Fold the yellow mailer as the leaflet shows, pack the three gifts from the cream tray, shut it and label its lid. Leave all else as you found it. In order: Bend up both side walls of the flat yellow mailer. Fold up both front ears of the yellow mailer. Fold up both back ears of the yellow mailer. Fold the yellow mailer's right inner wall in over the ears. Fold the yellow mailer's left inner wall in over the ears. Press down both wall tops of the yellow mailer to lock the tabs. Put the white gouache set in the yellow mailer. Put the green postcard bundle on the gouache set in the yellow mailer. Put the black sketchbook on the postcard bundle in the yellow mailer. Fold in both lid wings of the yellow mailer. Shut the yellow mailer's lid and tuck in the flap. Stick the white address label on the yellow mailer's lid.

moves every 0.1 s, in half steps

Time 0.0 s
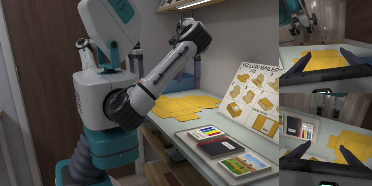C515 R551563500500600500461500592128e542508426 L490565570500600500461500592128e416513575

hold
R500496500 L500496500
R500484500e500484500 L500484500e500484500
R500468500e500466500 L500468500e500468500
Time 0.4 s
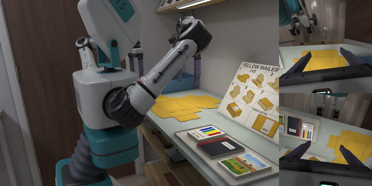C515 R551560500500600500461500592128e542507426 L490563570500600500461500592128e416511575

R500456500e500458500 L500456500e500456500
R500448500e499456502 L500448500e501454498
R500450500e497456503 L500450500e501454498
R500456500e498458501 L500458500e499458498
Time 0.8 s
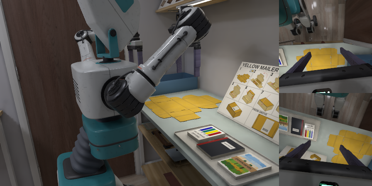C515 R551549500500600500461500592128e542497427 L490552570500600500461500592128e416502575

R500462500e500460500 L500462500e500460500
R500464500e502460499 L500462500e501462502
R500460500e502460499 L500460500e500460500
R500460500e502460499 L500460500e500458500
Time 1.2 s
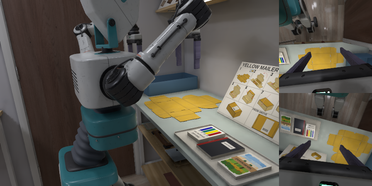C515 R551540500500600500461500592128e542489427 L490543570500600500461500592128e416493575

R500462500e502458499 L500460500e500460500
R500470500e503460497 L500470500e499464504
R500482500e503474497 L500484500e499476502
hold
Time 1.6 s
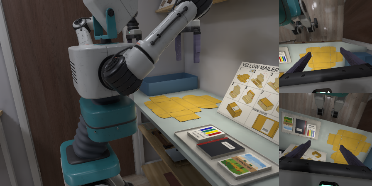C515 R551535500500600500461500592128e542481426 L490538570500600500461500592128e416485575

hold
hold
R500498500
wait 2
L499502502500498500500
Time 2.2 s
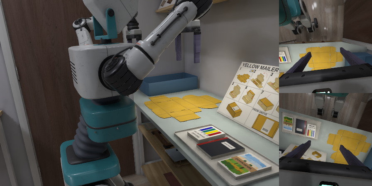C515 R551535500500600500461500592128e542481426 L490538570500600500461500592128e416485575

L496504507498496499500
L493506510497492497500
L490508515496490495500e480518504
L488512516495488495500e476520503
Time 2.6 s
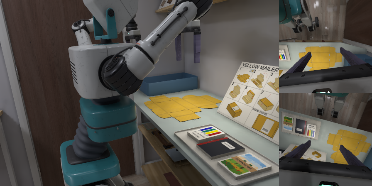C515 R551535500500600500461500592128e542481426 L488540572502600498456503590128e413488576

L488516518492486494500e475528507
L487522520490486495500e474534510
L487528518490484493500e474542512
L489532513488484493500e474546512
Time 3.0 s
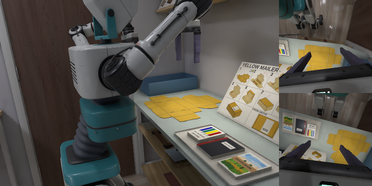C515 R551535500500600500461500592128e542481426 L486544576508599491447512584128e407496578

L495536510488486493500
L500540506486486494500
L506544500484488494500e492558517
L512548492484490494500e501562518
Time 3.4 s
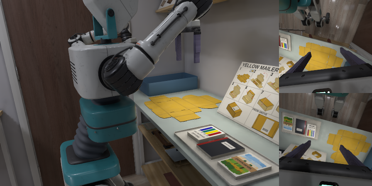C515 R551535500500600500461500592128e542481426 L485553577515597481439524576128e404509582

L520550484484494496500e508566521
L528548475485498498500e517566522
L534546467485500498500e529560523
L540544459487502499500e538554523
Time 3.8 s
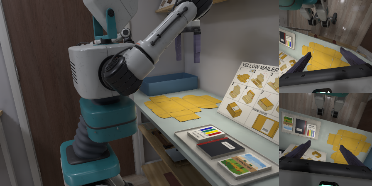C515 R551535500500600500461500592128e542481426 L491563572518594470438535570128e408522586

L545540454490506501500e547550520
Re500500500 L546534449492510500500e556540519
L547530447496512501500e559530518
L549524444501514502500e568518518
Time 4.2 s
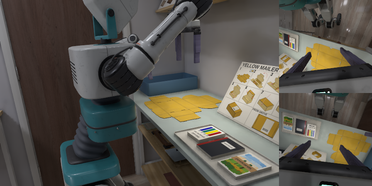C515 R551535500500600500461500592128e542481426 L501571562515592464442538572128e419531590

L545522446503514503500e568506514
L538518452507514504500e565496510
L535514455511514503500e569486507
L530512460513514502500e564480505
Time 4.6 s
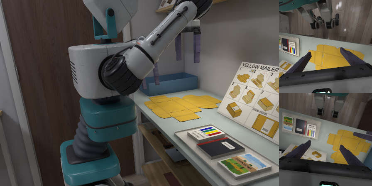C515 R551535500500600500461500592128e542481426 L510575551508594467450532580128e435531593

Re499500498 L524510468516512504500e558474500
L520510476518512503500e551470498
L518508482520510503500e548466494
L514506490520508503500e541462492
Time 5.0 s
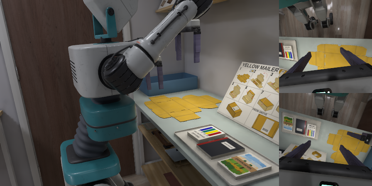C515 R551535500500600500461500592128e543480426 L515578545503598479456520588128e447524592

L511504495520506503500e533464493
L510500499517506501500e527466492
L507500502515504502500e524468491
L505500505515502500500e518470491
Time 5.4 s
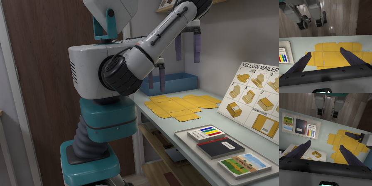C515 R551535500500600500461500592128e542481426 L517578545500600493460507591128e454517590

L504500505513502501500
L503500503509502502500e511484495
L503500503
L501500502502500499500
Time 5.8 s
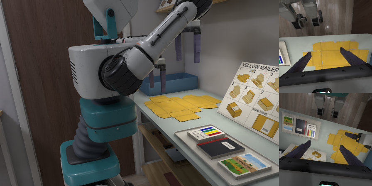C515 R551535500500600500461500592128e542481426 L518578546500600500461500592128e456513589

hold
hold
hold
B500500502
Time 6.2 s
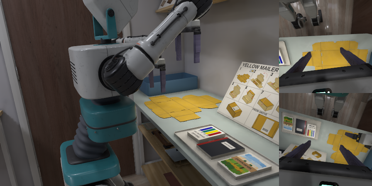C515 R551535500500600500461500592128e542481426 L518578546500600500461500592128e456513589

B500500506
B500500513
B500500521
B500500528
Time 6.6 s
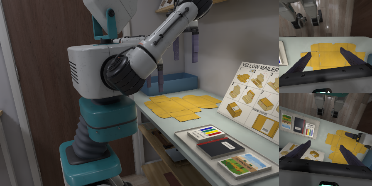C515 R549535505500600500457500590128e543481430 L513578549500600500456500590128e451513589

R499500502 B500500535
B500500541
L499500502 B500500547
B500500553
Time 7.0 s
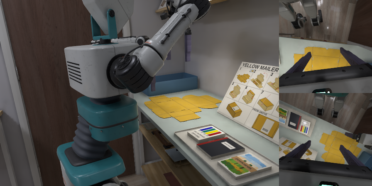C515 R542535517500600500445500584128e546481441 L500578557500600500445500583128e435513588

B500500558
B500500563
B500500568
R498500501 B500500572
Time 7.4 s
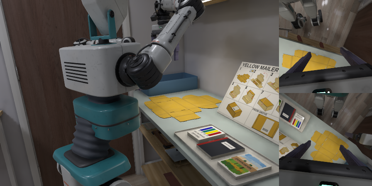C515 R528535534500600500430500571128e546481460 L479578565500600500430500571128e410513583

B500500575
B500500578
L498500499 B500500580
B500500582
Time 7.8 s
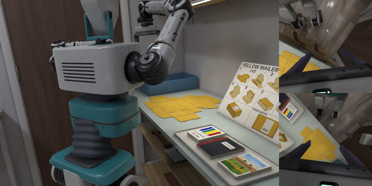C515 R506535550500600500415500552128e542481482 L452578568500600500415500552128e381513570

B500500583
B500500584
B500500584
B500500583
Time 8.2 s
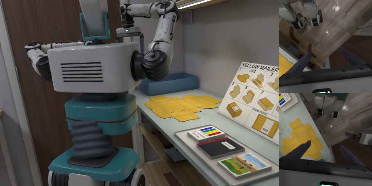C515 R480535561500600500404500529128e533481504 L423578565500600500404500529128e354513548

B500500581
B500500580
B500500577
B500500574
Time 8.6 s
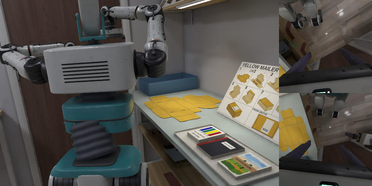C515 R454535565500600500400500506128e518481523 L398578555500600500400500505128e334513522

B500500570
B500500566
L501500502 B500500561
B500500556
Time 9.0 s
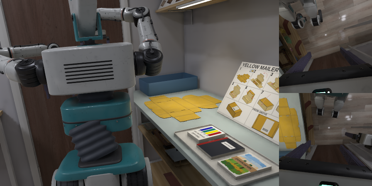C515 R433535564500600500401500486128e503481535 L379578543500600500401500486128e323513497

B500500550
B500500545
R502500501 L502500499 B500500538
B500500532
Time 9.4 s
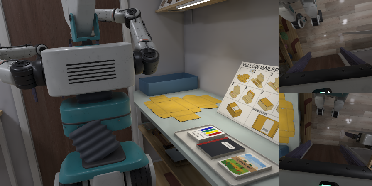C515 R419535560500600500404500473128e492481542 L369578533500600500404500473128e318513479

B500500525
B500500518
L501500502 B500500510
B501500504
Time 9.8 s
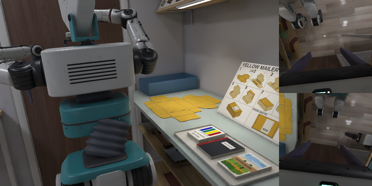C515 R414535559500600500405500469128e487481544 L365578529500600500405500468128e317513472

B509500501
B523500500
R499502504 B537500500
B549500500
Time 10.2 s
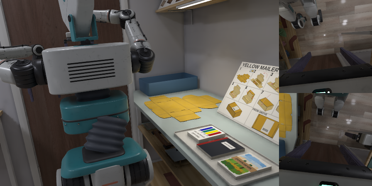C515 R411535570500600500405500469128e484481552 L362578540500600500405500468128e315513480

B556500500
B559500500
B557500500
B551500500
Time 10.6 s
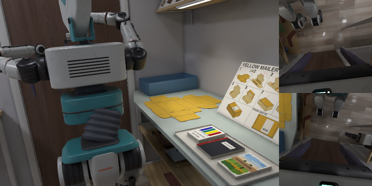C515 R403535594500600500405500469128e476481576 L354578564500600500405500468128e307513504

B541500500
L501498498 B529500500
B514500500
B502500498
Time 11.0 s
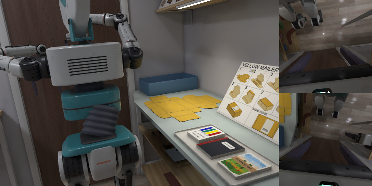C515 R399536604500600500405500469128e472481589 L350578575500600500405500468128e302513517

B498500492
B499500485
B500500478
B501500471
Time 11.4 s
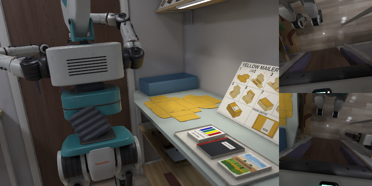C515 R405535605500600500404500474128e476481587 L355578578500600500404500473128e303513521

R502500499 B501500465
L502500501 B500500459
R502500501 B500500452
B500500446
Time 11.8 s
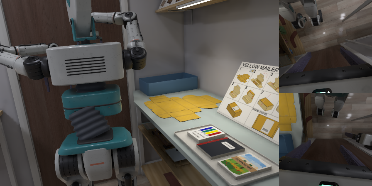C515 R420535608500600500401500487128e486481581 L366578588500600500401500486128e307513538

B500500441
B500500437
B500500432
B500500428
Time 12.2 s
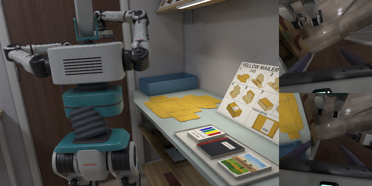C515 R441535609500600500400500506128e501481570 L385578600500600500400500506128e317513562

B500500425
L500500500500502500500 B500500422
B500500419
R502500499 B500500417
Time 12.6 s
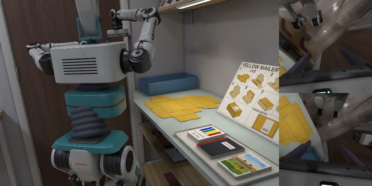C515 R468535605500600500405500530128e516481553 L411578610500600500405500531128e335513588

L502500499 B500500417
B500500416
B500500416
B500500417
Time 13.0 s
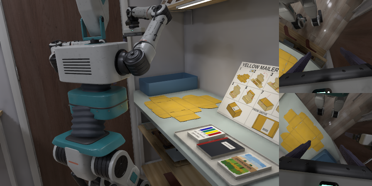C515 R493535593500600500415500553128e527481531 L440578612500600500416500554128e361513611

B500500418
B500500420
B500500422
B500500425
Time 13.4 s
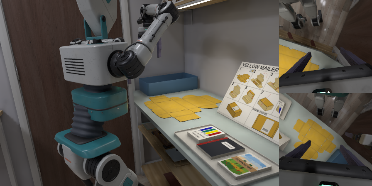C515 R514535577500600500431500572128e532481508 L467578608500600500431500573128e391513626

B500500429
B500500433
R498500501 B500500438
B500500443
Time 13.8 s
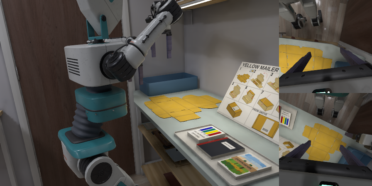C515 R528535560500600500446500584128e532481488 L488578600500600500447500585128e417513632

B500500448
L499500502 B500500453
B500500459
R501500502 B500500466
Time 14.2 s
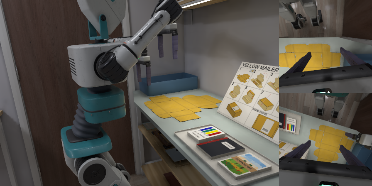C515 R535535547500600500458500591128e529481474 L501578592500600500459500591128e437513634

B500500473
B500500480
R498500501 L498500501500498500500 B500500487
R499500502 B500500494
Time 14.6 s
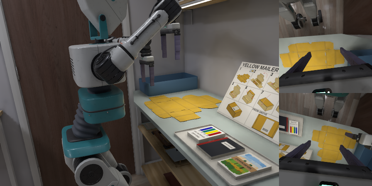C515 R538535541500600500464500593128e527481468 L506578588500600500463500593128e445513633

hold
hold
hold
hold
R508536491500502500488 L510514514500502500488
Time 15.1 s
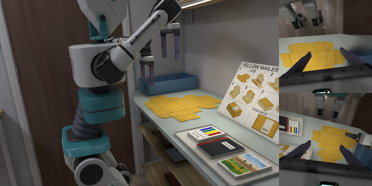C515 R538535542500600500463500593128e527481468 L506578589500600500463500593128e446513633

R515572485500502500476 L518528528500502500476
R519588480500502500500 L524536533500502500500
R519588480500502500464 L526534532500502500463
R517590480500502500500e525530478 L524534533500502500500
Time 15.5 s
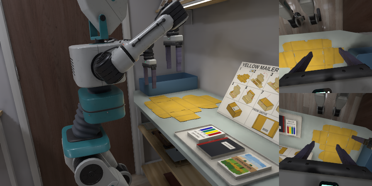C515 R541553538500600500465500594090e533487463 L510585595499600500465500594104e446517634

R517592480500502500488e522528481 L524536535500502500474
R519592480500504500500e522532483 L526536534499502498500
R519590480500504500488e523538485 L526536534501504498488
R519590480e519536488 L524534535
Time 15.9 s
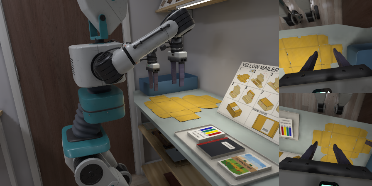C515 R545573534500600500467500594066e538495460 L516593603500600500467500594066e448520634

R517586480500502500489 L522532533502502499489
R516582483 L523530531500502500500
R516578483500502500491 L523530529500502500491
R516572483500502500500 L520528527
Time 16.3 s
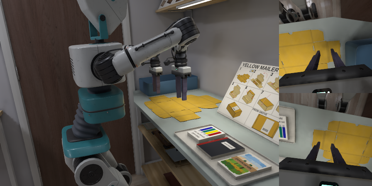C515 R549591530500600500468500595046e542503458 L521600609499600500469500595046e450523633

R515564485502502499493 L517526524502502499493
R511558488 L517522522
R509548489500502500500e504516501 L513518517500502500500
R507528494e501506504 L507510510
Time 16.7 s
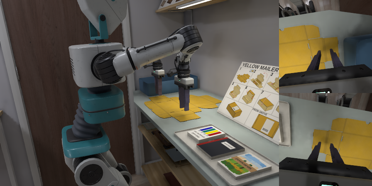C515 R552604527500600500470500595039e544509457 L524605614499600500470500595039e453525633

Re501502502
L500500500
hold
R500502500 L500504500
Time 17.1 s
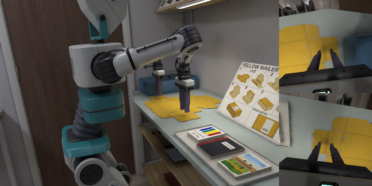C515 R552605527500600500470500595039e544509457 L524605615500600500470500595039e453525633

R500518500 L500518500
R499534498 L498534501499500498500
R500536500 L500536500
R500530500 L500530500e502506499
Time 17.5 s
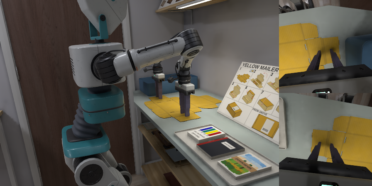C515 R552611527500600500470500595039e545512458 L524612615500600500470500595039e453527633

R500520500 L500520500e504502499
R501512498 L501512498e504502499
R506512484 L506512484e511502495
R510512468 L512512468
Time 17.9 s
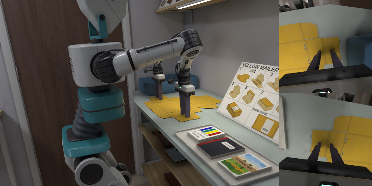C515 R552612525500600500470500595039e545513458 L525612613501600500470500595039e454527632

R513512459 L513514459
R510512464 L509512464
R507510479 L503510480
R502504493 L500506494
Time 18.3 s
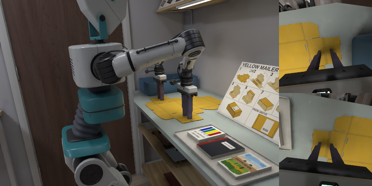C515 R554612520500600500470500595039e545513453 L527612608501600500470500595039e457527631

R501492498 L499494498
R502478493 L498480501
R507462479504500501500 L493464519496500499500
R511460459509500502500 L488458539491500498500
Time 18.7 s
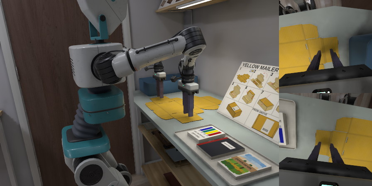C515 R555607517499600502470498595039e545511449 L526607611501600498470502595039e455526632

R516472448511500503500e492486421 L486470552489500497500
R516486448511500503500 L484486552491500496500
R509496466 L489496534493500498500
hold
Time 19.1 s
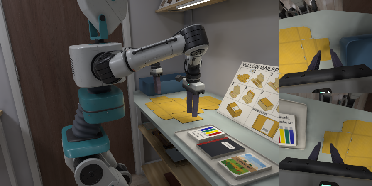C515 R558604508498600509470491595039e543509434 L523604620503600491470509595039e447526635

L501502502
hold
hold
R499502504501500502500 L499502504
R499506511 L501506510
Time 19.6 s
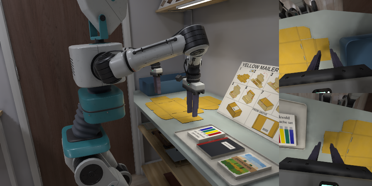C515 R558604508497600508470491595039e543509435 L523604620503600492470509595039e447526635

R498520509 L500522508
R499536504 L502536499
R501540502 L501540498
R499534504 L501532498
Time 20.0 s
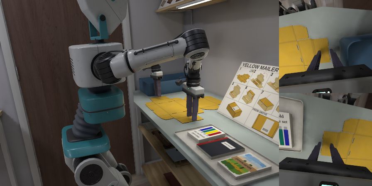C515 R558610510497600508470491595039e545513437 L523610621502600491470509595039e448529634

R497520511 L502520491
R496506516 L506506484e506496498
R496494514e501500510 L504496484e506490498
R497486505e498492499 L502488491498504499500
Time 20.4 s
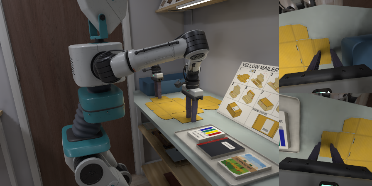C515 R557612511497600507470492595040e545513440 L523612620502600493470508595040e449528634

R500492492502490499500e497494488 L497494503498514499500
R502506485502480499500 L493506512498520499500
R498514494501484502500 L497514503500514500500
R495506512502494499500 L502506487499506498500
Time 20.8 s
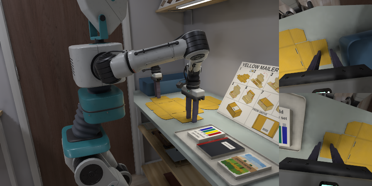C515 R557612509497600507462492592040e545514438 L522612621502600492480508598040e448528634

R497498518505500490500 L506498484501502489500
R498488513510502478500 L505490488502498477500
R499478511516504468500 L505480490502494464500
R497472511521508465500e488478466 L505472488502490458500
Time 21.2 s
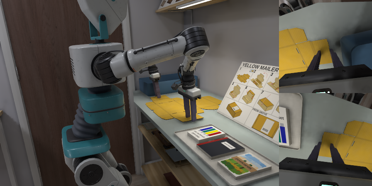C515 R557610511511599513462492592040e544510436 L523610619517598495479508598040e439528636

R498468513520520476500e493498469 L507468488498480470500
R500466515516528491500 L509468487492474486500
R501460516513518509500 L510462485485484498500
R495450520516502520500 L507452481477498507500
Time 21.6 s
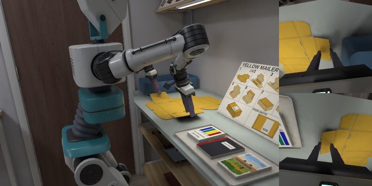C515 R557603513522595521475485596040e542508430 L524603618530595496467515593040e431528637

R491444527520492527500 L509444473468508511500
R489442534523488531500 L510440462463512515500
R485440548521488531500 L512438449465514516500
R482440559516488527500 L517440435473512514500
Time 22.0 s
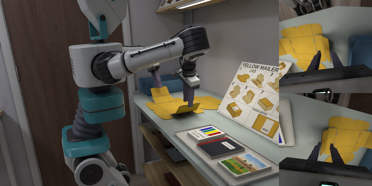C515 R554591520500594535473466590040e541511424 L526591611520594471471534590040e438526637

R476448569507490519500 L521448427482508511500e554478487
R475458574501494512500 L520458426492506509500
R476474576502498506500e509482568 L520474426495504505500
R478490575505500503500 L522490425494500502500
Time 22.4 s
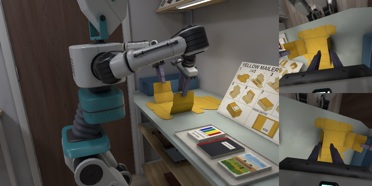C515 R549582535488592537473461588040e544509437 L531582595512592463473539588040e449522634

R481500572509500504500 L521500429491500496500
R481506566514500504500 L521506434486500496500
R482512561520502505500 L520512438479500493500
R486514546520502505500 L514514454479500493500
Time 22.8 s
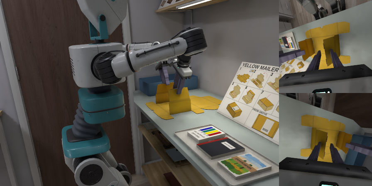C515 R545583550486588546474452584040e545512445 L535583581514588454474548584040e453524632

R504504491500500500500 L496504509502500499500
R522494431475500493500 L480494568527500507500e492468500
R531498398461500488500e488454487 L469500602539500512500
R532514387457500487500e487454489 L466514614541500513500
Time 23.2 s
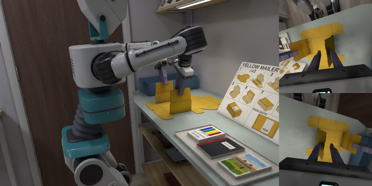C515 R548583539489593535473464589039e544508443 L532583591511593466473536589039e452521633

R533530389459500489500 L467530611539500512500
R523538398466500491500 L465536597534500509500
R479526427479500493500 L443524548523500506500
R430510458489500497500 L420510496511500503500
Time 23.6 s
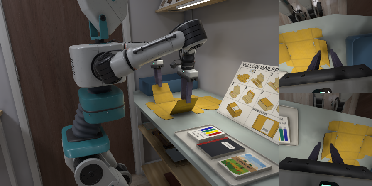C515 R551590519496599512471487595039e542504438 L523590609504599488471512595039e447520634

R405502473493500498500e489472491 L404504471505500503500
R407510481496500499500e490474501 L411510465503500503500
R434536502 L447536459502500501500
R464560527498500501500 L485562456
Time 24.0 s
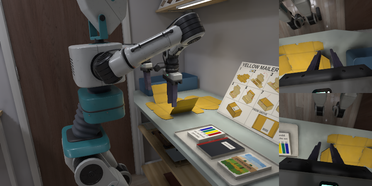C515 R532593516498600509471490595039e541500439 L506593602504600492471509595039e434522637

R486570539 L509568460
R496560537 L516560468
R498534521 L511534480
L504510493
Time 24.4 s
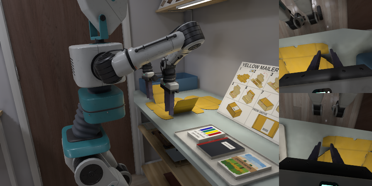C515 R530605522497600508471491595039e544506450 L508605595503600492471508595039e441525636

hold
hold
R502518501 L502518499e506498498
R502534501 L502534499
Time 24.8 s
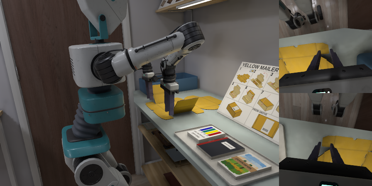C515 R531606523498600509471491595039e544507450 L508607595503600492471509595039e441525636

R501536502 L502536501
R501528504500498500500 L502528499
R498516509 L504516491500500500500
R496506516 L506506484
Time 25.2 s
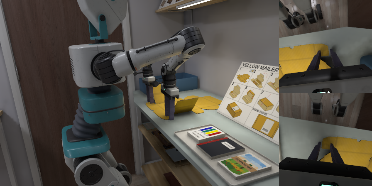C515 R531612523497600508470492595040e545510452 L508612595503600493471508595040e443527636

R496502514 L506504484
R498498509 L503500489
R498490507 L502492491
R498478509 L503480489
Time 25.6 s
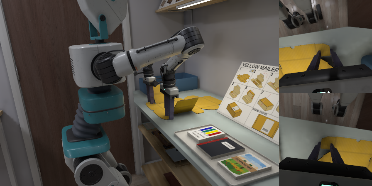C515 R530612524498600507470493595040e545510454 L509612594502600493470507595040e444526635

R497468511e495480497 L502470487
R494466516 L503466482
R492466523 L506466477
R491466527504500501500 L509468473496500499500
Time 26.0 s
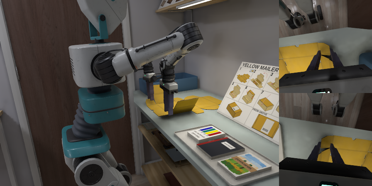C515 R530605526498600506470493595041e544506454 L509605592502600493470507595041e445524635

R490470536509500504500 L510472464491500498500
R487478543514500504500 L513478457486500496500
R485486548518500505500 L515486450482500495500
R484496552521500507500 L516498448480502495500
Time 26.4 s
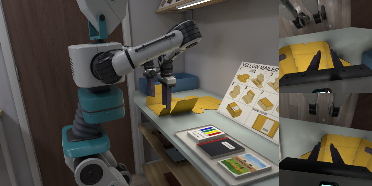C515 R528598533496599513471487595040e543505455 L511598585504599488470513595040e446522635

R485510550521498507500 L515512452477502494500e502510499
R487522543519498507500 L513524457477502494500
R490530536517500508500 L512532463480500495500
R492536529514500506500 L510538470482500497500
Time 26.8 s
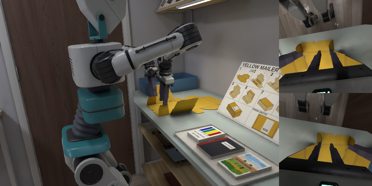C515 R525597543492596526472473592038e544508456 L514596575508596474471527592038e447523634

R493540521512500505500 L507542481487500498500
R495524518e502512501 L506526486491500496500
R502494491497500497500e495484505 L496494507506500498500
R509482466482500488494e490464509 L488482532521500500494
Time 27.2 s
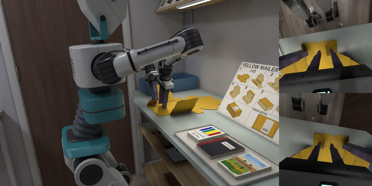C515 R524601545491595529472470591040e544510456 L515602574509595471472530591040e447526635

R513502459474504468500e476440546 L489500541540496487500e496466499
R510524464473506443500e458434593 L488524537553494468500e499474498
R510532468478506438500e459468605 L490532532553494460500
R510536476488504460500e481504566 L495534524532496474490
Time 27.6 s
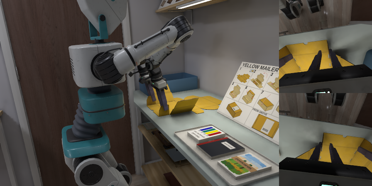C515 R526604536525596511470497595034e537500471 L512605582527596505471503596034e447522634

R508538483496502487478 L498536515510500491478
R503524489 L501524510
R501508496501500502487 L500510506500500500488
hold
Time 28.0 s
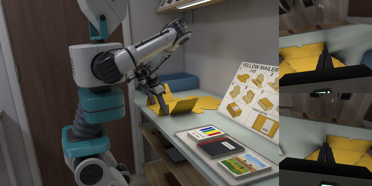C515 R527609534531595510470500596002e537502474 L512610584531595510471500596002e447525635

R500502500
hold
hold
R504498499491500521500 L503498503494500523500
R506494500484500546500 L505494505488500545500
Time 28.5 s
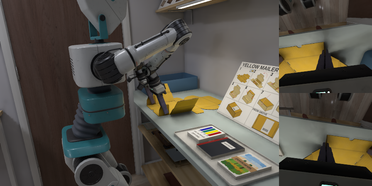C515 R527609534526596508470500596002e538503472 L512609584525596508471500596002e449524634

R513494501480500562500 L510494505482498561500
R513494501480500568500 L510492505480498568500
R511496501479500566500 L509494504481500566500
R513496501480500562500 L509496504482500561500
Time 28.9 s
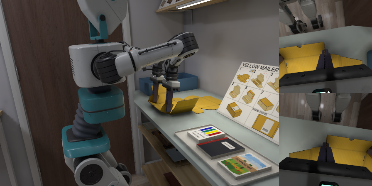C515 R530607535479597493470500596002e543517468 L514607585479597493471500596002e466523626

R511498501482500555500 L509498504485500556500
R509500502485500548500 L509500504487500548500
R508502500487500541500 L507500502489500541500
R504502501493500527500 L504502501493500527500
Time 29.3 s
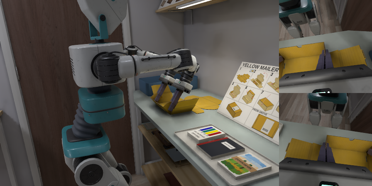C515 R532606535445582483470500596002e540532481 L517606586445582482470500595002e483531612

L502502501498500509500
R496504499502500487500 L496504501504500486500e482478524
R493504498508500469500 L494504500510500470500
R491506496512500461500 L492506500512500461500
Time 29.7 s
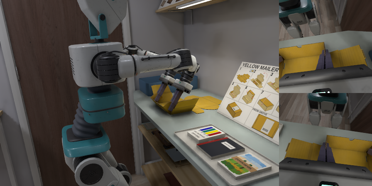C515 R532606535451586485471500596002e541529477 L516606585450586485471500596002e480528615

R491506496512500461500 L491506498511500459500
R491508496513500452500 L490508501514500454500
R491510496515500444520 L489510499518500445520
R493508496513498457500e490438488 L491508498513500457500
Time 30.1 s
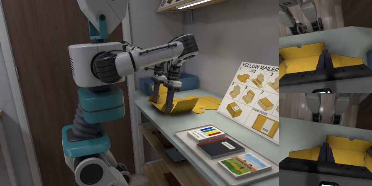C515 R529607535486599495471500596002e543515468 L514607585485599497471499596002e464522627

R497506497505498482500 L496506499503500482500e471490515
hold
R500502500
hold
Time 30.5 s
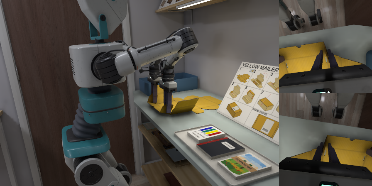C515 R529608534494600498470500595022e542511467 L514608585493600498471500596022e460520629

R501498502501500502514 L500498500500500500514
R505468496501500498500 L501468504501500496500
R510422493502500491504 L503422512502500491504
R536406496503500489500 L527406523504500491500
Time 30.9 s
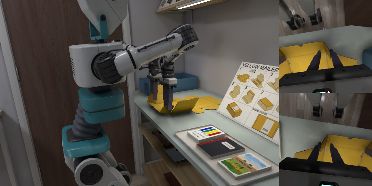C515 R530600534496600499470500595040e542506465 L514600586497600499471500596040e457517630

R574424506502500493500 L564424536502500493500
R606454515 L598454545e541482476
R618478520502500499500 L612478549498500499500e559494466
R618498520504500501500 L612498549497500497500e562508463
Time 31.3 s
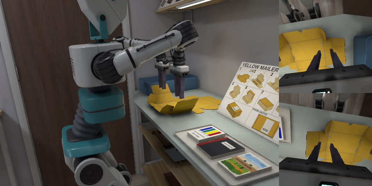C515 R550588536499600501470499596040e542505463 L532588595500600499471501596040e464514626

R617514516506500500500 L606514551495500495500e560522464
R600534507509500502500 L587534550493500496500e553532468
R574556497508500500500 L560556543493500496500
R543568490508500500500 L528568532495500497500
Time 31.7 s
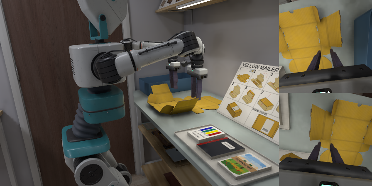C515 R571595538497600506471493595040e544515466 L551595605501600493471507595040e475520619

R512570484 L502572522497500497500
R498550486 L491554513
R496522495 L493524506
R499504498
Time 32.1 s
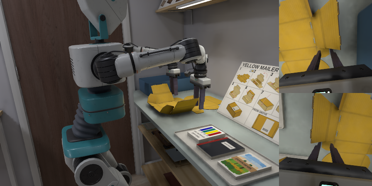C515 R573605536497600508470491595040e545520464 L550605608503600491471509595040e475526620

hold
R500500500
R501510502 L500510500
R499528502 L498528501
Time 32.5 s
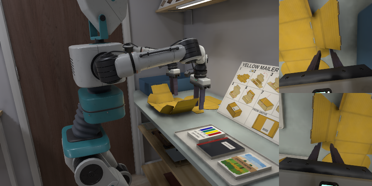C515 R573606536497600508470491595040e545521464 L550606608503600492471509595040e475526620

R499536502 L500536500
R499532504e498510509 L500532500
R498520507 L500522494
R496510514 L504510486
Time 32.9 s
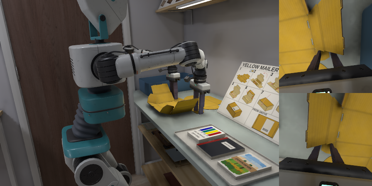C515 R573612536497600508470492595040e545523466 L550612608503600492471509595040e475529620

R496504516 L506506484e509494493
R497502511 L504502486
R498494507 L504496491
R498484507 L504486491498500499500
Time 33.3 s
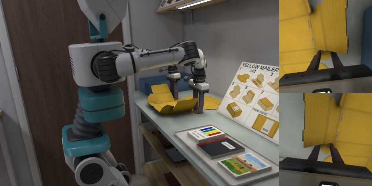C515 R572612538498600507471493595040e545523467 L551612607502600493470507595040e476528619

R496472509 L503474489
R494466514 L504466484
R493466519 L507464479
R491466526 L509466474
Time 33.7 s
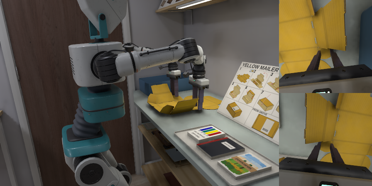C515 R572606539498600507471493595041e544520468 L551606606502600493470507595041e476525619

R488470532507500502500 L511470466493500498500
R488474539513500502500 L511474459489500497500
R486482546516500506500 L513482452484502496500
R483494551516498506500 L514494448482502497500
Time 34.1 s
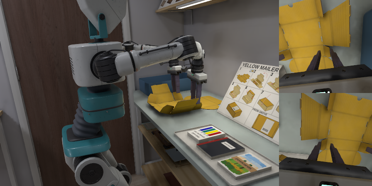C515 R570599545496599512471487595041e543518469 L553599600504599489470512595041e477523618

R483506551518498505500 L514506448480502495500
R486518546519500507500 L515518450478500496500
R488528539519500507500 L511530459480500495500
R489536534517500508500 L509536466482500497500e497522503
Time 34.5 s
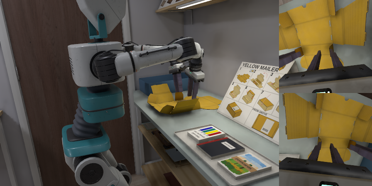C515 R567596555493597525471474592039e544520470 L556596589509597476471526592039e477525618

R493540525512500507500 L506540477485500498500
R496542516507498504500 L504542486489500499500
R501504504502500499500 L503506497499500498500
R507482473488500495494 L490482524515500502494
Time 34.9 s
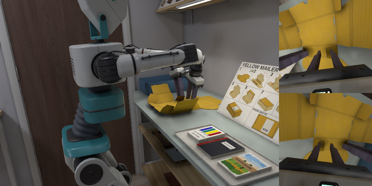C515 R566602558490595530472468591040e544524470 L557602586509595470471532590040e477529618

R512490463476500495500 L490488536524502510500
R515512471468498499500 L497510534526502518500
R515526479466498504500 L501526527525502522500
R515530481466498504500 L503530524525502522500
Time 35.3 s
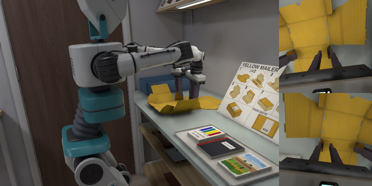C515 R569603552491599509471488595034e540524480 L556603593498599487470512595034e484526612

R512530482473498501490 L500530523521502517490
R508536483485500500500 L497536520513500509500
R506534486496500499488 L496534516505500503488
R504520491 L498520509
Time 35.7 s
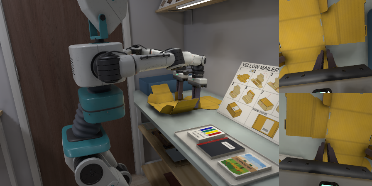C515 R571610548490599497470500595012e535530490 L556610597489599497470499596012e489530605

R501506496500500500488 L499506504499500498488
R500502500
hold
hold
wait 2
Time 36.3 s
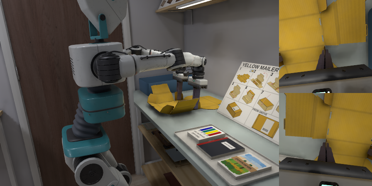C515 R571611548490599497470500595002e535531490 L555611598490599497470500595002e489530605

R502498499502502487500 L500498500505500488500
R501494498507502475500 L498496501508500477500e457470552
R499494498509500473500e525444443 L496494501509500473500
R498494499510500470500 L494494502508500471500
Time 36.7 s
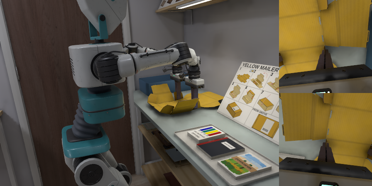C515 R571610548504600501470500595002e540523480 L555610598504600502470499595002e481525614

R497492497511502459500 L494492502512502461500
R495490495515502450500 L492492500515502452500
R492490494516502448500 L489492499516500448500e437476543
R490492495514500448500 L487494499517500449500
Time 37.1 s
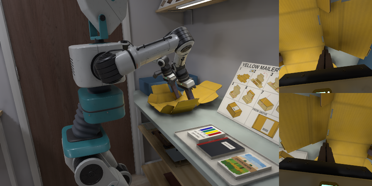C515 R569607547537592512470500595002e539508474 L554607597538592512470500595002e467520625

R490492493514502446500e477466529 L487496499517500449500
R490494493514502446500e488502530 L487496499516502448500
R490494495516500446500e495532535 L485498500516500448500
R493496498510500464500e498532528 L489500499512500463500
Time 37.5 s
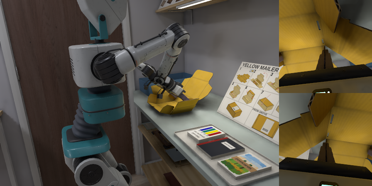C515 R566606546570568522470500595002e536507480 L551605596570568521470501596002e457527631

R498498501504502486500
R506502500496502514500 L505506505498500515500
R511506503490500536500e523502450 L511510509491498540500
R515508502485500550500e526508445 L515512510488498551500e538462479
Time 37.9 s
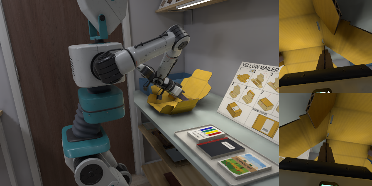C515 R567606547565574520470501595002e538508477 L551605597565573520470500595002e459524630

R517510501482502555500e519514463 L515514508485498556500e539494476
R516512504483502557500 L511516509484498559500e552512471
R511510503487500549520 L508514506485500550500
hold
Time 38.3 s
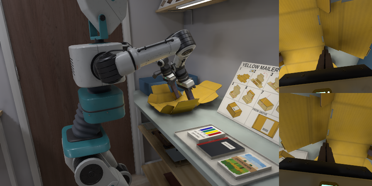C515 R570608547530595510470500595002e542514472 L554607597531595509470500595002e469524624

R500502500497502505500 L498506501500500506500
hold
hold
hold
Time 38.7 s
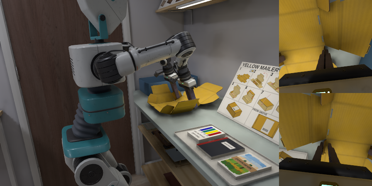C515 R570608547528596508470500596022e542514473 L554608597528596509470500595002e470524623

R489490499500500506500
R467468493497500518500
R447458490493500525521
R432468495491500527500
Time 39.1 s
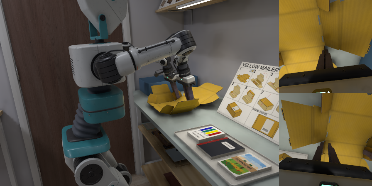C515 R563602546517598506470500596022e542513471 L554608597528596509470500595002e470524623

R426490504493500525534
R431514512493500521500
R444534516494500514500
R457544518496500509500
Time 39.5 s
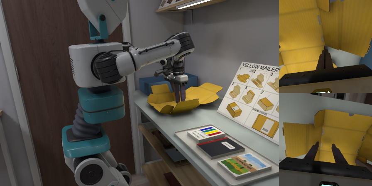C515 R549604548502600500470500596056e541515476 L554608597528596509470500595002e470524623

R471546515500500506500
R488544508
R499538502e499518511
R500534500e498508507
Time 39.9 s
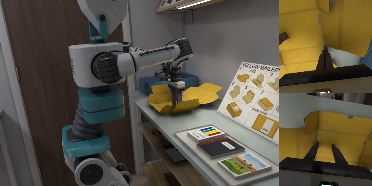C515 R545612550500600500471500596056e540520479 L554608597528595509470500595002e470524623

R500534500e499512504 L501504502501500502520
Re501518504
hold
hold
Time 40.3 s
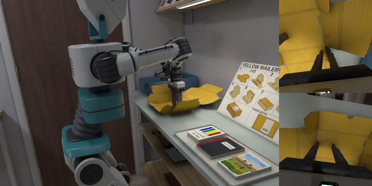C515 R545612550500600500470500596056e540520479 L554608597528596509470500595022e470524623

hold
hold
L497484503497504505520
L484446502497510518500
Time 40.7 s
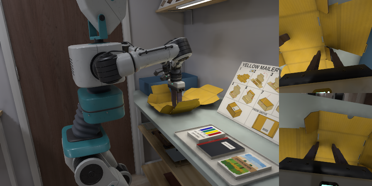C515 R545612550500600500470500596056e540520479 L553605597525596508472500596042e470524623

L471424502499524525527
L457430494501548525500
L450452492504564520529
L449470488504572515500e480482510
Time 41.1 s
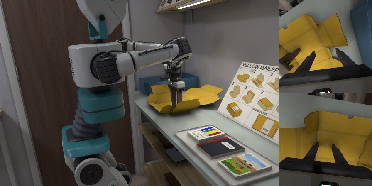C515 R545612550500600500470500596056e540520479 L543591596512599503510496599092e468518624

L450484485505576511519e478482510
L449492488507574509500
L447500488507572509509
L447506488504572507500
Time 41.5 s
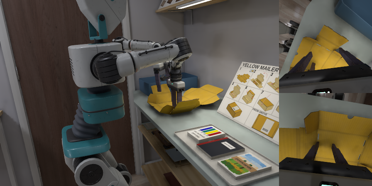C515 R545612550500600500470500596056e540520479 L531589592508600503561493579118e462515627

L447512488504568505505
L449514490503562503500
L453514488503558503505e469502515
L458514491502552501500e470502513
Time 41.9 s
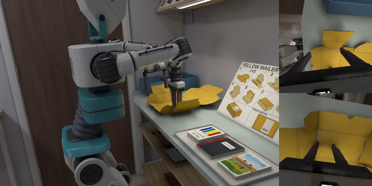C515 R545612550500600500470500596056e540520479 L519591589507600502590492542128e455517631

L469510494502540501500e479500508
L485506498501520502500
L500504500
hold
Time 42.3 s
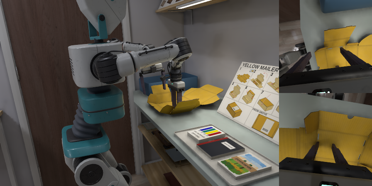C515 R545612550500600500470500596056e540520479 L516592588507600502595492529128e452517632

hold
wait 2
L505504503
L505506505
hold
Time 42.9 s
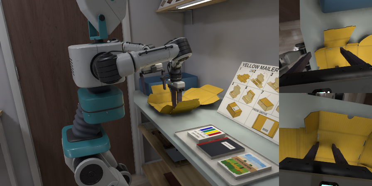C515 R545612550500600500470500596056e540520479 L516592589507600502595493530128e452517632

hold
L505506503
L511526503
L518546505
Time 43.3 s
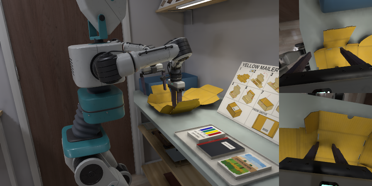C515 R545612550500600500470500596056e540520479 L517594589507600502595493530128e453518632

L521540509
L523520508
L525502507
L529492508
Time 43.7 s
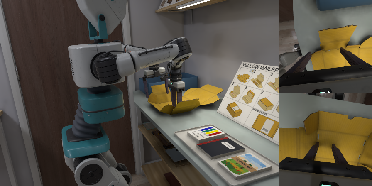C515 R545612550500600500470500596056e540520479 L521599590506600502595493530128e456520631

L538488510
R500536500 L546490510
L552494508
L556500507
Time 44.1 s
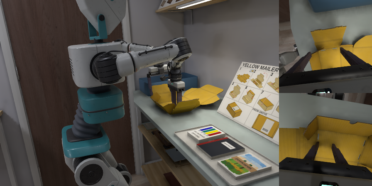C515 R545612550500600500471500596056e540520479 L528595591505600502595495529128e461519628

L558510506e534496480
L555516505e532500480
L539518505
L522514504501498496500
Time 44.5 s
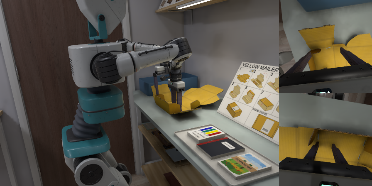C515 R545612550500600500471500596056e540520480 L537595592504600502596496529128e468519624

L503496497500498500500
L498478492497498505500
L524484505495500512500
L554502520495500518500
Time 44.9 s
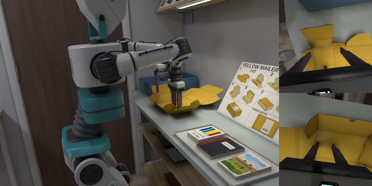C515 R545612550500600500471500596056e540520479 L538592592499600500595501530128e471518622

L557514533495500518500
L545512539496500514500
L525508528
hold
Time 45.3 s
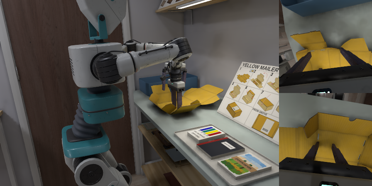C515 R545612550500600500471500596056e540520479 L547594598488599496595513529128e482522613

hold
hold
L499520502
L494536502
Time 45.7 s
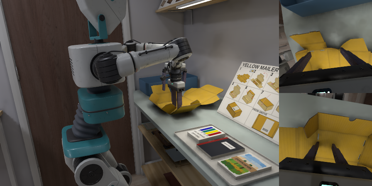C515 R545612550500600500471500596056e540520479 L547595598489599497595512530128e481522614

L487532498
L484516496e489494512
L482502495e487486512
L480492495e484488515
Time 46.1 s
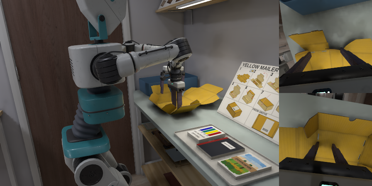C515 R545612550500600500471500596056e540520479 L544598597489599497595511530128e479522616

L471490492
L463490486
L457496481
L454502478
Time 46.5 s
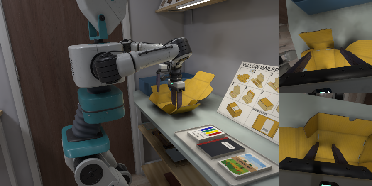C515 R545612550500600500471500596056e540520479 L537594594491600498595509530128e473520621

L453510474
L453518474496502507500
L451520483496510507500
L455520494499516502500
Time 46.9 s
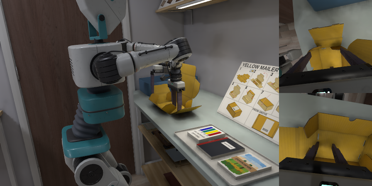C515 R545612550500600500471500596056e540520479 L528595590492600498596508528128e467519625

L471524500501514489500
L490526503505508480500e462502521
L512516507502500491500
L532506512498496507500
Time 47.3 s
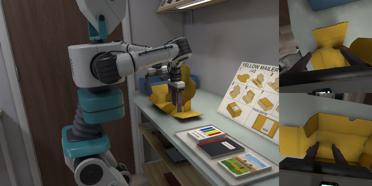C515 R545612550500600500471500596056e540520479 L525597590504600501597496522128e460520629

L549506511498492509500
R500526500 L544514508498490507500
R500486500 L530518502497492505500
R501436498501500502491 L512518497499494504500
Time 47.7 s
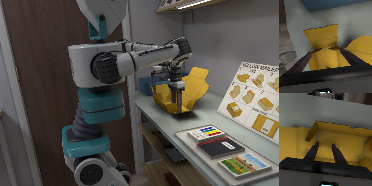C515 R545611550500600500470500596056e540519479 L534595591502600500596498528128e466519626

R505390490504500501500
R509380474506500500470
R518392453509500504500 L498518499497500505500
R524410433512500505486e509452402
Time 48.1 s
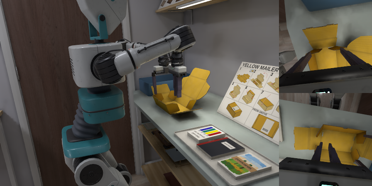C515 R547587544499600505471495595026e541507467 L534595591502600501596498529128e467519625

R529444413510500505500
R532476399507500504496
R533496397507500502500
R531502404505500503497
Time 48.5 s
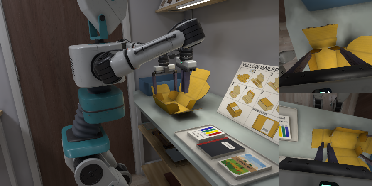C515 R553579523497599513471487595014e543504441 L534595591502600501596498529128e467519625

R527504413503500503500
R523506427503500503500e486508429
R515504456
hold
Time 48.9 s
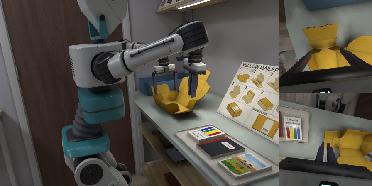C515 R558579508495599516471483594011e540506426 L534595591502600501596498529128e467519625

L496518499
R501502502
R502508499
R507542488
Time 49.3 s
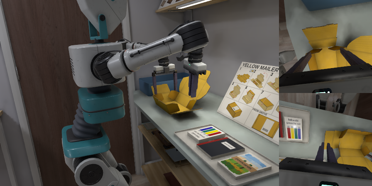C515 R558580508495599515471484594011e540506426 L534595591502600501596498529128e467519625

R510578478
R510594476
R508594483
R503584495502500499500
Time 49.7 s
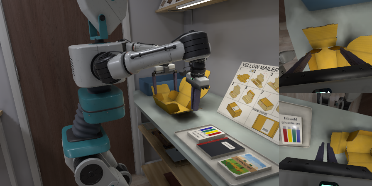C515 R560598503495599515471484594011e542515423 L534595591502600501596498529128e467519625

R500568508504500501500e506522507
R497538520506500500500e505512511
R493506527506500500500
R492478529504500501500
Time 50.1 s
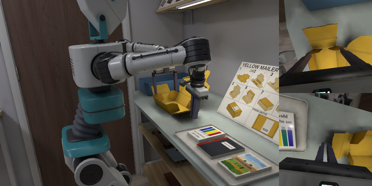C515 R559607506494598519471480594011e543519425 L534595591502600501596498529128e467519625

R493462527505500503532
R493468525514500504500
R494480523525500507500
R494486529532500510500
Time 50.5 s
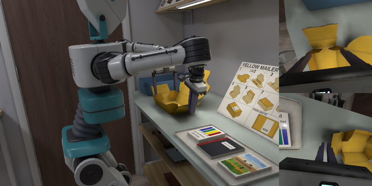C515 R557600511491595529472470591011e542519422 L534595591502600501596498529128e467519625

R491486540536500510500
R484488554541500513500
R482488561546500514500
R483490565543500513500
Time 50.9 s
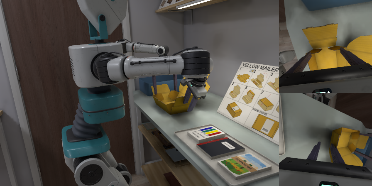C515 R554597522483581556476442577043e540528415 L534595591502600501596498529128e467519625

R484494567536500510500e501540502
R484500567525500507500e507528519
R484504561514500504500e513516532
R487502548e513504532
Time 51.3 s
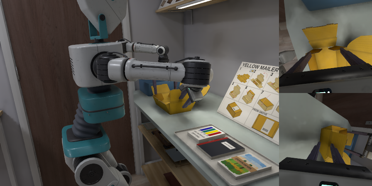C515 R550596535478567571480426564044e541534418 L534595590502600501596498529128e467519625

R491500534 L496518501499500504484
R493498527498500501500 L493520498
R495500518496500499500 L491520496499500502464
R497502511 L491524496
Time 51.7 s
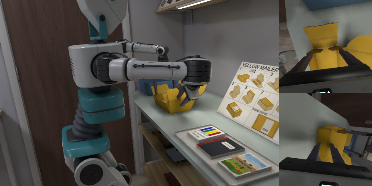C515 R548596541479568570480426565043e543533423 L533595590502600501596497529106e466519626

R498502509 L496526499499500502470
L496526501
R498502509 L498528501498500501489
R496500509498500501500 L498530501
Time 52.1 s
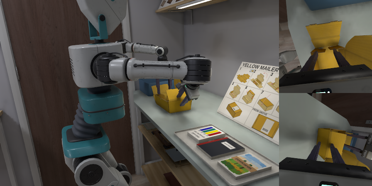C515 R549595541479568570480427565043e543533424 L532596590501600501596499529066e466520626

R495500510491498498500 L501528502500498500491
R494508514473498493500 L500528500499498502500
R492516517455498488500 L504526501499500502494
R491522519446498484500 L504526501498500501500
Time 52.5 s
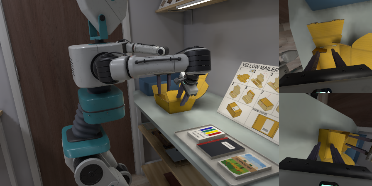C515 R548596542483580557477440577043e546524433 L531596590497600501596502529052e467520625

R491530513441498484500
R491544507439498484500
R493560506437498485509e481468653
R496576493435500485500
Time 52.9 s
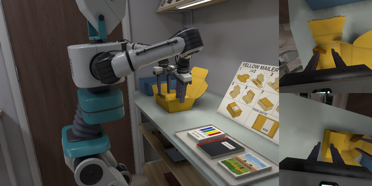C515 R548595543495597522471477593042e544510457 L531596589497600501596502529052e468520625

R506508507498500501500 L506508507499500502500
hold
hold
R498508501496500499491
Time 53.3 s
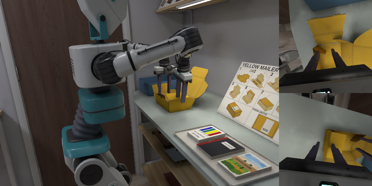C515 R549594544494597523471477593051e544510457 L531596590495600500596504529052e468520624

R499508498 L504508499
R499508498498500501500
hold
hold
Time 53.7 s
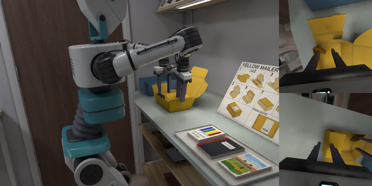C515 R549594545494597523472476593043e544510457 L531597590496600500596504529052e468520624

L504506499499500498500
hold
hold
hold
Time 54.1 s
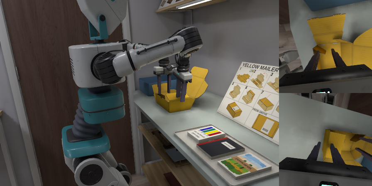C515 R549594545494597523472476593043e544510457 L531597590496600500596504529052e468520624

hold
hold
hold
hold
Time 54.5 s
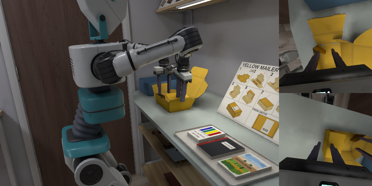C515 R549594544494597523472476593043e544510457 L531597590496600501596504529052e468520624

hold
hold
R499510496
hold
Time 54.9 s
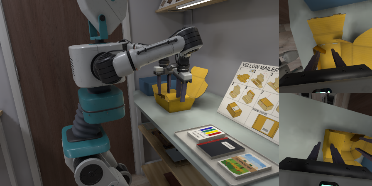C515 R549594544494597523472476593042e544510457 L531597590496600501596504529052e468520624

R500500500500500500500
hold
hold
hold
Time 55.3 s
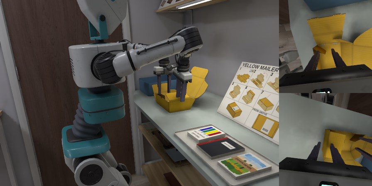C515 R549594544494597524472476593042e544510456 L531597590496600500596504529052e468520624

R500500500500500500500
hold
L502506499
R501502502
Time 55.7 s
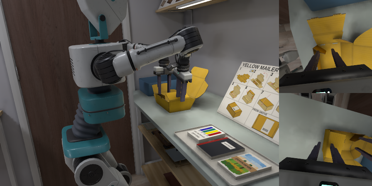C515 R549594544494597524472476593042e544510456 L531597590496600500596504529052e468520624

hold
R500506500501502502506 L504506501499500496514
R498512499 L504506501498498494500
R498516499504502505500 L505506505500496492529
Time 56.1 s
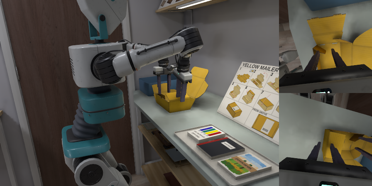C515 R549594545494597525472474593042e544510456 L531596590498600500595502530052e467520625

R498516499512502507500 L511504509501494487500
R498516501519502507496 L515502515502494485540
R497512505523500508500 L517500516504494484540
R498512507523500508487 L517500516504494486540
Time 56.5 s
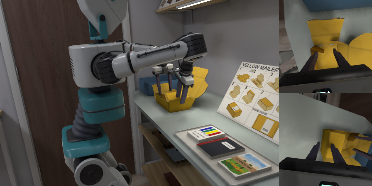C515 R549595545488591541475458587048e546515447 L534595593508600502594491534077e463520627

R497510505523500508500 L516500518503494489540
R499512502523500508493 L514506519502496493536
R497514503525500507500 L516506520
R497514503521500509500 L516506518502498499530
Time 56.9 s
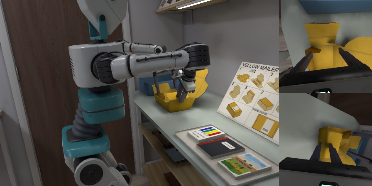C515 R548595547484580558478440577032e546524437 L537593596511599504592488536123e462520628

R497512503517498508500 L512512519501496502500
R498510501514498504500 L511516518497498505500
R499510498509500504500 L507518510496500509500
R499508498505500503500 L503520503496500514500
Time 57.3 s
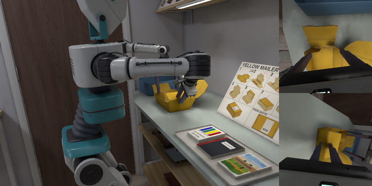C515 R548596548481572567480431569032e545530431 L538595599504600501592496538123e465521626

L501522502496500514500
L502520501496500509500
L500518500
L499518498
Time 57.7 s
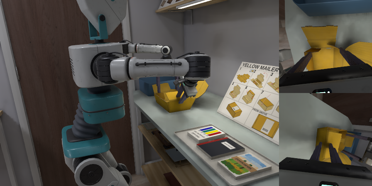C515 R548596547481572567480430569032e545531431 L539596599499600499592501538123e469521624

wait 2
R500508500 L499518498497502503486
R500508500496502501500 L500518500497504503473
L497518497499506502500
R502508499 L494516493499506502460
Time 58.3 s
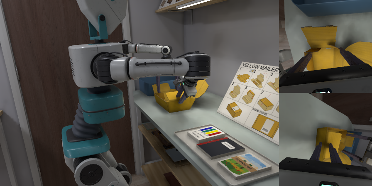C515 R548596548481572567481430569032e545531431 L539596599499600500593501537123e469522624

L491518492498508501460
R502508499498500501506 L488520493499508502465
L486520494497508505500
R501506502498500499512 L488522493495508505491
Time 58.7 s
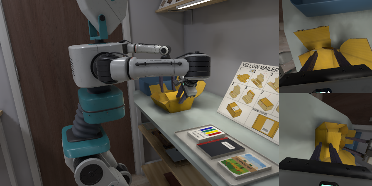C515 R548596548481572567481430569032e545531431 L538595599501600501595498532070e467521625

R501506504 L488524493496508507500
R500500506 L488526493496508509500e505504496
R500498506 L488528495496506507500
R498498509 L486528496498506507500
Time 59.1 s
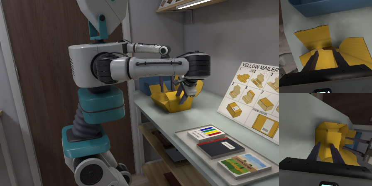C515 R548595548481572567481431570043e546531432 L537595598502600500596498528061e467521625

hold
hold
hold
hold
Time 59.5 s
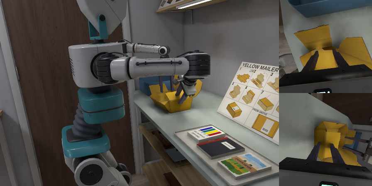C515 R548595549482572566481431570043e546530432 L537596598502600501596498527061e466521625

R502504501500496500500 L491526498495500510511
R504502499500494500500 L489526497493502512522
R504502499499492502500 L484524496495502518500
R502504499498492501500 L479522493494502523534
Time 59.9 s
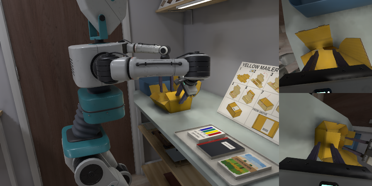C515 R548595548478572565478431569043e546532433 L536595597498600500596502527061e467521625

R502504499500492500500 L477518494492500523500
R502504499500494500500 L475516493492500523540
R502504501500496500500 L477518492493502521526
L474520491493502519516
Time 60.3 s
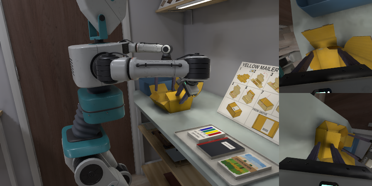C515 R548595548475572565475431568044e546533433 L532594596488599497595513527105e470521623

L473522491496502514500
R502504501 L471526492496502509500
L473524491497502505500
L473524493497502503500
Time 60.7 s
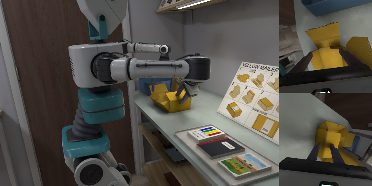C515 R548595548475572565475431567044e546533433 L528594595488599497596512527117e467521625

L482524495498502499500
L489524497500502494497
L491526498502502491500e484500509
Re501492504 L491526498500502494500e484502509
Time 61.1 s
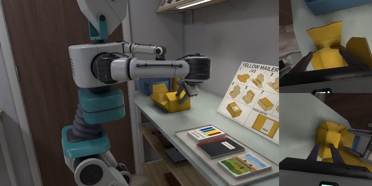C515 R548595548475572565475431568043e546533433 L526596594497600500597503526117e461520628

L495524497499500496500
hold
hold
hold
hold
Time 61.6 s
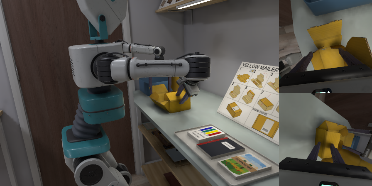C515 R548595548475572565475431568043e546532433 L525596594497600500597503525114e461520629

L502522499499498498486
L502522499499500498472
L509522502498498499500
L515524500498496499488
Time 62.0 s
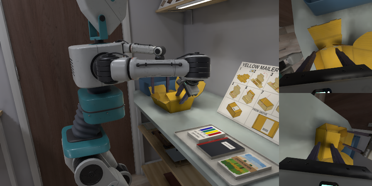C515 R548595548475572565475431567044e546532433 L525596594495600499597505525087e462520628

L517524501499494498500
L515522500499492498490
L513522501499492498500
L513520501501492496491
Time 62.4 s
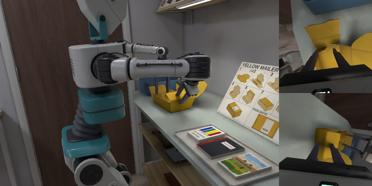C515 R548595548475572565475431568044e546532433 L529597594494600498595506529065e465521626

L511520501502490491500
L511516501501492489500
L508516500502494491500
L508516500502496491500
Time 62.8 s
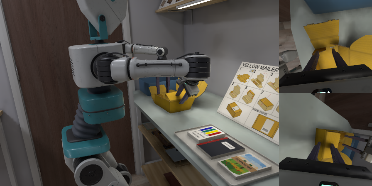C515 R548595548475572565475431568043e546532433 L530597595498600499594502534056e464521627

hold
hold
L502502501500500500500
hold
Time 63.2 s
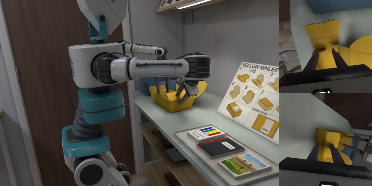C515 R548595548475572565475431568044e546532433 L530597595498600500594502534056e464521627

hold
hold
L500500500500500500500
hold
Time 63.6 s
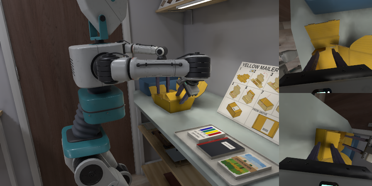C515 R548595548475572565475431568044e546532433 L530597595498600500594502534056e464521627

hold
hold
L500500500500500500500
hold
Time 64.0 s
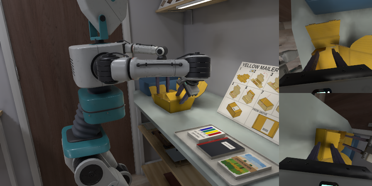C515 R548595548475572565475431568044e546532433 L529596595497600500594503534056e464521627

hold
hold
hold
L506512500500498494513
L511520501503496489525
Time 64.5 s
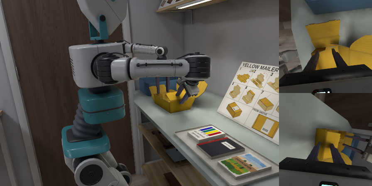C515 R548595548475572565475431568044e546532433 L530596595499600500594501534056e463521627

L509518502504496486500
L502518499504494486529
L501514504504494484500
L504512505504496486511
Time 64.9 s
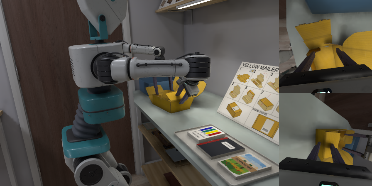C515 R548595548475572565475431567044e546532433 L532596595509600503592490537094e460521629

L506512507505496488500
L504514505504496493511
L504514505501496496500
L506516507500496500509
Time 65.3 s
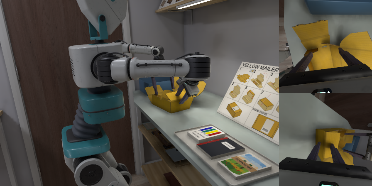C515 R548595548475572565475431567044e546532433 L533595596513599505591487539115e460521629

L510516507500496500500
L509516508500496500500
L510514507
L513514509501496498500
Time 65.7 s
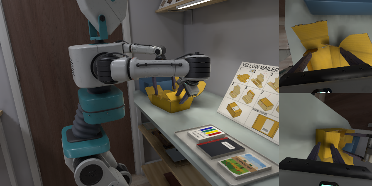C515 R548595548475572565475431568044e546532433 L534595597509600504591490541124e462521628

L513518509499498502500
L510520505496498507500
L505522505495498510500
L501522502495500510500
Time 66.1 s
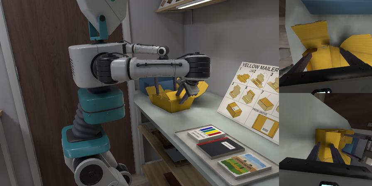C515 R548595548475572565475431567044e546532433 L536597598502600500591498542123e466522626

L499518502497500505500
hold
hold
R501506502498496501500 L497512503503496495497
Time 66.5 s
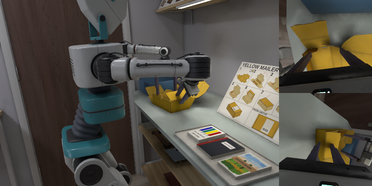C515 R548595548475572565475430567044e546532433 L536597598499600498591501542123e467523625

R501506504498494501500 L495510505504494493494
R499506504498494499500 L491512507504490493500
R501504504499492498500 L492514509505486495493
R499504504499492498500 L492516509503484497500e491494505
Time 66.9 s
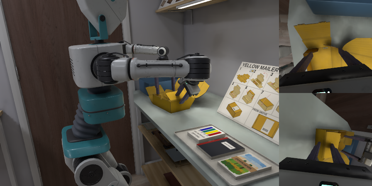C515 R548595549472572563472431566044e546533435 L535597598502600500588498548113e464522627

R500504506498494501500 L494518508502486499495e493500504
R499504504498496501500 L493518504500492500500e495504504
L494520502500496500493
L492518500501498498500
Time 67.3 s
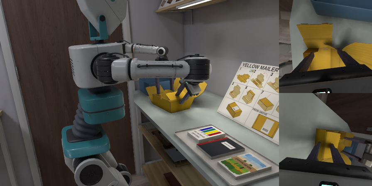C515 R548595549470572562470431566043e546534436 L534597599502600500584498554102e464521627

L489518497501498498494
L486516496
L488518495500502500494
L488518493
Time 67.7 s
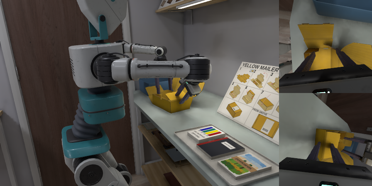C515 R548595549470572562470431566044e546534436 L533596599505600502584495554090e462521628

L488518493500502500500
L488518493501502502500
L488520495
L491520496499502502500
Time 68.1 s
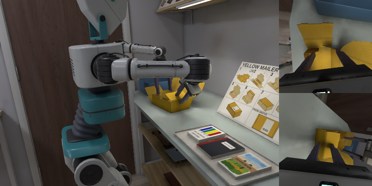C515 R548595549470572562469431565044e546534436 L532596598506600503585493553090e461521628

hold
hold
R502500501507500502500
R502496501514498506497 L489520497499500502496
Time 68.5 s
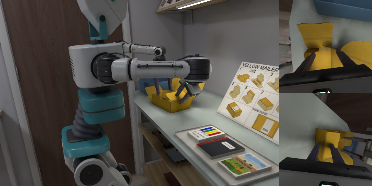C515 R548595549469571564470429564044e546535436 L532596598506600503585493553090e461521628

R504494499519498509497
R504492499519498509500 L491522498499502504491
R502496499512500505497 L491522496
R501500502 L488522495499502502485
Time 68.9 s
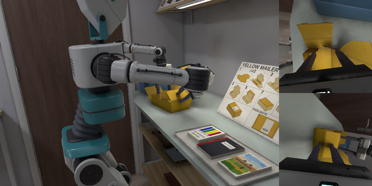C515 R549594549465561571473420554040e545541432 L532596598506600503585493553081e461521628

L486524494
L486524494497504505495
L485522492
L486524494
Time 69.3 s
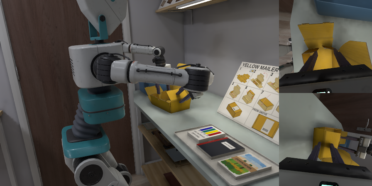C515 R549594549465560571473420554041e545541432 L531596597507600504586492551070e460521629

L485524492497504505500
L485524492
hold
L488524495497502505497
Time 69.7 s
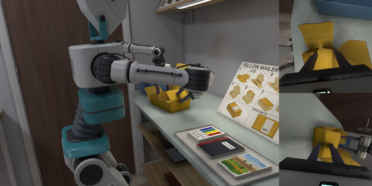C515 R548593549465560571473420554041e545541432 L530596596506600504586493550069e460521629

hold
hold
L491524496497500503500
hold
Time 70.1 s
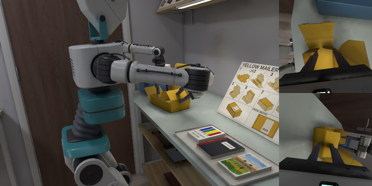C515 R549593549465561571473420554041e545541432 L530596596506600503586493550066e460521629

hold
hold
R501502502
R501502504
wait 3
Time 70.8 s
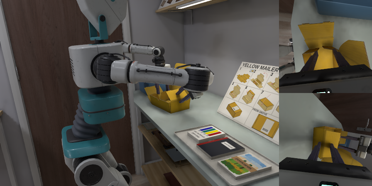C515 R548594549465561571473420554041e545541432 L530596596506600503586493550066e460521629

L491524496485502498497
L491522496474502491489
L489524499473502485500
L489524499477504486480
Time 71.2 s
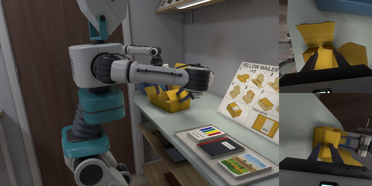C515 R549593549465560571473420554041e545541432 L530596596515598490586492550060e452524633

L491526498488504489500
L493524498499504490495
L495526495504504493500
L494526493505504495497
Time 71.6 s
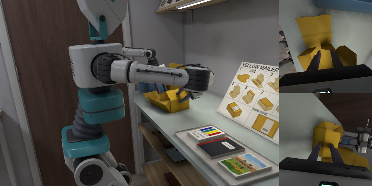C515 R549593549465560571473420554040e545541432 L530597596526596488586483547041e444526635

R501504502 L494524493503504495500
L494524493499504498500
L494522493499502502500
hold
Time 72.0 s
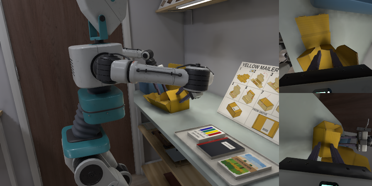C515 R548593549465560571473420554041e545541432 L530597596531595490586476546039e442526636

hold
L494522493495504510506
L492520494492504517514
L490520493488506524500
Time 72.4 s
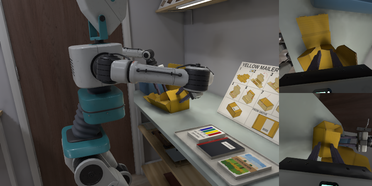C515 R548593549465560571474420554041e545542432 L529597596528595489587480545039e444526635

L487518491484508530524e537498490
L488516495484508532500e544494485
L484514496486508531510e542500486
L481514493489506528500
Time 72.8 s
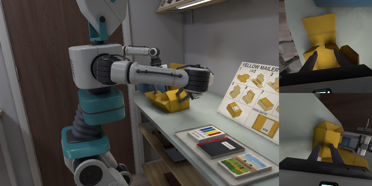C515 R548594549465560571474420554040e545542432 L527596595509597479591500541073e450525633

L484516494490506524510
L481516493490506524500
L484518494491504521510
L479516493493504521500
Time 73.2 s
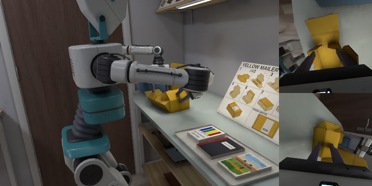C515 R548594549465560571473420554041e545542432 L525595594498597474591512539092e455524632

L482518495493506519510
L479518493496506514500
L481522493498504507509
L479522491497504505500
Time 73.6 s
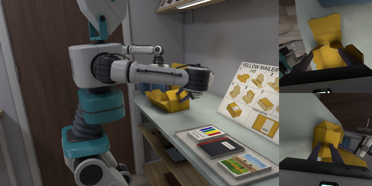C515 R548594549465560571473420554041e545542432 L523594593495596474592515537110e455524632

L481522493497504505510
L479520491498504507500
L481522493498504507505
L477520492496504507500
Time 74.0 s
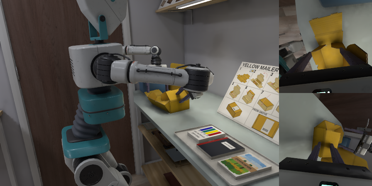C515 R548594549465560571473420554041e545542432 L521594593498597475593511536125e451524633

L479520491498504507500
L481524493499502502500
L488526495499502498500
L491528496501502496500
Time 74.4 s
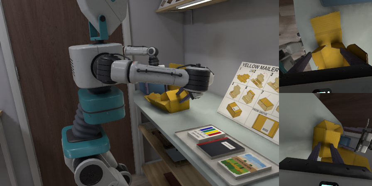C515 R549594549465560571473420554040e545542432 L520596592505597477593504536125e447525635

L493528498503502495500
L493524498500502500500
hold
hold
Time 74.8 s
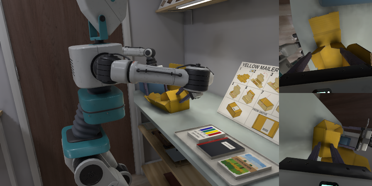C515 R548594549465561571474420554041e545542432 L520597592511597479593497536125e444526635

hold
L496520499498502509495
L496520499498502509488
L498520501
L502518501496502509481
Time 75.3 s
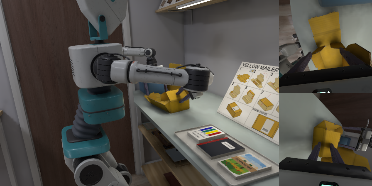C515 R548594549465561571473420554040e545542432 L520596592510597479594498535114e444526635

L505520503
L507520502498500507494
L507520504
L505522503499498504493
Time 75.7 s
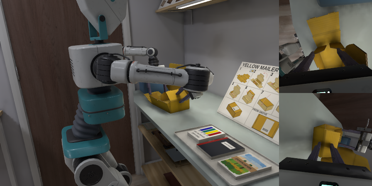C515 R548594549465561571473420554041e545542432 L521596593507597478594501535099e447526635

L507522504
L505522503499498504494
L507522504
L505522503501498502495
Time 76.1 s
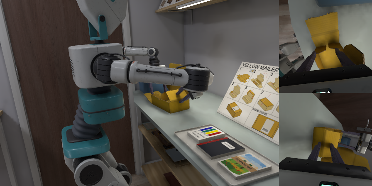C515 R548594549465561571473420554041e545542432 L523596593508597478593501536085e448526634

L507524504e506498498
L505524503501498502500
L507524504500498500500
hold
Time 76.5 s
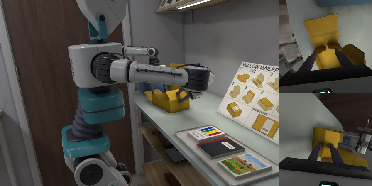C515 R548593549465560572473420554041e545541432 L524596594510597479593498537080e448525634

L505524503
hold
hold
hold
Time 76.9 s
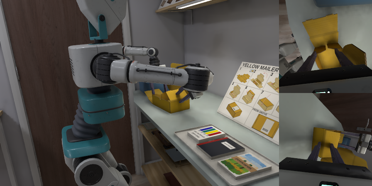C515 R548593549465560572473420554041e545541432 L525596594511597479593498537080e448525634

R499510502486500496503 L501526502
R495516504474502489500 L500526500
R493518506462502482500 L498526499
R498522507452500478500
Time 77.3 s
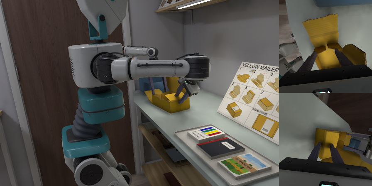C515 R547596549473577557467437570043e547533438 L525596594511597479593498537080e448525634

R498524509447500476500e504414601 L498524499
R498528509445500476500
R502532506443500475500
R502534501443500475508 L498524499501498502497
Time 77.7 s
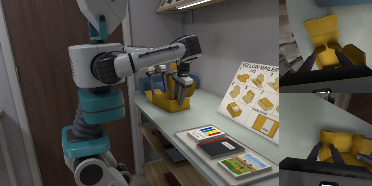C515 R547601551489597521458476588052e545518461 L524596594511597479593498537080e448525634

R509534489445500474500
R514530475452500476460
R511518480471500485460 L498524499
R506508492488500495460
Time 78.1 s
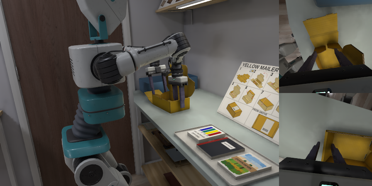C515 R548606547503600493457508590037e538515481 L524596594511597479593498537077e448525634

R504504499498500501460
R503502497498500501473 L496524501501500504500
hold
hold
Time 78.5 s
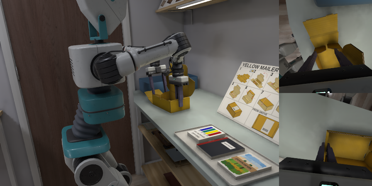C515 R549605547502600495457505590009e539515480 L525596593510597479593498537077e448525634

hold
hold
hold
L501480504507480509493
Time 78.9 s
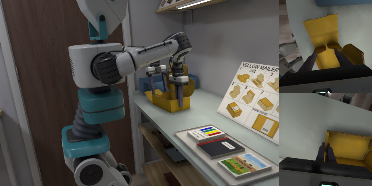C515 R549605547502600496457504590009e539515479 L524596594510598480592499539077e448525634

L502440508510458514468
L506422507506438515500
R500508492491502496500 L501436510500426515460e508460491
R501510483491504496500 L499458519496422514472
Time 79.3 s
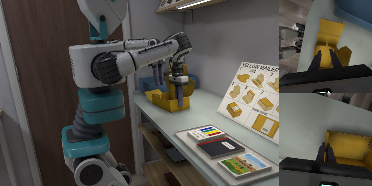C515 R549605548501600497458503590008e539515479 L525582596506599487563506577027e451518632

R503510474491508496500 L496470530495420512483
R503508468491510496500 L494484545495422512500
R503508466489510497500 L494494560495426512496
R505508465489508497500 L492504567495430510500
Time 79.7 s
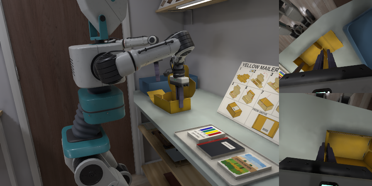C515 R549606542501600497463503593008e541513475 L524579606506599486510513599015e448516633

R505508467489508497500 L492506567494434508497e475500507
R504508472489506497500e495490505 L493506562494440508500
R502508477489506497500 L496504553496450507500
R501508483 L497504532499470504500
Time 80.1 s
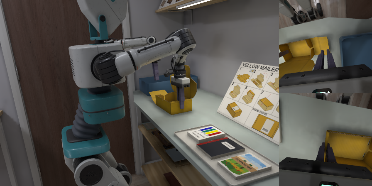C515 R549605538501600497467503594008e541511471 L522580619506599484469517594012e443517635

hold
hold
R502508491
hold
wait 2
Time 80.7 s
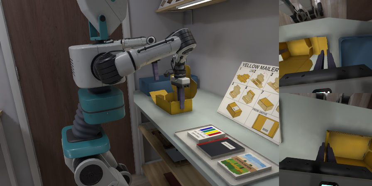C515 R549605538501600497467503594008e541511471 L522580619506599485468516593012e443517635

L499500498
hold
hold
hold
L494540516
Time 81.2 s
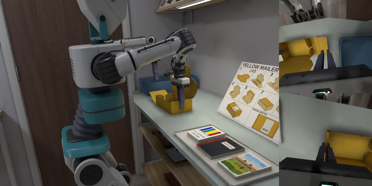C515 R549606538501600497467503594008e542511471 L522580619506599485468516593012e443517635

L490578530
L490596532
L495594524498500501500
L498584509e504522501
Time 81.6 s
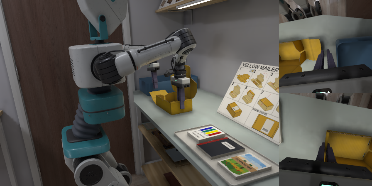C515 R550605538501600497467503594008e542511470 L520598624506599484468517593012e441524636

L503570495498500499500
L507538481495500497500
L508506477493498498500
L511476472
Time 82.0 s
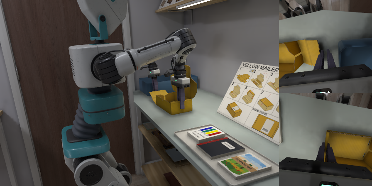C515 R550605538501600497467503594008e542511470 L521607622507598481468520592012e442526636

L511462472496500499532
L509466474486502496500
L509480479474500491500
L509484473468500488500
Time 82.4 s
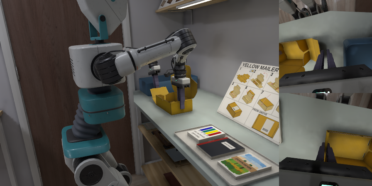C515 R550606538501600497467503594008e542511470 L522600617510595471469530590013e441526636

L514484461465500487500
L518486447459500487500
L520488440454500486500e496522501
L524490437458500485500e502524499
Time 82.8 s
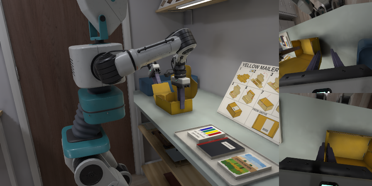C515 R550605538501600497467503594008e542511470 L526597606519581444473559576044e439531637

L523494435465500487500e506526498
L522498438474500491500e508520498
L519500444486500496500e510508497
L516500456
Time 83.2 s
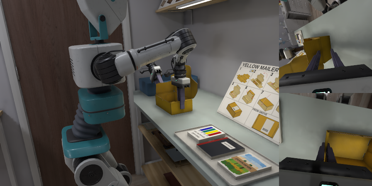C515 R550606538501600497467503594008e542511470 L531596593525567430478574564043e441535636

L513498465
L510494470502500499500
L509494473509500504500
L507502475526500511500
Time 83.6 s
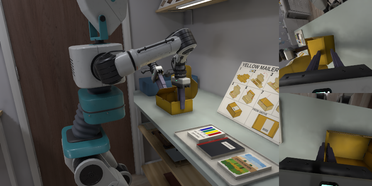C515 R550606538501600497467503594008e542511470 L533595587524569432477572565043e443534636

L505514482544500516500
L503520489555500518500
L503526495557500519500e569442472
L501532498558500521500e582444460
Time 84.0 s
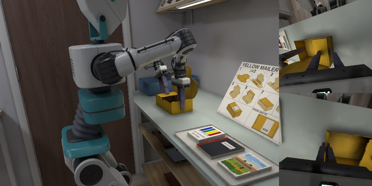C515 R550605538501600497467504594008e542511470 L534598584514591461470541586044e454524632

L501534504557500519508
L497536518551500517500
L494538529539500514460
L495526524523498508460
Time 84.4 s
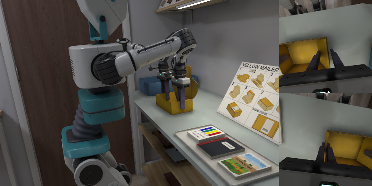C515 R550606538501600497468503595008e542511470 L533606586501600496467504594048e469517623

L498512513509500502460
L500504506502500499460
L500502506500500500467
L498502509
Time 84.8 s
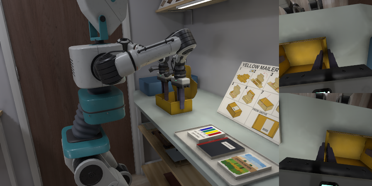C515 R549606538501600497468503595008e542512470 L533606587501600498467502594018e469517623

hold
hold
hold
hold
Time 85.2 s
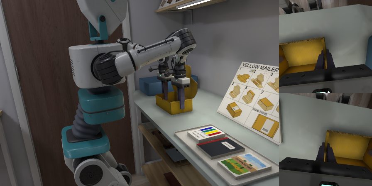C515 R550606538501600497468503595008e542511470 L532606588501600500467501594008e469517623

hold
hold
L499506502500500500513
L498506507500500500526
L496506514
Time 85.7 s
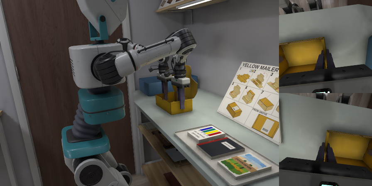C515 R550606538501600497468503595008e542511470 L532606588501600499467501595008e469517623

L491506521500500500539
L491506527
L495502518502502499533
L499498513504512493500
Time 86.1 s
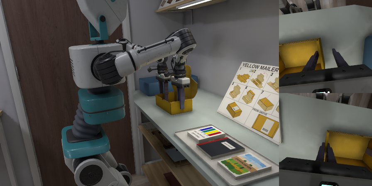C515 R550606538501600497468503595008e542511470 L531607592501600501469500595060e466518625

L502498514506524486512
L506498513510538478500e470492517
L512494511515550473504e467488516
L517490508524560468500
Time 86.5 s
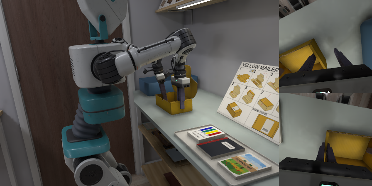C515 R550606538501600497467503595008e542511471 L532606595520598507500493600076e460516628

L518486503532566466500
L517482495538568466500
L515480494545566468500
L509480489549562474500
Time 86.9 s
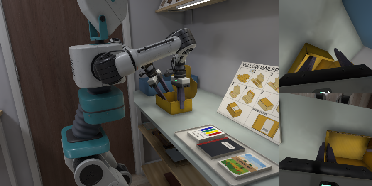C515 R549606539501600497468503595008e541511471 L536602592550585517541460582077e454516631

L506480486551558481500e506508498
L506484484557550502500e547492476
L504494484559542523494
L504504491535532527500
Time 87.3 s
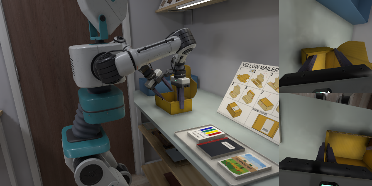C515 R549606539501600497467503594008e541511471 L538600588555579528567439541076e463514626

L499508498509520523500
L495514505498510513500
L498518507
L498526507
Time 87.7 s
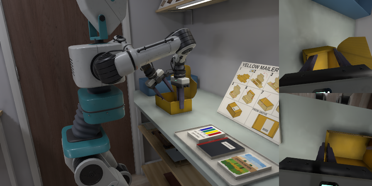C515 R549605539501600497468503595008e541511471 L538600587553582524573442537071e463512626

L496532507
L496532509
hold
hold
hold
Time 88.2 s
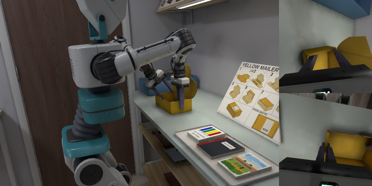C515 R549606539501600497468503595008e541511471 L538601587554581525572441536071e463513626

R505508495496500499513 L496528509
R504506499502500501526 L496524509
R506504492502500501500
R508504485498498501539
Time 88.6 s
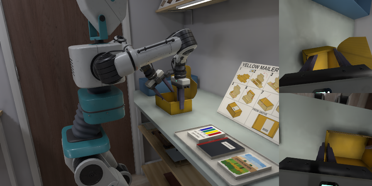C515 R549606538500600500468500595012e542512469 L538601587554581525572441536071e463513626

R509502481
R507500488499498498526
R507502490502490493500
R510502491504476486512
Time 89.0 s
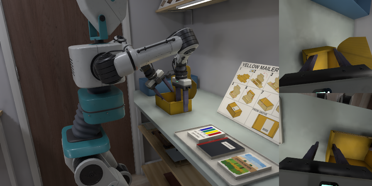C515 R551606535502600500464501593060e543511465 L538601587554581525572441536071e463513626

R515498494504460476500
R516498499501448468504
R518494505500440463500
R517490510496432455500 L496524507496498509500
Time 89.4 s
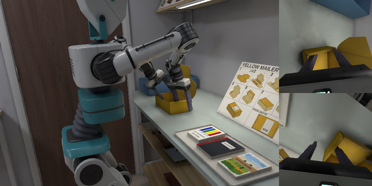C515 R554605535524597508434510575076e542506463 L538601587554581525573441535071e463513626

R512486511488430449500e477456527
R506484515483434449500
R500486515477438450500
R494490514470442454500
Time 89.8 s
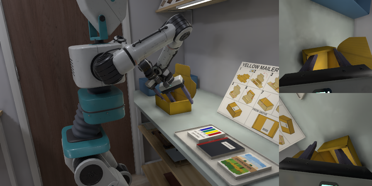C515 R555601539552583518417545533076e536498471 L538601587554581524573441535071e463513626

R492496515453448468500
R490500515439454482494
R495504510456464500500
R497512503481476514500
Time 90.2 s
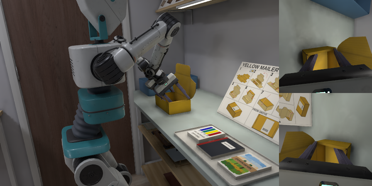C515 R553600543559580511421560488072e529495483 L538601587554581524573441535071e463513626

R501518496493488512500
R498524492494494508500
R498530492 L492524509
R498536492
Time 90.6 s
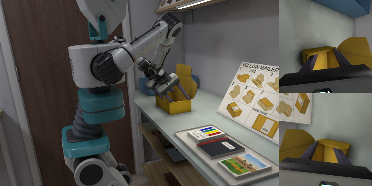C515 R553601543557581513420558484071e530495481 L538601587554581524573441535071e463513626

R498536492
hold
hold
hold
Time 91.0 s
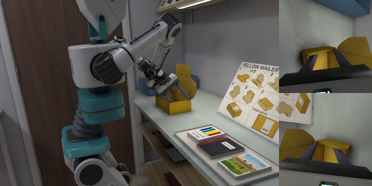C515 R553601543558580513421559484071e530495482 L538601587554581524573441535071e463513626

R495512495492502517500 L498524507498500509500
R488488501495508520509 L499526504498504509500
R478452517507512519500 L499526504
R477416536523520514500
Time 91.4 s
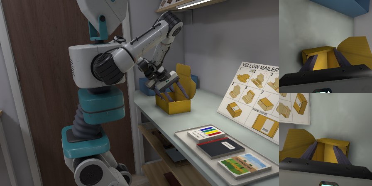C515 R551596545552585511416553490070e530493479 L538601587555580524574440532071e463513626

R495402539528532511500
R518408534526542509500e488468481
R543444533523540508500e497492497
R559488533521536507500e509516508
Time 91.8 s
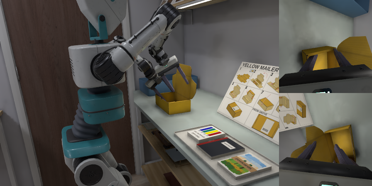C515 R553578552549586514414546523080e528487475 L538601587555580524573440532071e463513626

R573518529521536507500e515532515
R577530524521538507500 L497528503495500510497
R576540520523538506500 L497528503496500509496
R565538515523538506500 L495528504496498509508
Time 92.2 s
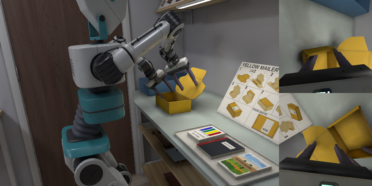C515 R568582558549586515422535553080e532495479 L539601587554581523574441533071e463513626

R515500494520538505500
R462458469518534505503 L494526502497500511510
R436448443517532508500 L493510498494500516500
R440464420513530515509 L498484492491498519500e500470492
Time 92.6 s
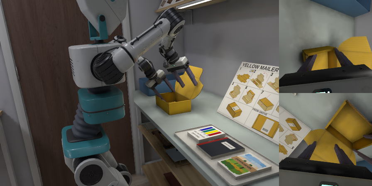C515 R564577552549586514438522575080e531490473 L538601587552582523575443533080e463512626

R458486396505528526500 L504444493490490515500e498454486
R475500376500526535507 L503416497489480512500e490450488
R487512368497524540500 L497420518481464512500
R492520369496520538500e516520387 L490438538468448513500
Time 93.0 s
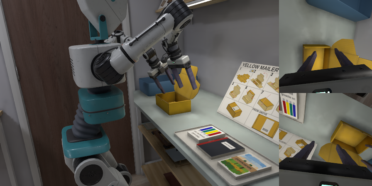C515 R558575527530595508451508587096e535488450 L539586587541589521574455550079e460503624

R497532374494514531500e507524394 L485454550464440512500
R504540376493510521503e501528402 L482462553463436510500
R507546379494510516500e496532405 L484466554468436511500
R509546385496508514500e494542406 L491466557473436514500
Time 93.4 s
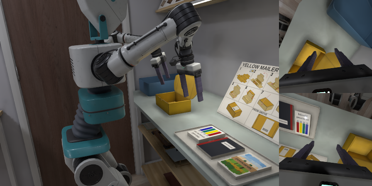C515 R559583501514599504459502591099e535494428 L535577599525596511544479587079e453503628

R508544391497506511500e492560407 L495468555477436515500
R510542395497506511503e486564415 L498470552484438515500
R509538402495508510500e480558423 L500472550488442516496
R509536408496508509500e477554436 L499474546488446518500
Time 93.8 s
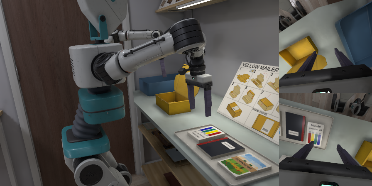C515 R561592478505600501463501593102e532507408 L535570610511599505500495600079e455501626

R508534419496506509500e476542446 L499478542490452515500
R507528429496504507500 L502480535493458512500
R504516457 L500488521496476507500
L500498506499492502500
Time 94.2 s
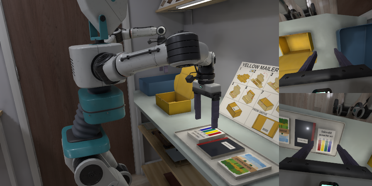C515 R562597463500600500466500594102e528514399 L534565617500600499471501596075e459501624

hold
hold
hold
hold
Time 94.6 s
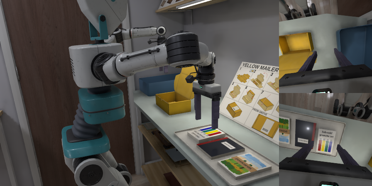C515 R562597463500600499466501594102e528514399 L534566617500600500471501596075e459501624

hold
hold
hold
R499498498
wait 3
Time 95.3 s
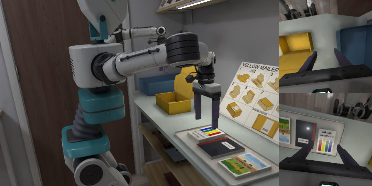C515 R562597463500600499466501594102e528514399 L534566617500600500471501596075e459501624

R500522500
R500544500e506524498
R500552500e509530502
R502550499 L500500500
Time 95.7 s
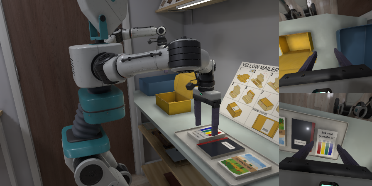C515 R562606463500600499466501594102e529518399 L534566617500600500471501596075e459501624

R500540500
R500528500
R500514500
R500514500
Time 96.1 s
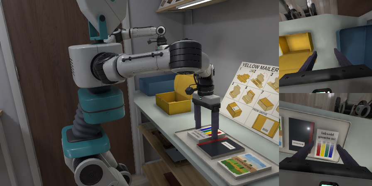C515 R562609463501600497466503594102e530519400 L534565617501600499471501596075e459501624

hold
hold
R500502500505500503495
R501492502
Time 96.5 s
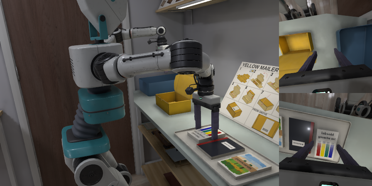C515 R562609463500600497466503594102e530519401 L534566617500600499471501596075e459501624

R499490502
R499494502
R499510502
R500520500
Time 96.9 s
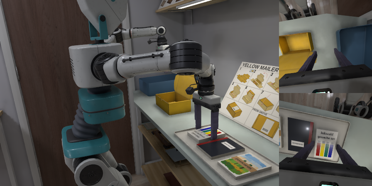C515 R562610464500600499466501594097e530519400 L534565617501600500471501596075e459501624

R500516500
hold
R500500500
hold
R500500500500500500497
hold
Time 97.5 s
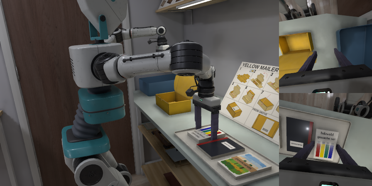C515 R562611464500600499466501594097e530520400 L534565617500600500471501596075e459501624

hold
R500500500500500500497
hold
R500500500500500500497
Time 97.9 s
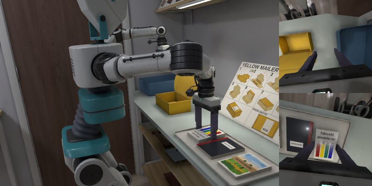C515 R562611464500600499466501594091e530520400 L534565617500600500471501596075e459501624

hold
R500500500500500500497
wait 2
R500492500500502500500
R498454507502508499500
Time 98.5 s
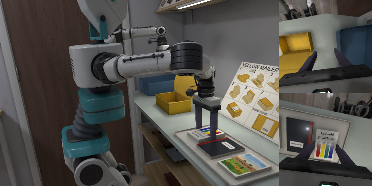C515 R562611464500600499467501594087e530520400 L534566617500600500471501596075e459501624

R495416518502518499500e494468502
R489424543500538500500
R484454567500558500500
R481474578500568500500
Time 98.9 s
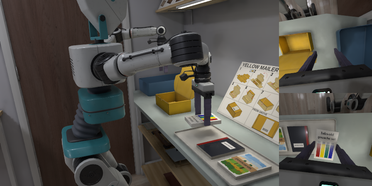C515 R560596472500600500493500600087e532513404 L534565617500600500471501596075e459501624

R482478582500570500500
R480480583500570500500e531470570
R480480583500572500500e525468572
R480480583502572499500e521474573
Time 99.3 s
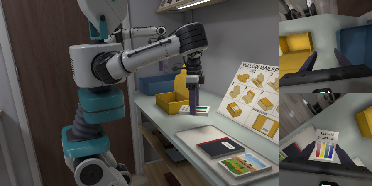C515 R555592490500600499545501589087e538507420 L534566617500600500471500596075e459501624

R479482587502570499500e518474576
R479484600502562499500e516476591
R476488611502552499500e513482604
R475496615502540499500e509490610
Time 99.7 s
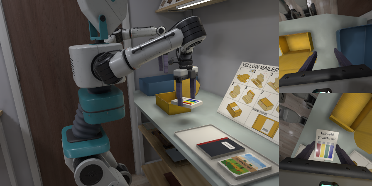C515 R550589511500600499580500560087e542502440 L534566617500600500471500596075e459501624

R475500615502530499500e500496610
R476500613502526499500e493500606
R476498607502524499500
R479500600502522499500
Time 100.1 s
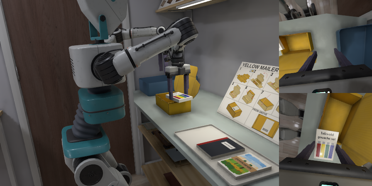C515 R545588536500600499591500541087e540502464 L534565617500600500471501596075e459501624

R481500595502520499500
R484504588502518499500
R486508581502514499500
R491516571502508499500
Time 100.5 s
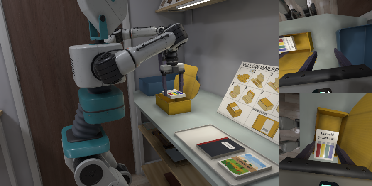C515 R541590555500600499596501528087e535506483 L534566617500600500471500596075e459501624

R496522557
R499516534
hold
hold
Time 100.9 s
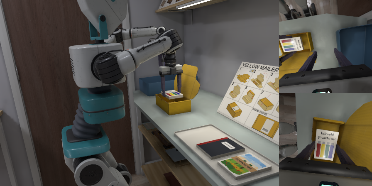C515 R540593563500600499596500527087e532511490 L534566617500600500471501596075e459501624

hold
R502528499
R502558499
R500572500
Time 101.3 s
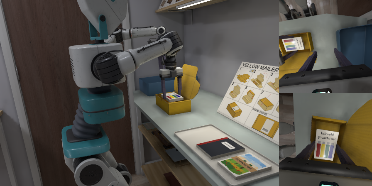C515 R540599563500600500596500527087e532514491 L534566617500600500471501596075e459501624

R502568499
R500554500
R500538500
R500518500
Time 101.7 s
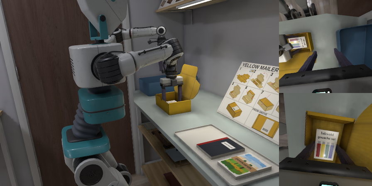C515 R540611563500600500596500527087e533521492 L534566617500600500471501596075e459501624

R500506500
hold
hold
R500500500
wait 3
R500500500500500500507
hold
hold
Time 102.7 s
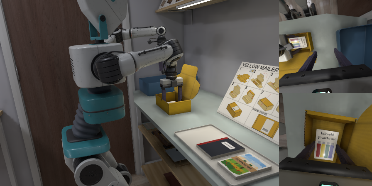C515 R540611563500600500596500527087e533521492 L534566617500600500471501596075e459501624

hold
hold
hold
R500488500
R500456500
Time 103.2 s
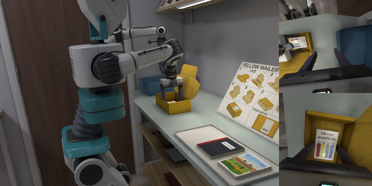C515 R540611563500600500596500527094e533520492 L534566617500600500471501596075e459501624

R500428500
R500418500
R501422483
R505432445500504500500
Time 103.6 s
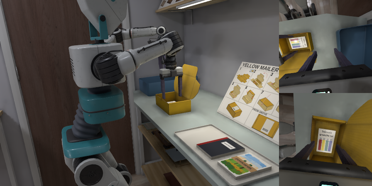C515 R540594562500600500596500527094e533511489 L534566617500600499471501596075e459501624

R513448407500510500500
R519472386498518501500
R525492378498522501500e524466389
R531502375498526501500
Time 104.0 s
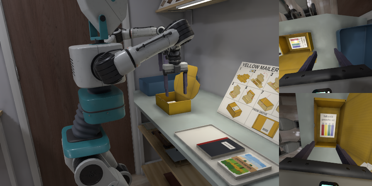C515 R544587540501600500599499516094e540502466 L534566617500600499471501596075e459501624

R530502373499526502500
R530502371499526502500
R532500370498526501500
R532500370498528501500e483496384
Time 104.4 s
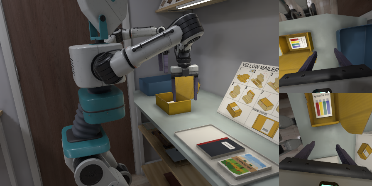C515 R551587512500600501600500496094e541500440 L534566617500600499471501596075e459501624

R530500371498528501500e474500387
R532502372498526501500e469510390
R532502372498526501500e463520394
R530500373498526501500e460536397
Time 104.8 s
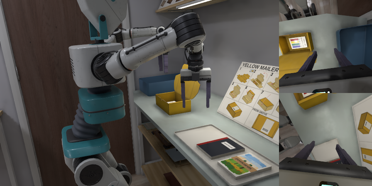C515 R558587484500600501597500476094e534502415 L534566617500600499471501596075e459501624

R529500375498526501500e455546402
R529500377498526501500e453548416
R530502379498526501500e451554424
R529504382498528499500
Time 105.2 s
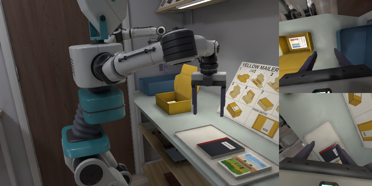C515 R565587458500600501591501458094e523513394 L534566617500600499471501596075e459501624

R527510384498536499504
R527516390498544501500
R524522395498550501506
R521524400498552501500
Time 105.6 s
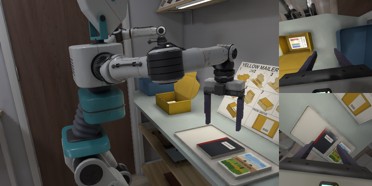C515 R570590434500600501573501431100e513522384 L534566617501600499471501596075e459501624

R519524405498550501500
R518522410498546499500
R519520413498544499504
R517520422498542501500
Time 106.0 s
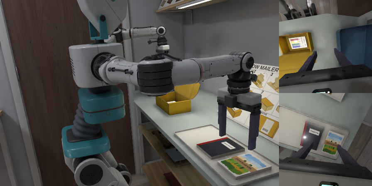C515 R574595414500600500544500410104e507527380 L534566617501600499471501596075e459501624

R513516438498532501500
R507508467498516499500
hold
hold
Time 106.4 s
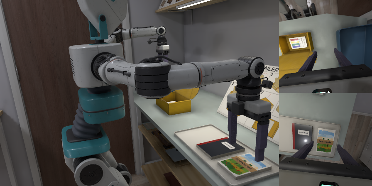C515 R576597405500600500529500404104e506528379 L534565617501600500471501596075e459501624

hold
R498522501500500500500
R498542501
R498552501
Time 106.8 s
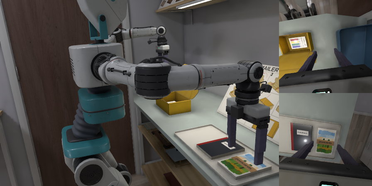C515 R576602405500600499529500404104e506528379 L534566617500600500471501596075e459501624

R500548500
R500538500
R500528500
R500514500
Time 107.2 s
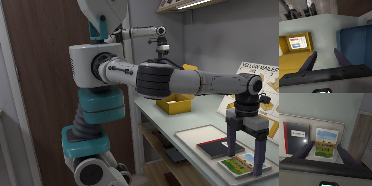C515 R576610405500600499530499404104e507529380 L534565617500600500471501596075e459501624

R500504500
hold
hold
R500500500500500500497
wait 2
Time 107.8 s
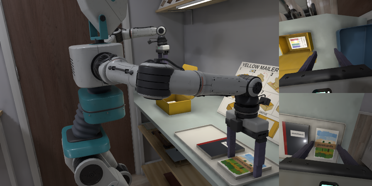C515 R576611405500600499530499404101e507529380 L534566617500600500471501596075e459501624

R500500500500500500497
hold
R501500502500500500497
hold
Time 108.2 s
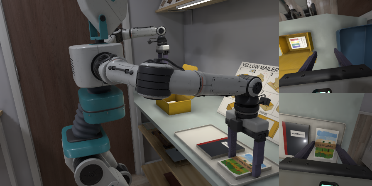C515 R576611405500600499529499404095e507529380 L534566617500600500471501596075e459501624

R500500500500500500497
hold
R500500500500500500497
hold
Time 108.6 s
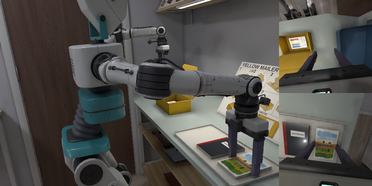C515 R576611406500600499529499404089e507529380 L534566617500600500471501596075e459501624

R500500500500500500497
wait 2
R499476504500496500500
R497432511500492500500
R494416531502476499500
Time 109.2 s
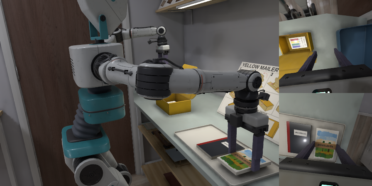C515 R576605407500600500532500405089e506528379 L534566617500600500471501596075e459501624

R489438557500454500500
R485464577500440500500
R484474584501434502500
R482478584501434502500
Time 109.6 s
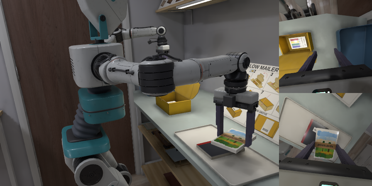C515 R573594421500600500568500426089e509526381 L534566617500600500471501596075e459501624

R483480586500432500500
R482480588500432500500
R482480590501432502500
R481482599501440502500e544468537
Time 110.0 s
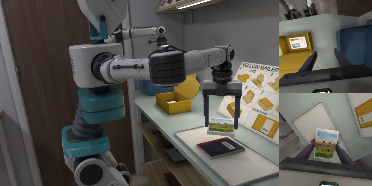C515 R569590441500600499595500469089e517522387 L534565617500600500471501596075e459501624

R476488611502454499500e549464548
R474492620502470499500
R470496621500482500500
R470498621500488500500
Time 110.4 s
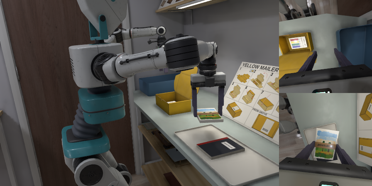C515 R563588466500600499600500495089e529515400 L534566617500600500471500596075e459501624

R472500620502488501500
R473500618502488501500e546474589
R473500616502488499500
R474498613502488499500
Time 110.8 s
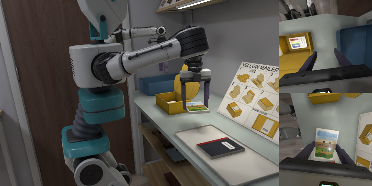C515 R556588491500600499600500504089e539510420 L534566617500600500471500596075e459501624

R474500613502488499500
R475500609502490499500
R474498607502490499500
R475498603502488499500e507494596
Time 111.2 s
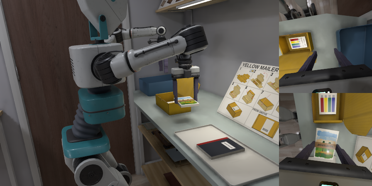C515 R550588516500600499599500513089e544509442 L534566617500600500471500596075e459501624

R475500601502488499500e500498596
R478500596502490499500e495502593
R479500593500492500500e490506588
R480498589502492499500e485508585
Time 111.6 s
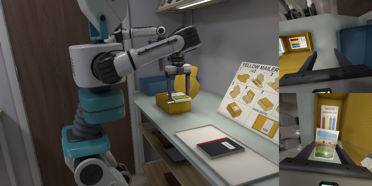C515 R545588537500600499598500520089e543509463 L534565617500600500471500596075e459501624

R480500583502490499500e481508578
R483502578502492499500
R486506575502494499500
R490512567
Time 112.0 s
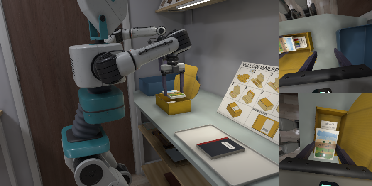C515 R541589554500600499597500526089e538512480 L534565617500600500471501596075e459501624

R494520560502498499500
R498518542
R499510519
hold
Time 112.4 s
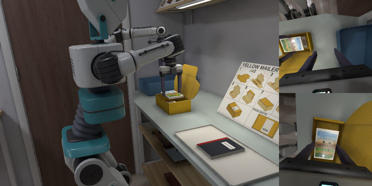C515 R540592563500600500596500527089e534516489 L534566617500600500471501596075e459501624

hold
hold
R500522500
R502544499
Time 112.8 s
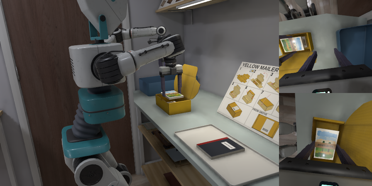C515 R540594563500600500596500527089e534517489 L534565617501600500471501596075e459501624

R500554500
R501552502
R500542500
R502530499
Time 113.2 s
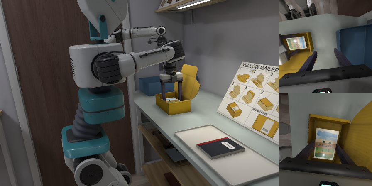C515 R540605564500600500596500527089e534523490 L534566617500600500471501596075e459501624

R500514500
R500504500
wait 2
R500500500500500500506
hold
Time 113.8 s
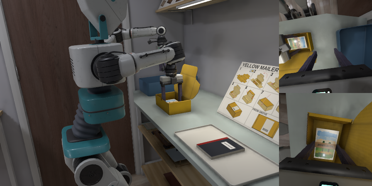C515 R540607563500600500596500527089e535523490 L534566617500600500471501596075e459501624

hold
hold
hold
hold
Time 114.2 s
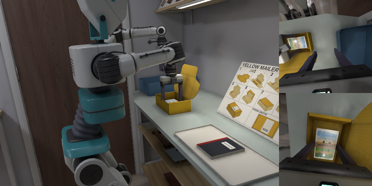C515 R540607563500600500596500527095e535524490 L534566617500600500471501596075e459501624

R500486500
R500460500
R500442500
R500438500
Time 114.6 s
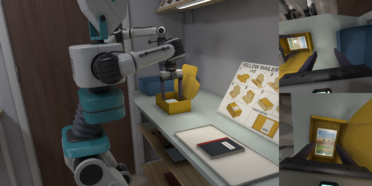C515 R540598563500600500596500527095e535520489 L534565617500600500471501596075e459501624

R502438477498502501500
R505442436498506501500
R510454405500512500500
R520476388500524500500
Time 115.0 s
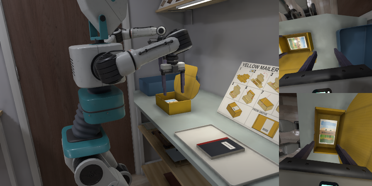C515 R542587549501600501598499520095e539511477 L534565617500600499471501596075e459501624

R526494380499532502500e526474388
R527502378499534502500
R527502376498536501500
R527502376498536501500
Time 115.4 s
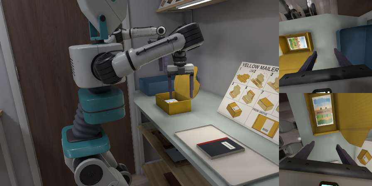C515 R548587522501600500600499494095e544507451 L534566617500600499471501596075e459501624

R529502375498536501500
R529502375498536501500
R529500375498534501500
R527500378498534501500e467508393
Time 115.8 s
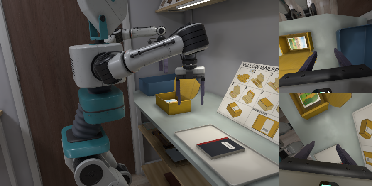C515 R555587495501600501595500468095e541508425 L534565617501600499471501596075e459501624

R526502380499536502503e461512399
R525504385498538501500e454514405
R524512387498542501507e453522416
R521520392498548501500e454528426
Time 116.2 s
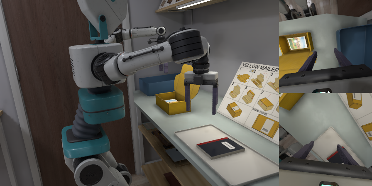C515 R560589470500600501581501441102e531512404 L534566617500600499471501596075e459501624

R520524396498552501505e451528431
R519524401498552501500
R519524405498548501504
R518522412498546499500
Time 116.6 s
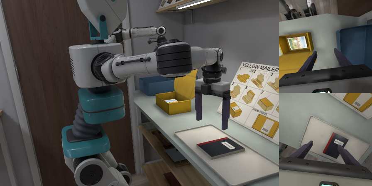C515 R564594449500600501553501415111e521519390 L534566617501600499471501596075e459501624

R518520418498542499503
R515518423500538500500
R511514443500528500500
R505508474498514501500
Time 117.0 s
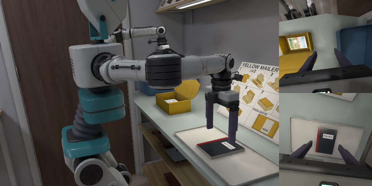C515 R567597435500600501530501405114e513524384 L534565617501600500471501596075e459501624

hold
hold
hold
hold
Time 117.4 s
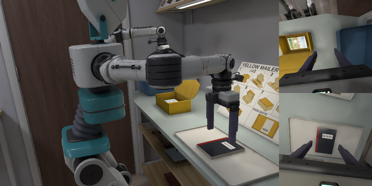C515 R567598435499600500530500405114e513524384 L534565617500600500471501596075e459501624

R499520502
R498542501
R498552499
R498548501
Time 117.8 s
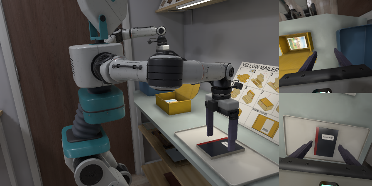C515 R567606435499600500530500405114e514525384 L534565617500600500471501596075e459501624

R498538501
R500528500
R502514499
R500504500
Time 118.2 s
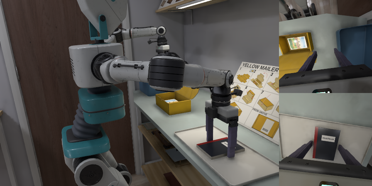C515 R567611435499600500530500405114e515526385 L534566617500600500471501596075e459501624

hold
hold
R500500500499500498497
hold
hold
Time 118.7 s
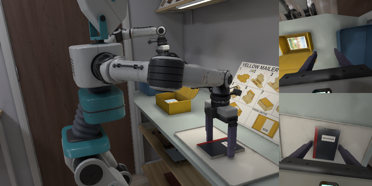C515 R567611435500600500530499405113e514526384 L534565617500600500471501596075e459501624

hold
R500500500500500500497
hold
R500500500500500500497
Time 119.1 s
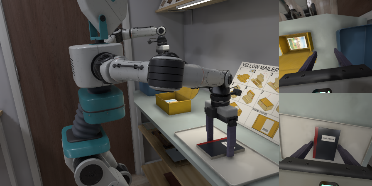C515 R567611435500600500530499405105e514526384 L534566617500600500471501596075e459501624

hold
R500500500500500500497
hold
R500500500500500500497
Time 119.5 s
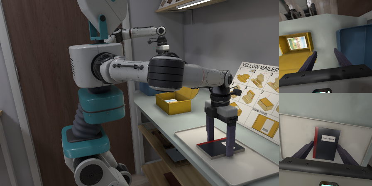C515 R567611435500600500530499405100e514526384 L534566617500600500471501596075e459501624

hold
R500500500500500500497
hold
R501492502
R498454509500494500500
R496418522502484499500
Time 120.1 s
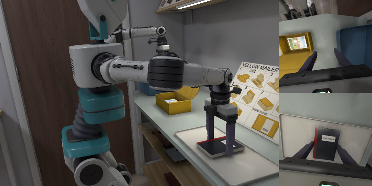C515 R567607436500600500532499405099e514526384 L534566617500600500471501596075e459501624

R491424548500464500500
R487452572500444500500
R485470585501432502500
R484478588501430502500
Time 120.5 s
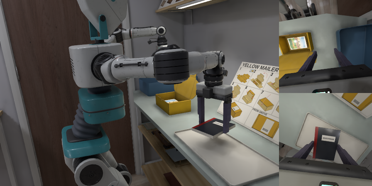C515 R564595450500600500564500423099e520521389 L534566617500600500471501596075e459501624

R484480588500430500500e548470551
R482478590500430500500
R481478595500430500500
R481480601500434500500
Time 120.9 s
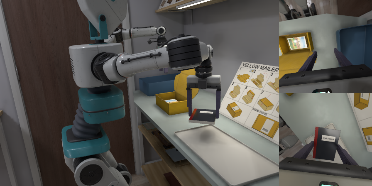C515 R560590470500600499594500467099e530515401 L534565617500600500471500596075e459501624

R478486612502448499500e549476586
R474492620502464499500e546474595
R473496622502476499500e542480602
R474498620500482500500e535486608
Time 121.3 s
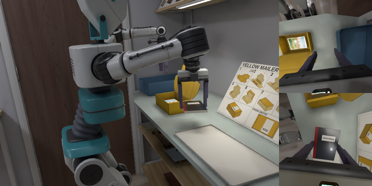C515 R555588495501600500600499498099e540510422 L534566617500600500471500596075e459501624

R473500618501484502500e527492609
R475500615502484499500e518496607
R474500613502484499500e511502605
R476498611502484499500e503502603
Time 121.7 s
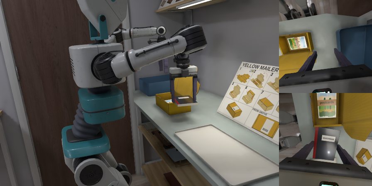C515 R549588520500600499599500510099e544509447 L534565617500600500471500596075e459501624

R478500604502486499500e495504599
R479498600502486499500e489506593
R479498593502486499500
R480500589502488499500
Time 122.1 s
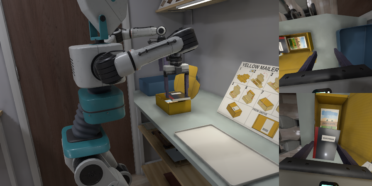C515 R543588542500600499598500521099e542511468 L534565617500600500471500596075e459501624

R484504584502490499500
R487508577502492499500
R493516569
R498522557501498498500
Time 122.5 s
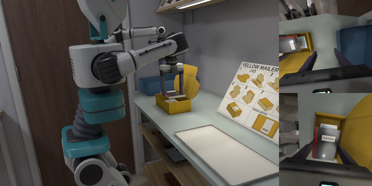C515 R540590559500600500596500527099e536515485 L534565617500600500471500596075e459501624

R499516532
R499504511
hold
hold
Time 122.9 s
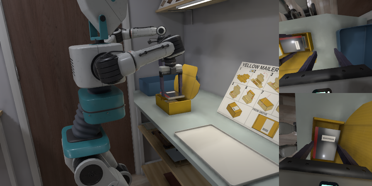C515 R540592563501600500596500527099e534516489 L534565617500600500471501596075e459501624

R502526499
R502554499
R502558499
R501542502
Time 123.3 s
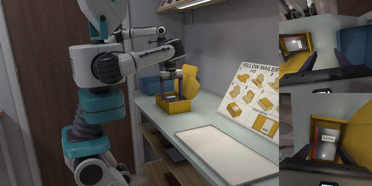C515 R540601563500600500596500527099e535521489 L534566617500600500471501596075e459501624

R500522500
hold
R502500499
hold
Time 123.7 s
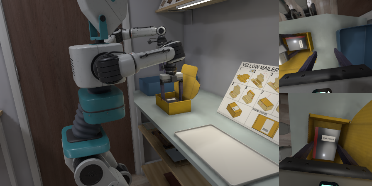C515 R540604563501600500596499527099e535523490 L534566617500600500471501596075e459501624

R500500500500500500505
hold
hold
hold
R500494500
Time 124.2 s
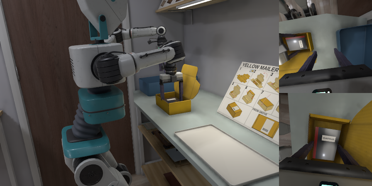C515 R540604563501600500596499527104e535523490 L534566617500600500471501596075e459501624

R500458500
R499420498
R497404482
R495406462501506502492 L503500497500504500500
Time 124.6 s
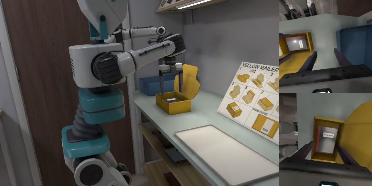C515 R540587561501600500596499527104e535515487 L534566617501600499471501596075e459501624

R509414443501524502500 L520498484500518500500
R526424430498542501481e513446436 L541498469502532499500
R539432424498556501500 L551500460502540499500
R547438424499564502494 L551498458500544500500
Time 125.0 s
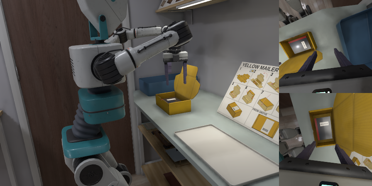C515 R546571546501600501600499493079e538504473 L543565611500600500495500600075e467501619

R562448441501562502500 L551498460500544500500
R578462461498556501500 L551498460500542500500
R585482490498546501500 L548500463500540500500
R587496513500534500497 L543500467502536499500e540502459
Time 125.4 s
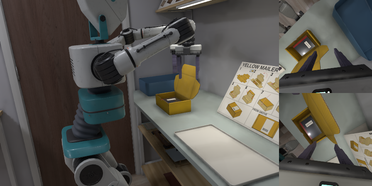C515 R563564540499600500589501455076e539501467 L554565602500600500526501596075e478503611

R581502521499526498500 L538500473501532498500e535500463
R568504520499522498500 L531498477499526498500
R539504514499512498500 L517500487500514500500
R514502506
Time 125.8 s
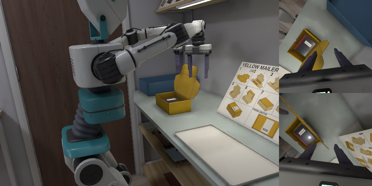C515 R575565543499600500582501443076e537505479 L559565598500600500541500591075e484504604

hold
hold
hold
hold
L501498502
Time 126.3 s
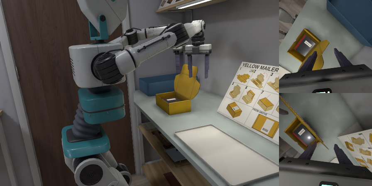C515 R575564543500600500583500444076e537505479 L559565599500600500541500591075e484504604

hold
hold
hold
R492526500500500500490 L492526494500500500490
R485552498500500500469 L485550490500500500470
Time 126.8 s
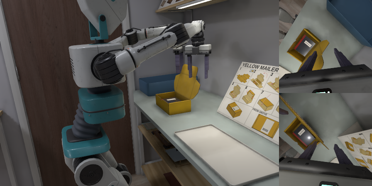C515 R574566543500600500583500444076e537506478 L558566598500600500541500591075e484505605

R483556499 L485554492
R484542501500502500460 L486542494500498500460
R479520493500510500475 L478520496500490500460
R471502485499520502482 L468502499498480501466e475486522
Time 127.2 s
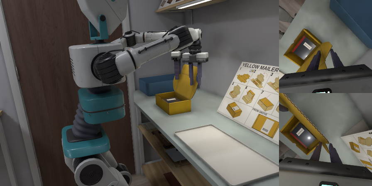C515 R570575543501600500581500442031e540508474 L555575597500600500538499593035e481507610

R469498480498532507500 L464494498497468505500
R470498482495544512493 L465498500499456513494
R470500488488560518500 L467498495502440520500
R469500494483574521500 L470500488503426526500
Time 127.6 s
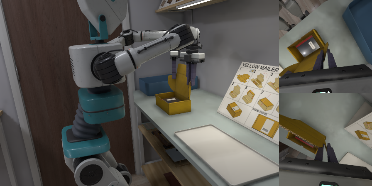C515 R563574541492600500559504419014e540507472 L548574594493600497507504600015e479505611

R467500507478572525500 L474500476505428532500e538502458
R468500518478560525493 L480498468506440534492e547506445
R478500517486536516487 L492498473502464522486
R490500507
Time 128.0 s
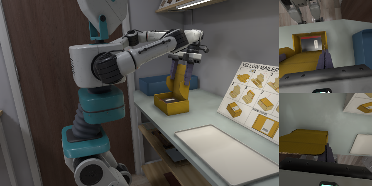C515 R557574543475597493520498402002e536511483 L544574589475597493466498594002e486506603

hold
hold
hold
R489504499502500487500 L491502496505500488500
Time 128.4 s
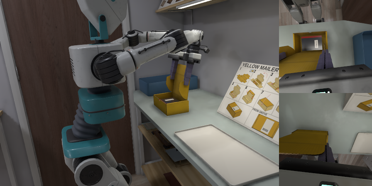C515 R557574543475597493519498402001e536511483 L544574589475597492464498593001e486506603

R480506497505500474500 L479506493509500474500
R473510493509500464500e507444431 L473510491511500466500
R471514494510500462500e496440441 L473512491512500463500
R469518492509500458500e489444453 L471516492513502459500
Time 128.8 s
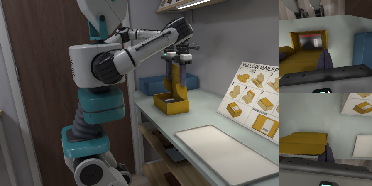C515 R552575542499600501519501402001e538500468 L538575587500600500464500593001e470499616

R467522493512500453500e481444470 L469522492514500454500
R466528491512500449500 L469528492515500452500
R467532493512500449500 L469532492517500451500
R471534492512500453500 L473534493514500454500
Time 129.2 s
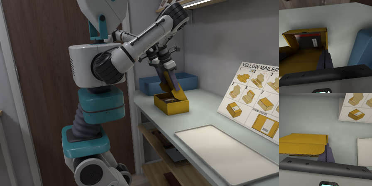C515 R545580540538592512520504402001e532487465 L531580585538592511465503594001e451498626

R477530494508502462500 L479532493510500464500e477532521
R484524496505502474500 L486524496507500475500e491542519
R492514500503502489500 L493514498504500491500
L499506498
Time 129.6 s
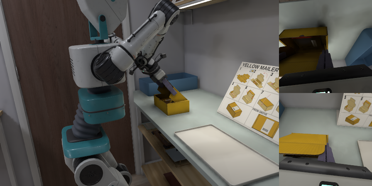C515 R541584539558580517521506402001e526483473 L528584584559579516466506594001e447505630

hold
hold
R500502500498500501500
R500500500500500500512
hold
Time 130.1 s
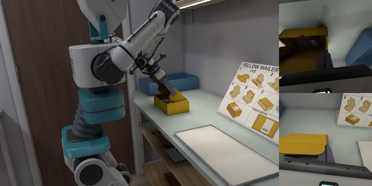C515 R541584539557580518521507402001e526483473 L528584584558580516466506594001e447505630

hold
hold
hold
hold
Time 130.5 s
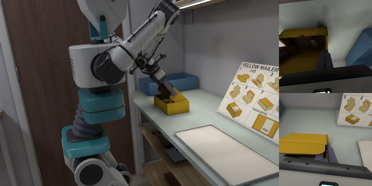C515 R541584539557580517521506402014e526483473 L528583584558580516466506594001e447504630

R496494501501500502500
R466478491498500513500
R438460478493500525500
R443460462491500527500 L501506502
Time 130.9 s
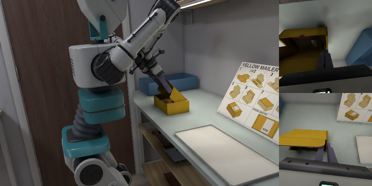C515 R532578535547587515520506402013e526481468 L528583584558580516466506594001e447504630

R469470449491496526519
R501470454482472518500
R529462471476446509539
R542458480472432504500e514512440
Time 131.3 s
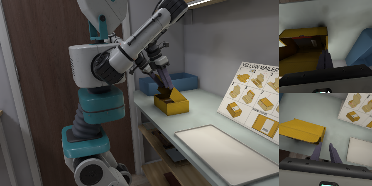C515 R534571527534593512545495411043e530481453 L528583584558580516466506594001e447504630

R543458477471428502540e510512449
R544456479471426500500
R542456486471424500519
R534460517472426498500
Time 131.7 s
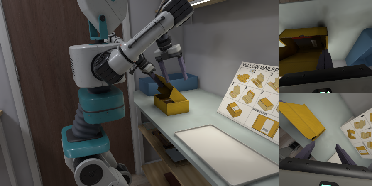C515 R543561524528596509585480451092e532484443 L528583584558580516466506594001e447504630

R526468553473428493515
R513476584476432490500
R508482600480436489513
R505484598484442488500e485502592
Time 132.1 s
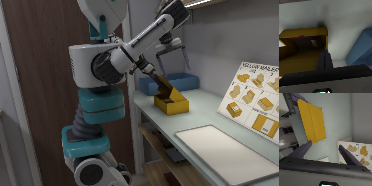C515 R546555542529595507595470501120e533486459 L528584584558580516467506594001e447505630

R499492592488448489504
R488508560493462490500 L501506502501498504500
R475522530496478495500 L501506502501498504512
R480518510499490498500
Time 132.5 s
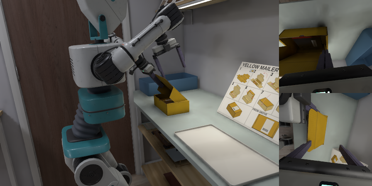C515 R543556552533594509590466526123e530487472 L528584584559579516467506594001e447505630

R487514506
hold
R500504500502502499500 L498496501500498508500
L467474493497500518500
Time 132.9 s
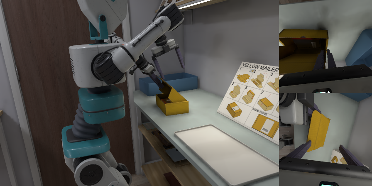C515 R542558553532594510590466527123e530487472 L527584584555582516466505594013e448504630

L435454492492500529500
L429458508489500534500
R500502500 L443474533489500534500
R500502500 L462492565488500539500
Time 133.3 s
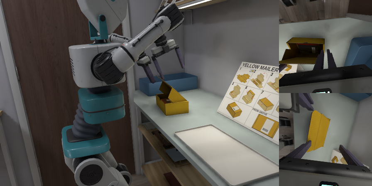C515 R542558553533594510590466526123e530487472 L514576588535593509465504594013e437501632

R498506499 L484502582489500543518
R479526493 L532502568493504533500e538490489
R461550488 L581500543497508520539
R456564485 L608498529499510513500
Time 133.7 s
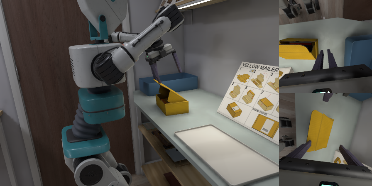C515 R536565552533594510590466526123e530488472 L524576600514599503468502595028e443501630

R461568486 L613502518501510512540
R466570491 L608512486499506513540
R473574491 L602520450498502513540e624508425
R481576493 L595524431498500513526e619516414
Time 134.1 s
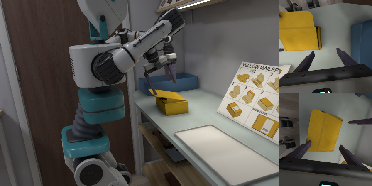C515 R530581550533594510590466526123e532492475 L547578595503600500472501596104e469502618

R486572496 L583528426497500511518e606528411
R493544498 L565536421494500508500e577536426
R496516499 L545544418490500503504e554540447
L527544421487500499500e532534468
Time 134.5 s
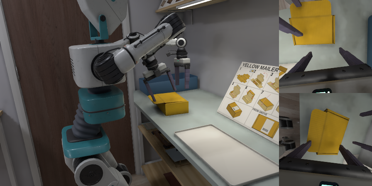C515 R528588549533594510590466526123e532496478 L559586578497600493472505596119e488509602

L516542433487500498500e518526482
L507524460
L502508487
L501500498499500498500
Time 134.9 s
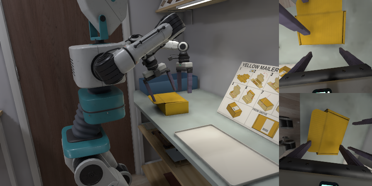C515 R528588549533594510590466526124e532496478 L561591571498599489472510595119e491513599

L500500500
hold
R502500499500502500500 L500502500
R503502495500512500500 L499514490500506500500
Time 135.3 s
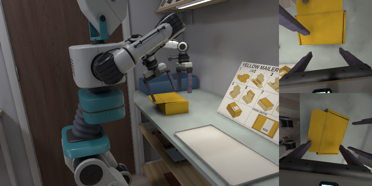C515 R528588549533594509591466525124e532496478 L561591571498599489472510596119e490513599

R502506491498520501500 L497526482500514500500
R499512496499514502500 L494532479500514500500
R496518501501506502500 L489532482500510500500
R498526501501502502500e500508508 L484528488500506500500
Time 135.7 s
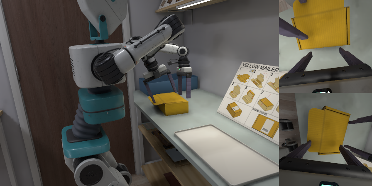C515 R528591548532595506593467517123e532497480 L559598567497599489481510598119e491516599

R498534501499500502500 L482520495
R498538501500500500500
R498542501503500495500
R500540500504500484500
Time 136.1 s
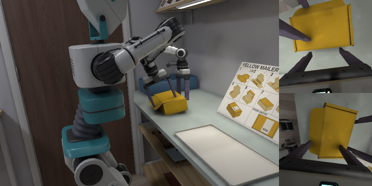C515 R528598548533594506593466516124e532500482 L557600566497599489482510598119e490516600

R500538500504500478500
R509526502502498485500
R518516503 L500502500
R522504504500500500500
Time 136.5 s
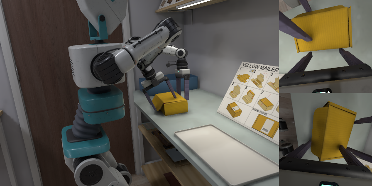C515 R529600548540591507590460517124e530500486 L557600566497599489482510598119e490516600

R524488504501500502494
R524472504500500508500
R528458504498500513482
R528458504496500516500
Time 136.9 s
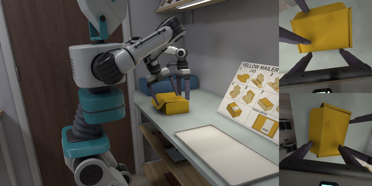C515 R533594549530595505594469518107e533499481 L558599566498599489481511598119e490516600

R528464504498500513482
R532476503500502506500
R533488505
R535496507501500496500
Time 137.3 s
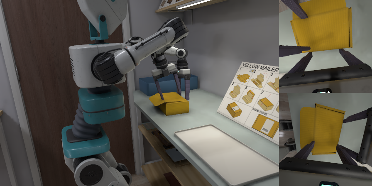C515 R539590550525597505595474517096e535500477 L557600566498599489481510598119e490516601

R533500505502500491500
R521500502
R502500501501500496500
R468494497500500494500
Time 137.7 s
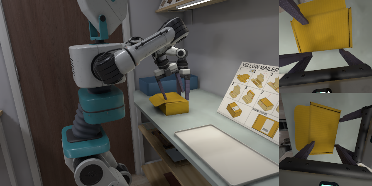C515 R541590550529596505594471517096e535500477 L557600566497599489481510598119e490516600

R433484490502500491494e475462513
R418464488502500487500
R423448491501500483484
R449436496502500485500
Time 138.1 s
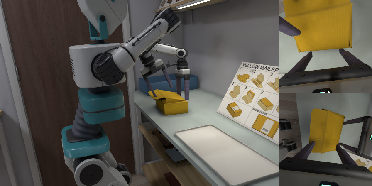C515 R525581548539592507590460517084e528490480 L557600566497599489482510598119e490516600

R473436501502500487500
R490458501
R498486499499500498500
hold
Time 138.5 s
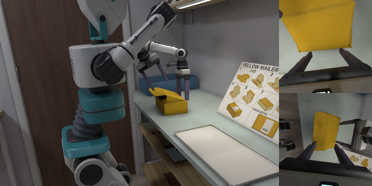C515 R523574548543590508588456516080e524485480 L557600566497599489482510598119e490516600

hold
hold
hold
R514506504498500509529
R525514507498502515540
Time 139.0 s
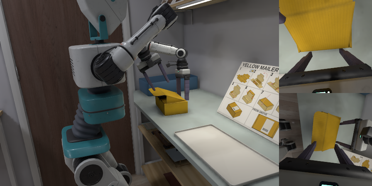C515 R525574549540592507590460516080e525486480 L557600566497599489482510598119e490516600

R525526507498502515540
R516536506499502511540
R505544503499500504536
R496552499
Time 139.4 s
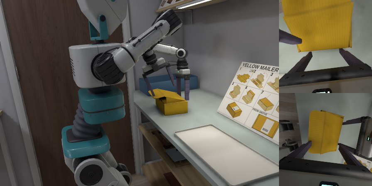C515 R528583550534594506593466516120e529492480 L557600566497599489482510598119e490516600

R491556498499500502500
R496552499
R498532501501500502500
R498512501
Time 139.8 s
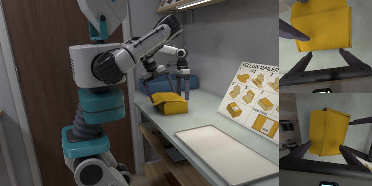C515 R527591550532595505593467516124e531497482 L557600566497599489482510598119e490516600

hold
hold
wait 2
R500512500501500502500 L500500500500502500500
R502526501499500502500 L501500502
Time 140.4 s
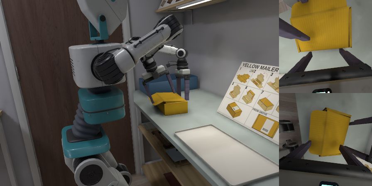C515 R526592550532595506593468516124e531497482 L557600566497599489482510598119e490516600

R500534500 L501502502500502500500
R498538501501500496500 L499502502500502500500
R496536499504500486500e483500528 L498500501
R498532501504500478500
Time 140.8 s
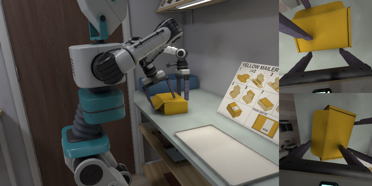C515 R526600550535594506592465516124e530500486 L557600566497599489483510598119e490517601

R511518501501500483500
R520504503
R521490502
R517480501499502504500
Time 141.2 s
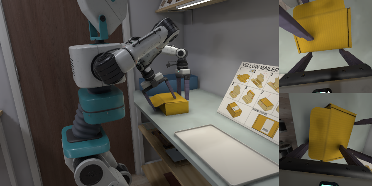C515 R528601550542591507589458515125e528499489 L557600567498599489483511598119e490516601

R511482501
hold
hold
hold
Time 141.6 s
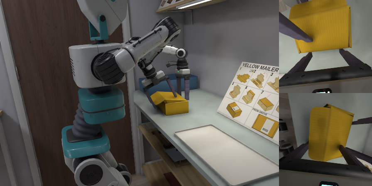C515 R529599550540592506590460515125e529499487 L557600567498599489483511598119e490516601

R513490502501500496491
R520480503502500493481
R520474503502500491500
R515470502502500491500
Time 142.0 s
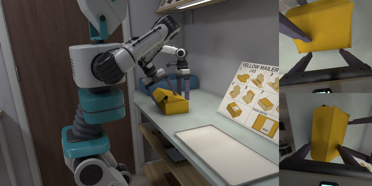C515 R531595551543590507588456516106e528497487 L557600567498599489483511598119e490516601

R513470502502500493500
R513470501502500493500
R511480501
R508492500499502498500
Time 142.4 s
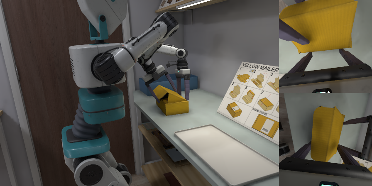C515 R532591551546589508587454516106e527494485 L557600567498599489483511598119e490516601

hold
hold
R513488502
R522480504501498498492
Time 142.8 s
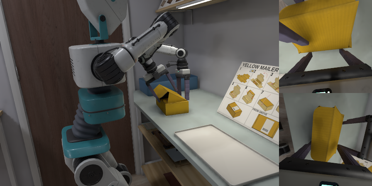C515 R533589551546589508587454516106e528494485 L557600567498599489483511598119e490516601

R531482506
R535492507499500498482
R535504505
R530512504
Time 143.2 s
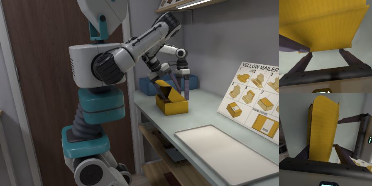C515 R540589552546588508587453516088e529494483 L557600567497599489483510598119e490516601

R522518504
R516516504
R514512504
R513510502 L500500500
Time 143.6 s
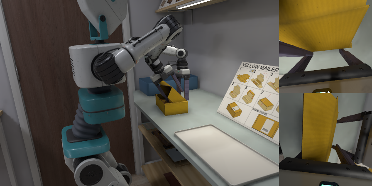C515 R544592553546588508587453516088e530497484 L557600566497599489483510598119e490516601

R509506502
R504500499
R484490496
R467482493
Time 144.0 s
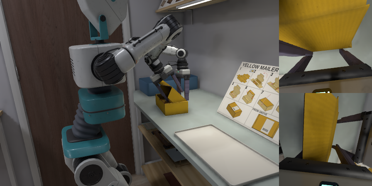C515 R542591553546588508587453516088e530497484 L557600566497599489483510598119e490517600

R459480493
R461480495
R465478493501500502500
R465476493499500504492e489478497
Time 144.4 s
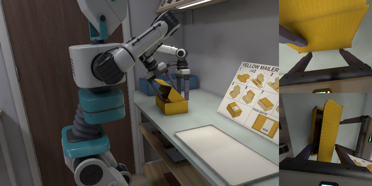C515 R534586551546589509587454516088e528493483 L557600566497599489483510598119e490517601

R465470495499500504500
R463466496499500504500
R459464493
R454462492499500502500
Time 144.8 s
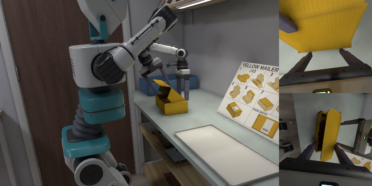C515 R525579550544590508588456516080e525488482 L557600566497599489483510598119e490516601

R466458497
R487460504
R499476504
R502492501
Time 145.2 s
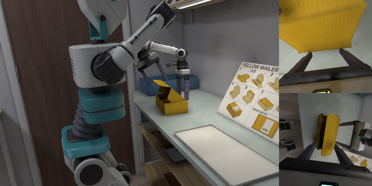C515 R522572550543590508588456516080e523485481 L557600566497599489483510598119e490516601

hold
hold
R523528502500502506536
R544554502498504515540
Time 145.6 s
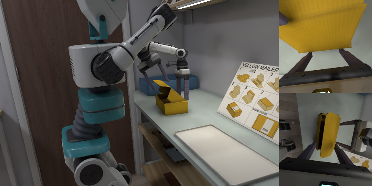C515 R526576550540591507590459516082e525486481 L557600566497599489483510598119e490516601

R535560500498502521540
R515554500496500522531
R500548500497500518500
R496544499498500513500
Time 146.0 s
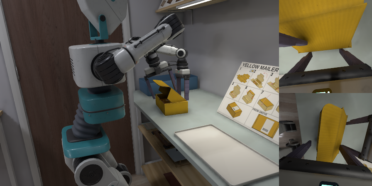C515 R529588550526596504595473516124e532496480 L557600566497599489483510598119e490516601

R491534498
R487528498
R485530498
R487530498
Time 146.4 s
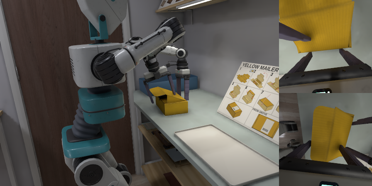C515 R526594550525597504595474516124e533500482 L557600566497599489483510598119e490516601

R491528498
R494524500
R496516499
hold
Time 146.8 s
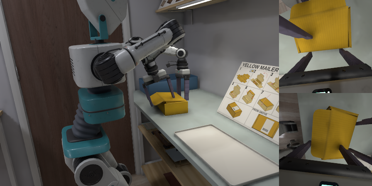C515 R525598550526597504595474516124e533502483 L557600566497599489483510598119e490516601

hold
R500502500
R502502501
R511502503
R522500504500500500500
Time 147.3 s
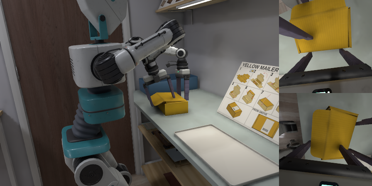C515 R526598550525597504595474516124e533502483 L557600566497599489483510598119e490516601

R528498504501500498500e499494496
R535494505500500494488
R539486505
R539480505500502500476
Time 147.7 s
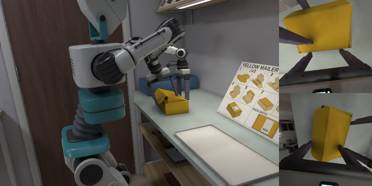C515 R533594551529595505594470516105e533500483 L557600567498599489483510598119e490516601

R528476502500502506500
R519480501499502511494
R528482502500502508500
R530492504
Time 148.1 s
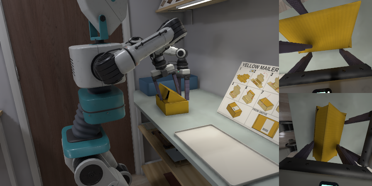C515 R537591552524597504596476516096e534501480 L557600567498599489483510598119e490516601

R535500505
R535502505
R523500502
R506496498499500498494
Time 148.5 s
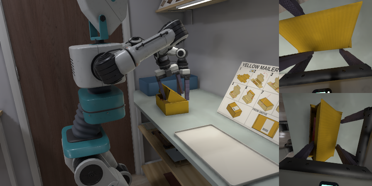C515 R541592553523597504596476516096e535502479 L557600567498599489483510598119e490516601

R469488494500500492500
R435478492502500487484
R422462489503500482500
R424446488503500480500
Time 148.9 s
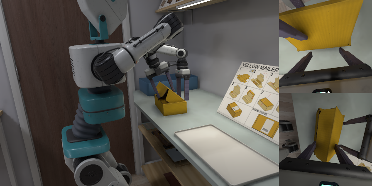C515 R528585550534594506593466515080e531495481 L557600566497599489483510598119e490517601

R442432494502500479500
R464428498501500483500
R484454501502500491500
hold
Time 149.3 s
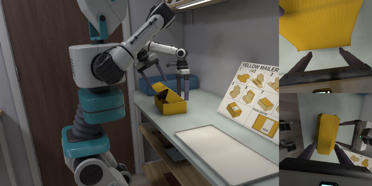C515 R522574550544590508589456515080e523485482 L557600566497599489483510598119e490517601

R500500500
hold
hold
R501498502 L496500499
R504498505 L493500498
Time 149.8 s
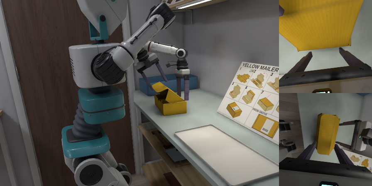C515 R522573550543590507589456515080e523485482 L556600566497599489483510598119e490516601

R519500509 L491500498500502500500
R536508510 L493500498
R531528508
R516546504e504516513
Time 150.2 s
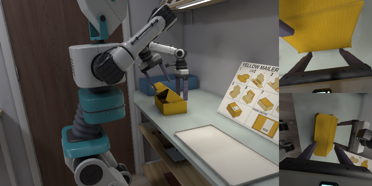C515 R527576552543590507589456515080e525488482 L555600566497599489484510598119e490516602

R511538503
R518518503
R521508502500502500500
R523508502
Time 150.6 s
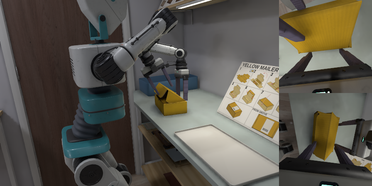C515 R530581552543590507589457514080e526490484 L555600566497599489484510598119e490516602

R521508502
R520510503 L498500499
R515518502499500502500
R506526500498500507500
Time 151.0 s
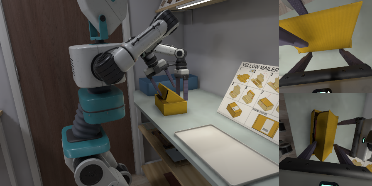C515 R534584553542591507590458514080e528492484 L555600566497599489484510598119e490516602

R500534500498500507500
R493536498498500509500
R487530498496500524500
R484518496496500537500
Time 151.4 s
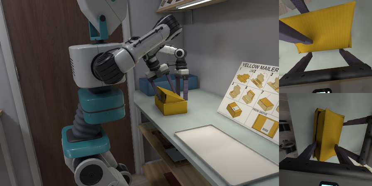C515 R532591553531595504594468515080e531498483 L555600566497599489484510598119e490516602

R487512498496500537500
R487514499496500530500
R487524499495500526500
R492524500496500524500
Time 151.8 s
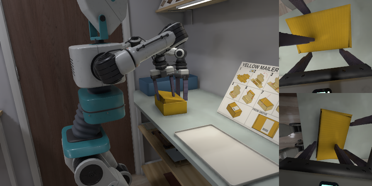C515 R530594552509600501598491515080e536506480 L555600566497599489484510598119e490516602

R496520501498498515500
R498518501
R498512501
hold
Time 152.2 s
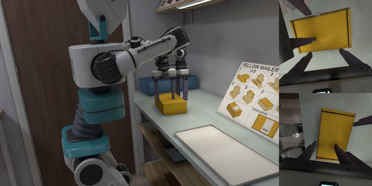C515 R530596552503600500599497516079e537509480 L555600566497599489484510598119e490516602

hold
R499510502501500498500 L501484539500500500487
R501512504502500491500 L502466580501500502469e480486524
R501514504501500487500 L504456601502500499500e477480527
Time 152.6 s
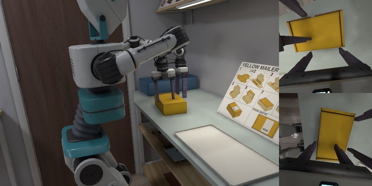C515 R530597552507600501599493516079e537508481 L555596574497599489484510598107e487515605

R507514504502500487500 L504460603504500499463e476484526
R529512506502498491500 L505462605508500498500
R555510509 L507464604512500497481
R569508509 L514464600513500494500
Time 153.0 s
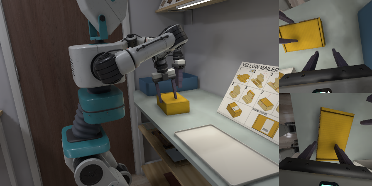C515 R535597554515599502598485516079e536507482 L556587596499600494484506599051e483512610

R574508510 L524462591512500490491
R576508510 L549462563510498485500
R576508510 L573464535506498477494e516492477
R573508508 L580470517505500476500
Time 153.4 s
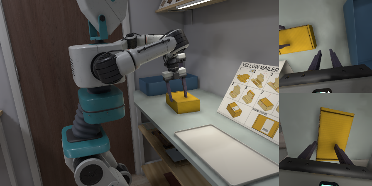C515 R551597556514599502598486516079e537512482 L565579611510599501484501599036e483510608

R569508509 L571474509506500477500
R563508509 L542488502502500487500
R556508507 L517498501
R548508507
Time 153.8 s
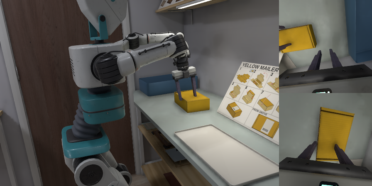C515 R564597558514599502598486516079e536517485 L575575612520598503484501599036e486511604

R538500504 L502502499502500499500
R518462489
R501420468502504501493
R515416442511514501500e523436414
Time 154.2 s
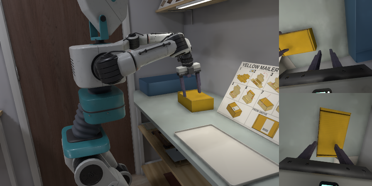C515 R569589556514599503598486515080e537513483 L575576612520598504484500599036e486511605

R539440418521526502485e532450380
R551454408528534504500
R550458405531540508492
R544462400532544510500
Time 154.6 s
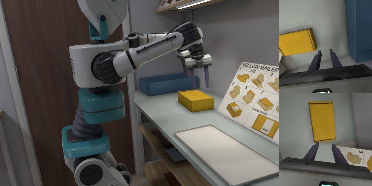C515 R579578537514597519599488489057e543505454 L575576612520598503484500599036e486511605

R541470395533548513492
R533482389534550515500
R525494385533552520492
R518502382533556522500e455530363
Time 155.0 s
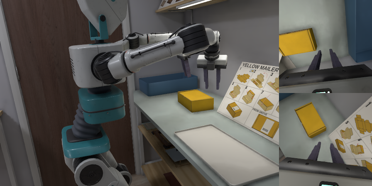C515 R586573513514592538588507452041e540509422 L575576612520598503484500599036e486511605

R514508382536558523492e442536369
R512510382538558523500e429546375
R511510380536560525493
R511510380536562525500
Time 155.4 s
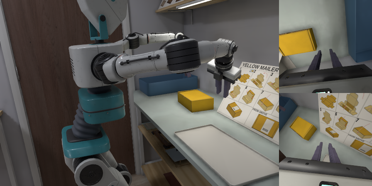C515 R589575487519581555556537426026e525519395 L575576612520598503484500599036e486511605

R512510382538564523496
R511512380535564521500
R511512380535562521500
R515512384533562520500
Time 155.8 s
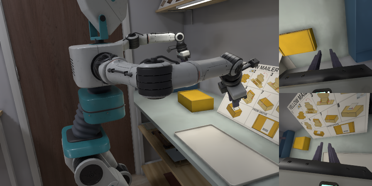C515 R592577461536569563509565424022e504529378 L575576612520598503484500599036e486511605

R521510384530562518500
R532512387528558517500e443526483
R546514393527556515500
R560516406525552514500
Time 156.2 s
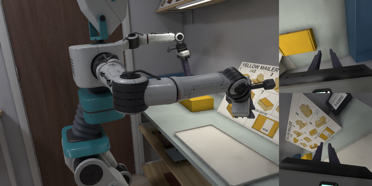C515 R599579437555561558470578446022e491535373 L575576612520598503484500599036e486511605

R569518414520548513500
R576518422517546510500
R577516428517544508500
R576516432516540506500
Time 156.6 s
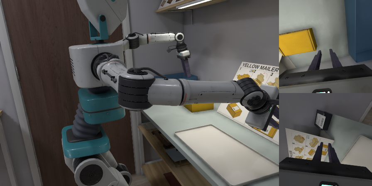C515 R615583419568558545449581472022e496532375 L575576612520598504484500599036e486511605

R570514438516536504500
R543508463509524502500
hold
hold
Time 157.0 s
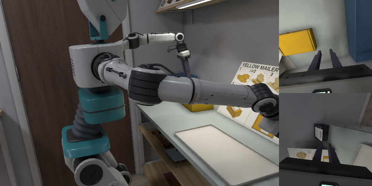C515 R625585411574556537443582488022e502531377 L575576612520598504484500599036e486511605

hold
L500500500
R502502499499500498500
R508504500498502494500
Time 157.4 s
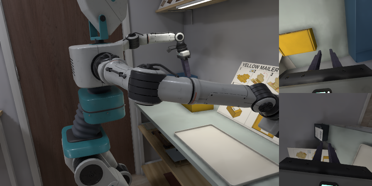C515 R625585411574556537444582488022e502531377 L575576612520598504484500599036e486511605

R517506501497506488500
R522508504498508484500
R523508506498510480500
R523510506497512476500
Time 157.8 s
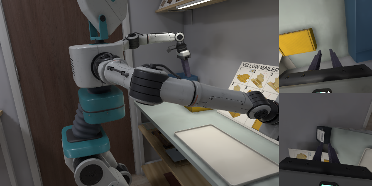C515 R629587412582548531453588490022e503531378 L575576612520598504484500599036e486511605

R518510503497512474500
R511510503499512473500
R504510501499512475500
R498508501500512479500e505512505 Le501500502
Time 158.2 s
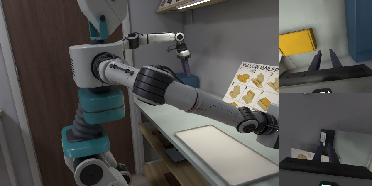C515 R631589413592531523470595492022e506532379 L575576612520598504484500599036e486511605

R495506497501510481500
R491506496500508485500
R494502500499506490500
hold
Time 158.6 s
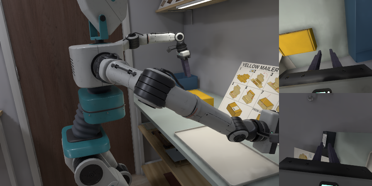C515 R630590412596521517480598493022e506534380 L575576612520598504484500599036e486511605

hold
hold
R530510504
R559518508502500499500
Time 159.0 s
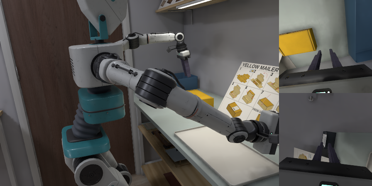C515 R632591412596521517480598493022e509535381 L575575612521598504484500599036e486511605

R572520513
R568516514
R556508513
R543504511501500502478
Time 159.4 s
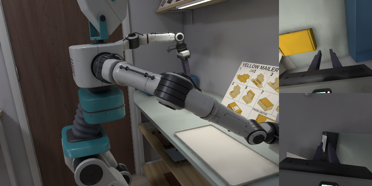C515 R647594416596520518481598494022e520539390 L575576612520598504484500599036e486511605

R522502504
hold
hold
hold
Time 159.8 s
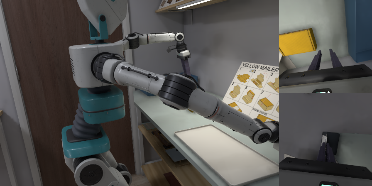C515 R650594416596520518480598494001e522540392 L575575612521598504484500599036e486511605

R500504500
R500508500
R500498500
R500484500
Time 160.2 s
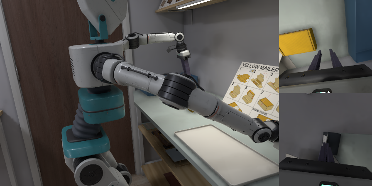C515 R650593416596520518480598494000e522540391 L575576612520598504484500599036e486511605

R498458501
R491438498501500498500
R466426489504500484500
R438424480508500471500
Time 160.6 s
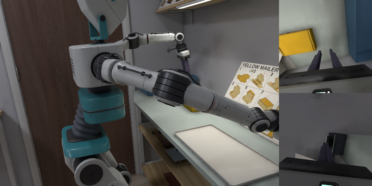C515 R647581416597516518484599496000e516536386 L575576612520598503484500599036e486511605

R412438477511500466500
R396456486510500468500
R398472521506500477500
R409484561504500486500
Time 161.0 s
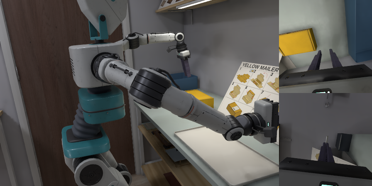C515 R626571414598494517505600502000e502533378 L575575612520598503484500599036e486511605

R429492593503502495500
R444498610500502500500
R451498618499502502500
R451500618499502502500
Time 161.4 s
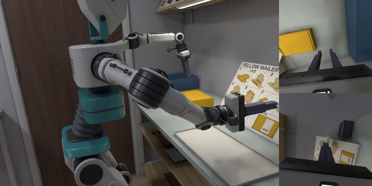C515 R612569436599493515506600502000e504534378 L575576612520598504484500599036e486511605

R451500618499502502500e557520532
R453500618499504504500
R453496618
R452502616499502504500
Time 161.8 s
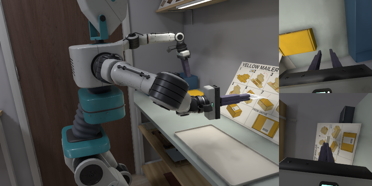C515 R601569461599496513504600502000e518539387 L575576612520598504484500599036e486511605

R454500615499504504500
R454500615e579542600
R453498613499504502500e573538610
R455498611499504502500e563536619
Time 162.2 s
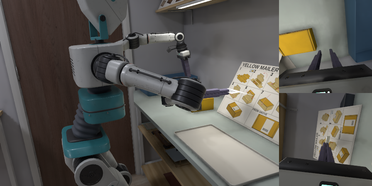C515 R591569486599499510501600501000e534548408 L575576612520598504484500599036e486511605

R456500608499502504500
R458502608499502504500
R460506607499502504500
R464512606500502506500e512526621
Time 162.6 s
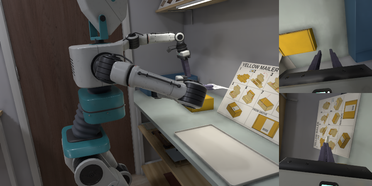C515 R581570510600502508498600499000e541556435 L575576612520598504484500599036e486511605

R469514602500500508500e503518612
R472518599498498509500e492518602
R475520595498498509500e485520592
R476520592498498509500e480516589 L501500496
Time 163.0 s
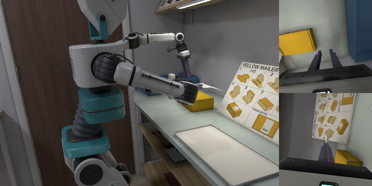C515 R575574531599508507492600499000e540561459 L575576612520598504484500599036e486511605

R477520586498500507500e476512584 L504504472
R479518581500500506500 L509508445500498500500
R480516576500498506500 L510510435500496500500
R481516572500498506500 L510510435500496500500
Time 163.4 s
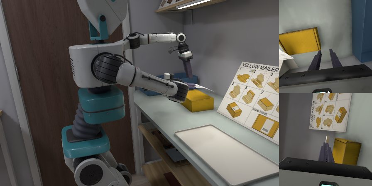C515 R570577549599513506487599498000e534563476 L577577602520598504482500598036e488510602

R483514565500498506500 L509510443e512494478
R485512556500498506500 L507508452498498501500
R491506534 L504502472
hold
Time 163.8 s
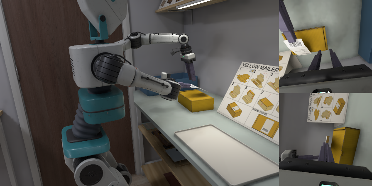C515 R567580561598517507483599497000e528564486 L578578592520598504481500598036e490510598

hold
hold
R498518501500498500500 L516506462
R494536500 L530512425
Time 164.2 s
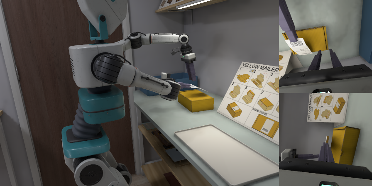C515 R567581561598517508483598497000e528564486 L579579590520598503481501598036e491510596

R491540496500498500500 L535518405
R487532498 L534522409
R489528499e494506502 L527540419e526526432
R496522499 L518556432
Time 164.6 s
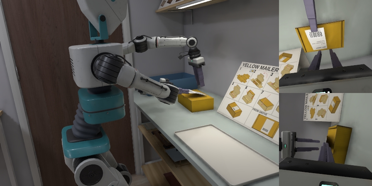C515 R565589560598517508483599497000e526568485 L586585570520598504481500598036e499516581

R500512500 L509556460
L504546484
L502532499
R498500501500500500513 L501522502
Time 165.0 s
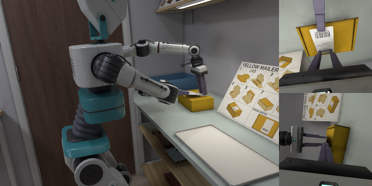C515 R565590560598517508483599497000e526568485 L588595565520598504481500598036e501521577

hold
hold
hold
hold
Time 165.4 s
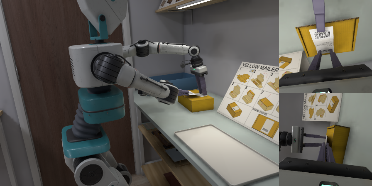C515 R564590560598517508483599497013e526568485 L588595565520598504481500598036e501522577

hold
hold
R496500499
R487496498500500500503 L500508500
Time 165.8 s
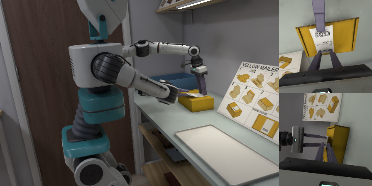C515 R564590560598517508483599497013e525568486 L588595565520598504481500598036e501522577

R469486494 L496496501
R454476492500500500515 L489484499
R459460493e482522503 L467482495
R474446495500502500513e470544496 L448492492
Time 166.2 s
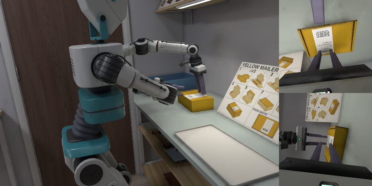C515 R556585559598517509483599497031e524570486 L584593564520598504481500598036e499518582

R486444496e468540499 L459514493e481472541
R493450496499504498500e474526505 L482528497500500500500
R499470496e485512504 L496522499
L498508501
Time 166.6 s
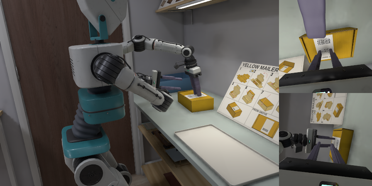C515 R554575558598517507483598497044e519576486 L579595563521598504481500598036e496514588

R502500501500500500500 L496494499
L487482498
L465480493
L445494491
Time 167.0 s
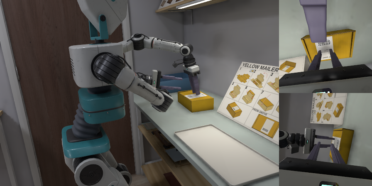C515 R554575558598517507483598497044e518576486 L575593563521598504481500598036e494511590

L457516494
L482530497
L498524499
L500506500
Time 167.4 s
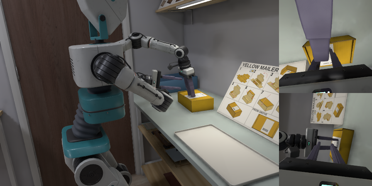C515 R554575558598517507483598497044e518576486 L570595562521598504481500598036e492510594

L500484500e497488497
L500460506e492476500
L498446538e481474520
L494452574e470482542
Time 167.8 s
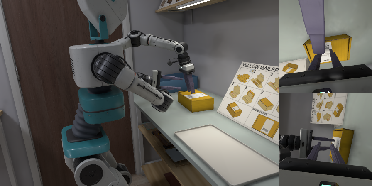C515 R554575558598517507483598497044e519576486 L569589565521598504481500598036e490506596

L492456596e464486550
L491456600e465488545
L492456596
L492460590
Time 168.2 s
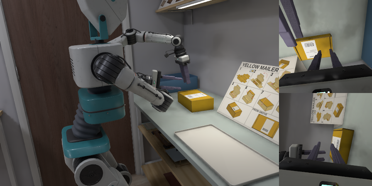C515 R554575558598517507483598497044e518576486 L567579586521598504481500598036e482503606

L495466576
L497472561
L498484536
hold
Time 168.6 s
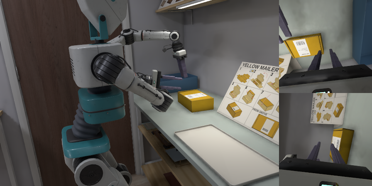C515 R554575558598517507483598497044e519576486 L566573599521598503481501598036e479504610

hold
hold
hold
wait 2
L499500498
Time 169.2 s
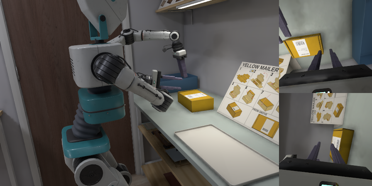C515 R554575558598517507483598497044e518576486 L566573599520598504481500598036e479504610

hold
hold
hold
hold
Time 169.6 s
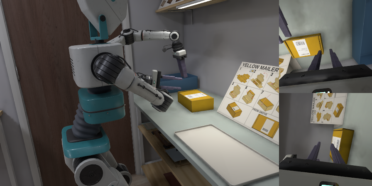C515 R554575558598517507483598497044e518576486 L566573599521598504481500598036e479503610

hold
hold
hold
hold
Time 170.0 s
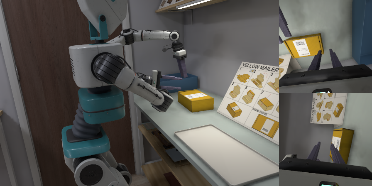C515 R554575558598517507483598497044e518576486 L566573599521598504481500598036e479503610

done
